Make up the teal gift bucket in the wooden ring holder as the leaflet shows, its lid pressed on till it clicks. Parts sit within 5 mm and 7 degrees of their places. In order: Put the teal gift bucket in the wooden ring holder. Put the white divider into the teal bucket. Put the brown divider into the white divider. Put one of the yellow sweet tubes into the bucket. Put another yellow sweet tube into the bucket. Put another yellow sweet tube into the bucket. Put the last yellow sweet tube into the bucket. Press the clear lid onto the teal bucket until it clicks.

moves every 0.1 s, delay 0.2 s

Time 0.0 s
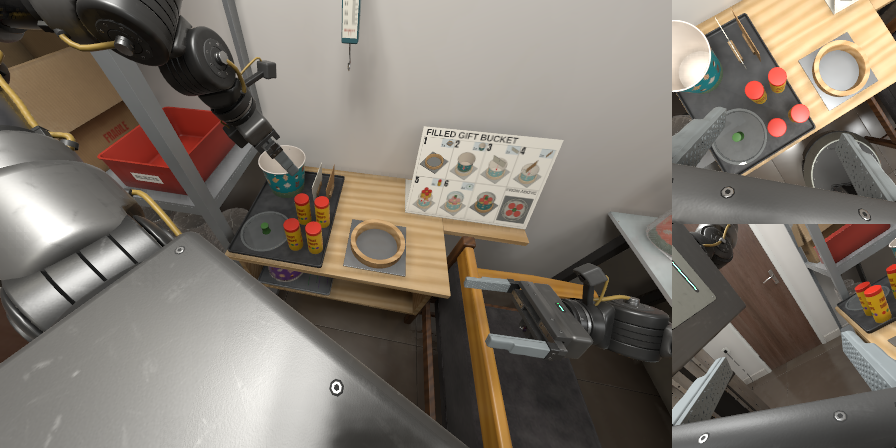C552 R559601280402507517519534592110e630608205 L470580357532590530558506419110e388510328 E536552

hold
B495500500
B482500500
B466500500
B453500501
B447500501
B447500501
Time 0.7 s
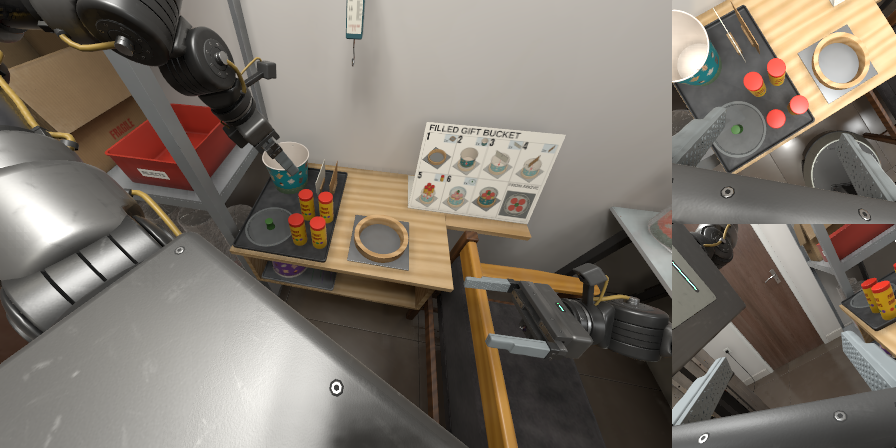C552 R559602280402507517518534592110e629608204 L470580356531590529558506419110e387510327 E536551

B456500501
B470500501
hold
B497500505
B501500514
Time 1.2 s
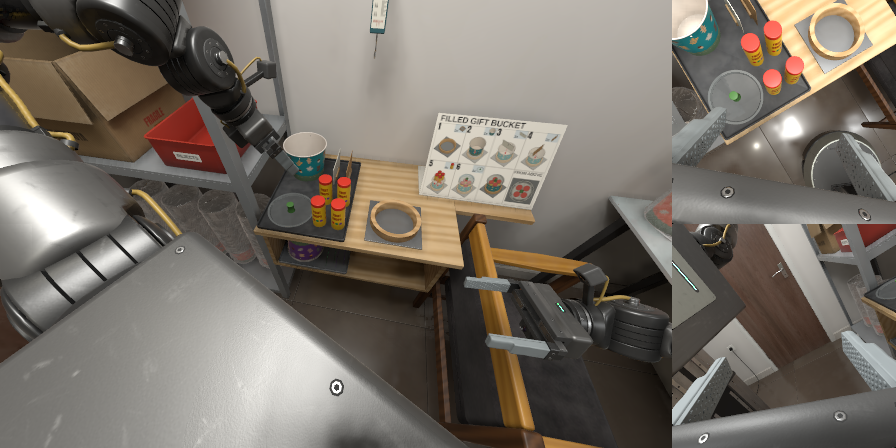C551 R559601280402507517519533592110e630608206 L470579357532590530558507419110e388510329 E536552

B500500525
L497499498 B500500535
B500500544
R498499500 B500500553
L500501501 B500500561
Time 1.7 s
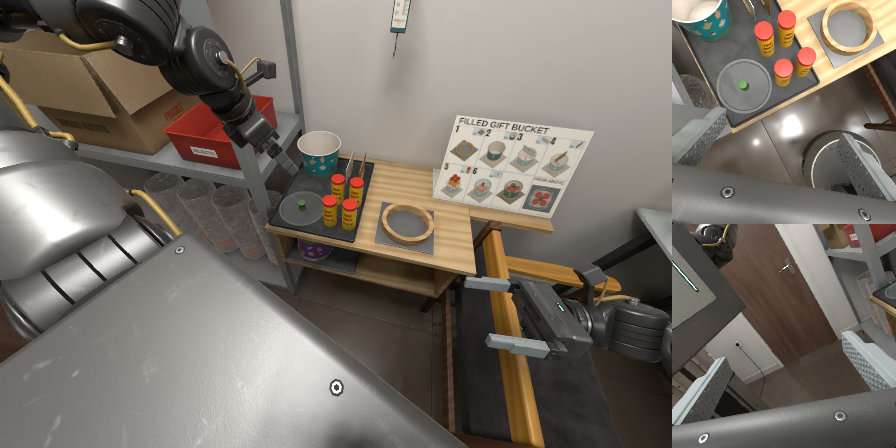C551 R559601280402507517519534592110e630608205 L470580357532590530558506419110e388510328 E536552

B500500568
R499500500 B501500574
L498499499 B500500577
B500500583
B500500584
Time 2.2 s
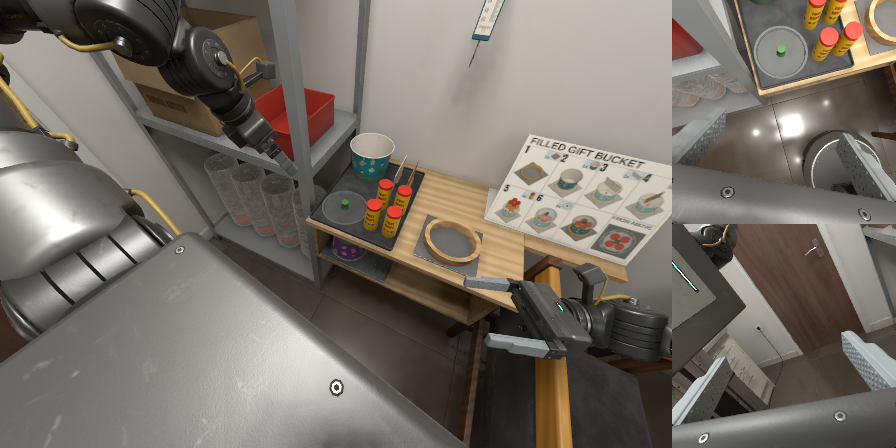C552 R558601280402507517518534592110e629608205 L469580356532590530558506419110e387510328 E536552

B500500586
L500500500 B500500586
B500500585
B500500583
B500500578
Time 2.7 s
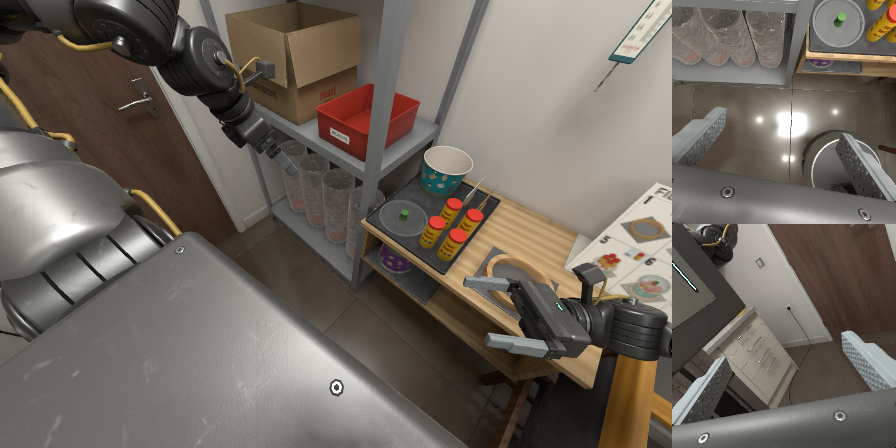C552 R558601280402507517518534592110e629608205 L469580356532590529558506419110e387510327 E536552

B500500575
B500500569
B500500562
B500500553
B500500546
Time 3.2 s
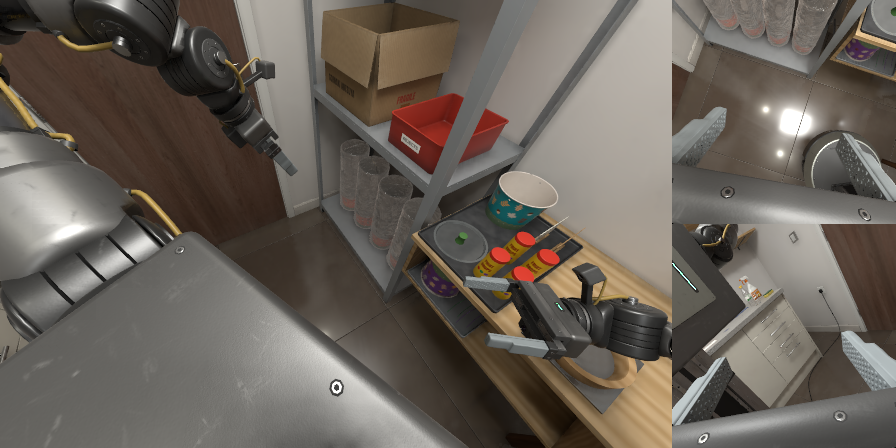C552 R559601280402507517518534592110e630608205 L469580356532590529558506419110e387510327 E536552

R501500499 B500500536
L502500500 B500500526
B500500516
R502500499 B501500507
B510500501
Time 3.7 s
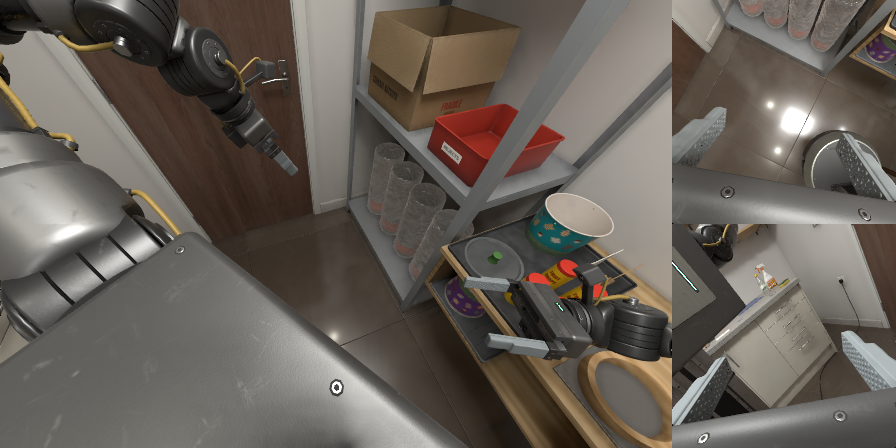C552 R559601280402507517518534592110e630608205 L470580357532590530558506419110e388510328 E536552

R501500500 L501499500 B525500499
B541500500
B552500500
B555500500
B551500500
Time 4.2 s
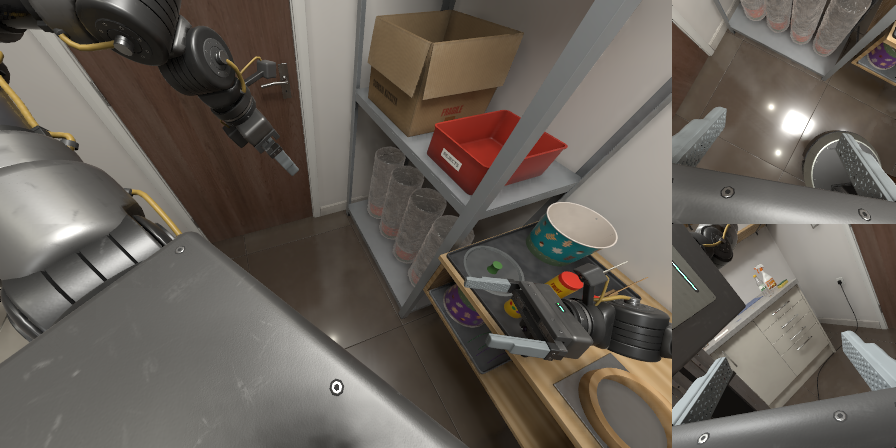C551 R559601280402507517519534592110e630608205 L470579357532590530558507419110e388510328 E536552

B541500500
B525500500
hold
hold
hold
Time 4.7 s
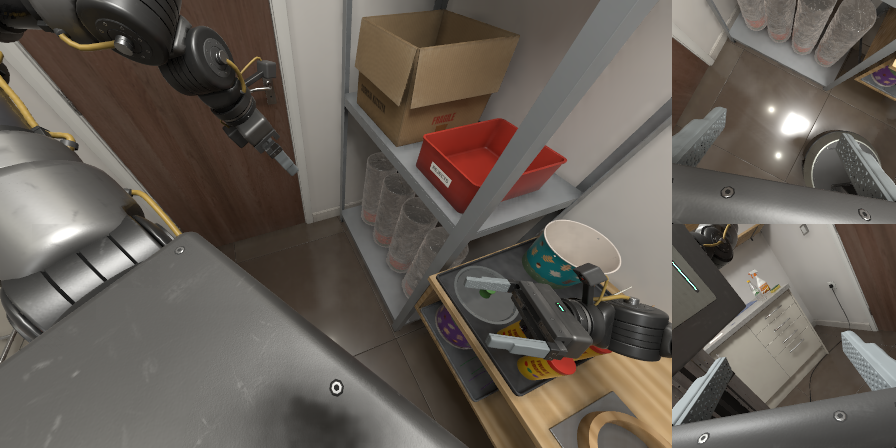C552 R558602280402507517518534592110e629608204 L470580356531590529558506419110e387510327 E536551

hold
hold
E499500
E486500
E462500
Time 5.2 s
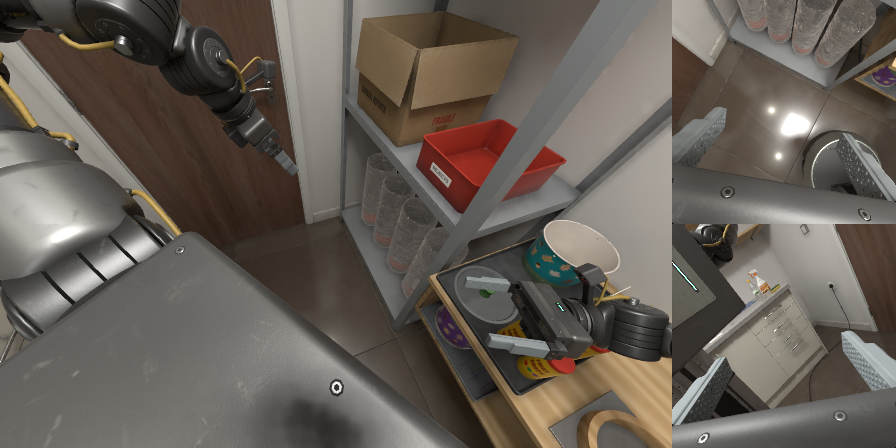C552 R559602280402507517518534592110e629608205 L470580356531590529558506419110e387510327 E536552

E428501
E394501
E367501
E350501
E344501
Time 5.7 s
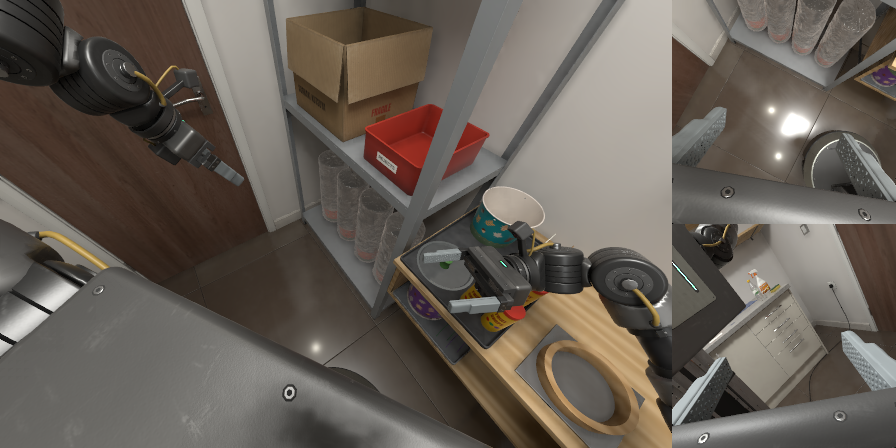C552 R535601298402507480484534593110e629608254 L425580337519590539583506445110e358510280 E515552

E350501
E368501
E396501
E432500
hold
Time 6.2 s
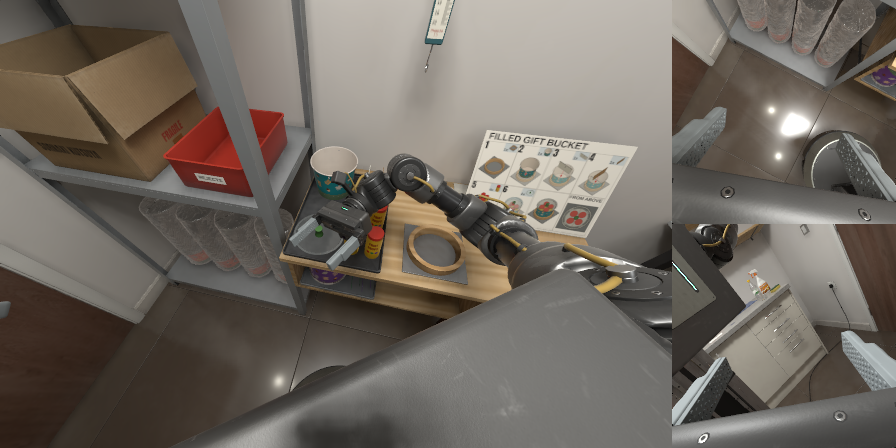C552 R478601304441507419425534557110e576608334 L370579258487590541599506516110e359510171 E472552

hold
hold
hold
hold
hold
hold
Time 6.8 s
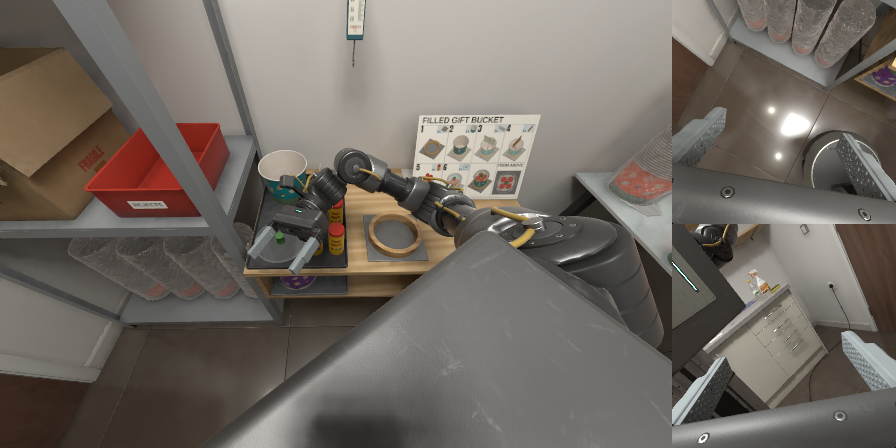C552 R468601301452507413419534548110e562608343 L367579242482590540596506528110e367510154 E465552

R500497500e500497500 L500497500e500497500
R500490500e500490500 L500490500e500490500
R500481500e500482500 L500481500e500481500
R501474499e500476500 L500473500e501475499
R501469499e500474501 L501469500e502472499
R500471500e500475501 L501471500e502474499
R500475501e499477501 L500476500e501477500
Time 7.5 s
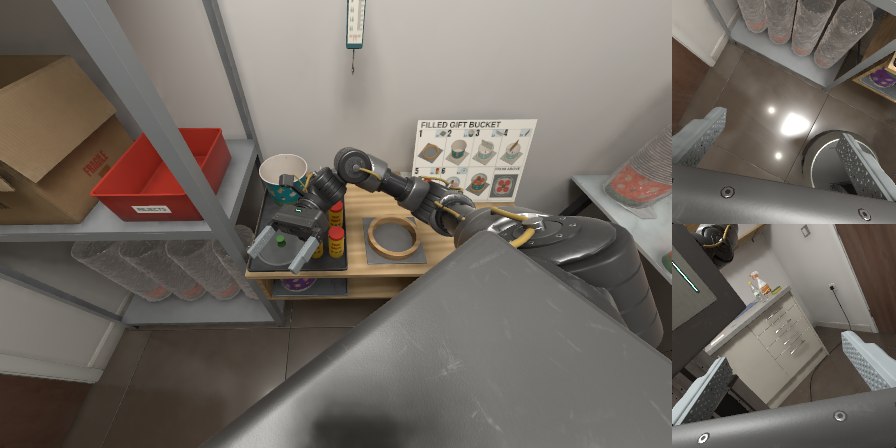C552 R468600301452507413419534548110e562606343 L367578242482590540596506528110e368508154 E465552

R500479500e500478500 L500479500e499479500
R500481500e500478499 L500481500e499479500
R500485500e501479498 L500485499e497481501
hold
L500498500
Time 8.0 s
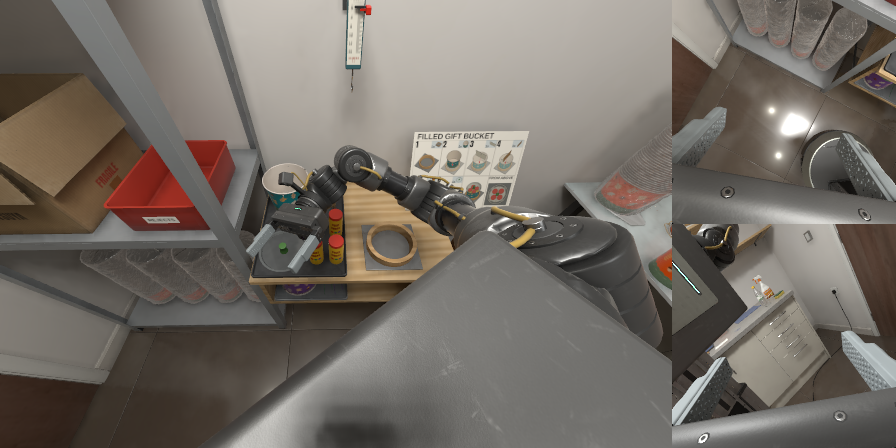C552 R468600301452507413419534548110e562606343 L367578242482590540596506528110e368508154 E465552

hold
hold
hold
R500502506500503499460
R499505513500506498460
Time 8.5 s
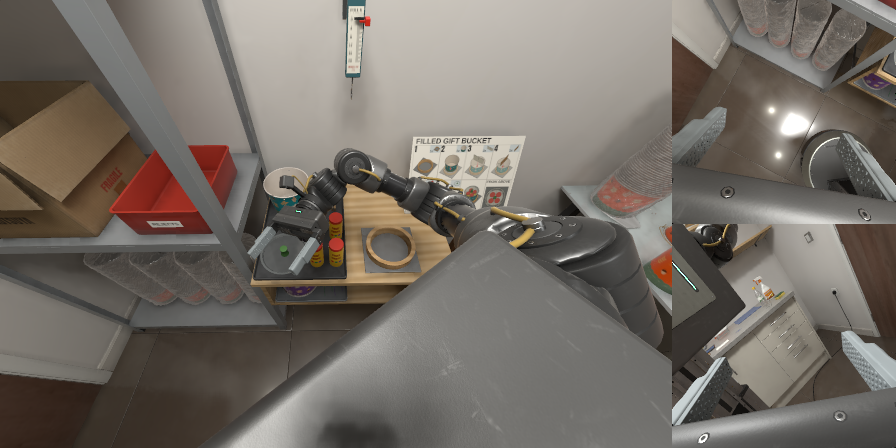C552 R468601301452507413419534548110e562608343 L367580242482590539596506528110e367510154 E465552

R499509524501511496460
R499511532501515495460
R499514539501518495460
R498515542501519494470
R498516544501520494500
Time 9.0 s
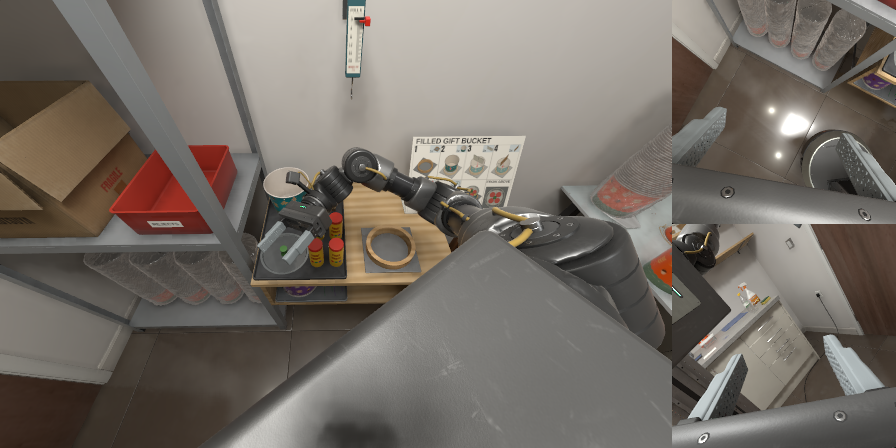C552 R468605310439510421429537560063e570607342 L367580242482590540596506528110e367510154 E465552

R498516544501520493500
R498516545502521494500
R499515545502521494500
R500516545501520494500
R500516545501520493500
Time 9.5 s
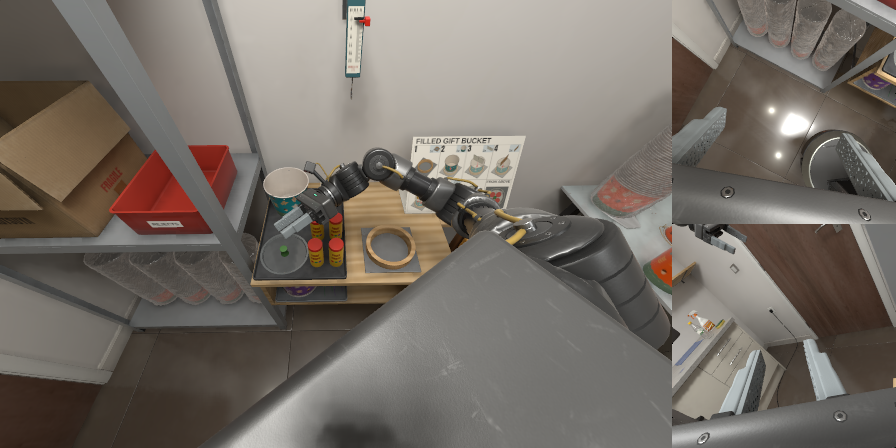C552 R467613331419519445456542579040e580606339 L367580242482590540596506528110e367510154 E465552

R500517545501520493500
R500516545502521494500
R500516545502521494500
R501516545502520494500
R502516545501520493500
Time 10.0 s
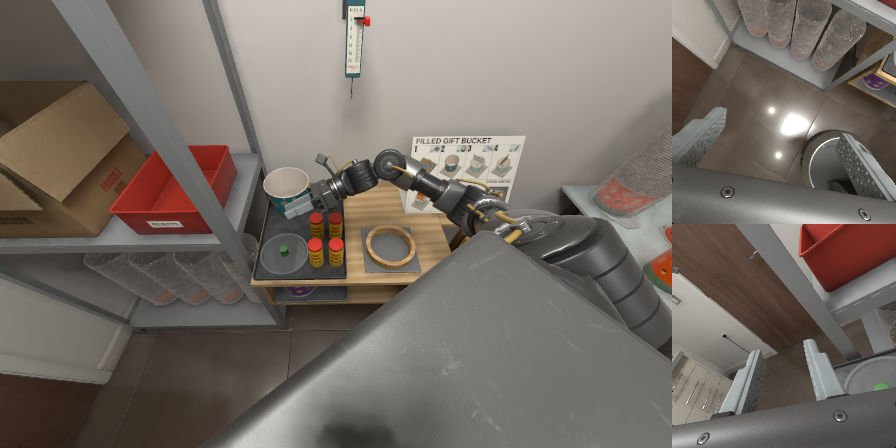C552 R467620353408529474489543589040e584607337 L367580242482590540596506528110e367510154 E465552

R502516545501520493500
R502516545501521493500
R502516545501521494500e492508497
R503516546502521494500
R503516545502520494500
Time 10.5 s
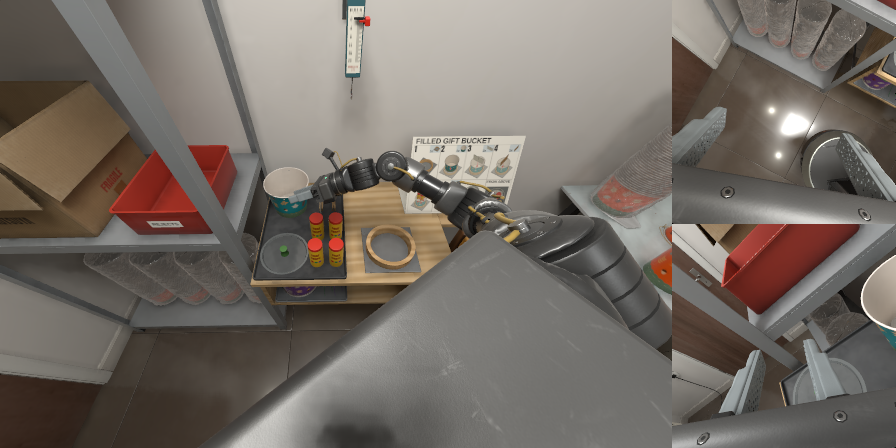C552 R468628374408539506523541588040e583608336 L367580242482590540596506528110e367510154 E465552

R503516545502520493500
R503517544501520493500
R503516545501520493500
R504516544501521494500
R504515544502521493500
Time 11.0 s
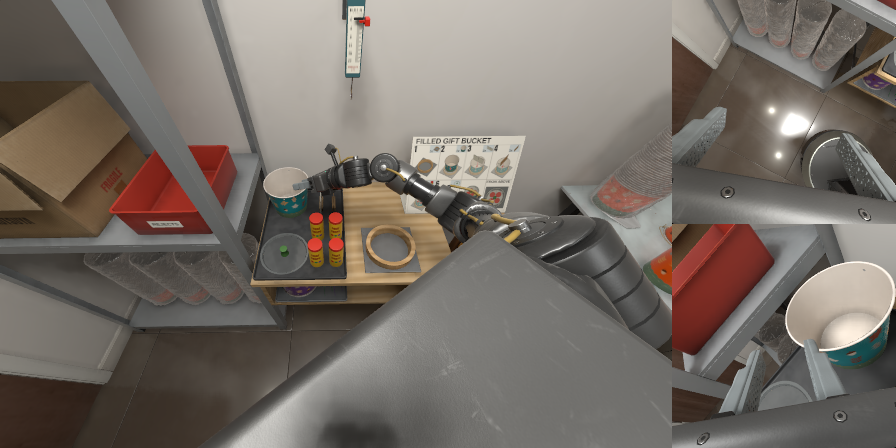C552 R470636396419548535554536576040e576611337 L367580242482590540596506528110e367510154 E465552

R504515543502520493500
R504514541502519494500
R504512535501517495500
R503509526501513496500
R502505518501508497500
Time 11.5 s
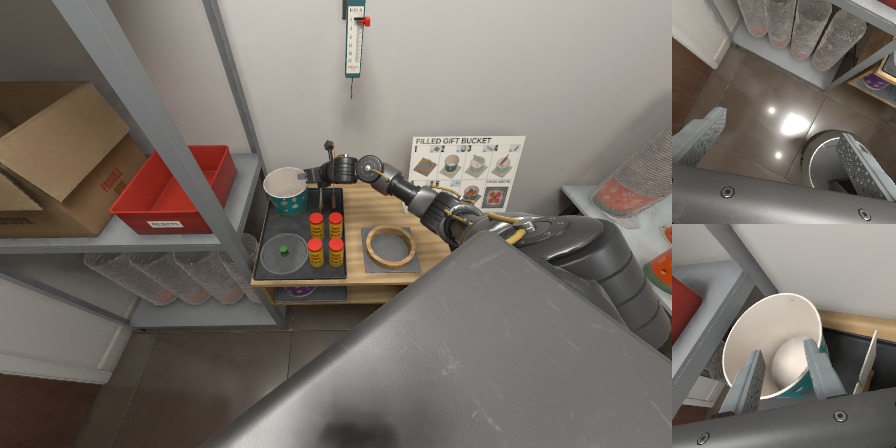C552 R473643417440554559579528555040e565613339 L367580242482590540596506528110e367510154 E465552

R501503509501504498500
hold
hold
R499500499
hold
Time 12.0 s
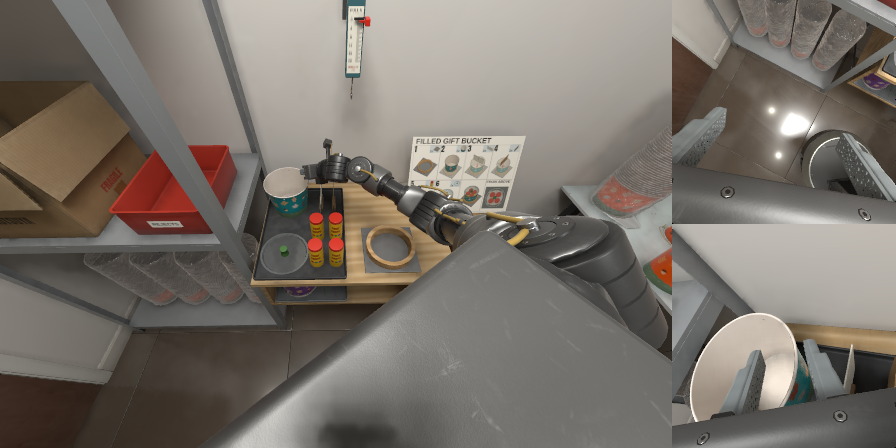C552 R474645423448556565585524547040e562612339 L367580242482590540596506528110e367510154 E465552

R498503502
R496509506
R492517511
R489525515
R488525516
R490522514500501500500
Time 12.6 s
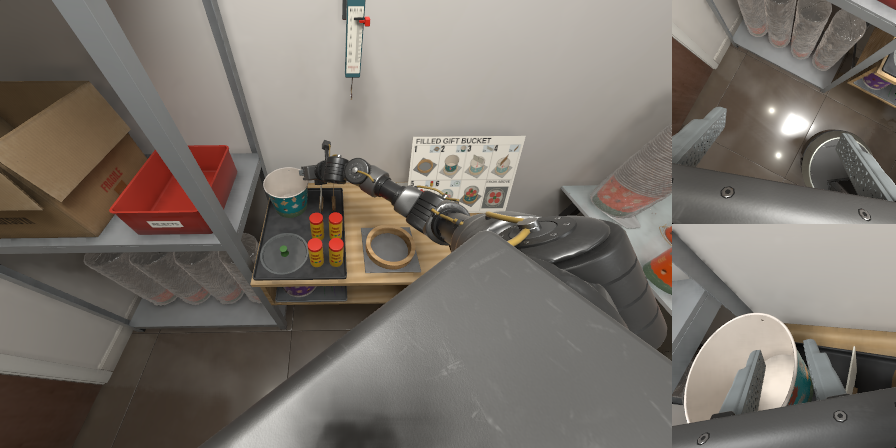C552 R471650426448556565585524547040e556613340 L367580242482590540596506528110e367510154 E465552

R493516510
R495511508
R496508505500500500460
hold
R499502501
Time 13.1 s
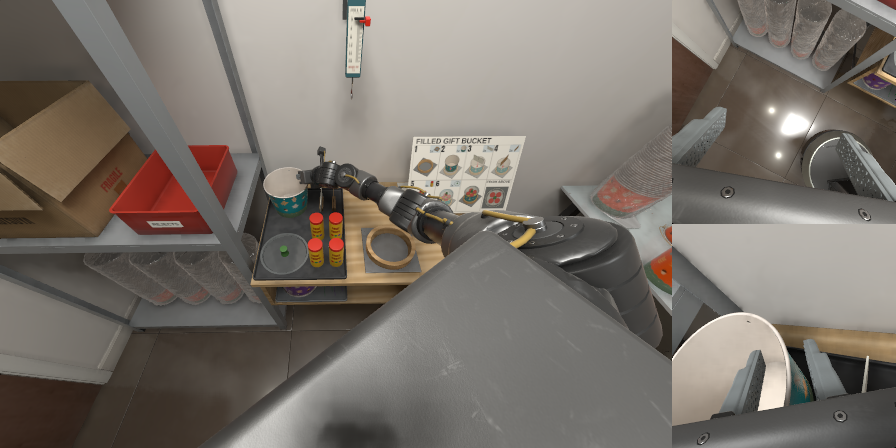C552 R467659431449556565585524546040e547612341 L367580242482590540596506528110e367510154 E465552

hold
hold
hold
hold
hold
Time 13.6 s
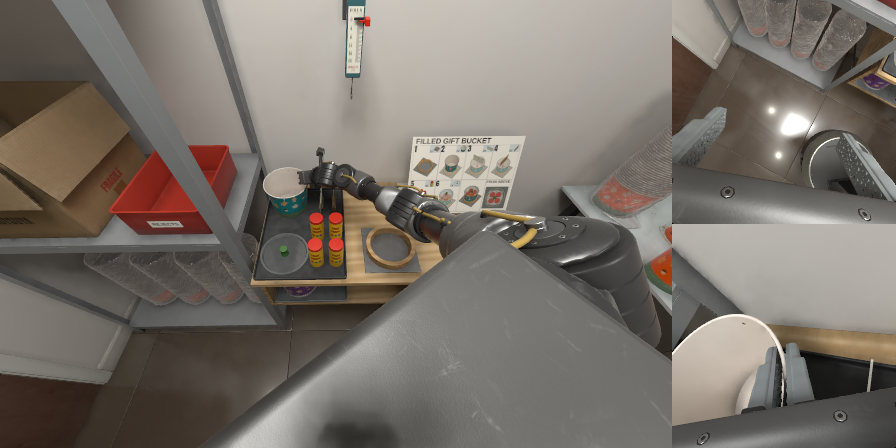C552 R467659432449556565585524546006e547612341 L367580242482590540596506528110e367510155 E465552

hold
R500492500
R500482500
R500466501e510496504
R501454500
R501445499
R504442498
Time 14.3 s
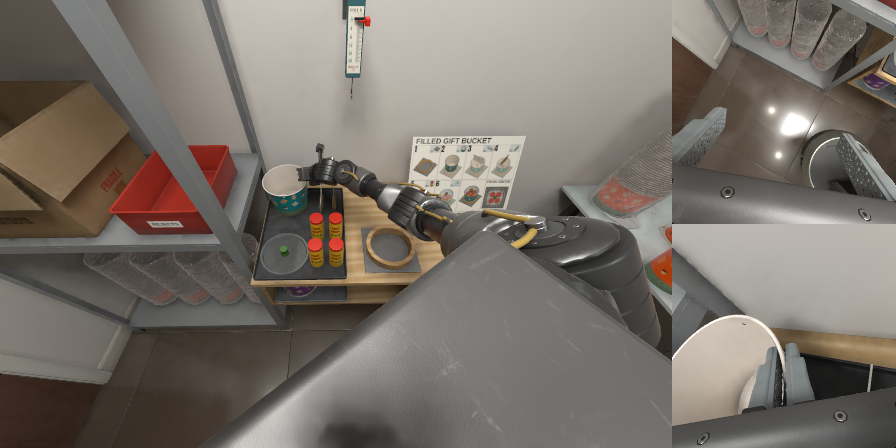C552 R467651432449556565585524546006e550610342 L367579242482590539596506528110e367510154 E465552

R514446493
R527455486
R541471478
R550485473e551504487
R554496471
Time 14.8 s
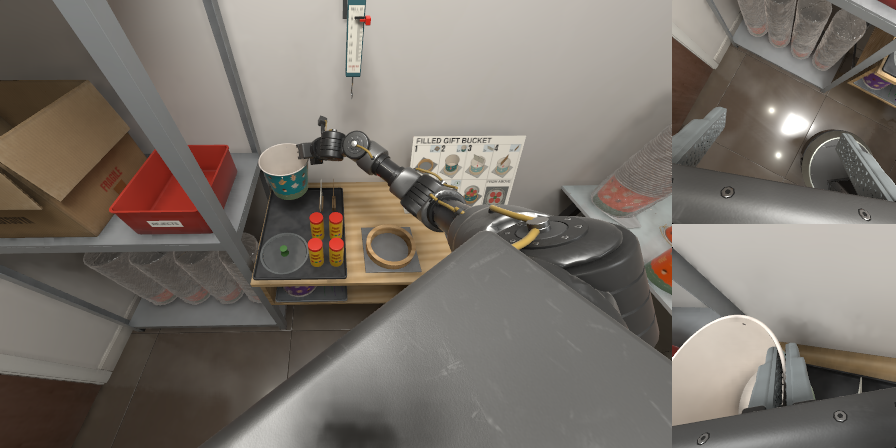C552 R474627428449556566585524546006e563605345 L367579242483590539596506528110e368509154 E465552

R554500471
R553501471
R553501470
R554501470
R554501471
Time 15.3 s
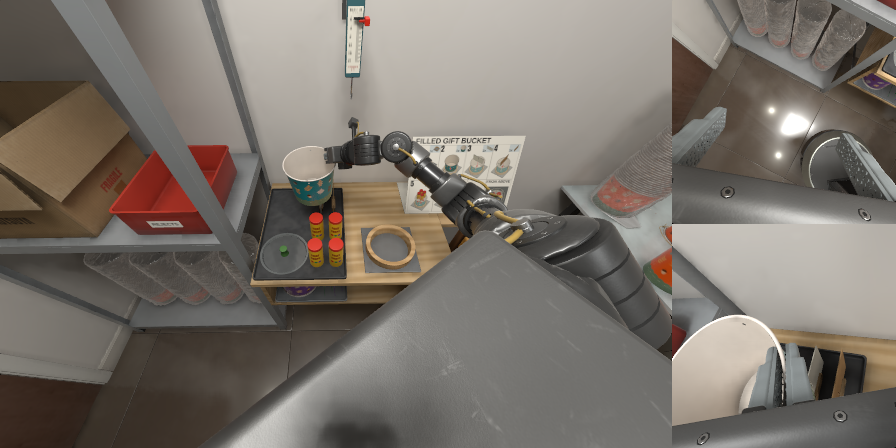C552 R498625414449556566585524546006e589605336 L367580242482590540596506528110e367510154 E465552

R554501471e559476470
R553501471e557471468
R552501471e554469465
R550500472500499500500e545480459
R550500471e538491452
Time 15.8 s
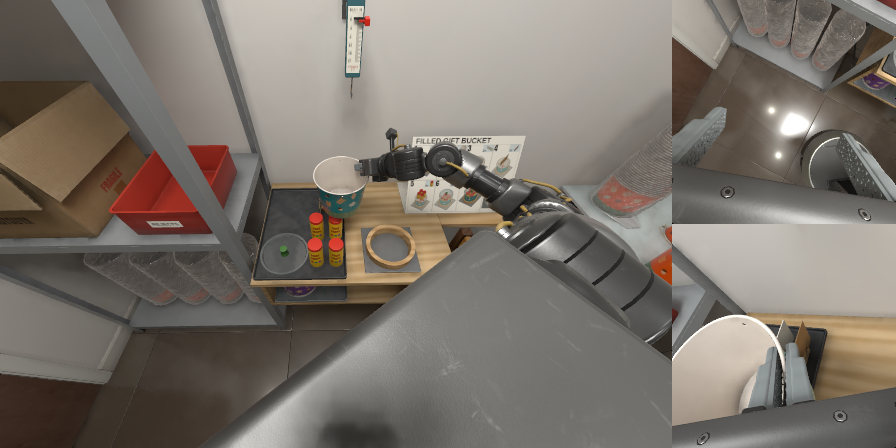C552 R523625400449556565585524546006e616593321 L367579242483590540596506528110e367510154 E465552

R552501471e532499446
R554503471e528502442
R554506472e522506440
R549518475e514512442
R542532478e506517447
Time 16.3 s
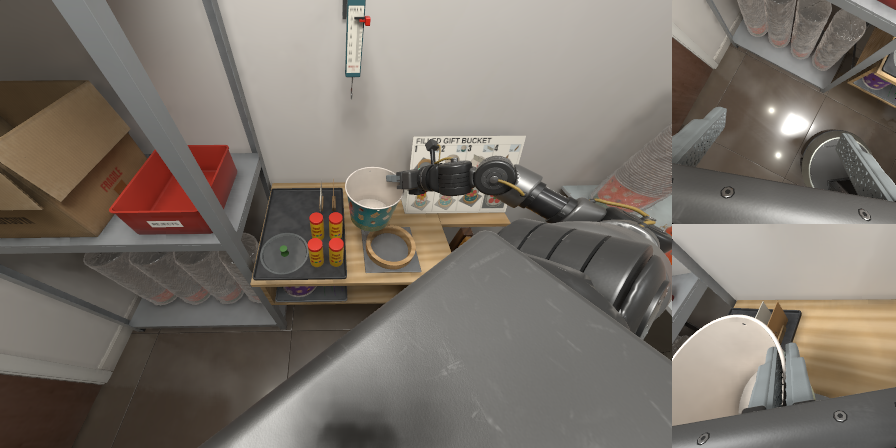C552 R547625386448556565585524547006e631591296 L367579242483590540596506528110e367510154 E465552

R530542484
R519544490
R510536496
R505527498
R503514499
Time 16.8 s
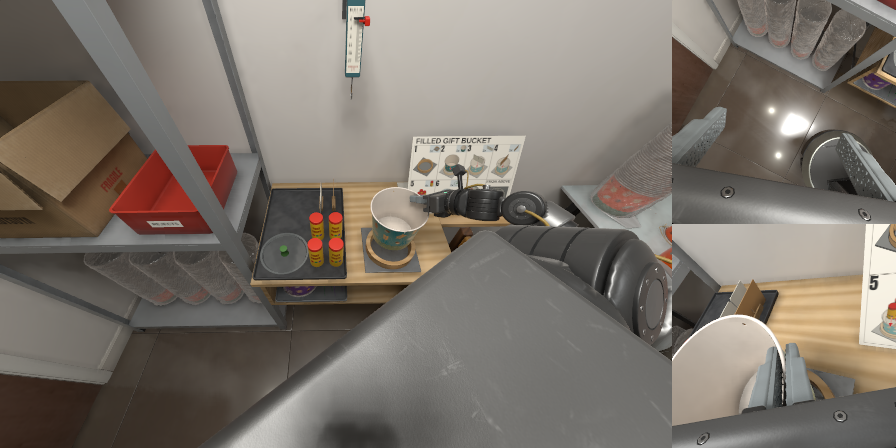C552 R563641378448555565585524547006e630600279 L367579242482590540596506528110e367510154 E465552

hold
hold
hold
hold
R499506500499500502500
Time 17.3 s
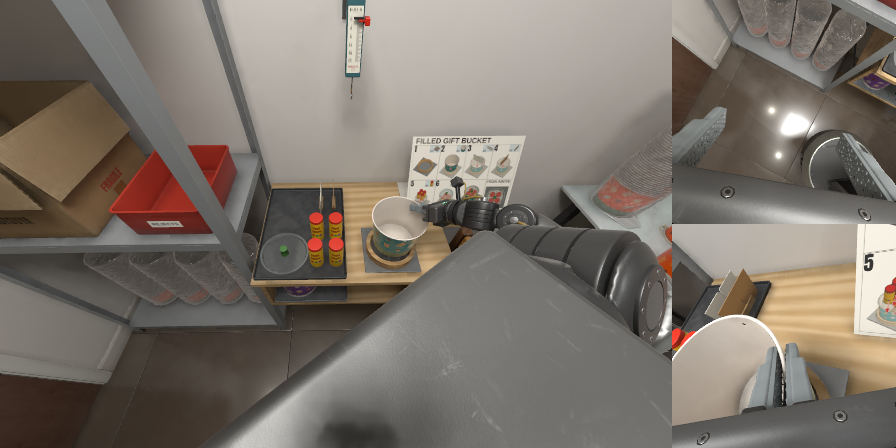C552 R564646378448556565585524547006e630602278 L367579242482590540596506528110e367509154 E465552

R499513500497500504500
R499519500
R499521500
R500520500
R500517500
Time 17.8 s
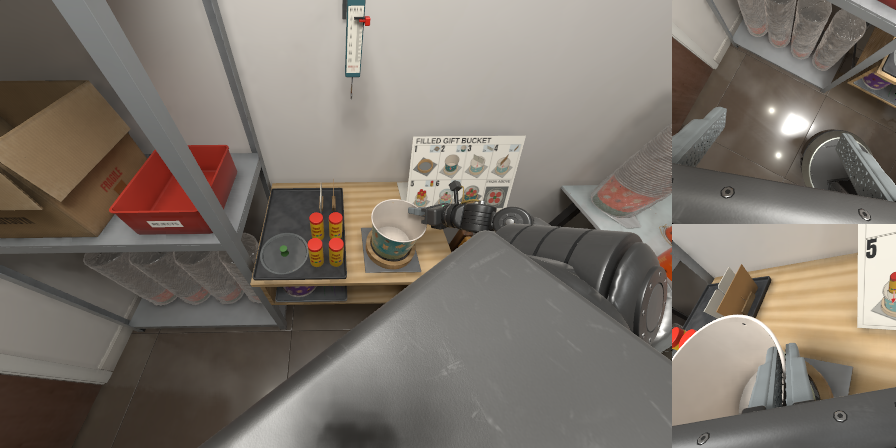C552 R563653378446555564584528546006e628604278 L367579242482590540596506528110e367509154 E465552

R500513499
R500510500
hold
R500502500500500500524
hold
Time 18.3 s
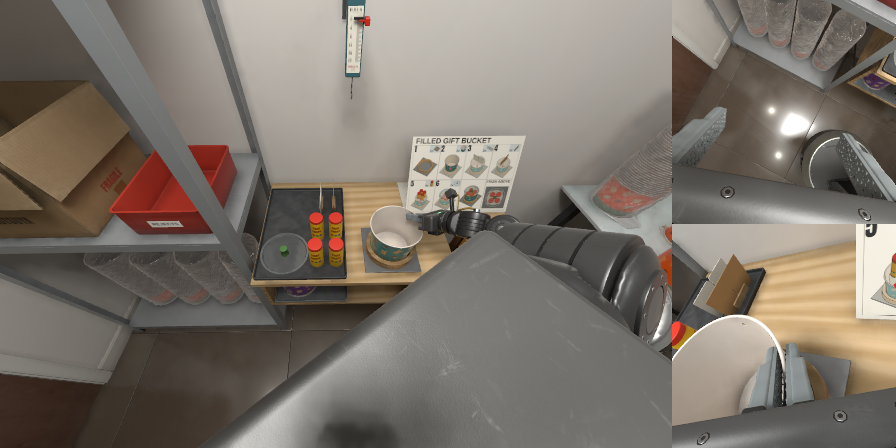C552 R563658378446556563584528546006e626607278 L367579242482590540596506528110e367509155 E465552

hold
hold
hold
hold
R501491499
R503482497
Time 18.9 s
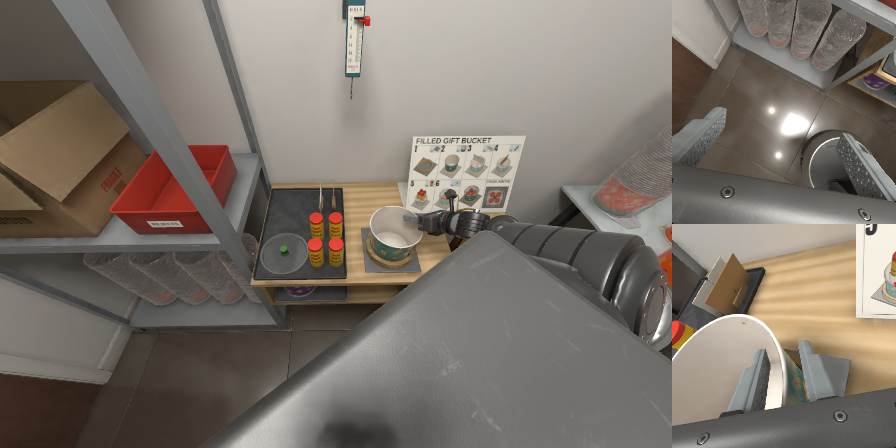C552 R563659378446556564584528546030e626607277 L367579242482590540596506528110e367509154 E465552

R504468495
R502462494500501500500
R486466502498503498500
R467479512495505495500
R452491522493507493500
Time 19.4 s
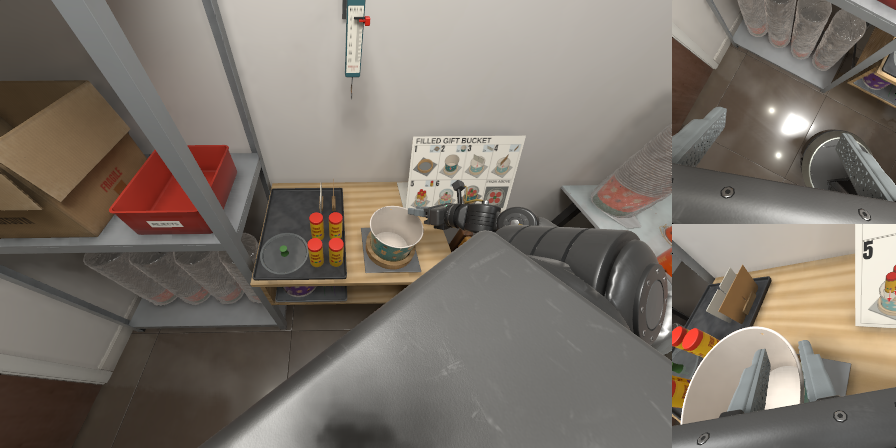C552 R563646376448556564585528545030e630600278 L367579242482590540596506528110e367509155 E465552

R448498525493508493500
R451501524493508493500
R454501521494507494500e469494569
R458501519494506494500e463496564
R459503518494506494500
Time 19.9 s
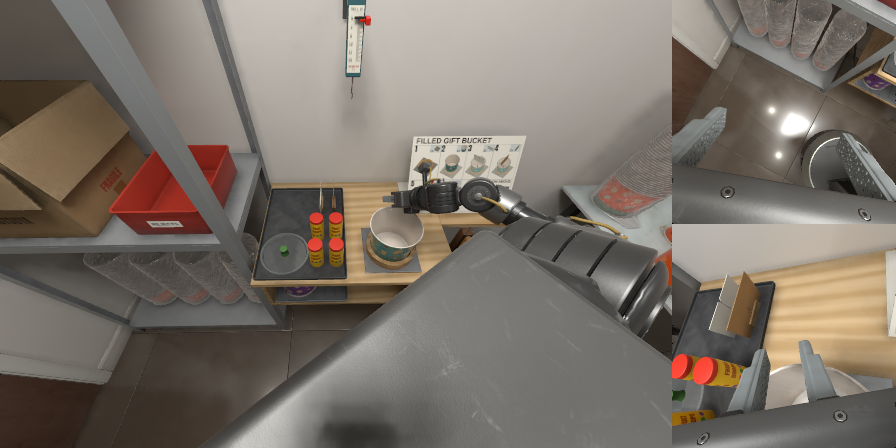C552 R541644387462568563592522531030e621599308 L367579242482590539596507528110e367509154 E465552

R458504520494506494500
R453506522494507493500
R448507524493507493500
R445508523493507493500e416508543
R445509523492507493500e420493542
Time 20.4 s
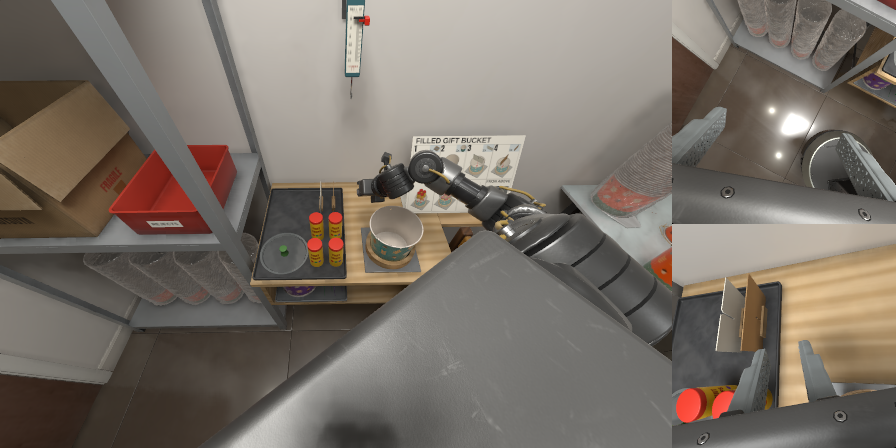C552 R519646397477578559597515519030e593606332 L367579242482590539596507528110e367509154 E465552

R447509523493508492500e422485537
R449508523493508493500
R453508521494507493500
R458507518495506494500e435490510
R468505513496505496500e450492505
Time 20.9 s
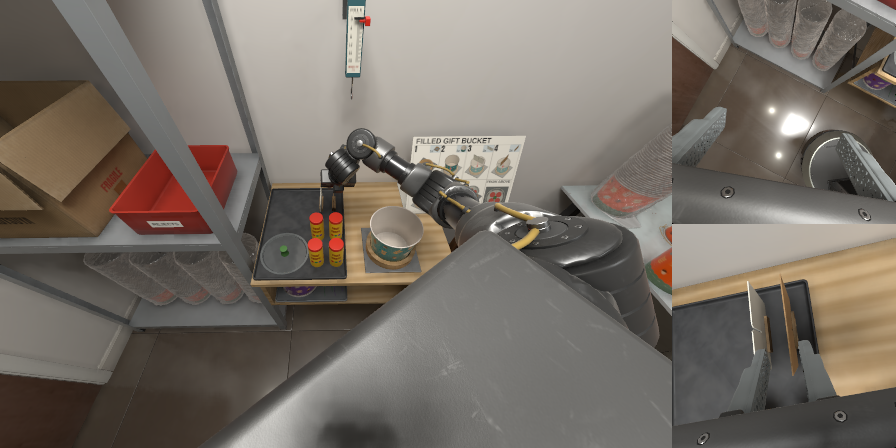C552 R495651408493586551600505506030e556601348 L367580242482590539596507528110e367509154 E465552

R478504508497504498500
R490502504499502499500
hold
hold
hold
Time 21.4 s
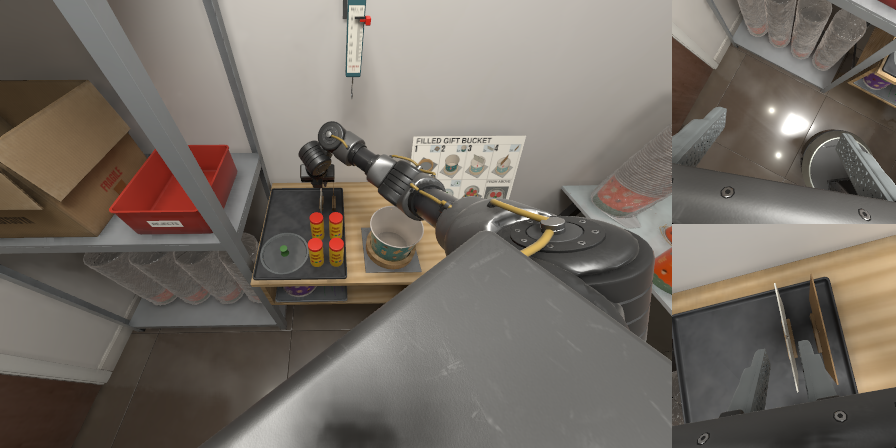C552 R485653412500588547600500500030e541598350 L367579242482590539596506528110e367509154 E465552

R500501501
R500507503
R500514505
R501523509499499500500
R500528515
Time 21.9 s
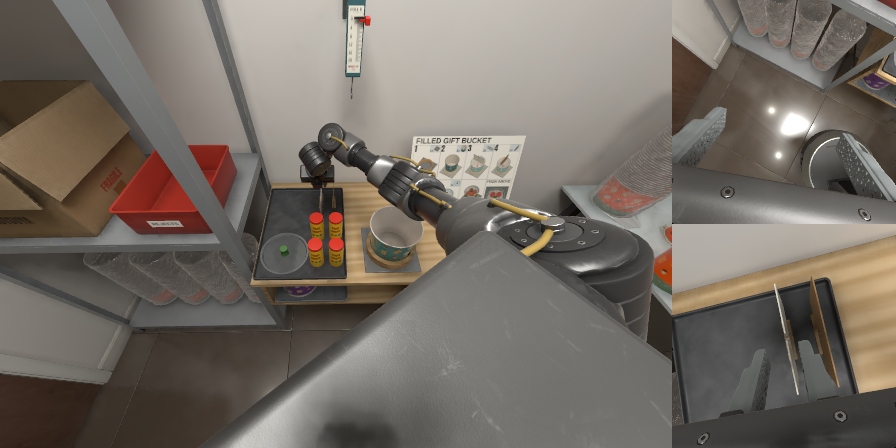C552 R485655413500588547600500500030e542599350 L367579242482590540596506528110e367509154 E465552

R500529519
R499527520
R500521517
R499516513
R500511510501500500500
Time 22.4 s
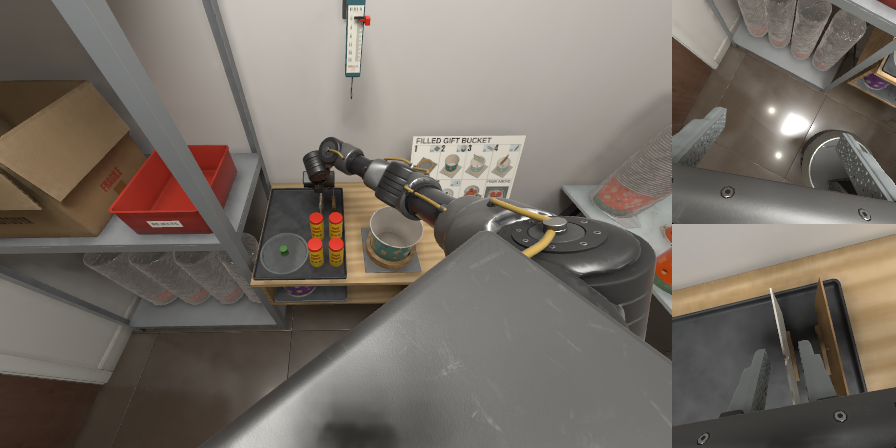C552 R485668421500589546600500501030e538598350 L367579242482590540596506528110e367509154 E465552

R500508507501500500470
R500505505
R500504502
hold
hold
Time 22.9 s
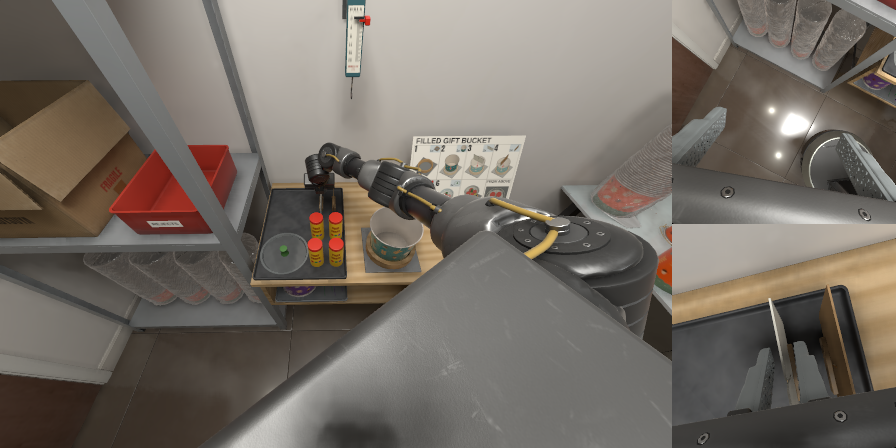C552 R485672424500588547600500501007e534597350 L367579242482590540596506528110e367509154 E465552

R500500500
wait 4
R500491500
R500481500
R501466501
R500456500
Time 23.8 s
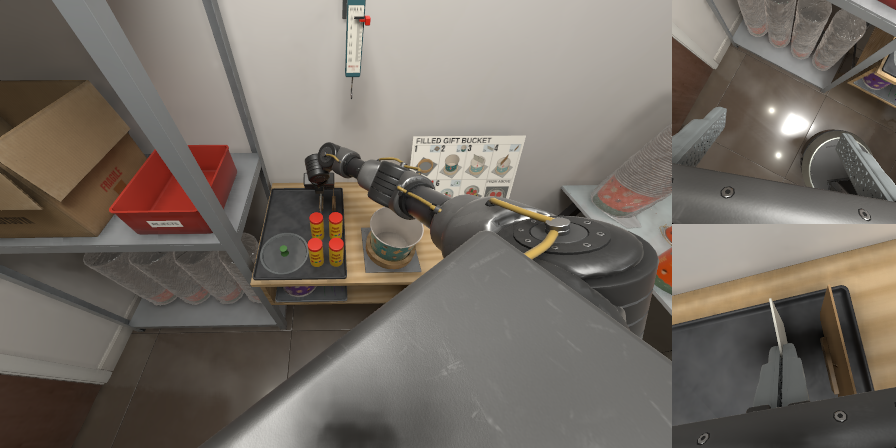C552 R485669424500588547600500501001e535596350 L367579242482590539596506528110e367509154 E465552

R500447500500498500500
R499444500499495500500
R499447500499489500500
R500451499499483500500
R505461494500480500500
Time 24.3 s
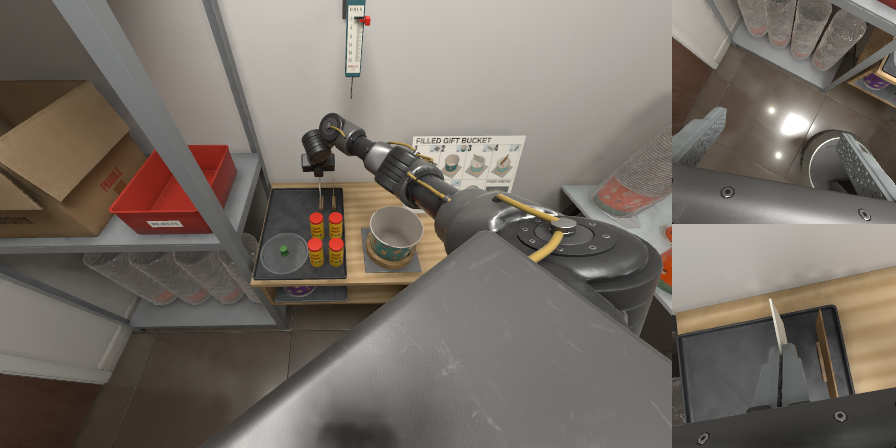C552 R485646424496588547600500507001e539589355 L367579242482590540596506528110e367509154 E465552

R510469489500479500500
R519482481500479500500
R526491474499478499500e548498500
R531499468499478499500e558495498
R532501467499479500500e561489496
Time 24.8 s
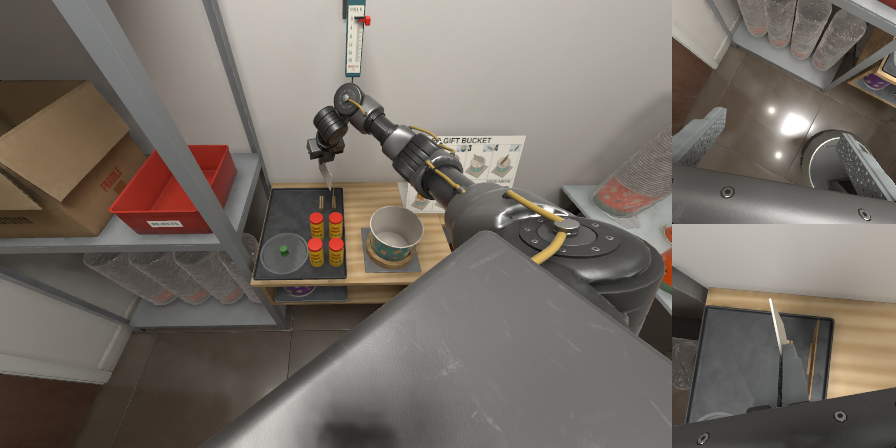C552 R491633418481588544592500540001e554586356 L367579242483590540596506528110e367509154 E465552

R533502465499479500500e563487493
R533501466499479500500e560482491
R533502465499478500500e558481488
R533501465499478500500
R533501465499478500500
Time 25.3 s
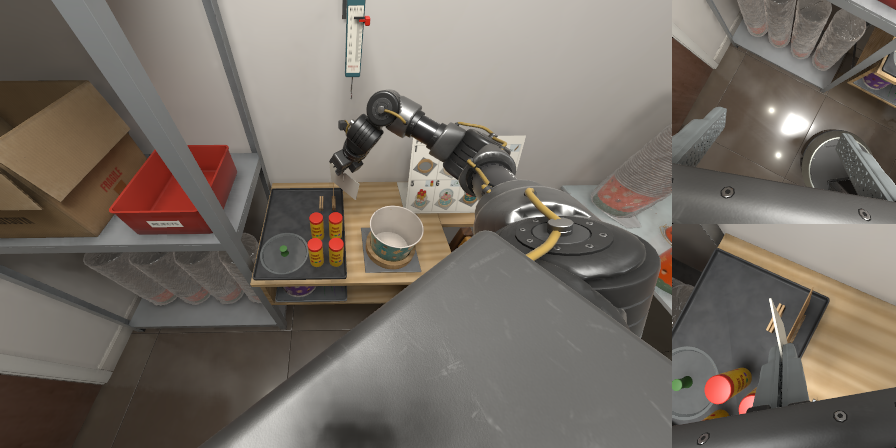C552 R506633402468588535573499568001e582579353 L367579242482590540596506528110e367509154 E465552

R533501465499478501500
R533501466499478501500
R533501465499479500500
R533500465499479500500
R533500465499478500500
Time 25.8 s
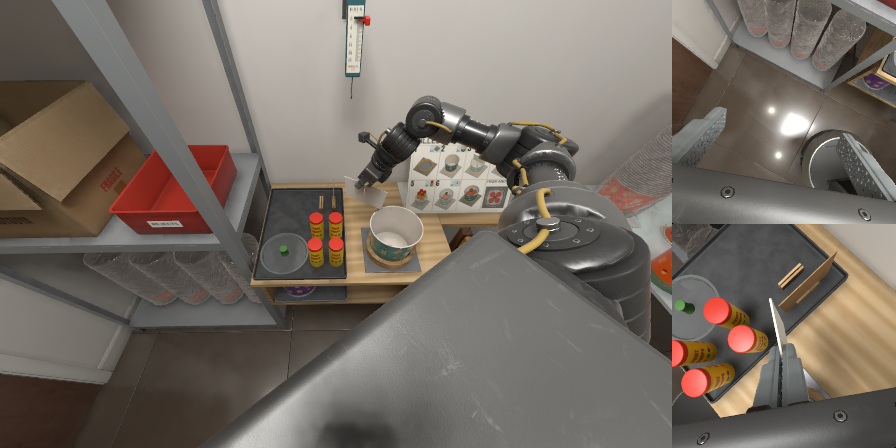C552 R521633386458588522546499589001e604572343 L367579242482590540596506528110e367509154 E465552

R534500466499478500500
R534501466500479500500
R532501468500481501500
R528501472499483501500
R520500479499487500500
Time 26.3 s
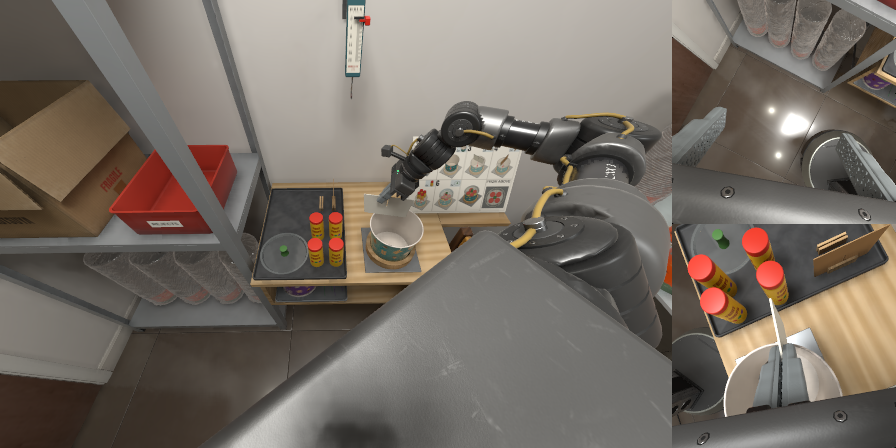C552 R537634370454588507513499599001e619560332 L367579242482590540596506528110e367509154 E465552

R514500485499491500500
R507500493500495500500
hold
hold
R500500500
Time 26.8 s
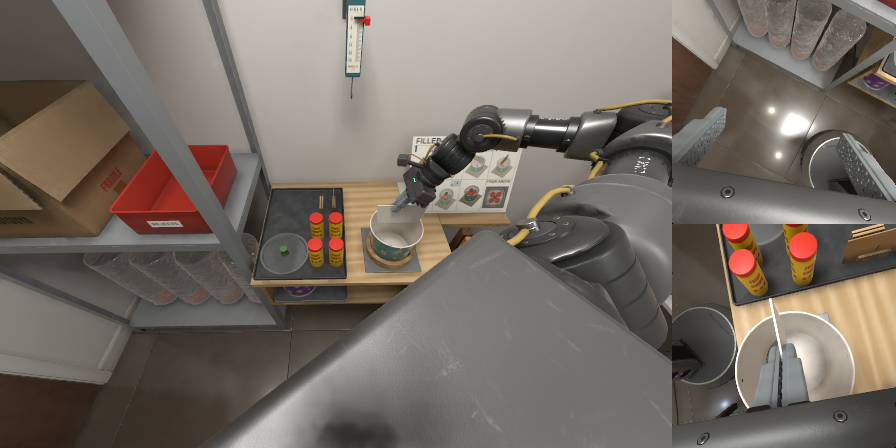C552 R543634363453588500499500600001e623554328 L367579242482590540596506528110e367509154 E465552

hold
R500505499
R500514499
R499526499
R499536500
R500543500
R501546500
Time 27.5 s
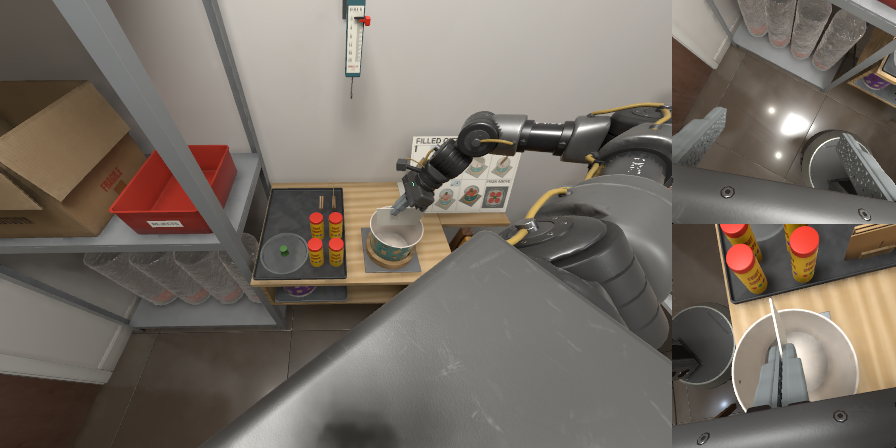C552 R543640363453588499499500600001e622558329 L367579242482590540596506528110e367509154 E465552

R500545499
R500544499
R500537499
R501528500
R500518501
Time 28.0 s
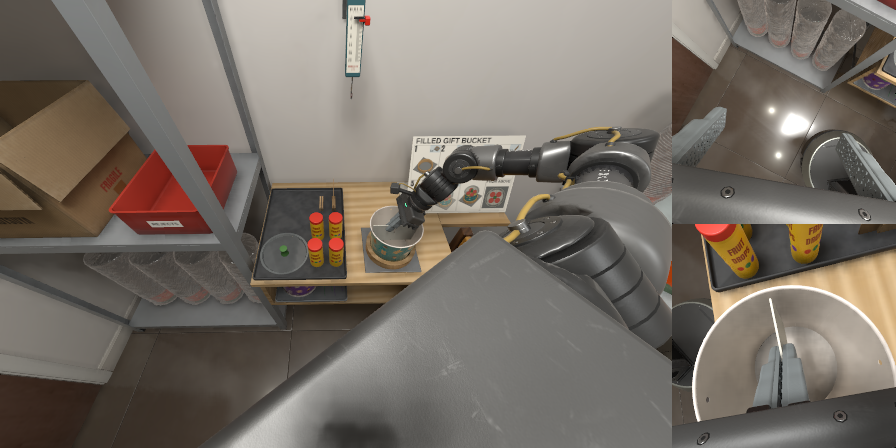C552 R543661363453588499499500600001e618569331 L367579242482590540596506528110e367509154 E465552

R500513500
R500508499
hold
R501501500
hold
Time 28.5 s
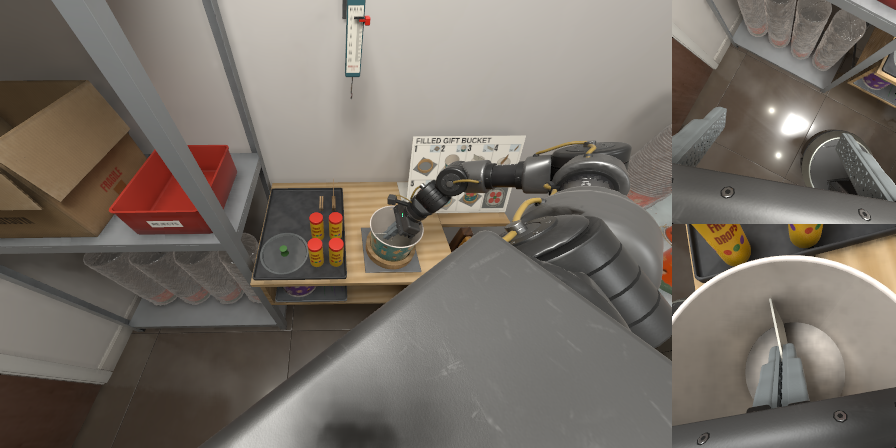C552 R543669363453588499499500600001e617573331 L367579242482590540596506528110e367509154 E465552

R500500500500500500513
hold
hold
hold
hold
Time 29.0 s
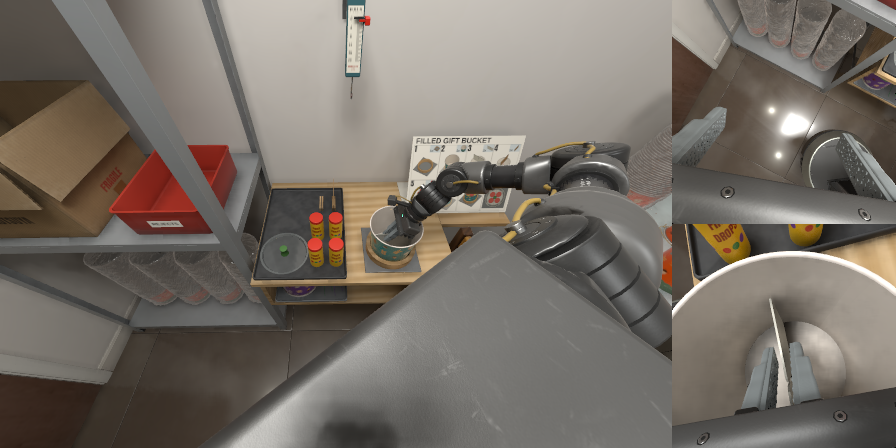C552 R543669363453588500499500600014e617573331 L367579242482590540596506528110e367509154 E465552

hold
hold
R500491500
R500480500
R500466501
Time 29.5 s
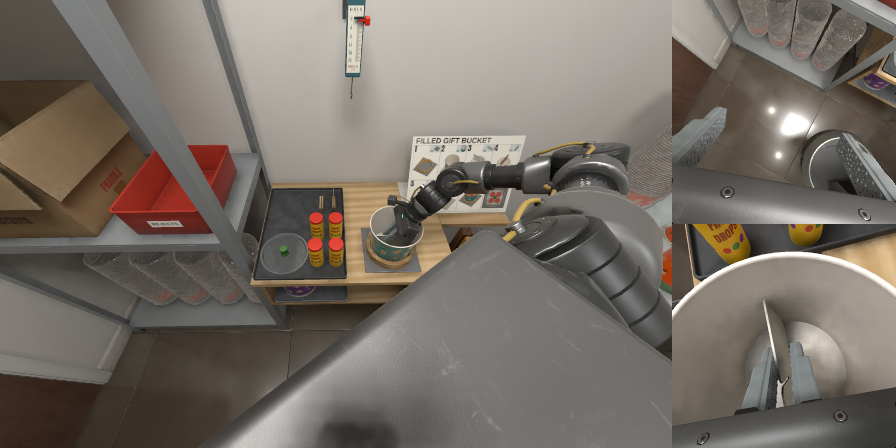C552 R543669363453588499499500600014e617572331 L367579242482590539596506528110e367509154 E465552

R499458500500500500516
R497454503
R495456505499502500500
R489468512499509500500
R485482516498515499500
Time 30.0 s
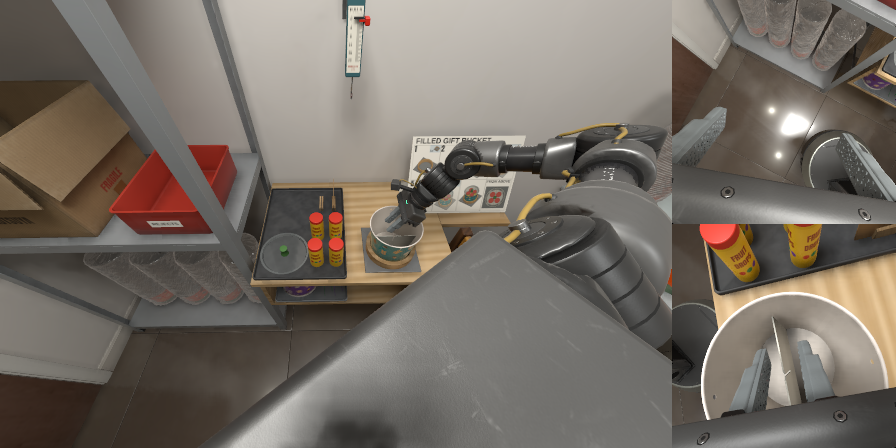C552 R542650364453588500500500600030e620562331 L367579242482590540596506528110e367509155 E465552

R481494521498520498500
R478498524498521498500
R477500525499521498500
R478500525499521498500
R478499525499521498500
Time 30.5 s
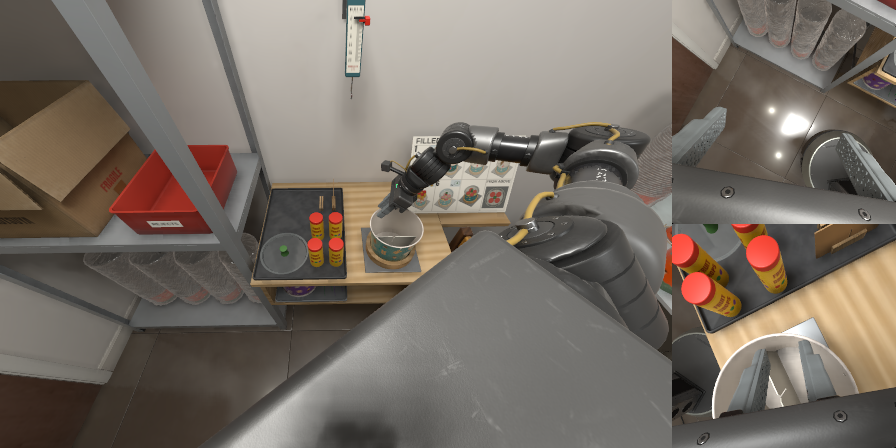C552 R533645374457590511530502595030e615568335 L367579242482590539596506528110e367509154 E465552

R478500524499521499500
R478500524499521499500
R479502524499521498500
R479502524499521498500
R478503524499522498500
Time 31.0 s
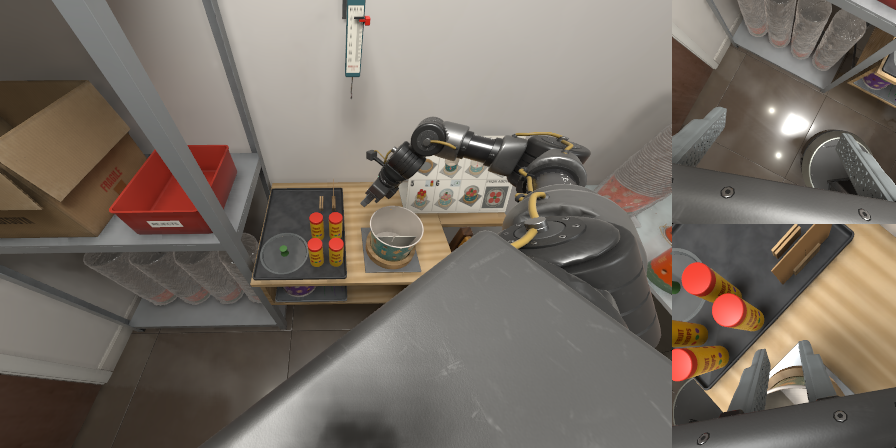C552 R523645386465591523561504580030e602578343 L367579242482590540596506528110e367509154 E465552

R479503524499522498500
R479503523499521498500e461505517
R479504523499521498500e461497518
R479505523499521498500e460492518
R480506523499521498500e458495516
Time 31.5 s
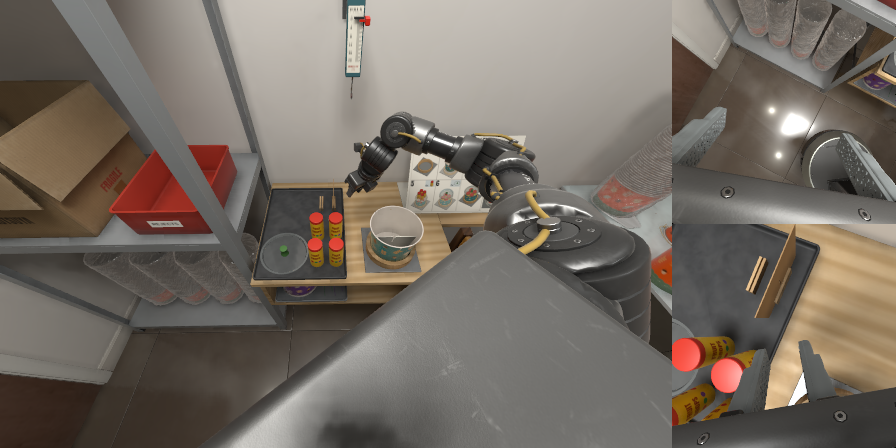C552 R513647397477592531584503554030e584582351 L367579242482590540596507528110e367509154 E465552

R479506523499521498500e456496514
R480506522499521498500e455496512
R480506522499521498500e453496510
R481507521499520498500
R483507518499518499500
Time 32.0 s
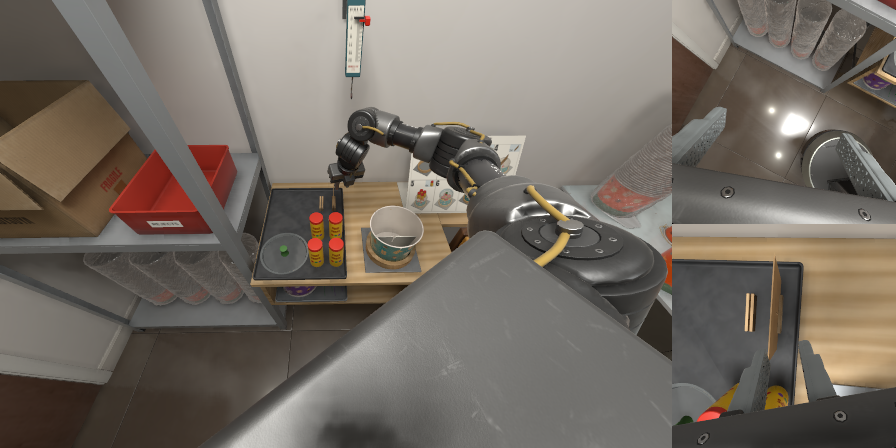C552 R504650408491594534598501521030e564579357 L367579242482590539596506528110e367509154 E465552

R488505513499513499500
R492503509500509499500
hold
hold
hold
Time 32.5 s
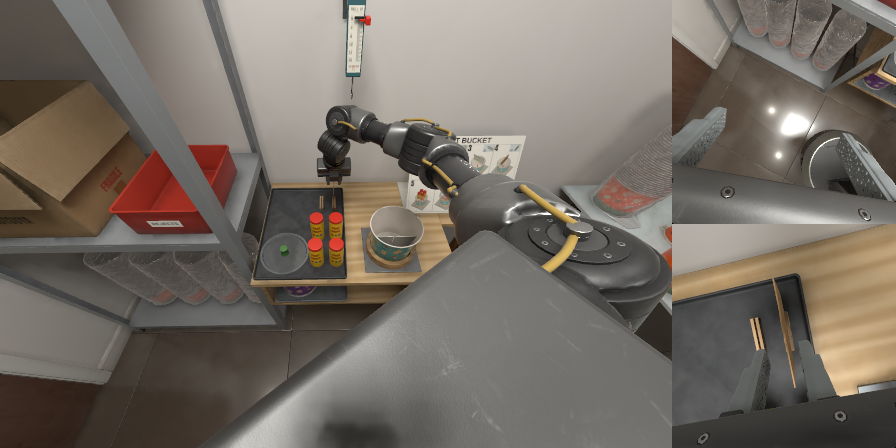C552 R498652414500594534600500501030e549579359 L367579242482590539596506528110e367509154 E465552

hold
hold
R500506504
R500513508
R500522512500501500500
R499527515
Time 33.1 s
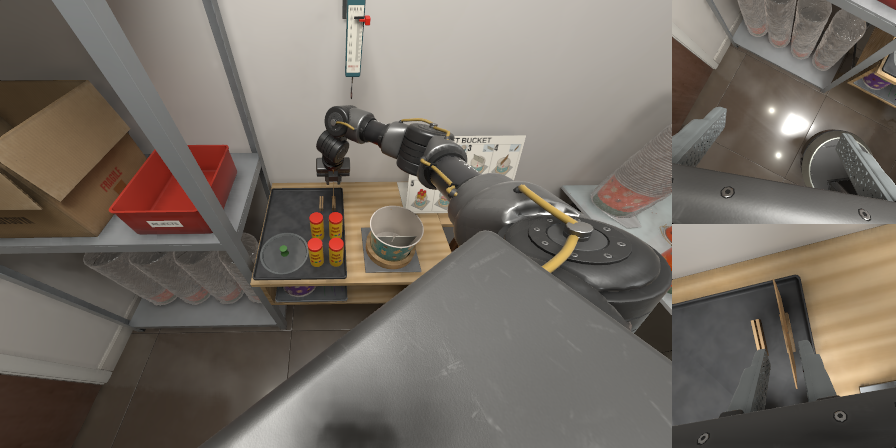C552 R498653415500594534600500501030e548579359 L367579242482590540596506528110e367509154 E465552

R500531516
R500530516
R500525514
R499518511
R500513508
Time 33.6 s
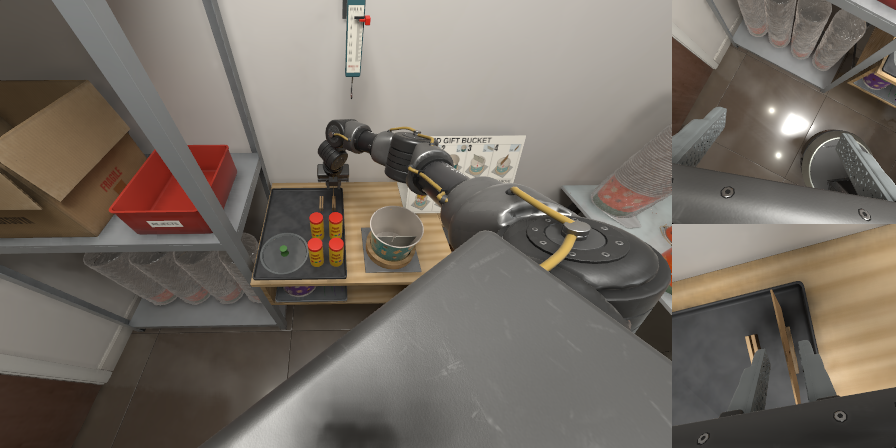C552 R498666422500594534600500500030e539584356 L367579242482590540596506528110e367509154 E465552

R500509506501500501470
R500506504
R500503502500500500500
hold
hold
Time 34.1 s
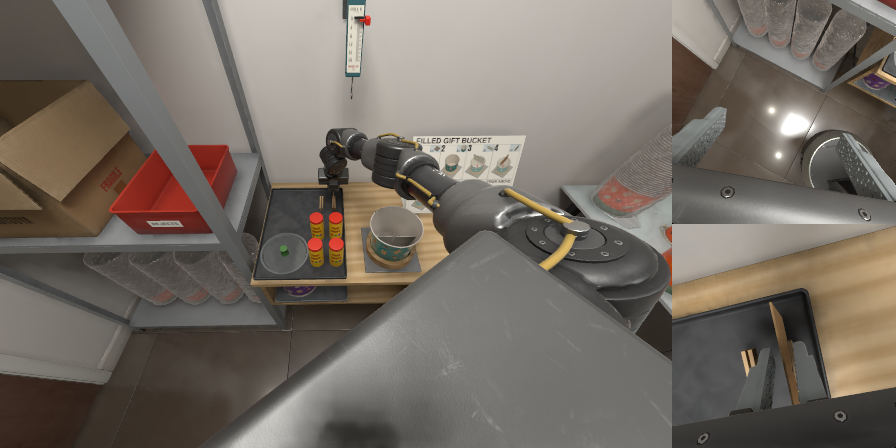C552 R498672425500594534600500500006e533585355 L367579242482590540596506528110e367509154 E465552

R500501500
hold
hold
hold
hold
R500491500
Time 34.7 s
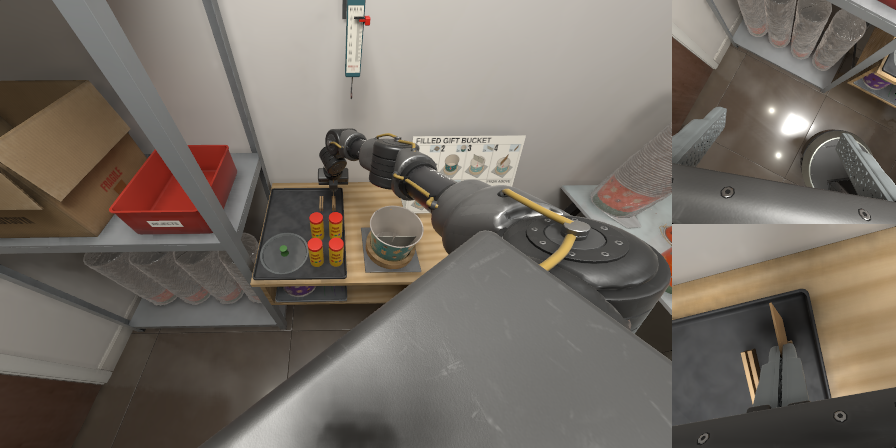C552 R498672425500594534600500500001e533585355 L367579242482590540596506528110e367509154 E465552

R500480500
R500464501
R501453500
R501443500
R501439499
R504438496
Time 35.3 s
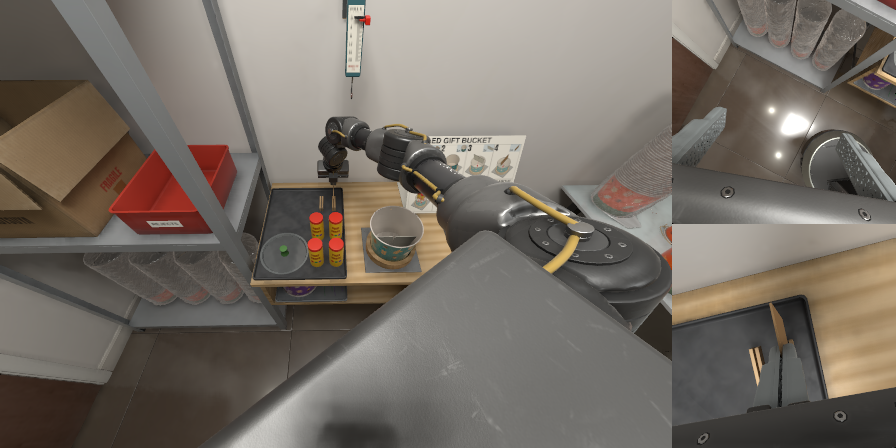C552 R498658425500594534600500500001e540577359 L367579242482590539596506528110e367509154 E465552

R500500500500500500500
hold
hold
hold
hold
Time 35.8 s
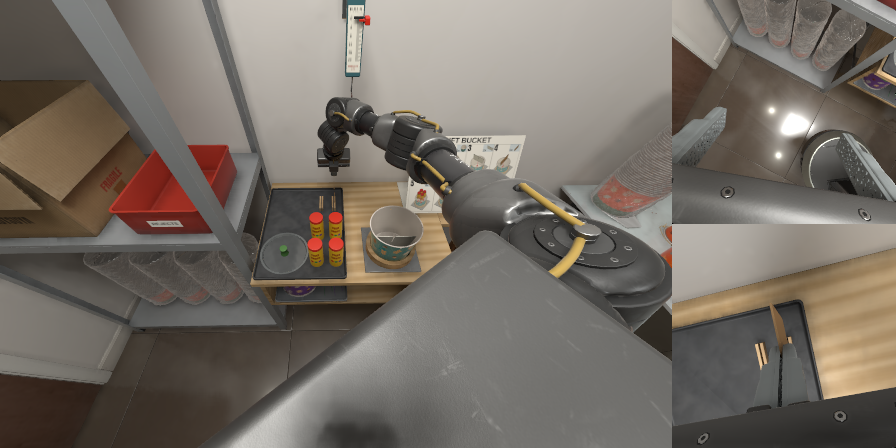C552 R499650425500594534600499501001e542575359 L367579242482590540596506528110e367509154 E465552

R500500499
R501500491
R503499482
R507497473
R511491469e531501500
R518478472e534486503
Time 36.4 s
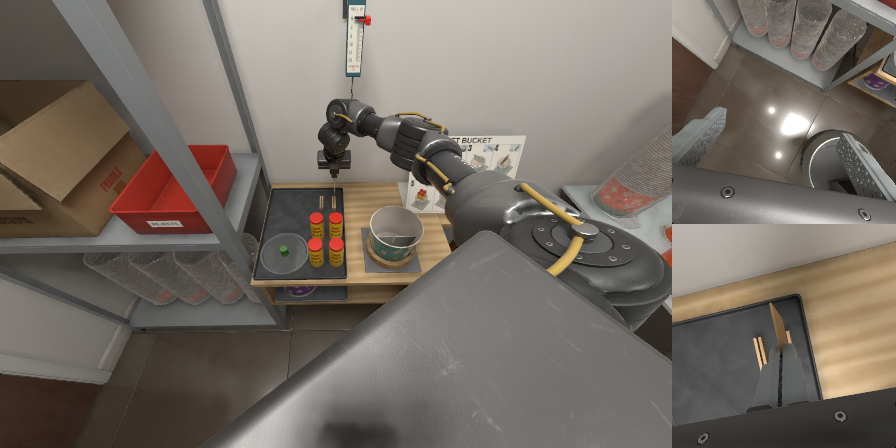C552 R500650419500594534600499500001e548577359 L367579242482590539596506528110e368509154 E465552

R525465477e538470505
R532459478e543461504
R537462474e545458501
R542476466499500500500e550466495
R545490460e550470491
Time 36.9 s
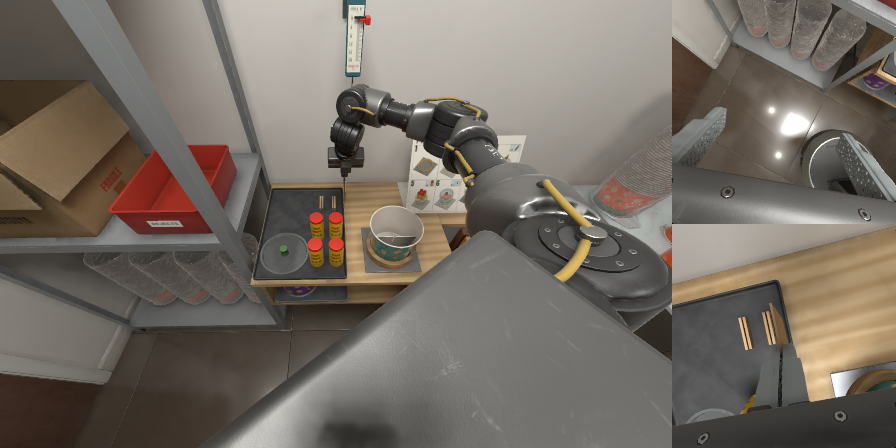C552 R512635407500594535600500501001e567564360 L367579242483590539596506528110e368509154 E465552

R547499456e552474487
R546501456e549477485
R546501456e546479482
R545502456e544481479 Le499498501
R542502459e541487478 Le500500499
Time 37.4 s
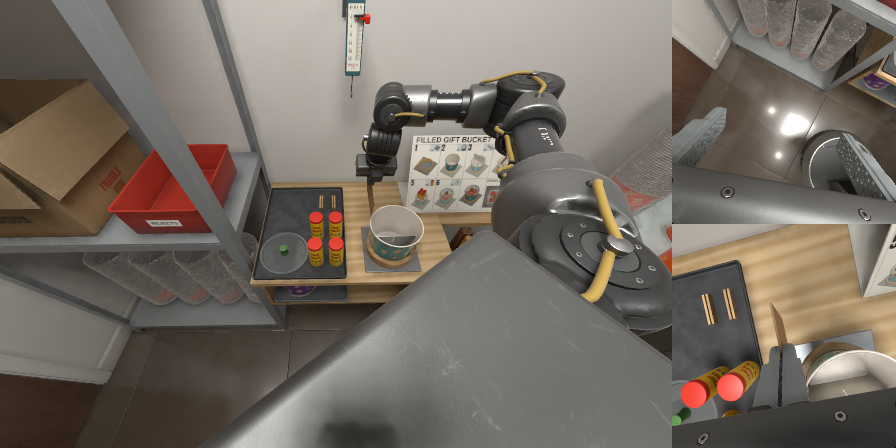C552 R533633387500594535600500501001e590552354 L367579242482590539596506528110e367509154 E465552

R538501463e538495476
R529501472e529500481
R520501481499500500500
R510500491
hold
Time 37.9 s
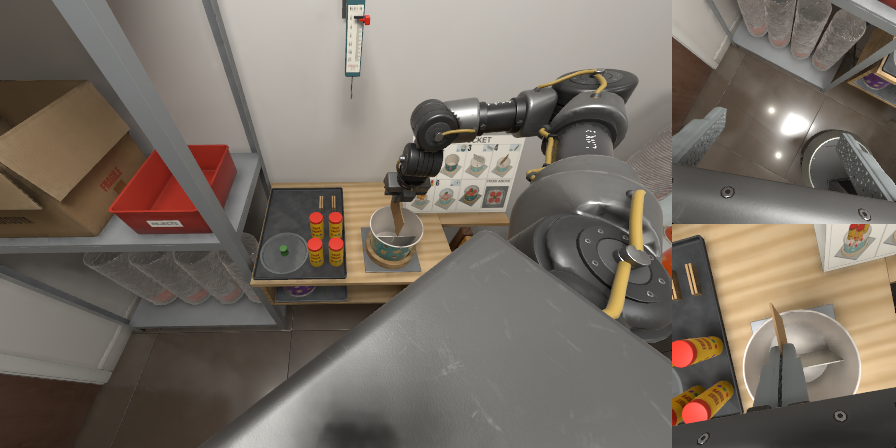C552 R548633371499594535600500501001e605550345 L367579242482590540596507528110e367509155 E465552

hold
hold
R500500500
R500505498
R500514497
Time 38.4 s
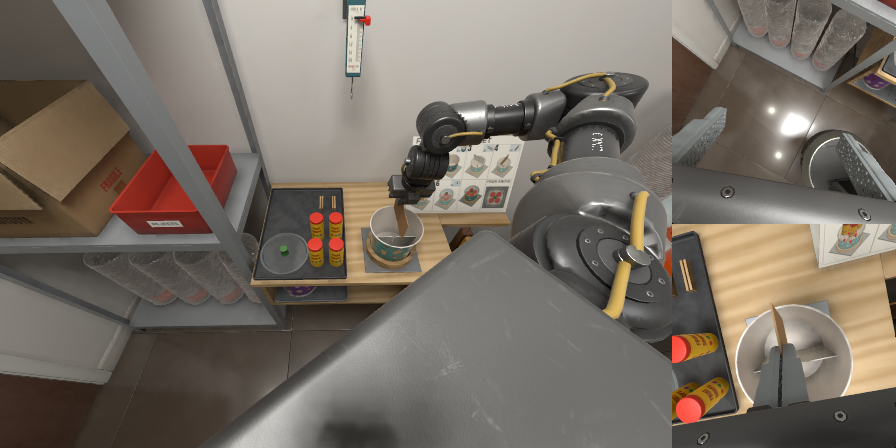C552 R550634370500594534600500501001e607550344 L367579242482590540596506528110e368509154 E465552

R500524496
R500532498
R499532499
R500527500
R500520499
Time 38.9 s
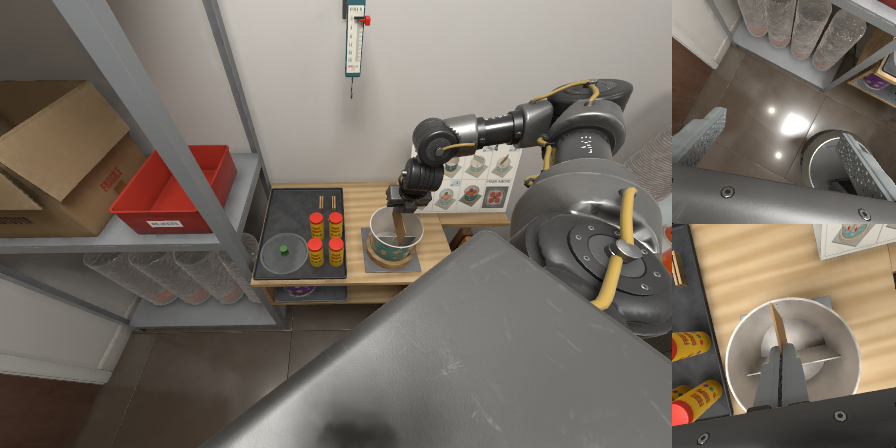C552 R549645369500594534600500501001e605554345 L367579242482590540596506528110e367509154 E465552

R501517499
R500518499
R500521500
R500521500
R500518500
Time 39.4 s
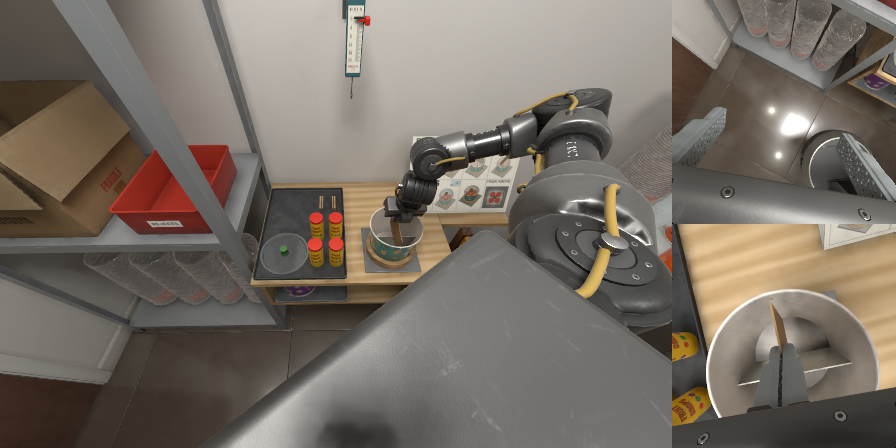C552 R549654369500594534600500501001e603558346 L367579242482590540596506528110e367509154 E465552

R500514500
R500511501
R500511502
R500510502e496502502
R500513502e495504502
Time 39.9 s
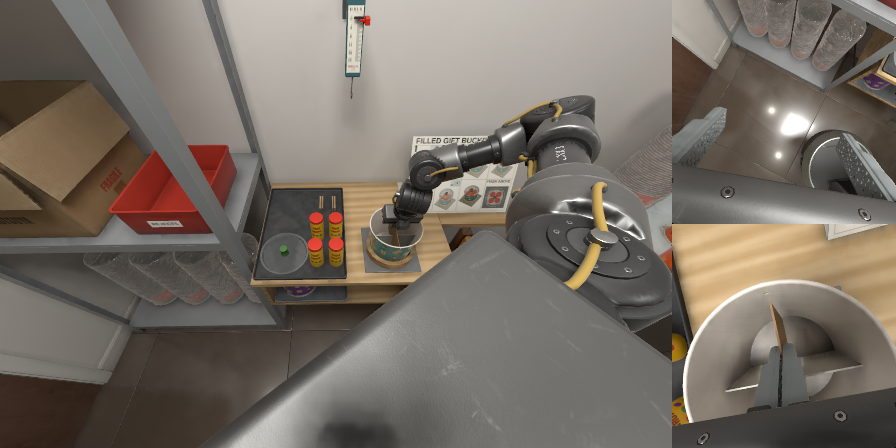C552 R549661370500594534600500501001e602561347 L367579242482590540596506528110e367509154 E465552

R500515501e495504503
R500516500
R500513500
R500509500
hold
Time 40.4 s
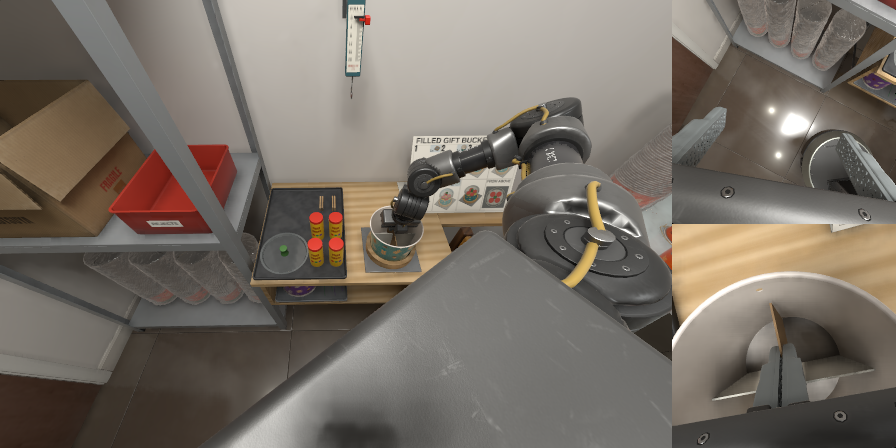C552 R549668370500594534600500501001e600563348 L367579242482590539596506528110e368509154 E465552

R500501499500500500513
hold
hold
hold
hold
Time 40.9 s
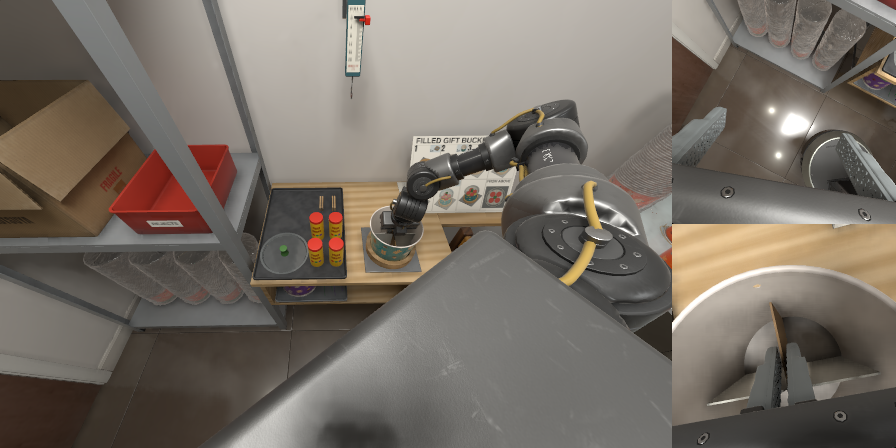C552 R549669370500594534600500501014e599564348 L367579242482590540596506528110e368509154 E465552

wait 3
R500491500
R500480500
R500466500
R499458500500499500540
R497454501500499500540
R492457502500497500540
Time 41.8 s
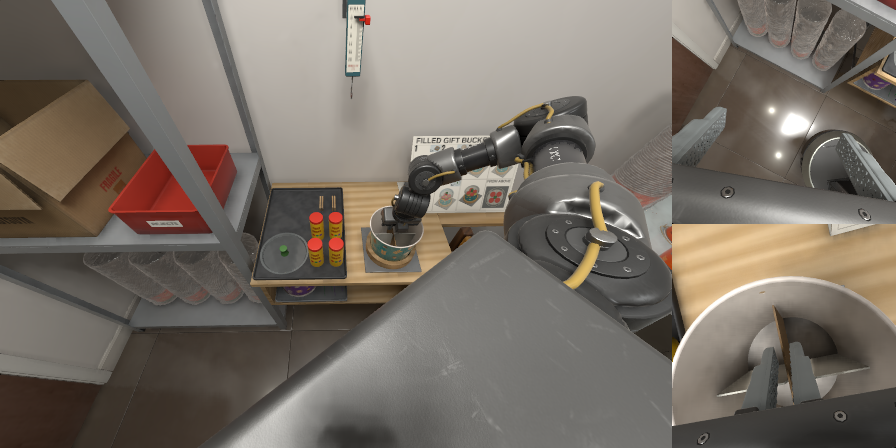C552 R549660370499594534600500501014e603559346 L367579242482590539596506528110e367509154 E465552

R483469503501491500530
R475482504501485500500
R469493505501480500500
R465497506501479500500e484497510
R464500506502478501500e485497510
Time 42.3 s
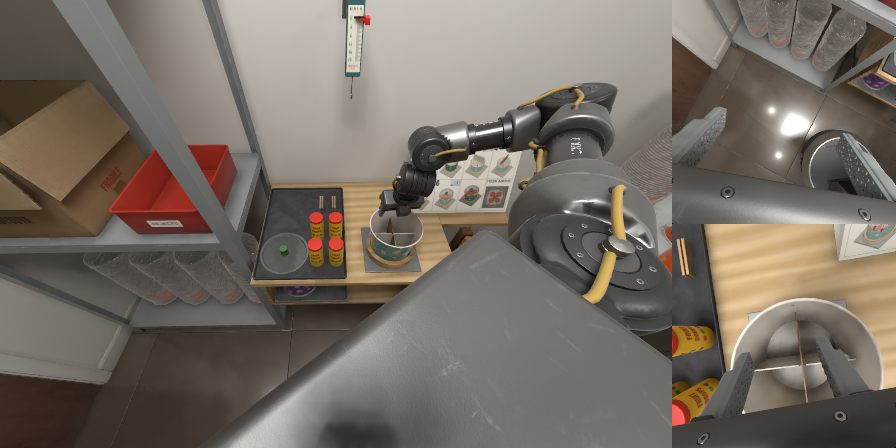C552 R542645371494594535599501515062e602555347 L367579242482590540596506528110e368509154 E465552

R464501505502479501500e484499510
R465502504501479501500
R464502504501479501500
R465505504501479501500
R465507504502479501500
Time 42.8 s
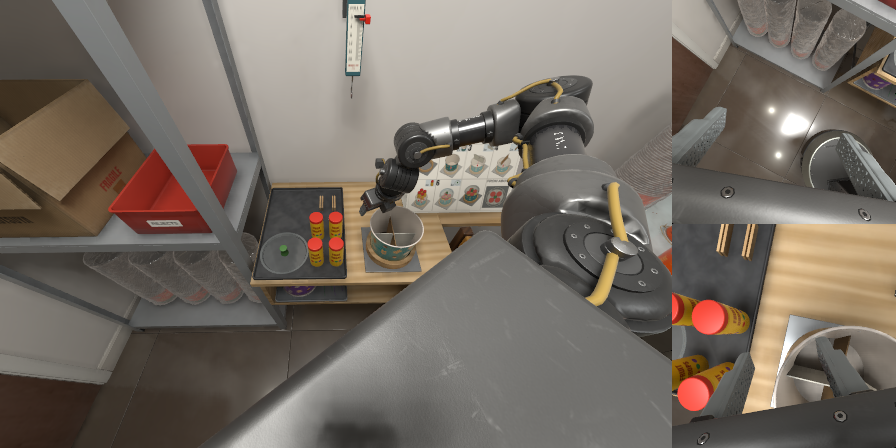C552 R525645374482593532588501548062e594554352 L367579242482590540596506528110e368509154 E465552

R466508505502479501500
R467509504501479501500
R469510503501480502500
R473509503501482502500
R480508502501487501500
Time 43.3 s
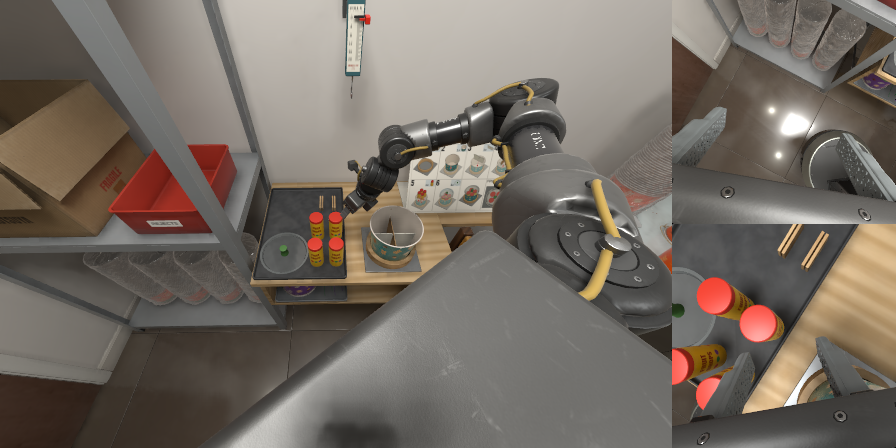C552 R509649376470592526566500575062e585558356 L367579242482590540596506528110e368509154 E465552

R486505502501491501500
R493503500
R497501500500498500500
hold
R500499500
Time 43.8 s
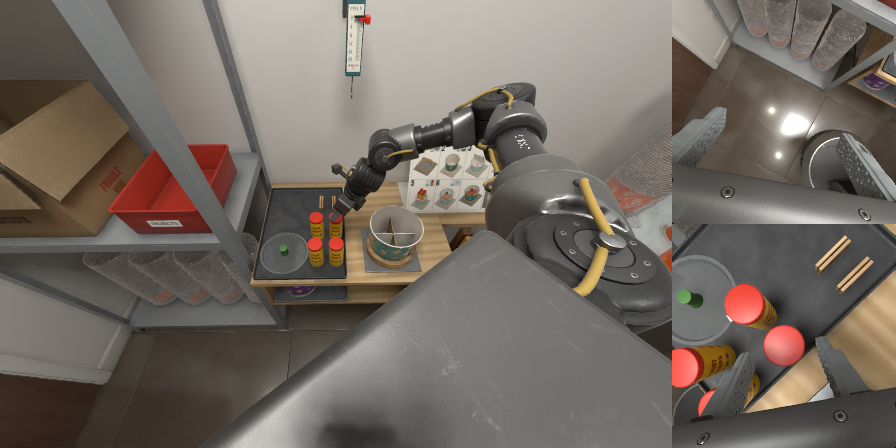C552 R502652377465591521552500585062e581560357 L367579242482590539596506528110e368509154 E465552

hold
R499504500
R497512502
R495519503500501500500
R494522503
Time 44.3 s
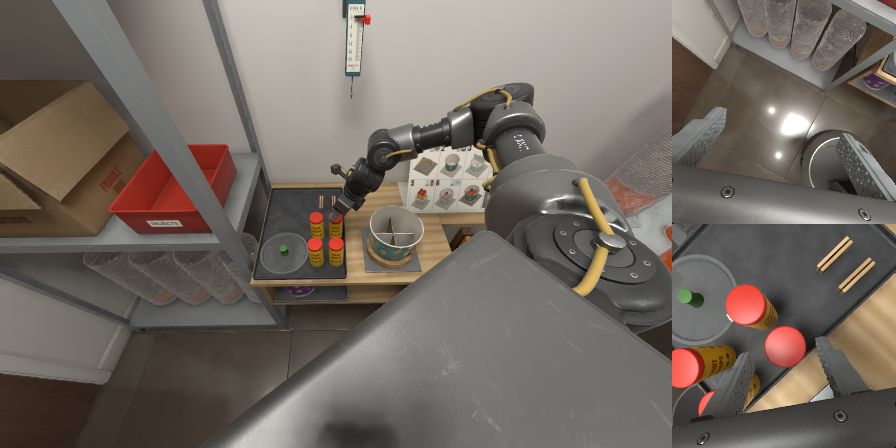C552 R501654377465591521552500586062e580560358 L367579242482590540596506528110e368509154 E465552

R495520503
R496516502
R497510502500500500480
R499506501e496500501
hold
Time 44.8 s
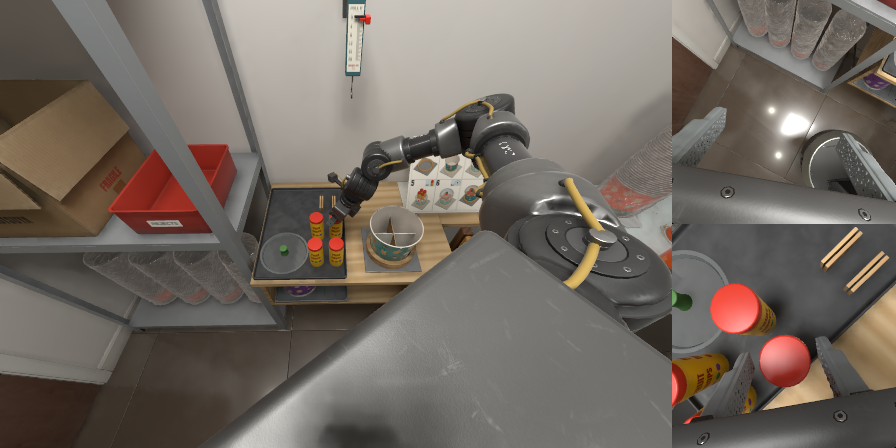C552 R499662378466591521552500585062e576565358 L367579242482590540596506528110e368509154 E465552

hold
R500500500500500500492
hold
hold
R500500500500500500504
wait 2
R500492500
R500482500
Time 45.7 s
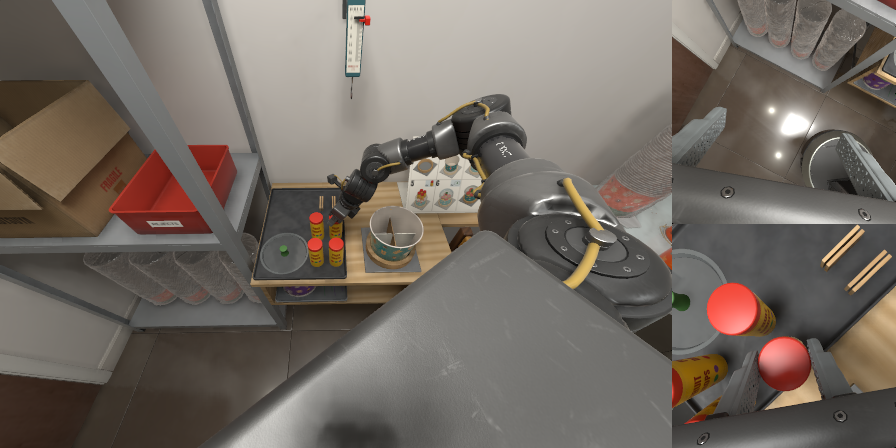C552 R499663379465591521552500585046e575565358 L367579242482590540596506528110e367509154 E465552

R500467500
R500457500
R500448499
R501444499
R508443497e516468495 Le500500499
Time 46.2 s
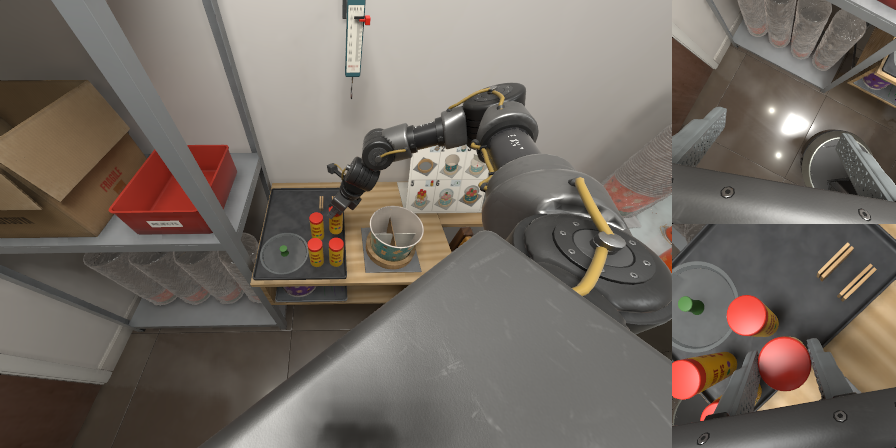C552 R499648379465591521552500585046e579558358 L367579242482590539596506528110e367509154 E465552

R518447494500500500500e524470491
R532459488
R544472483
R552486481
R555495480
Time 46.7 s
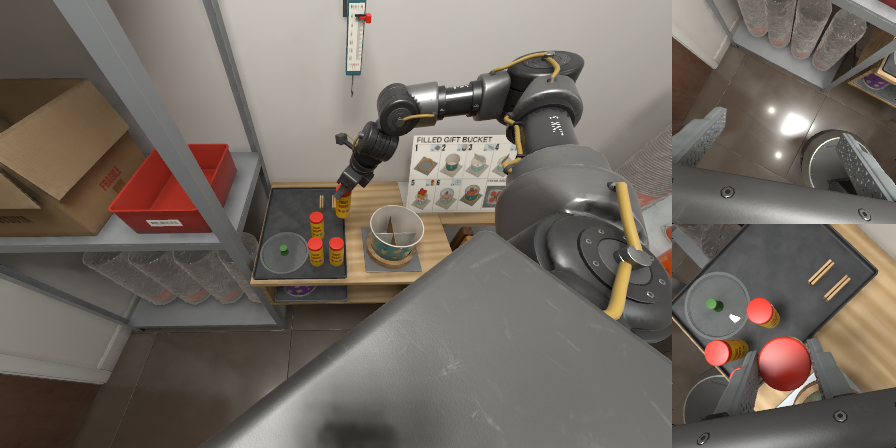C552 R509625375465591522552500585046e592546353 L367578242482590540596506528110e368509154 E465552

R556501479
R556501479
R556501479
R554501480
R550501481
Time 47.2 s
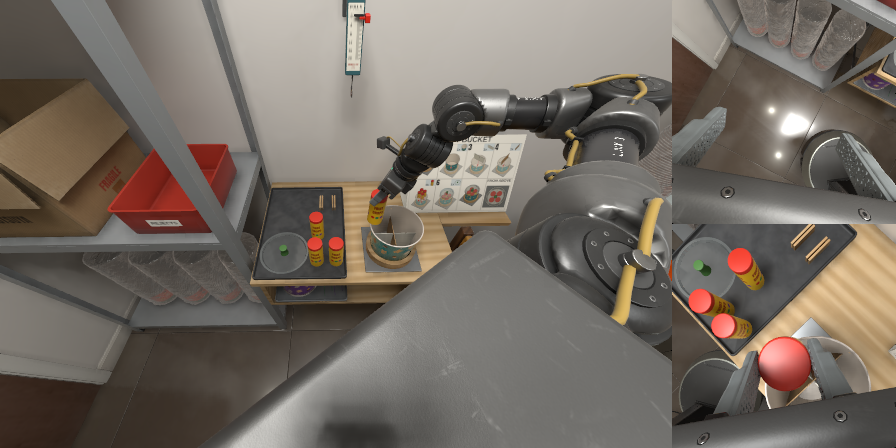C552 R535624365465591522552500585046e617550334 L367578242482590539596506528110e368509154 E465552

R544501484
R533501488
R523501492500500500500
R511500496
hold
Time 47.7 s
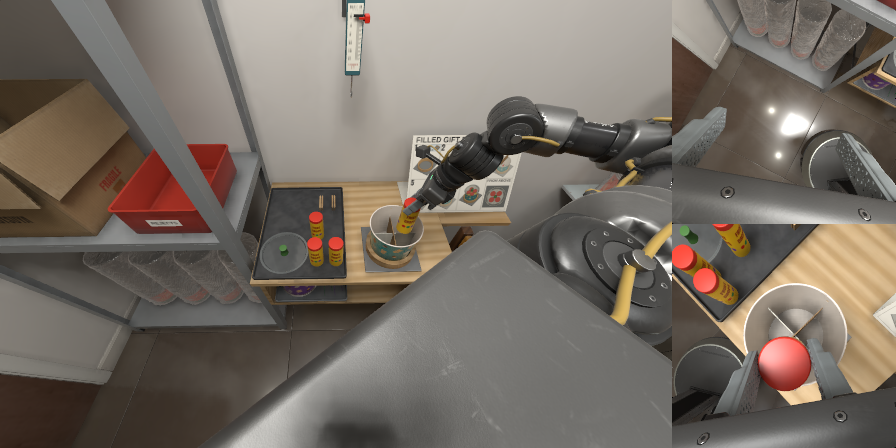C552 R554624358465591522552500585046e632555315 L367578242482590540596506528110e368509154 E465552

hold
hold
R500509500
R500519500
R500532500499500499500
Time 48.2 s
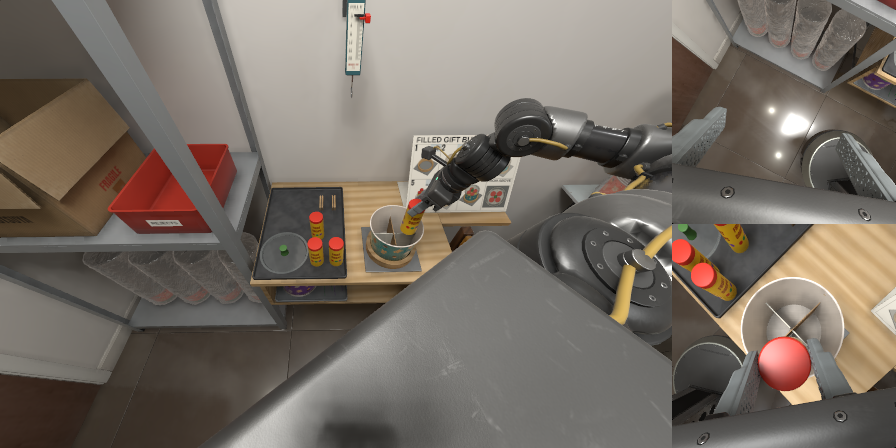C552 R555625357465591522552500585046e633555314 L367578242482590540596506528110e368509154 E465552

R500539501
R500544500500500500500
R501545500
R501544499
R501540499
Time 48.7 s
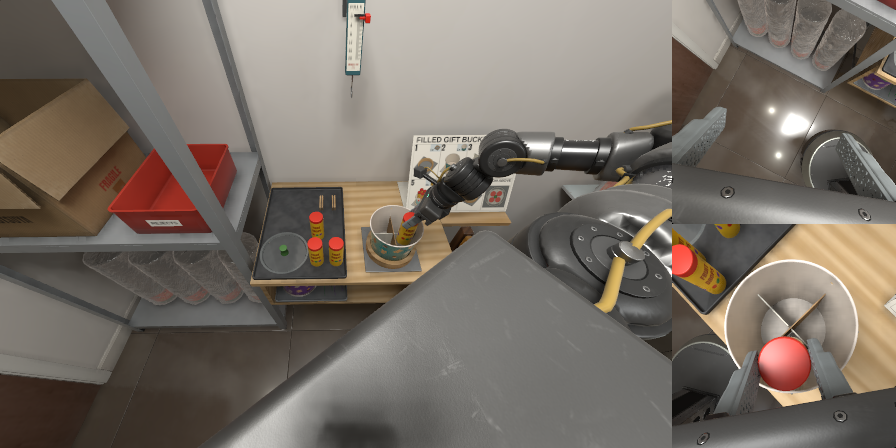C552 R555644357465591521552500585046e630555318 L367578242482590539596506528110e368509154 E465552

R501532499e488500516
R500523500
R500515500
R500510499
R500505500
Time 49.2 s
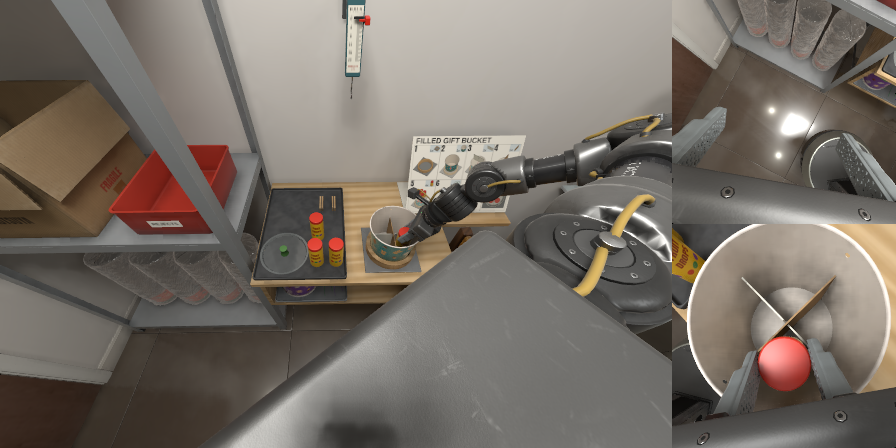C552 R555659357465591521552500585046e625556325 L367579242482590539596506528110e367509154 E465552

R500502500500500500510
hold
hold
hold
hold
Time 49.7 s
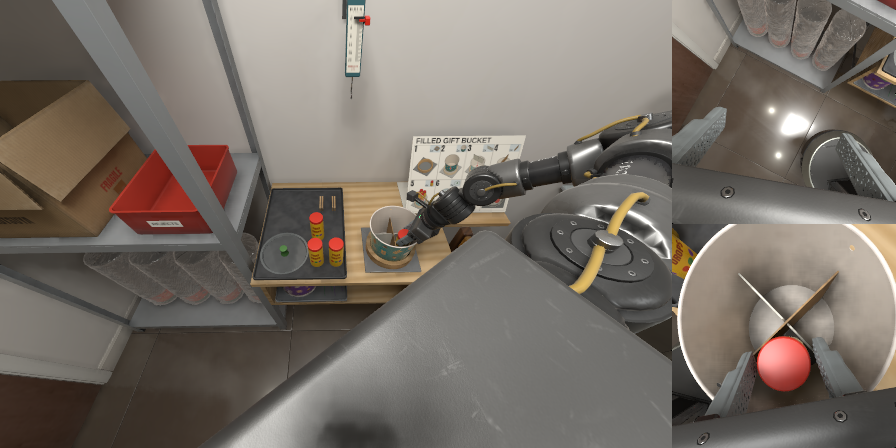C552 R555661358465591521552500585056e625557326 L367579242482590540596506528110e368509154 E465552

hold
R500491499
R500481500
R498468500
R493462499500499500506
R480467497500494502500
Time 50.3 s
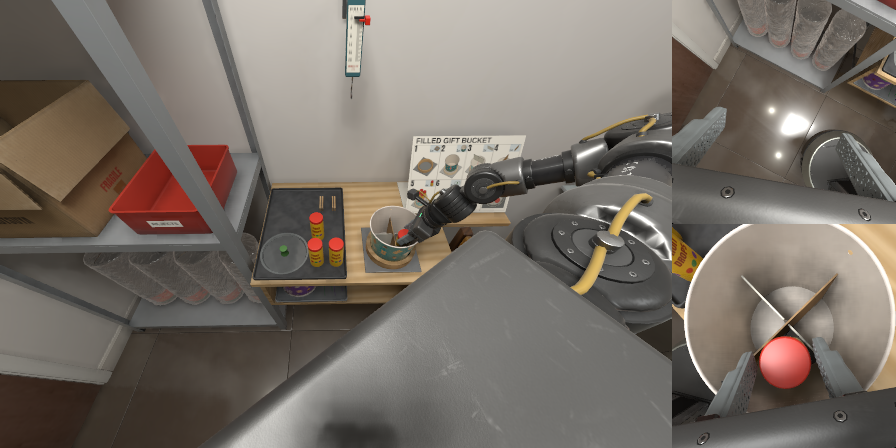C552 R555656357465591521552500585056e627556323 L367579242482590539596506528110e368509154 E465552

R466479496501487503500
R453491495501482505500
R447496494501480505500
R446501493501480506500
R447504492501480506500
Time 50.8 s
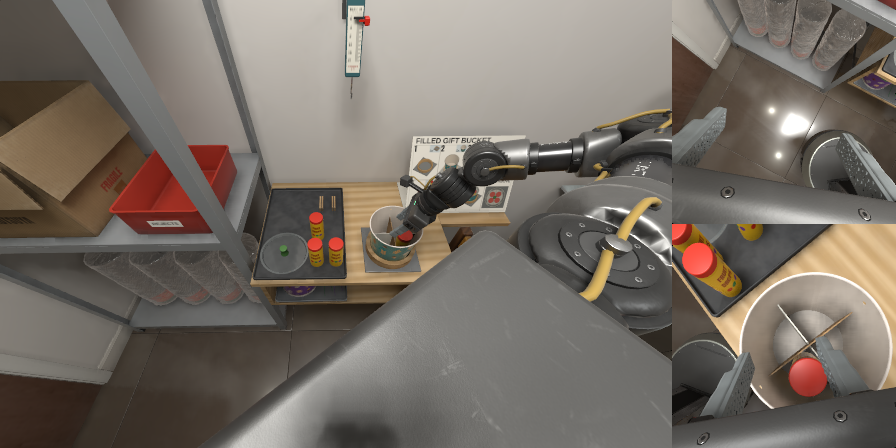C552 R541645356458589516537501593062e622555329 L367579242482590540596506528110e367509154 E465552

R448509491501480506500
R449512492501480506500e462508532
R453515493501482506500e461508529
R460515495501484505500
R471512496501488504500
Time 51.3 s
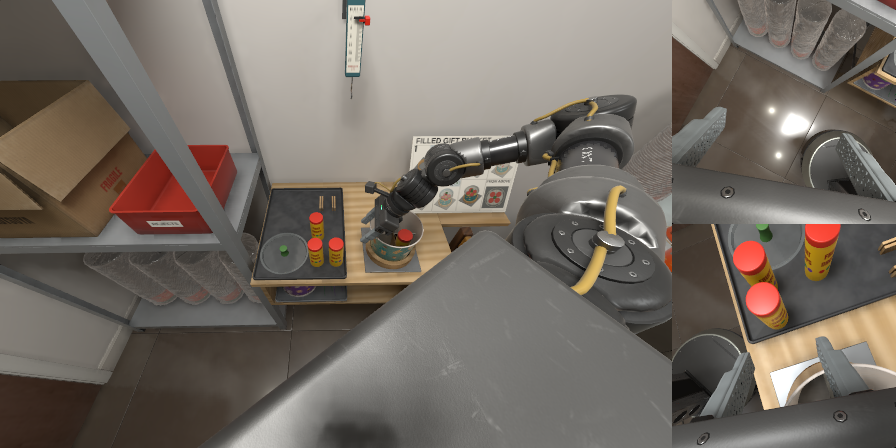C552 R516648352447585501505501600062e605558345 L367579242482590540596506528110e367509154 E465552

R480509496501491503500
R490504498
hold
hold
hold
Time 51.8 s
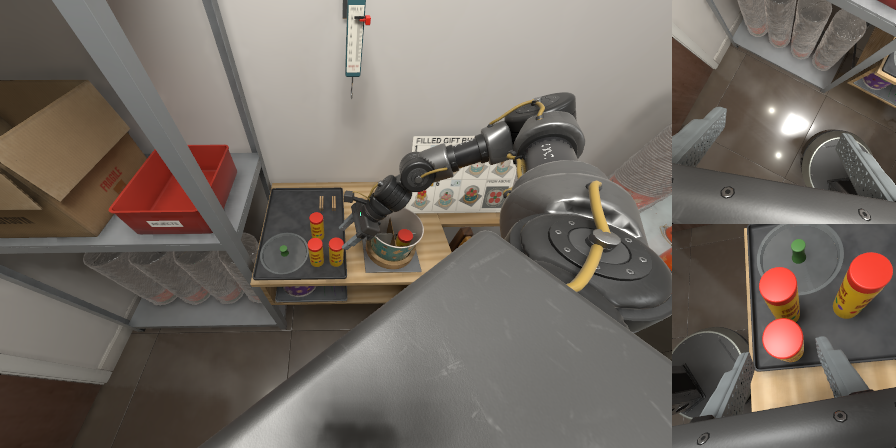C552 R505653351443582494489500599062e597561350 L367579242482590540596506528110e368509154 E465552

R497508499
R493515499
R491520498
R491519499
R492517499
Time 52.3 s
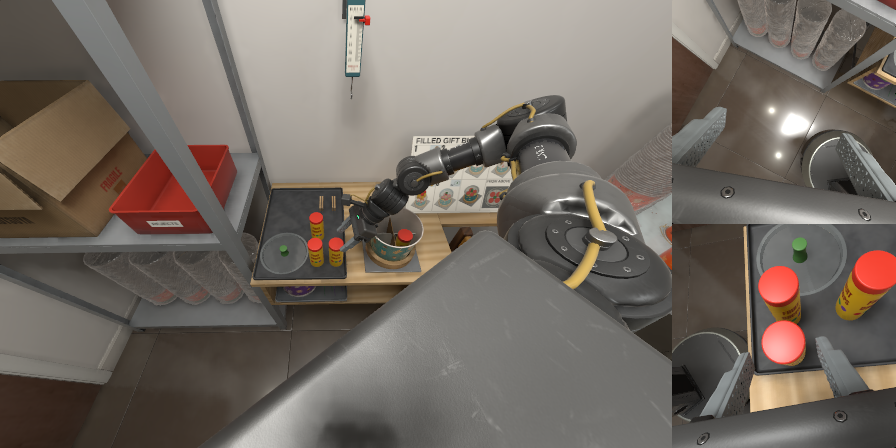C552 R503657350443582494489500599062e593564351 L367579242482590540596506528110e367509154 E465552

R494513499500500501480
R496508500
hold
R499501500
R500501500500500499493
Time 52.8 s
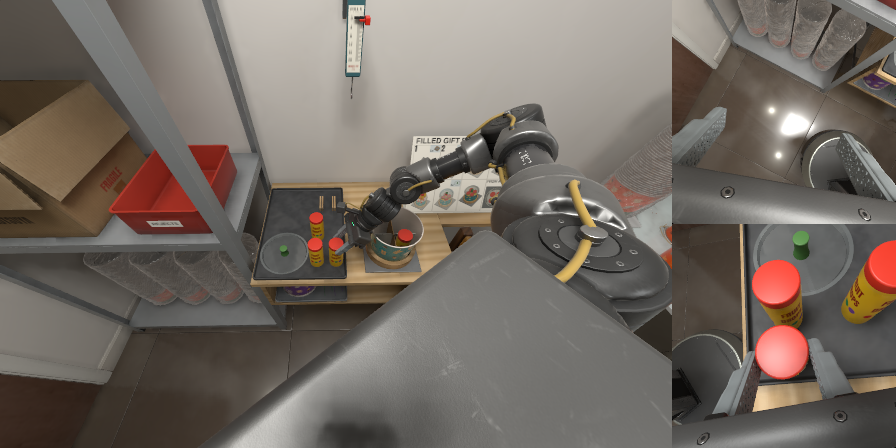C552 R500663350442582494489500599047e590568352 L367579242482590540596506528110e367509154 E465552

hold
hold
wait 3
R500492500
R500481500
R499464500
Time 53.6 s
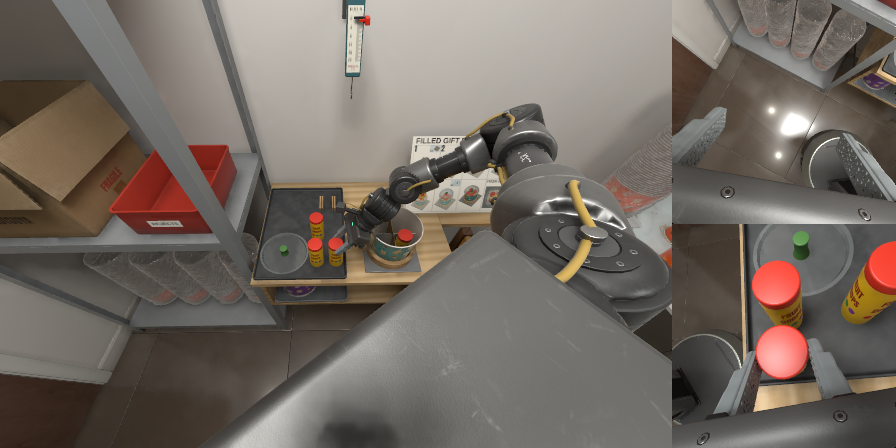C552 R500663350443582494489500599046e590567353 L367579242482590540596506528110e367509154 E465552

R500453500
R501443500e514470496
R503440500
R513441502
R525447504
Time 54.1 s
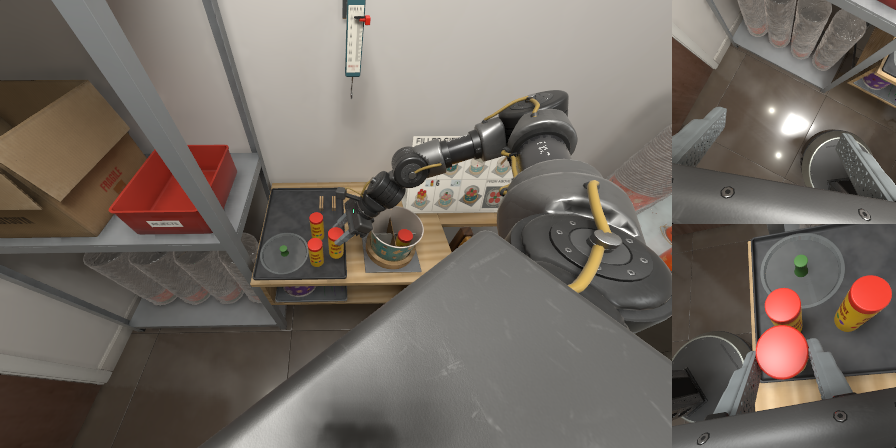C552 R500643350443582494489500599046e596556351 L367579242482590539596506528110e368509154 E465552

R541463507
R553479508
R560492509499499501500
R562498509
R557501509
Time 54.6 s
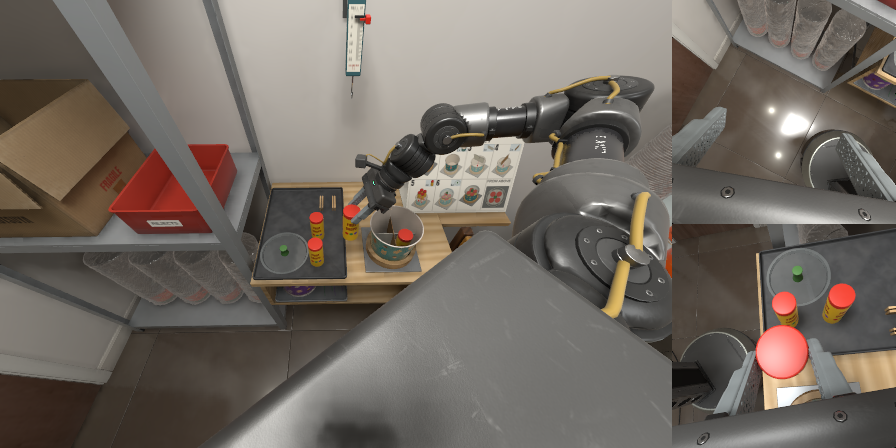C552 R517625353443582494489500599046e616551336 L367579242482590540596506528110e368509154 E465552

R551501508
R539502506
R526501504
R513501502
R506500501
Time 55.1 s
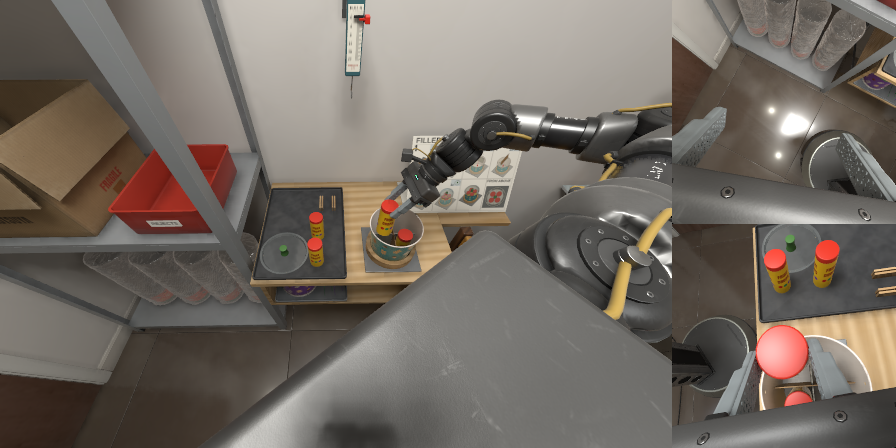C552 R540625356442581493488500599046e628554322 L367579242482590540596506528110e368509154 E465552

R501500500
hold
hold
R501509500
R501519500501500500500
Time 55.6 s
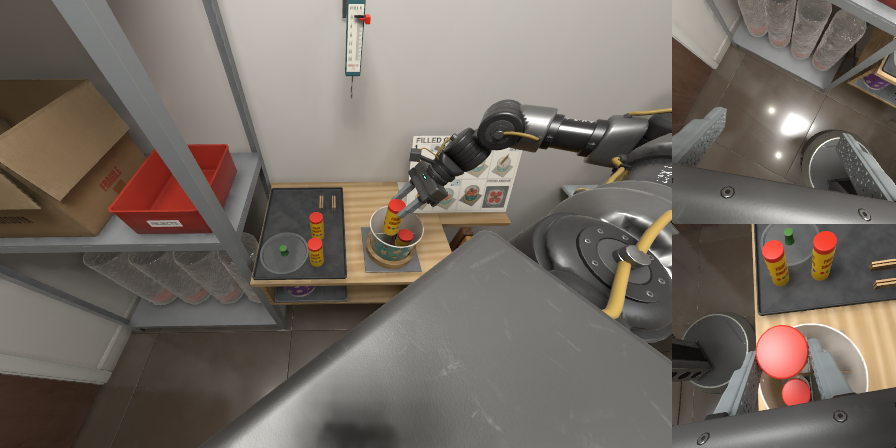C552 R543625356443582493488500599046e628554321 L367579242482590540596506528110e368509154 E465552

R501532499
R501539500
R501544500
R501545500
R501544500
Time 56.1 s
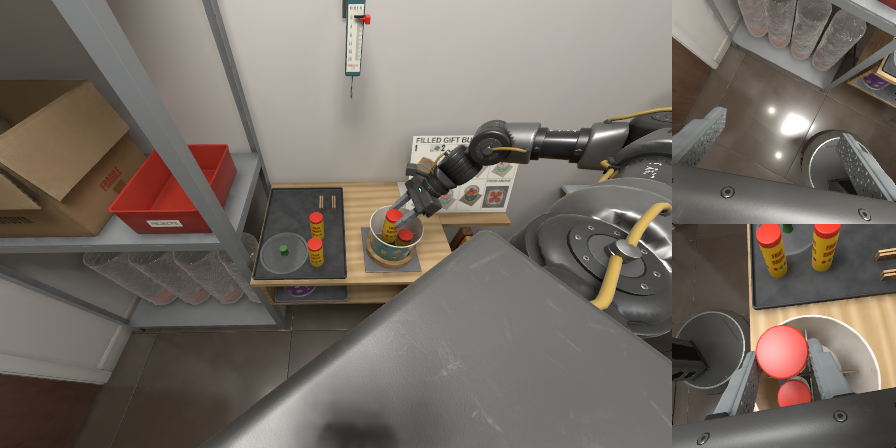C552 R543640356443582493488500599046e626555325 L367579242482590540596506528110e368509154 E465552

R501541500
R500532500
R500522499
R500514499
R501510499
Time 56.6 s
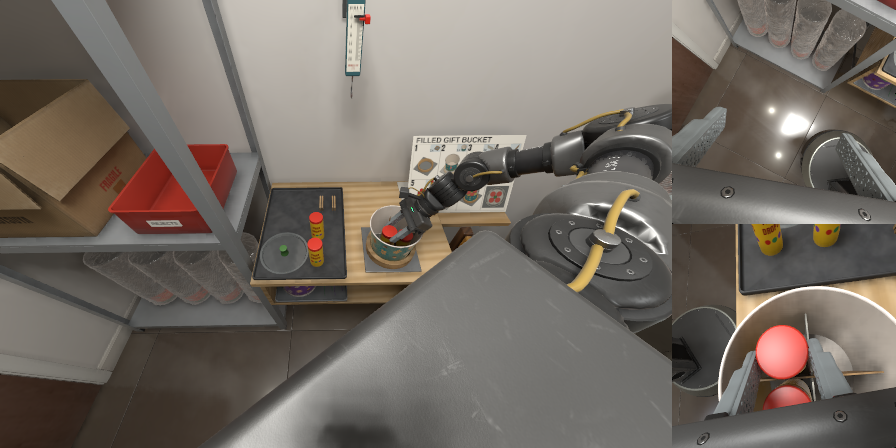C552 R543657356443582493488500599046e620557331 L367579242482590539596506528110e368509154 E465552

R500506500
R500503500500500499510
hold
hold
hold
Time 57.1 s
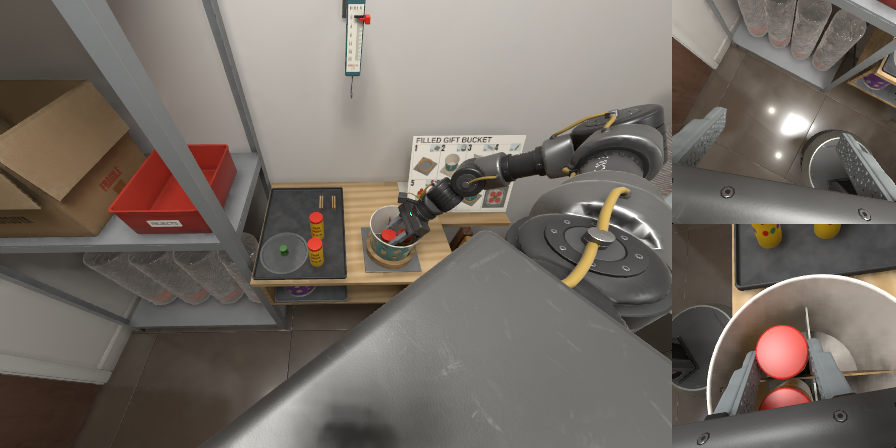C552 R543660356443582493488500599056e619558333 L367579242482590540596506528110e368509154 E465552

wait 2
R500491500
R500481500
R499467500
R497461500500501500506
R490466502500507501500
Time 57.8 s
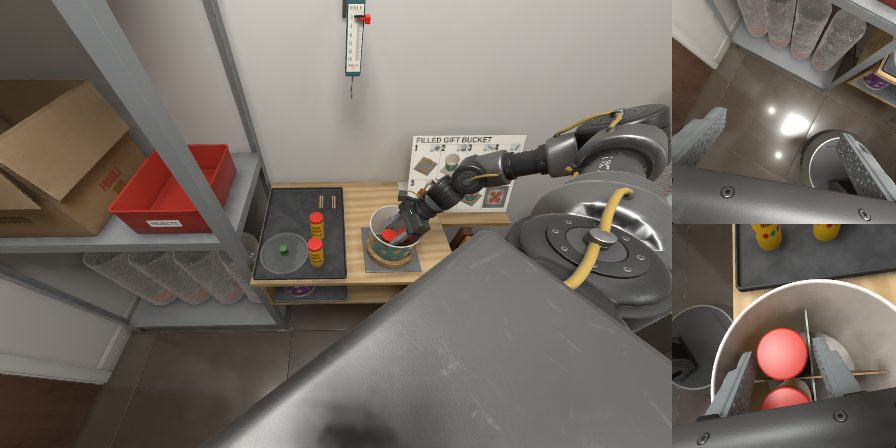C552 R543656356443582493488500599056e621557330 L367579242482590539596506528110e368509154 E465552

R484478504499513501500
R478490506499518500500
R475496508500519500500
R473499508500520500500
R474499508500521500500
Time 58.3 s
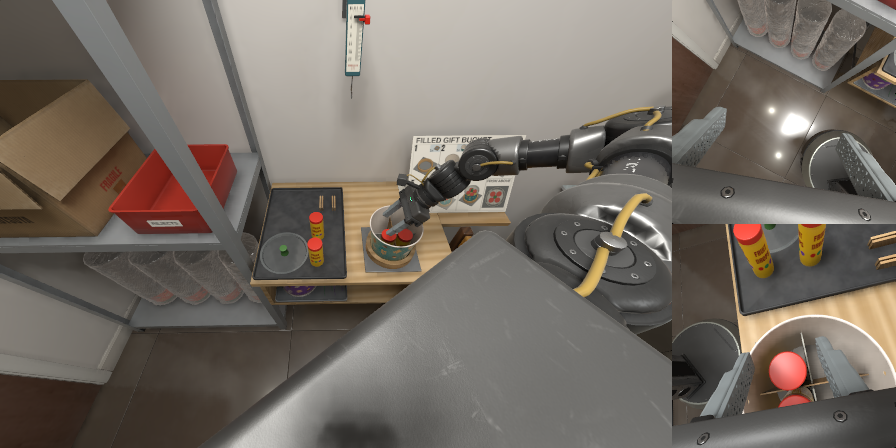C552 R537644358443582503506500600062e622555329 L367579242482590540596506528110e368509154 E465552

R473498508500521500500
R474499507500521500500
R474500507500521501500
R475500507500521500500
R475500508500521500500e469501526
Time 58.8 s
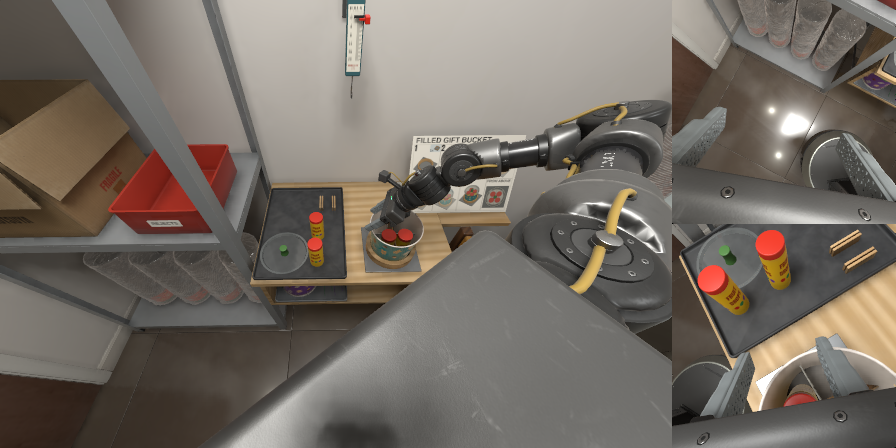C552 R524644362447582522539500592062e614557337 L367579242482590540596506528110e368509154 E465552

R475501507500521500500
R475502507500521500500
R475503506500521499500
R475503507501521500500
R475503507501521500500
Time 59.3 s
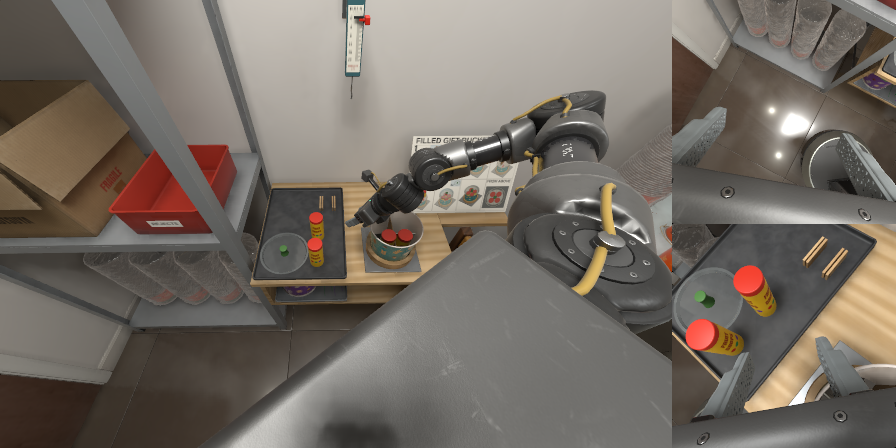C552 R512644366458582538568501573062e597559350 L367579242482590539596506528110e368509154 E465552

R476505506500521500500
R476504506500521499500
R477506506500521499500
R476505506500521499500
R477507506500521500500
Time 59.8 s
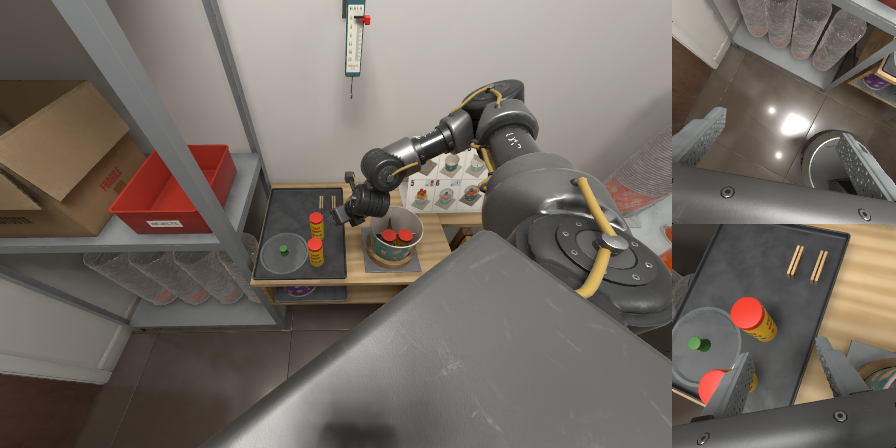C552 R501646369473582551589501546062e566558361 L367579242482590539596507528110e367509154 E465552

R478507506500521500500e430499499
R479509505500522499500e430497496
R479508505500522499500e432494491
R479507504500520499500e440493489
R482507503500517500500e450492487
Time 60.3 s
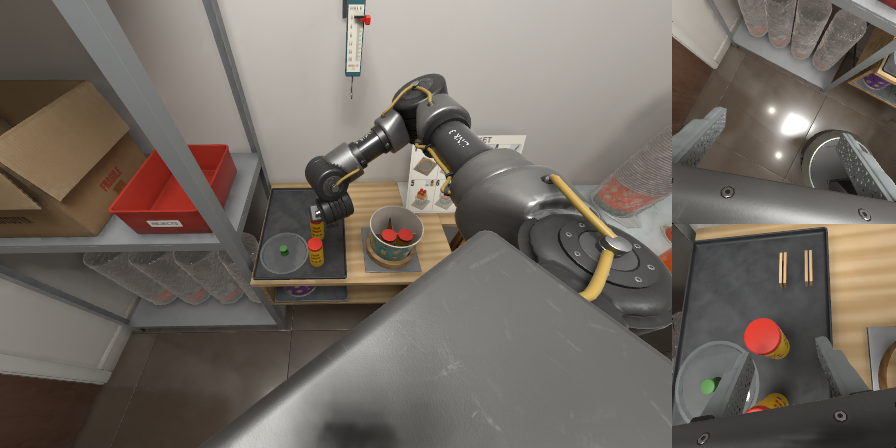C552 R490650371491582557599501514062e534558361 L367579242482590539596507528110e367509154 E465552

R487505502500513500500e464495489
R492503502500509500500e477496493
R496502501e487498495
R498500500500502500500e494499498
Re499501500
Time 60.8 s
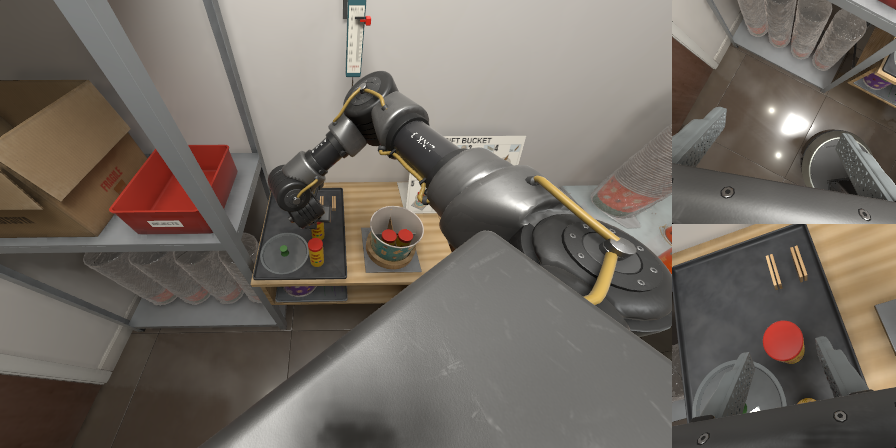C552 R483653373505582557600501491062e518555357 L367579242482590539596506528110e368509154 E465552

hold
hold
R501508504
R502516508
R502522510
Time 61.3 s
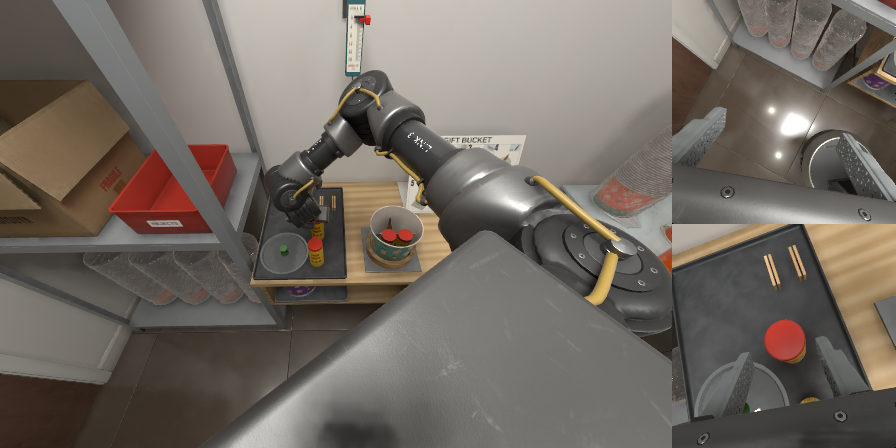C552 R483652373505582557600501490062e517556357 L367579242482590540596506528110e368509154 E465552

R502521510
R501518508
R501513506500499500480
R500508503
R501504502
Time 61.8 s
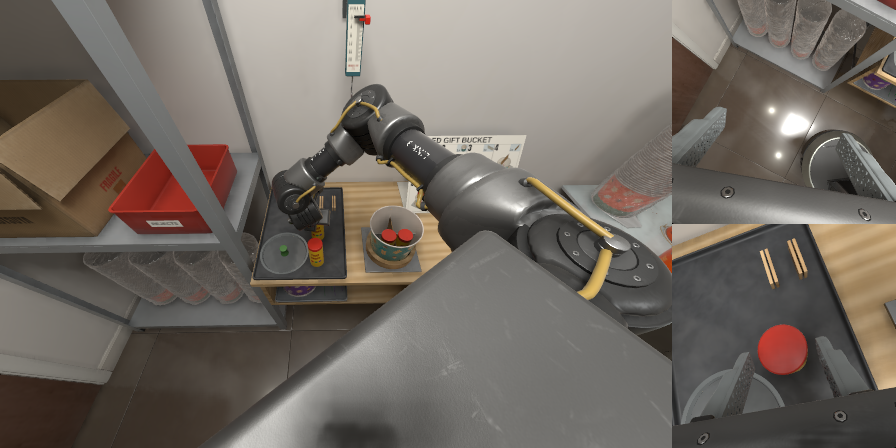C552 R483661377505582557600500490062e519562357 L367579242482590539596506528110e368509154 E465552

R500501501
hold
hold
R500501500500500500493
R500501500500500500504
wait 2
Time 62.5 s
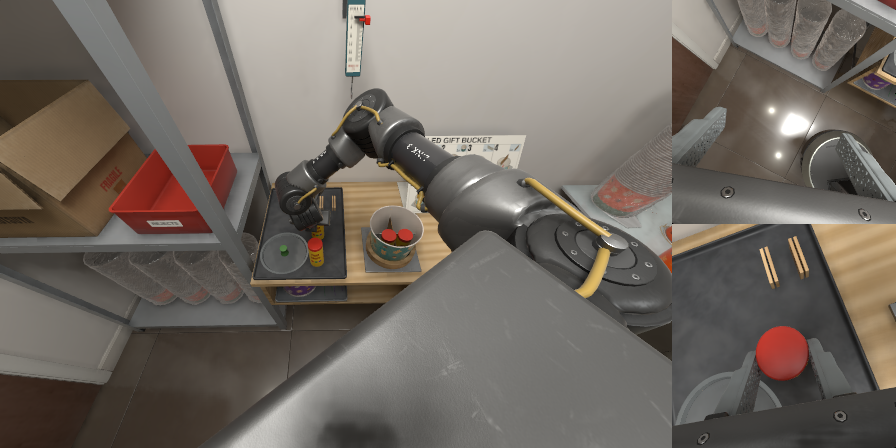C552 R483663378505582557600500491046e519563357 L367579242482590540596506528110e368509154 E465552

R500492500
R500482501
R500466501e502472503
R501456500
R500445499
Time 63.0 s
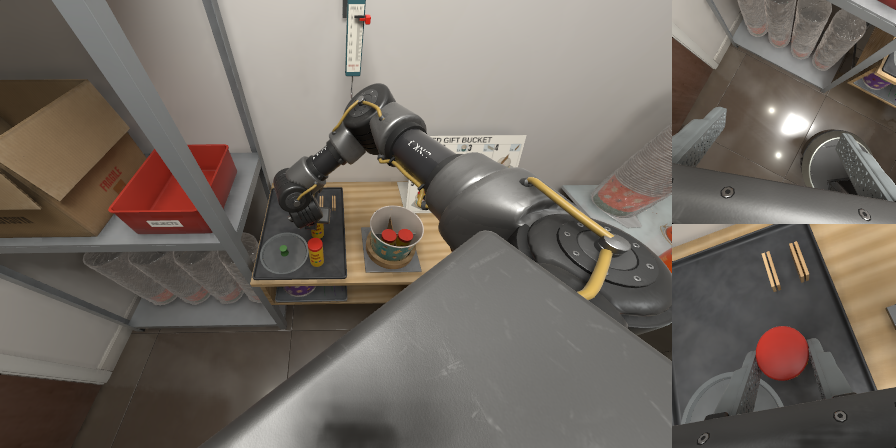C552 R483657378505582557600500491046e520558357 L367579242482590539596506528110e368509154 E465552

R502442500e502448499
R510442500500501500500e508443498
R520447499e514441496
R536459497e528455499
R549473495e540469503
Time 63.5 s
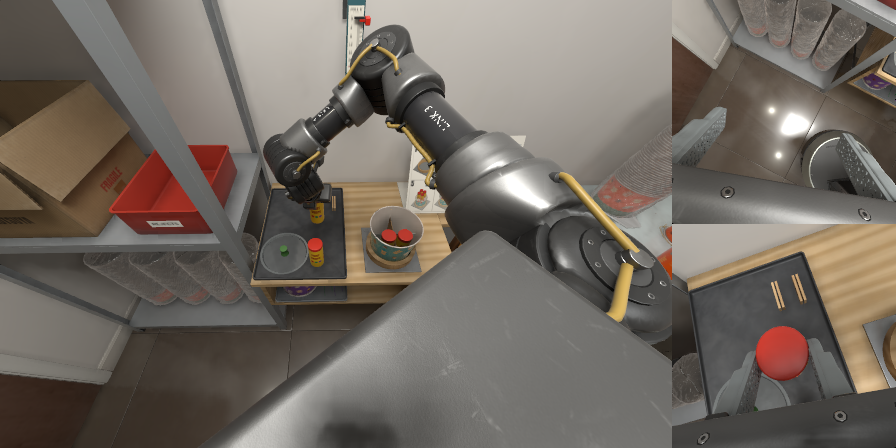C552 R487632378505582557600501491046e524535358 L367579242482590539596506528110e368509154 E465552

R558487495e548485506
R561496495
R561500495
R560501494
R559500494
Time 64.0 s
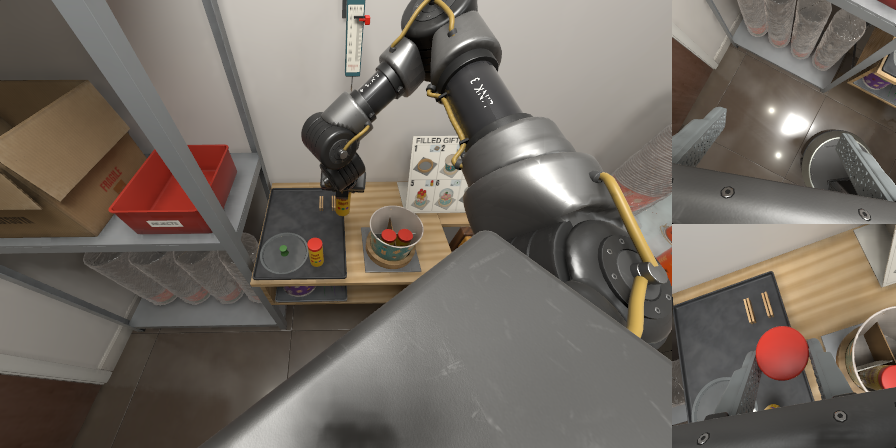C552 R512624375505582557600501491046e546527359 L367579242482590540596506528110e367509154 E465552

R560501494
R560501494e571508490
R559501494
R555501495
R548501496
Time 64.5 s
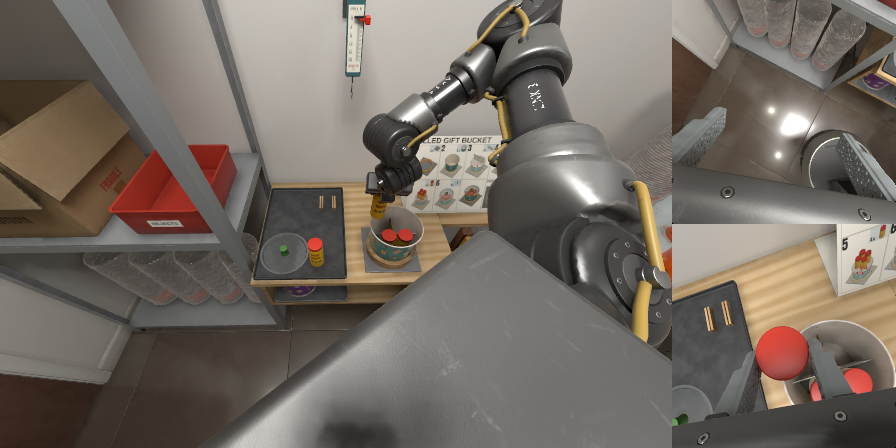C552 R540625372505582557600500491046e578531356 L367579242483590540596506528110e368509154 E465552

R536500496
R525500497
R513500499
hold
hold
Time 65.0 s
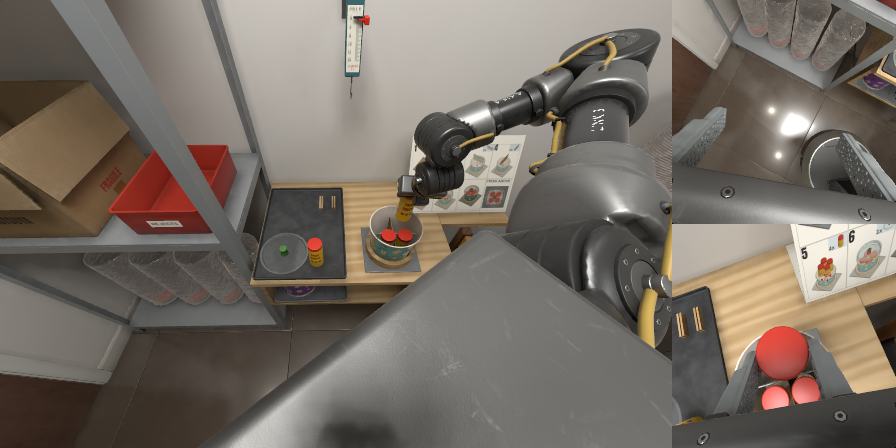C552 R556625370505582557600500491046e603539345 L367579242482590540596506528110e367509154 E465552

R499499500
hold
hold
R501509499
R500519499
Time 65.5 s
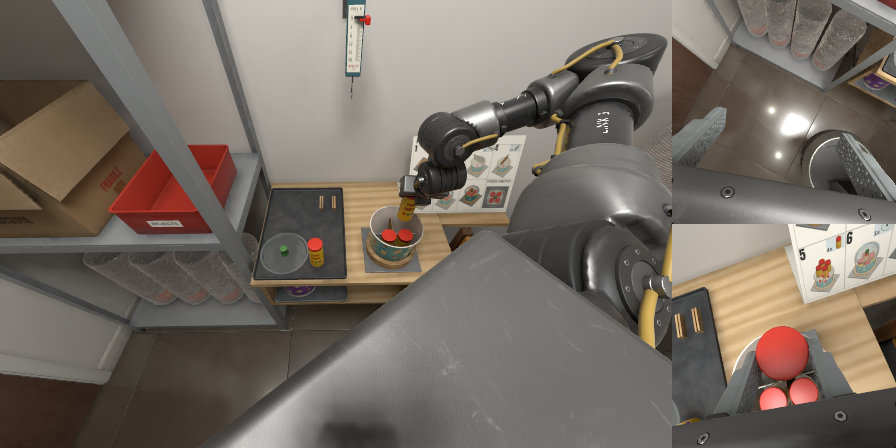C552 R556625370505582557600500490046e604539345 L367579242482590540596506528110e368509154 E465552

R500532499e496522507
R500539499e500529504
R500544499e504535500
R501545499500500500500e506535497
R501543499e508533494
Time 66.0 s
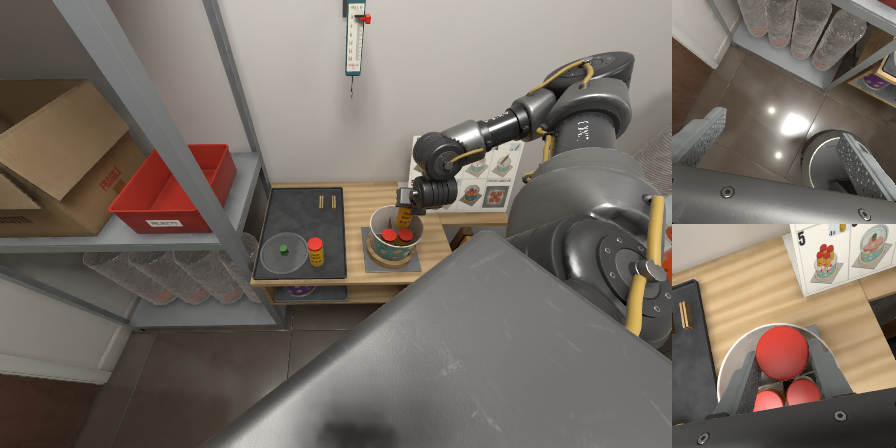C552 R557639370506582557600500490046e603548347 L367578242482590539596506528110e368509154 E465552

R501541498e509531492
R500531499e509524492
R500522499
R500513500
R500510499
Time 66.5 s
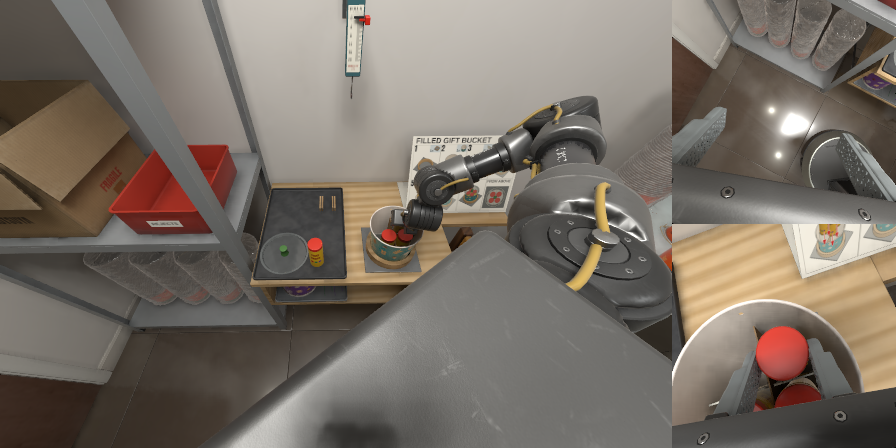C552 R557657370506582557599499490046e605562344 L367579242482590539596506528110e368509154 E465552

R500506499
R500503500500500500510
hold
hold
hold
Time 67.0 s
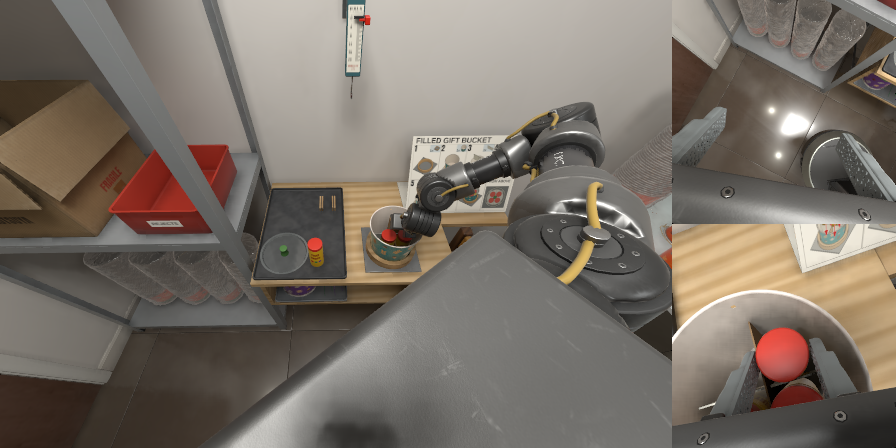C552 R557660370506582557599500490056e605563344 L367579242482590540596506528110e368509154 E465552

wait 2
R500491499
R499482499
R498469500
R495463499500499500506
R484467496499495499500
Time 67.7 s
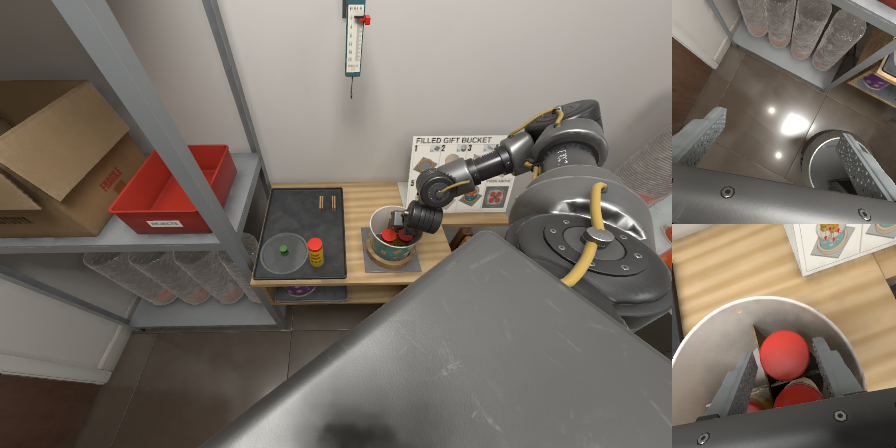C552 R556654370506582557600500490056e605561344 L367579242482590539596506528110e368509154 E465552

R470477492498489499500
R455488489496484498500
R446495486496482498500e453496527
R442500484496480498500e448496526
R443501484496480498500e451499520
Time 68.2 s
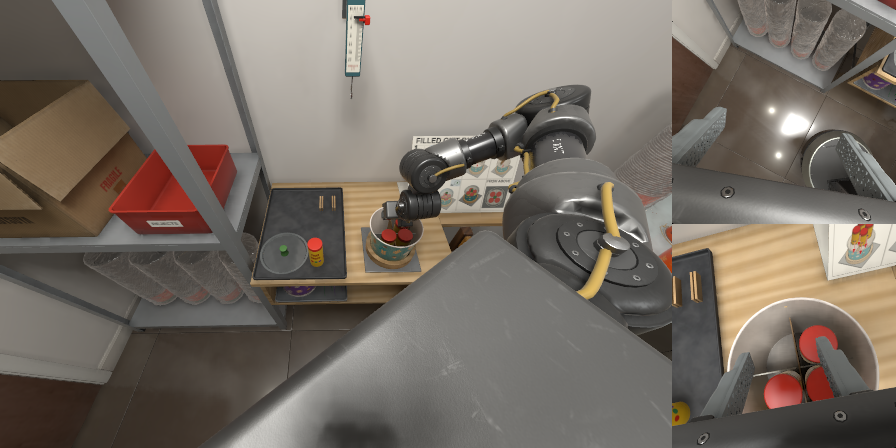C552 R541644366496584554600499509062e593557352 L367579242482590540596507528110e367509154 E465552

R443502484495480498500e456503516
R444503483495481499500e459503513
R444506483495480499500
R444508483496480499500
R444510483496480499500
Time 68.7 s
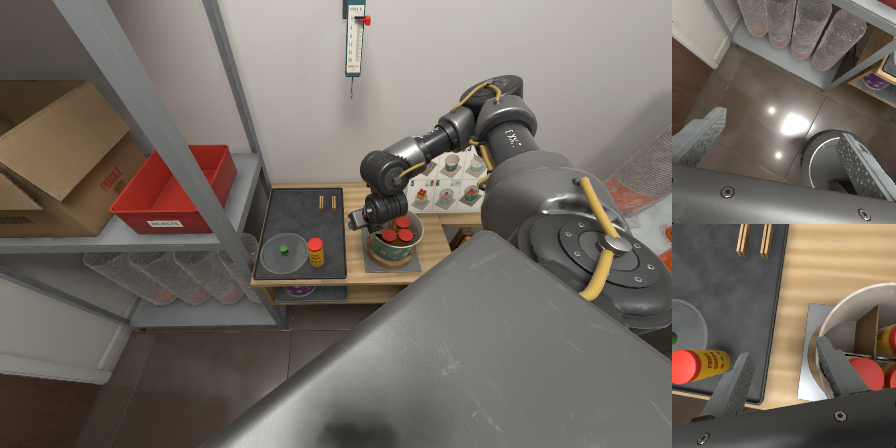C552 R514646359483588545592498540062e572558360 L367579242482590540596507528110e367509154 E465552

R445512483496481499500
R450511485496482499500
R457510486496484499500e472508501
R468507489497488500500e480505500
R479505493498492500500e487503500
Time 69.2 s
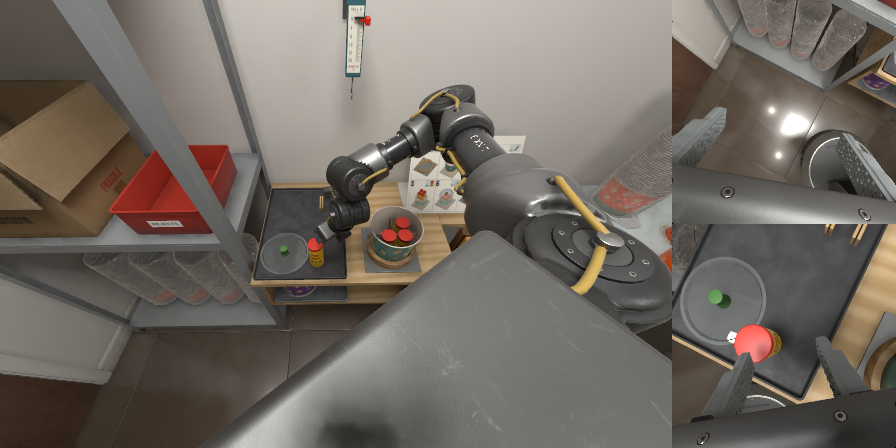C552 R490651351473591532575499566062e555563362 L367579242482590539596506528110e368509154 E465552

R489503496
hold
hold
hold
hold
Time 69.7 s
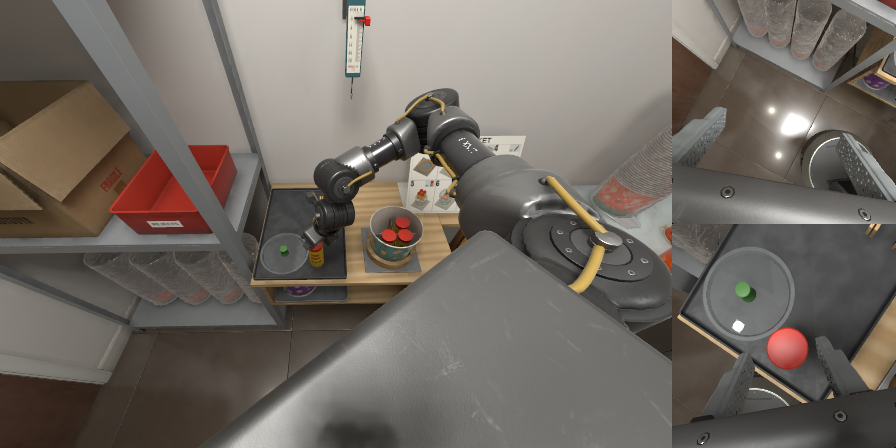C552 R484653349471591528570500571062e551564362 L367579242482590540596506528110e367509154 E465552

R499508503500499500500
R498516505
R497522506
R496521505
R496518504
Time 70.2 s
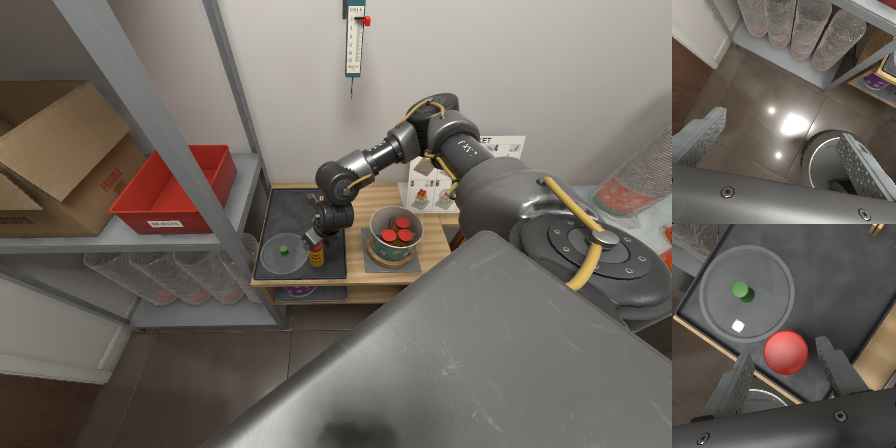C552 R483657351471592528570500572062e552568361 L367579242482590540596506528110e368509154 E465552

R497514503500500501480
R498508502
R499504501
hold
hold
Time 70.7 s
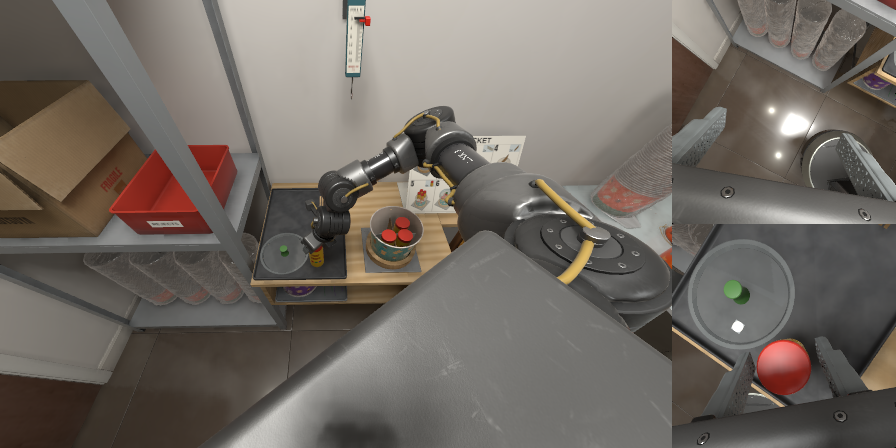C552 R481663352471591528570500572047e552572360 L367579242482590540596506528110e367509154 E465552

R500501500500500500493
hold
R500501500500500500504
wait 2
R500492500
R500482500
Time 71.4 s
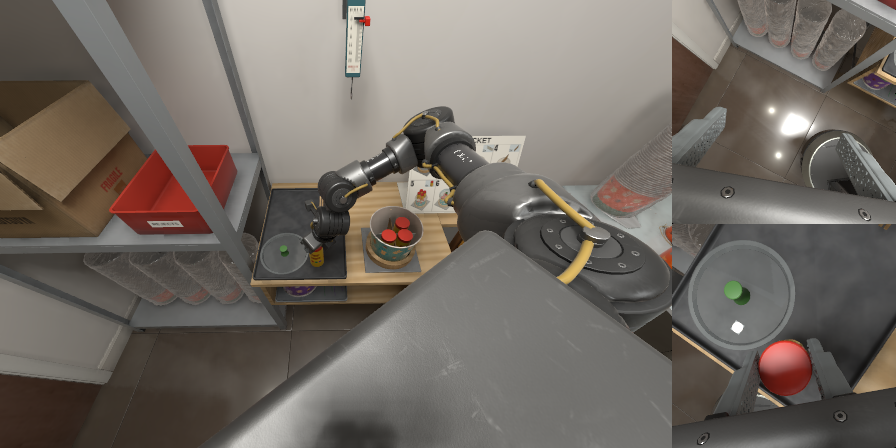C552 R481663352471591528570500572046e552572361 L367579242482590540596506528110e367509154 E465552

R500466501
R500455500e496465506
R500445500
R502442501
R510443504
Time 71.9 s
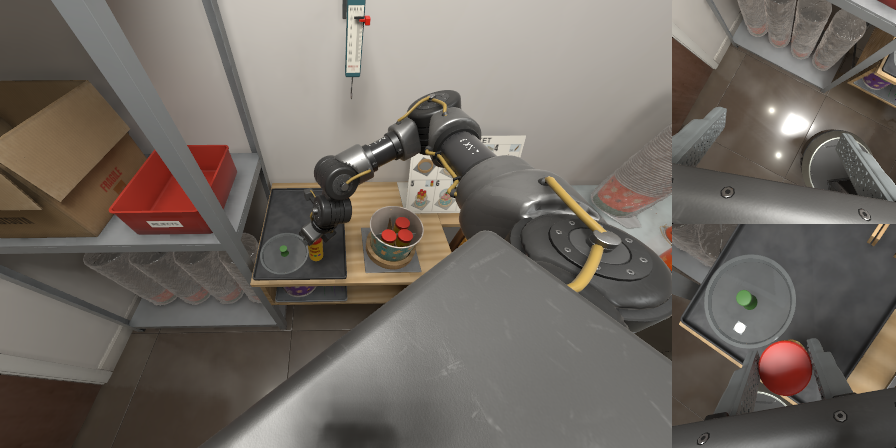C552 R482647352470591528570501572046e551560362 L367579242482590539596506528110e368509154 E465552

R520447507
R535460512
R547473516e558483492
R555488519e571493486
R557495520
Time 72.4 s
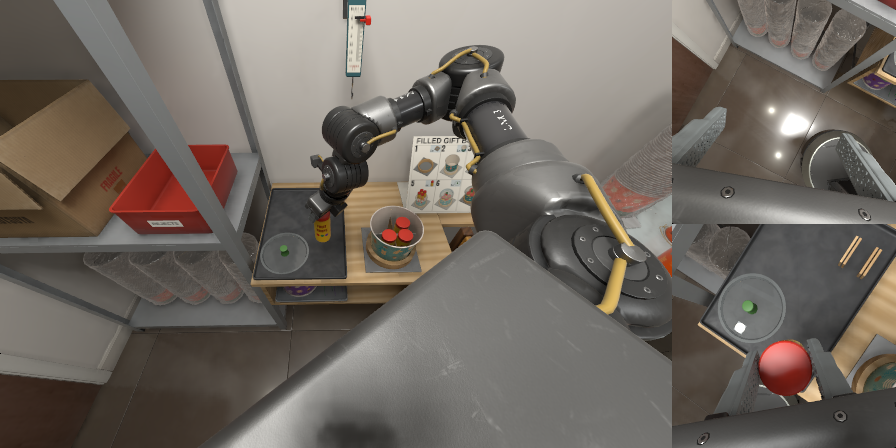C552 R493626356471591528570500572046e566545361 L367579242483590540596506528110e368509154 E465552

R558501520
R557500520
R557501520
R556500519
R552500517
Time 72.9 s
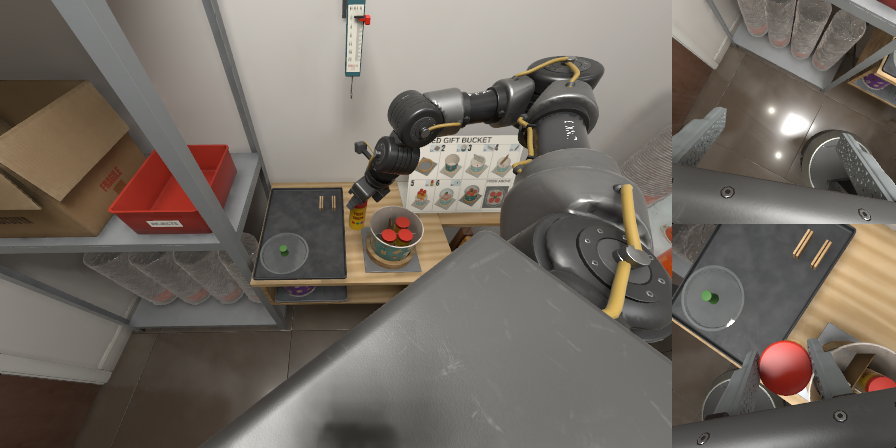C552 R520625365471591528570500572046e600548348 L367579242482590540596506528110e368509154 E465552

R546501515
R534501512
R524500509
R511499505
hold
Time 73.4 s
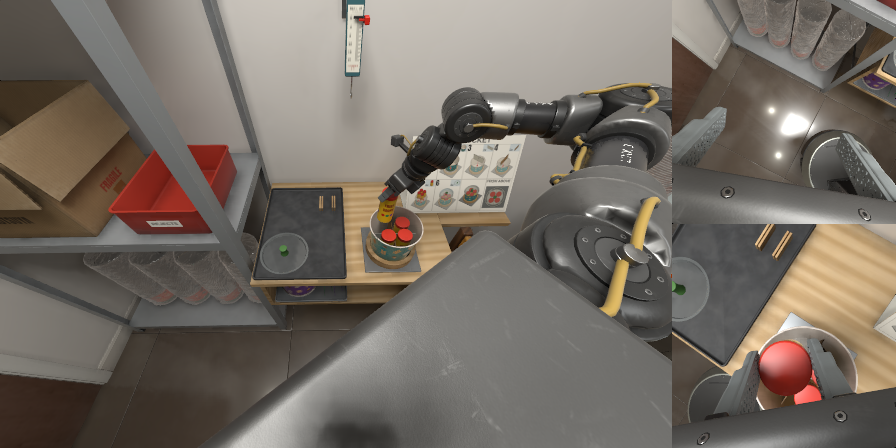C552 R540625372470591528570500572046e617551334 L367579242482590540596506528110e367509154 E465552

R500500500
hold
hold
R500509499
R500519498
R500532498
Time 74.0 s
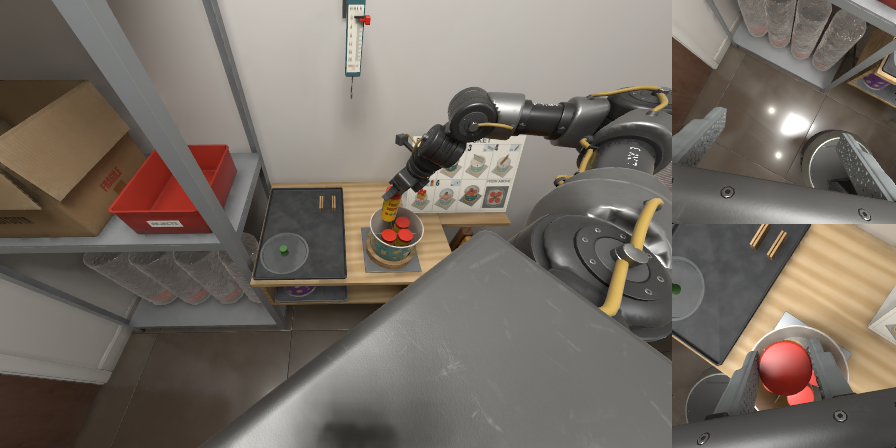C552 R541626372471591528570500572046e618551334 L367579242482590540596506528110e368509154 E465552

R500539500
R501545500
R501545500
R501544499e490508509
R501541499
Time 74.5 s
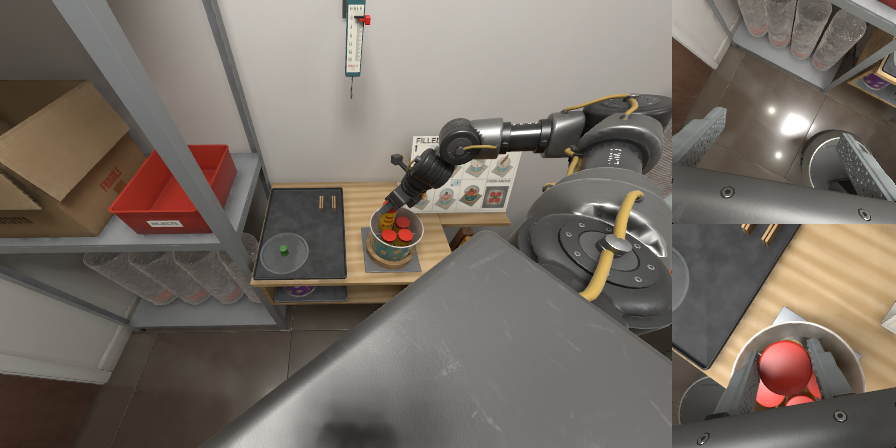C552 R541644372471591528570500572046e616555336 L367579242482590539596506528110e368509154 E465552

R500531500
R500523499
R500515500
R500511500
R500506500
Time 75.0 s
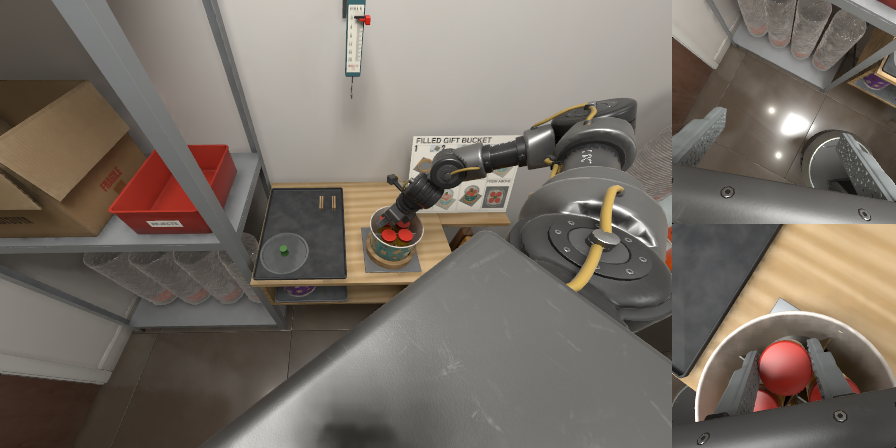C552 R541659372471591528570500572046e612559339 L367579242482590539596506528110e368509154 E465552

R500502500500500500510
hold
hold
hold
hold
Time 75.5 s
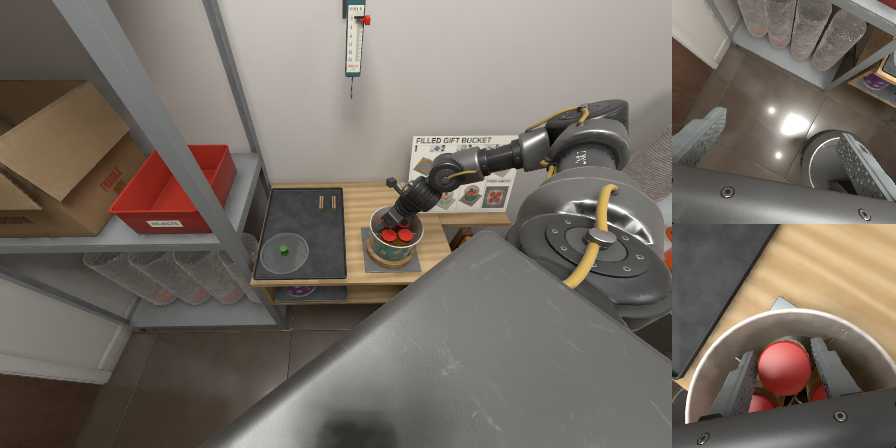C552 R541661372471591528570500572056e611560340 L367579242482590540596506528110e368509154 E465552

hold
R500491499
R500481499
R498468499
R493462498
R477467496502500502500
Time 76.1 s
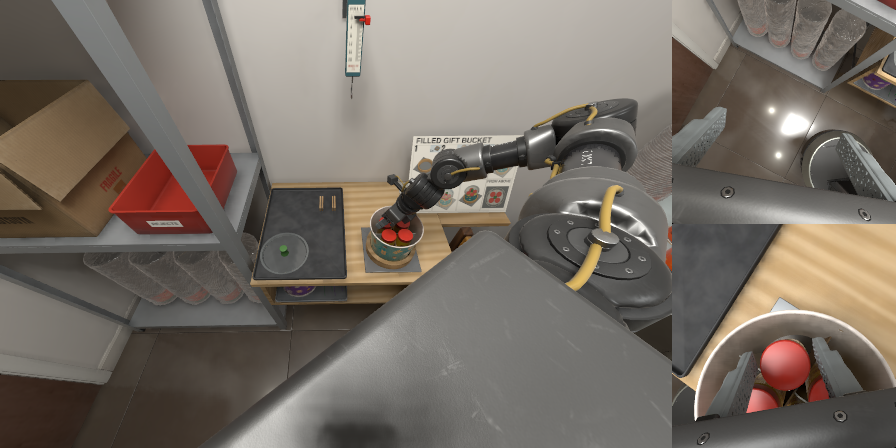C552 R541654371470591528570500572056e613558338 L367579242482590539596506528110e368509154 E465552

R460478493505500504500
R446490489506500506500
R441496488507500507500e463507526
R440500487507499508500e459509526
R440503487507499508500
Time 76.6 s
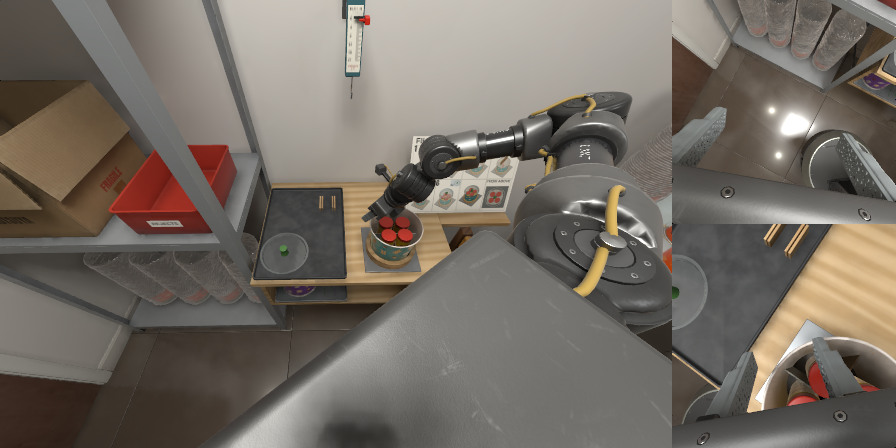C552 R523645368465587535570500572056e605558345 L367579242482590539596506528110e368509154 E465552

R442509487507500508500
R443514487507500508500
R445520488508500508500
R447524489508499508500e460540506
R449529489507499507500
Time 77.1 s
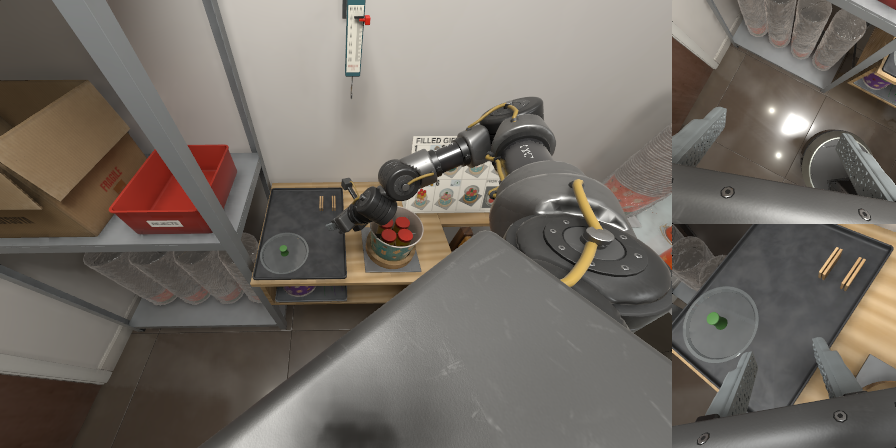C552 R495649362454577544569500572056e584568355 L367579242482590539596506528110e368509154 E465552

R451531490507500507500
R452533490507500508500
R453533490508500508500
R456530491508499507500e454541487
R462526493507499506500e456533487
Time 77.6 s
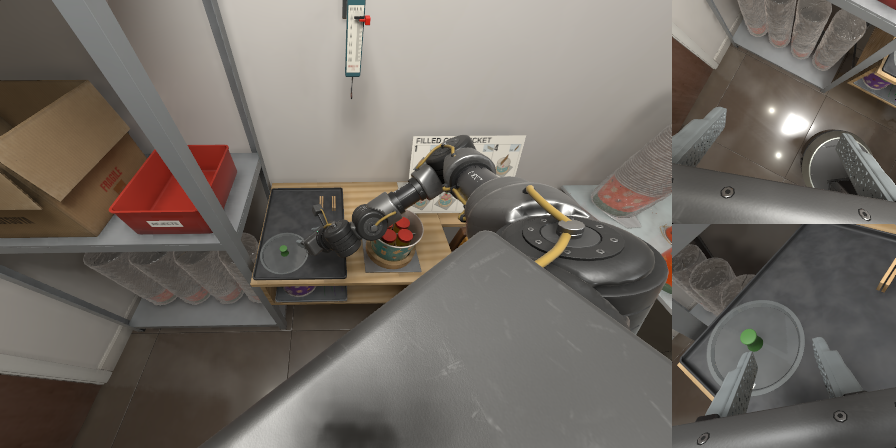C552 R471664357446566552569500572056e564590353 L367579242482590539596506528110e368509154 E465552

R471520495505499505500
R480514497503500504500
R490507499502500502500
hold
hold
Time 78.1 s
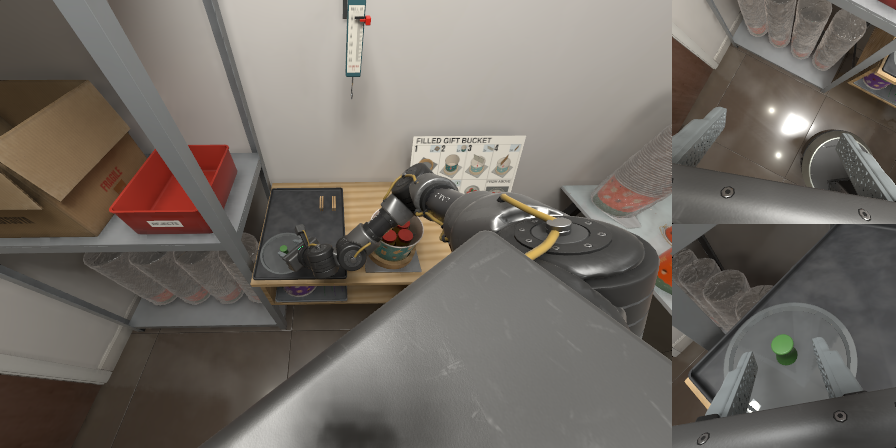C552 R458673355441558556569500572056e549601349 L367579242482590539596506528110e368509154 E465552

hold
hold
R496507504
R491514508
R487520510
R487519511500500501500
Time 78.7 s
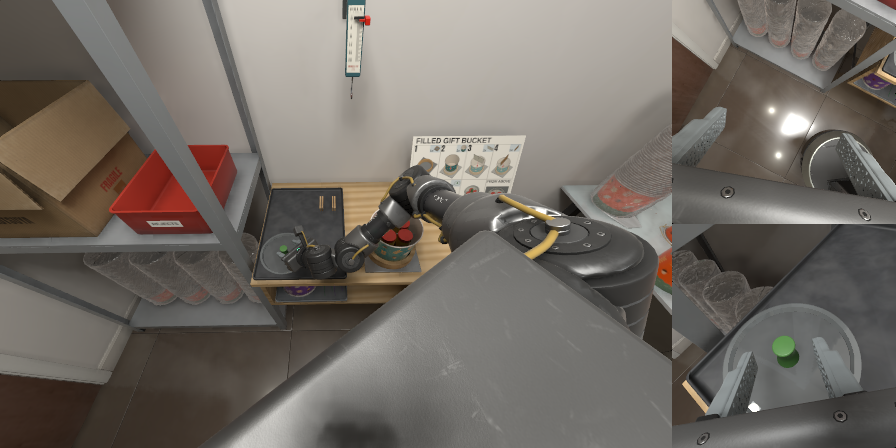C552 R456676356441558556569500573056e548602348 L367579242482590540596506528110e367509154 E465552

R490516509
R493512507500500500460
R496507504500500500460
R498504502500500500460
R500502500500500500460
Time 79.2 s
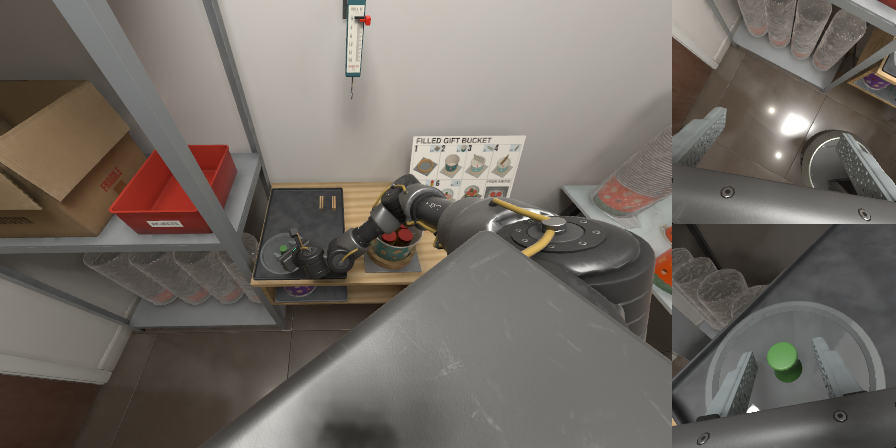C552 R452683360440557556569500573042e543606345 L367579242482590540596506528110e368509154 E465552

R500500500500500500473
hold
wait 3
R500492500
R501482500
R505468501
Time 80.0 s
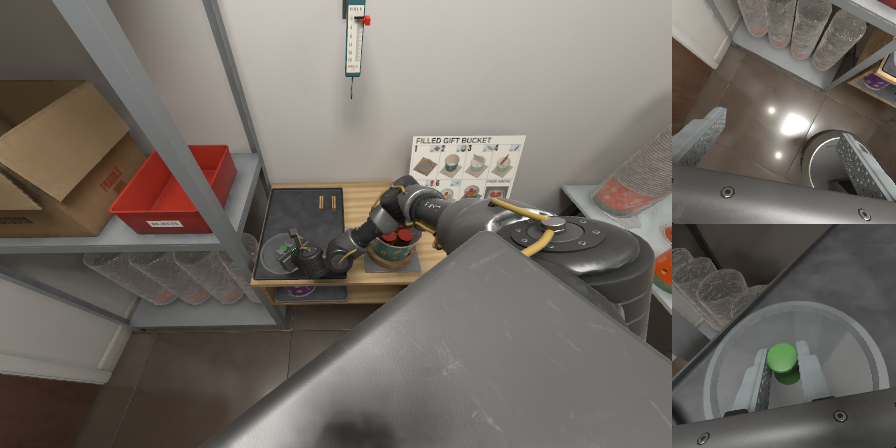C552 R452683360440557556569500573025e544606345 L367579242482590540596506528110e368509154 E465552

R511460500
R525457502
R537461502e537471515
R546464503
R548465503
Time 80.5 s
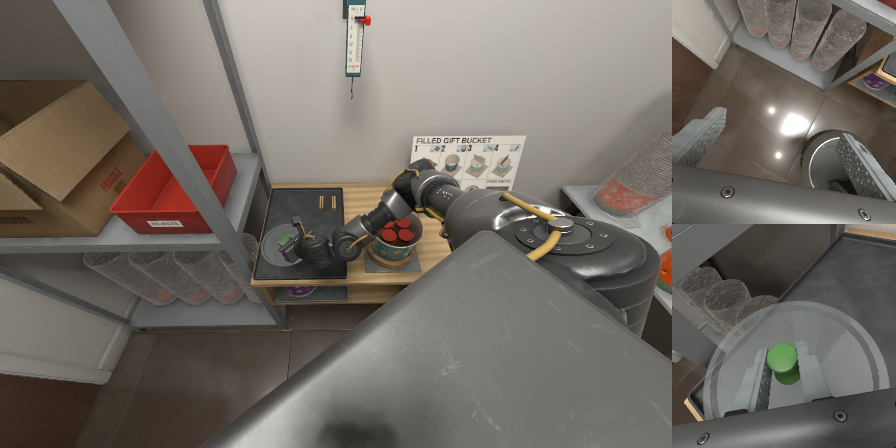C552 R460665361441557556569500573025e555595352 L367579242483590540596506528110e368509154 E465552

R549467503
R550467504
R550469503
R551470504
R553476503
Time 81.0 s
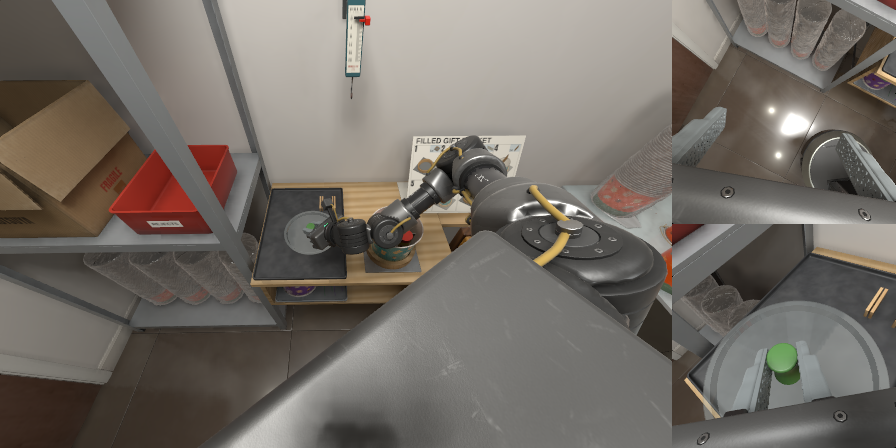C552 R483649362440557556569500573025e579582353 L367579242482590540596506528110e368509154 E465552

R556481503e556471481
R557489503
R557494504
R558499504
R559501504
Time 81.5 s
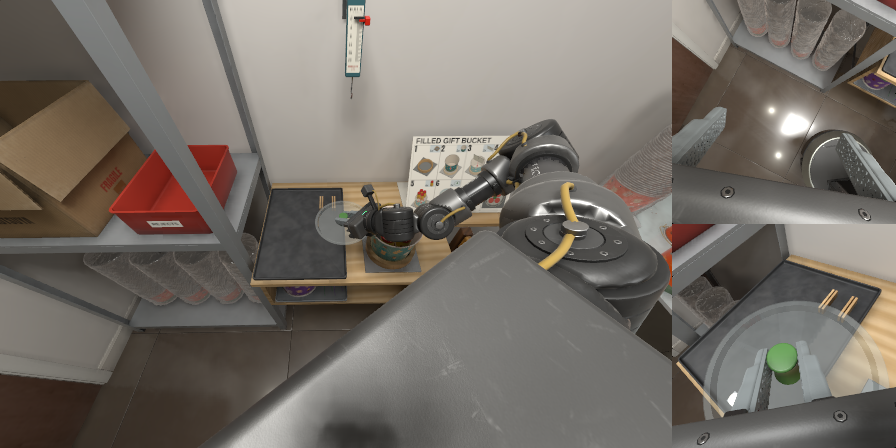C552 R509641363440557556569500573025e605570343 L367579242482590540596506528110e367509154 E465552

R559502504
R558502503
R554501503500500499500
R547501503
R535500502
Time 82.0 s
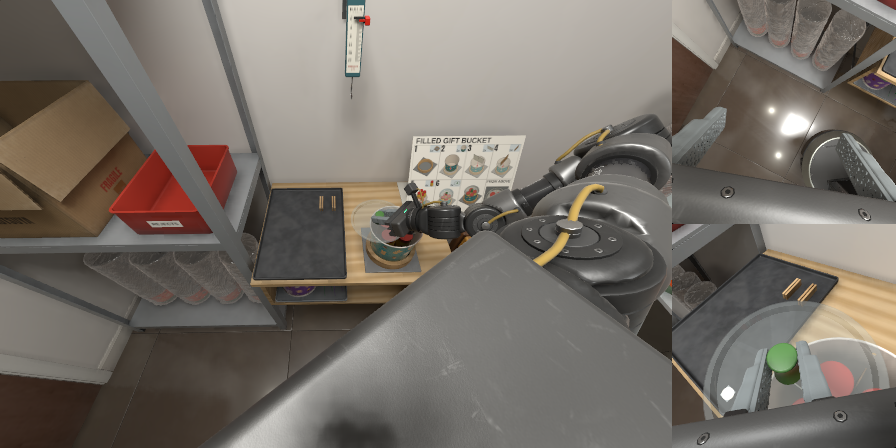C552 R537642364441557556569500573025e625559325 L367579242482590540596506528110e367509154 E465552

R524501502
R512500501
hold
hold
hold
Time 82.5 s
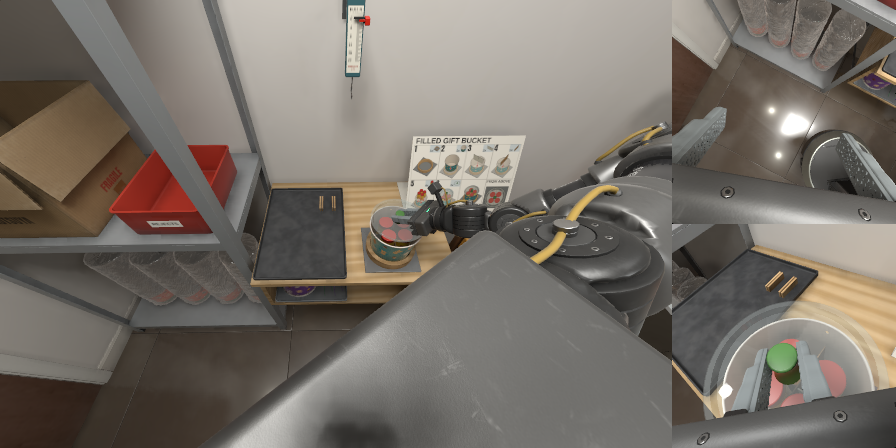C552 R548642365441558556569500573025e630554319 L367579242482590540596506528110e367509154 E465552

R500507500500500501500
R500514499
R500517499
R500515499
R500512500
R500512499
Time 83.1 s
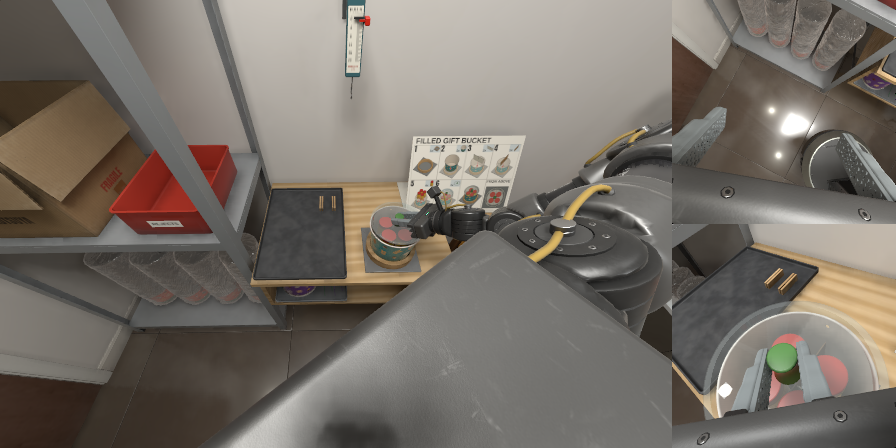C552 R548647365440557556569500573025e627558323 L367579242482590539596506528110e367509154 E465552

R500511500
R500510500
R501511500
R501510500499500499500
R501505499
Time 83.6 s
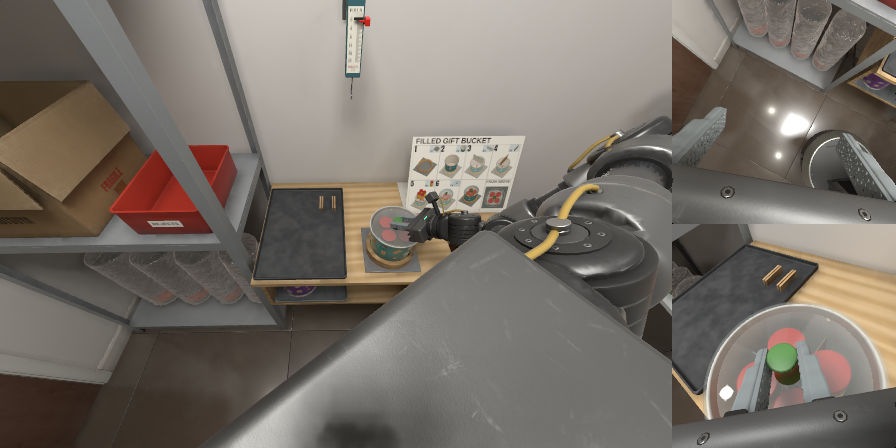C552 R548650366440556557569500573025e625560326 L367579242482590540596506528110e368509155 E465552

R501501499
R501496500
R501493499
R500492499
hold
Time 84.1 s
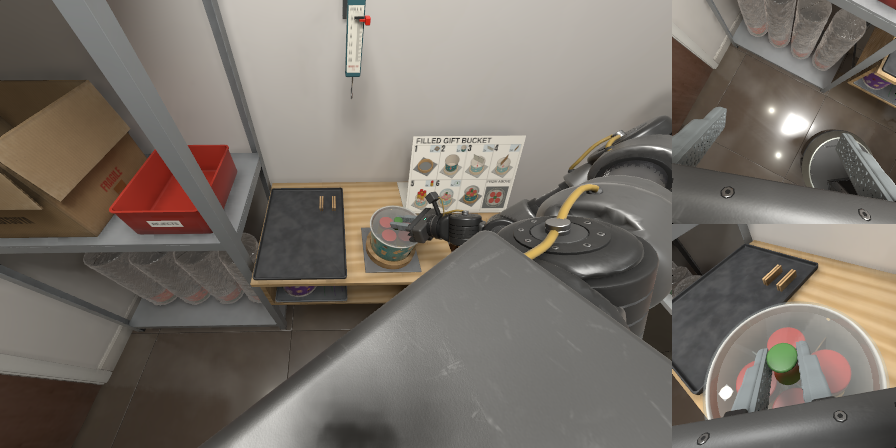C552 R548650365440557556569500573025e626559324 L367579242482590539596506528110e367509154 E465552

R499496500
hold
hold
hold
hold
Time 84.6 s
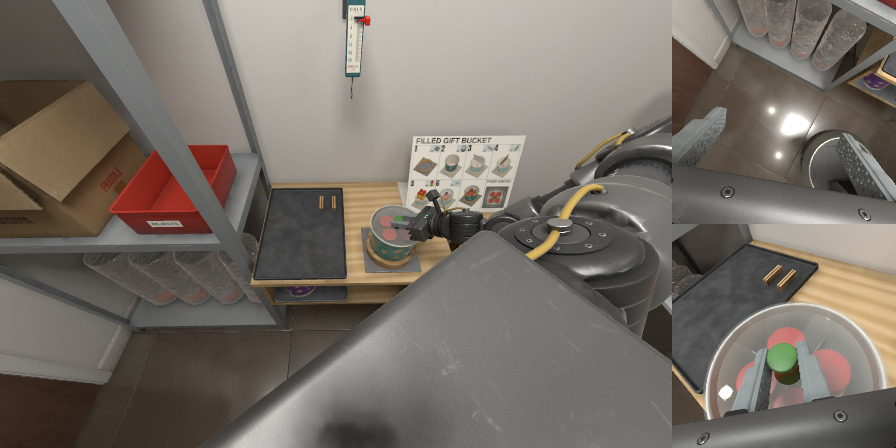C552 R548648365440557556569500573025e627558323 L367579242482590539596506528110e368509154 E465552

hold
R500502499
R500506500
R500506500
R500502499500500501525
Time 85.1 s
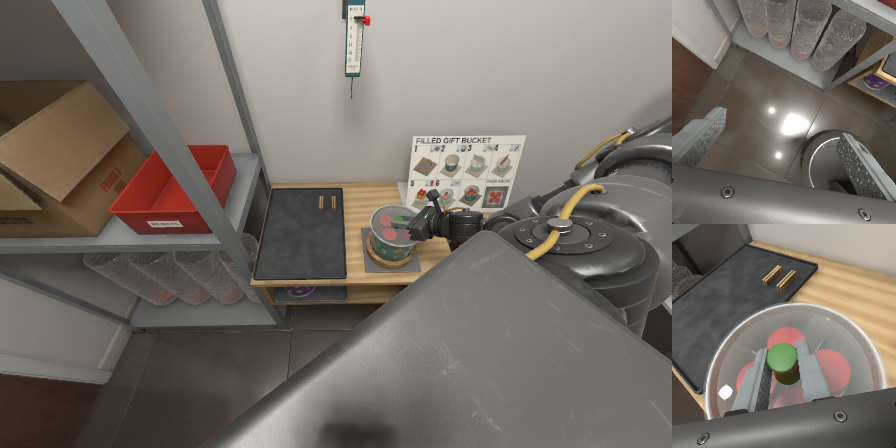C552 R548649365440557557569500573025e626559324 L367579242482590540596506528110e367509154 E465552

R501500499
hold
hold
hold
hold
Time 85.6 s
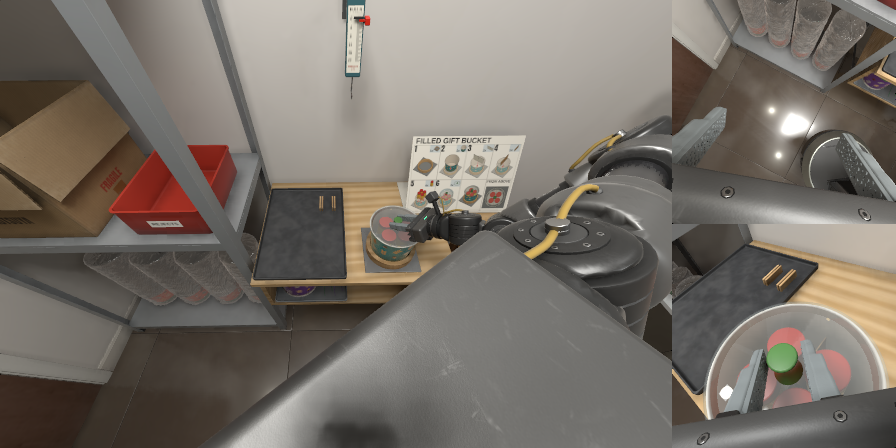C552 R548650365440556557569501573048e625559325 L367579242482590540596506528110e367509154 E465552

hold
hold
R500491499
R500480500
R501467504
R504460510
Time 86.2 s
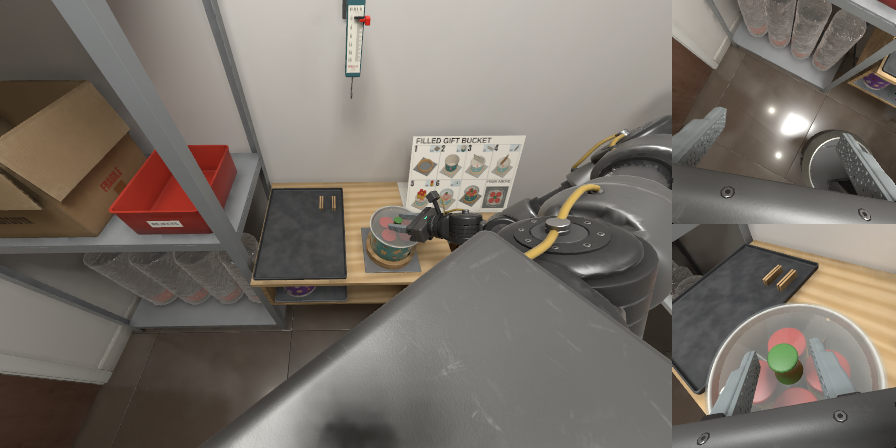C552 R548647365440556557569501573050e627557322 L367579242482590539596506528110e367509154 E465552

R509458523
R514460534
R517464541
R517468539
R513476531
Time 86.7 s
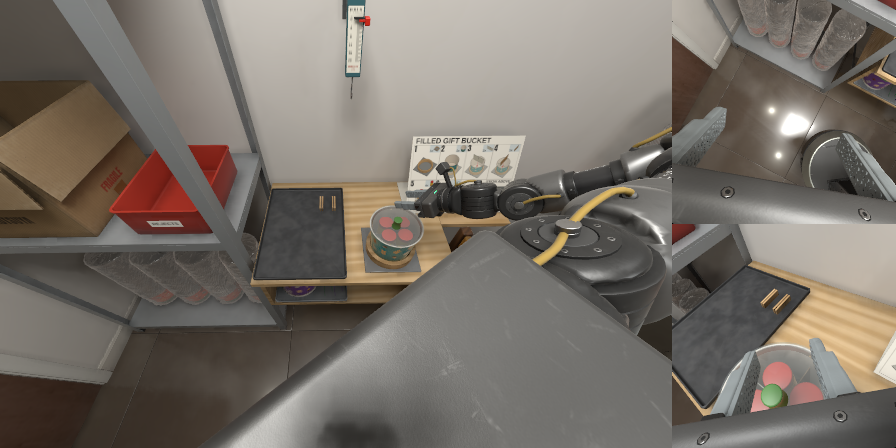C552 R552629376440556557569501573050e634548311 L367579242482590540596506528110e367509155 E465552

R509484521
R504491511
hold
hold
hold
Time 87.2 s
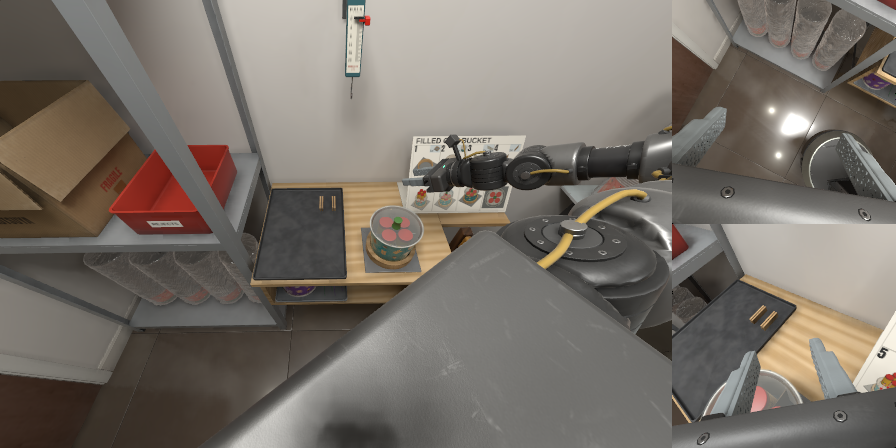C552 R556621386440556556569501573050e635546309 L367579242482590540596506528110e367509154 E465552

hold
hold
hold
hold
hold
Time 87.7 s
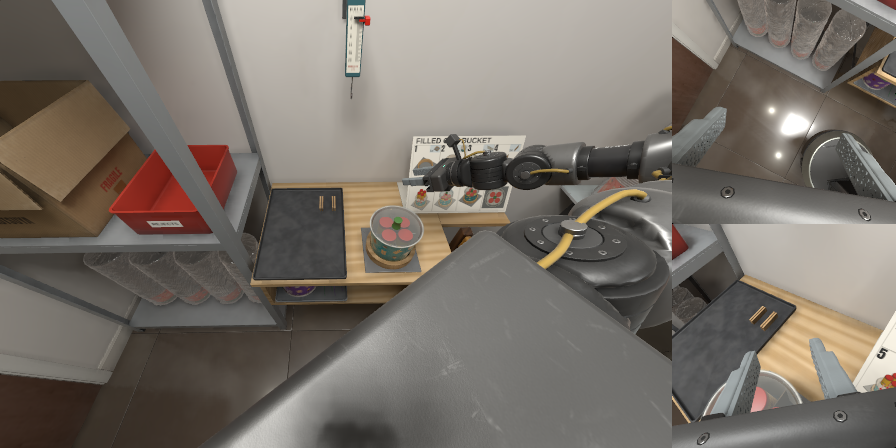C552 R556621386440556557569501573050e635546309 L367579242482590540596506528110e367509154 E465552

hold
hold
hold
hold
hold
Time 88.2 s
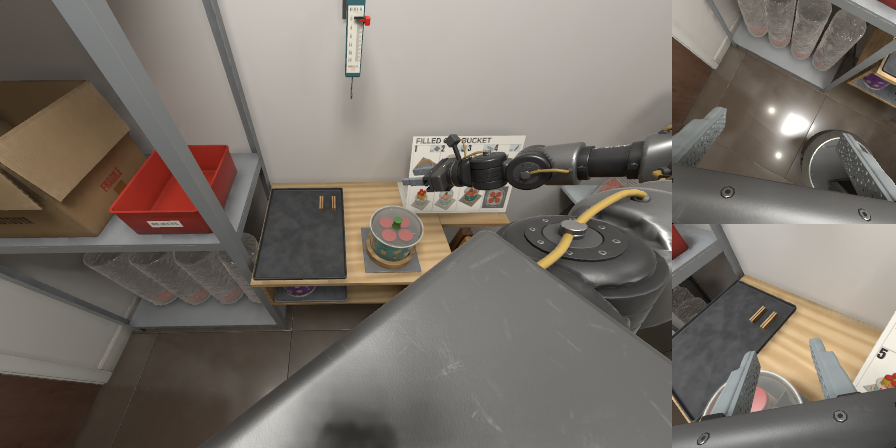C552 R556621386440556557569501573050e635546309 L367579242482590540596506528110e367509154 E465552

done
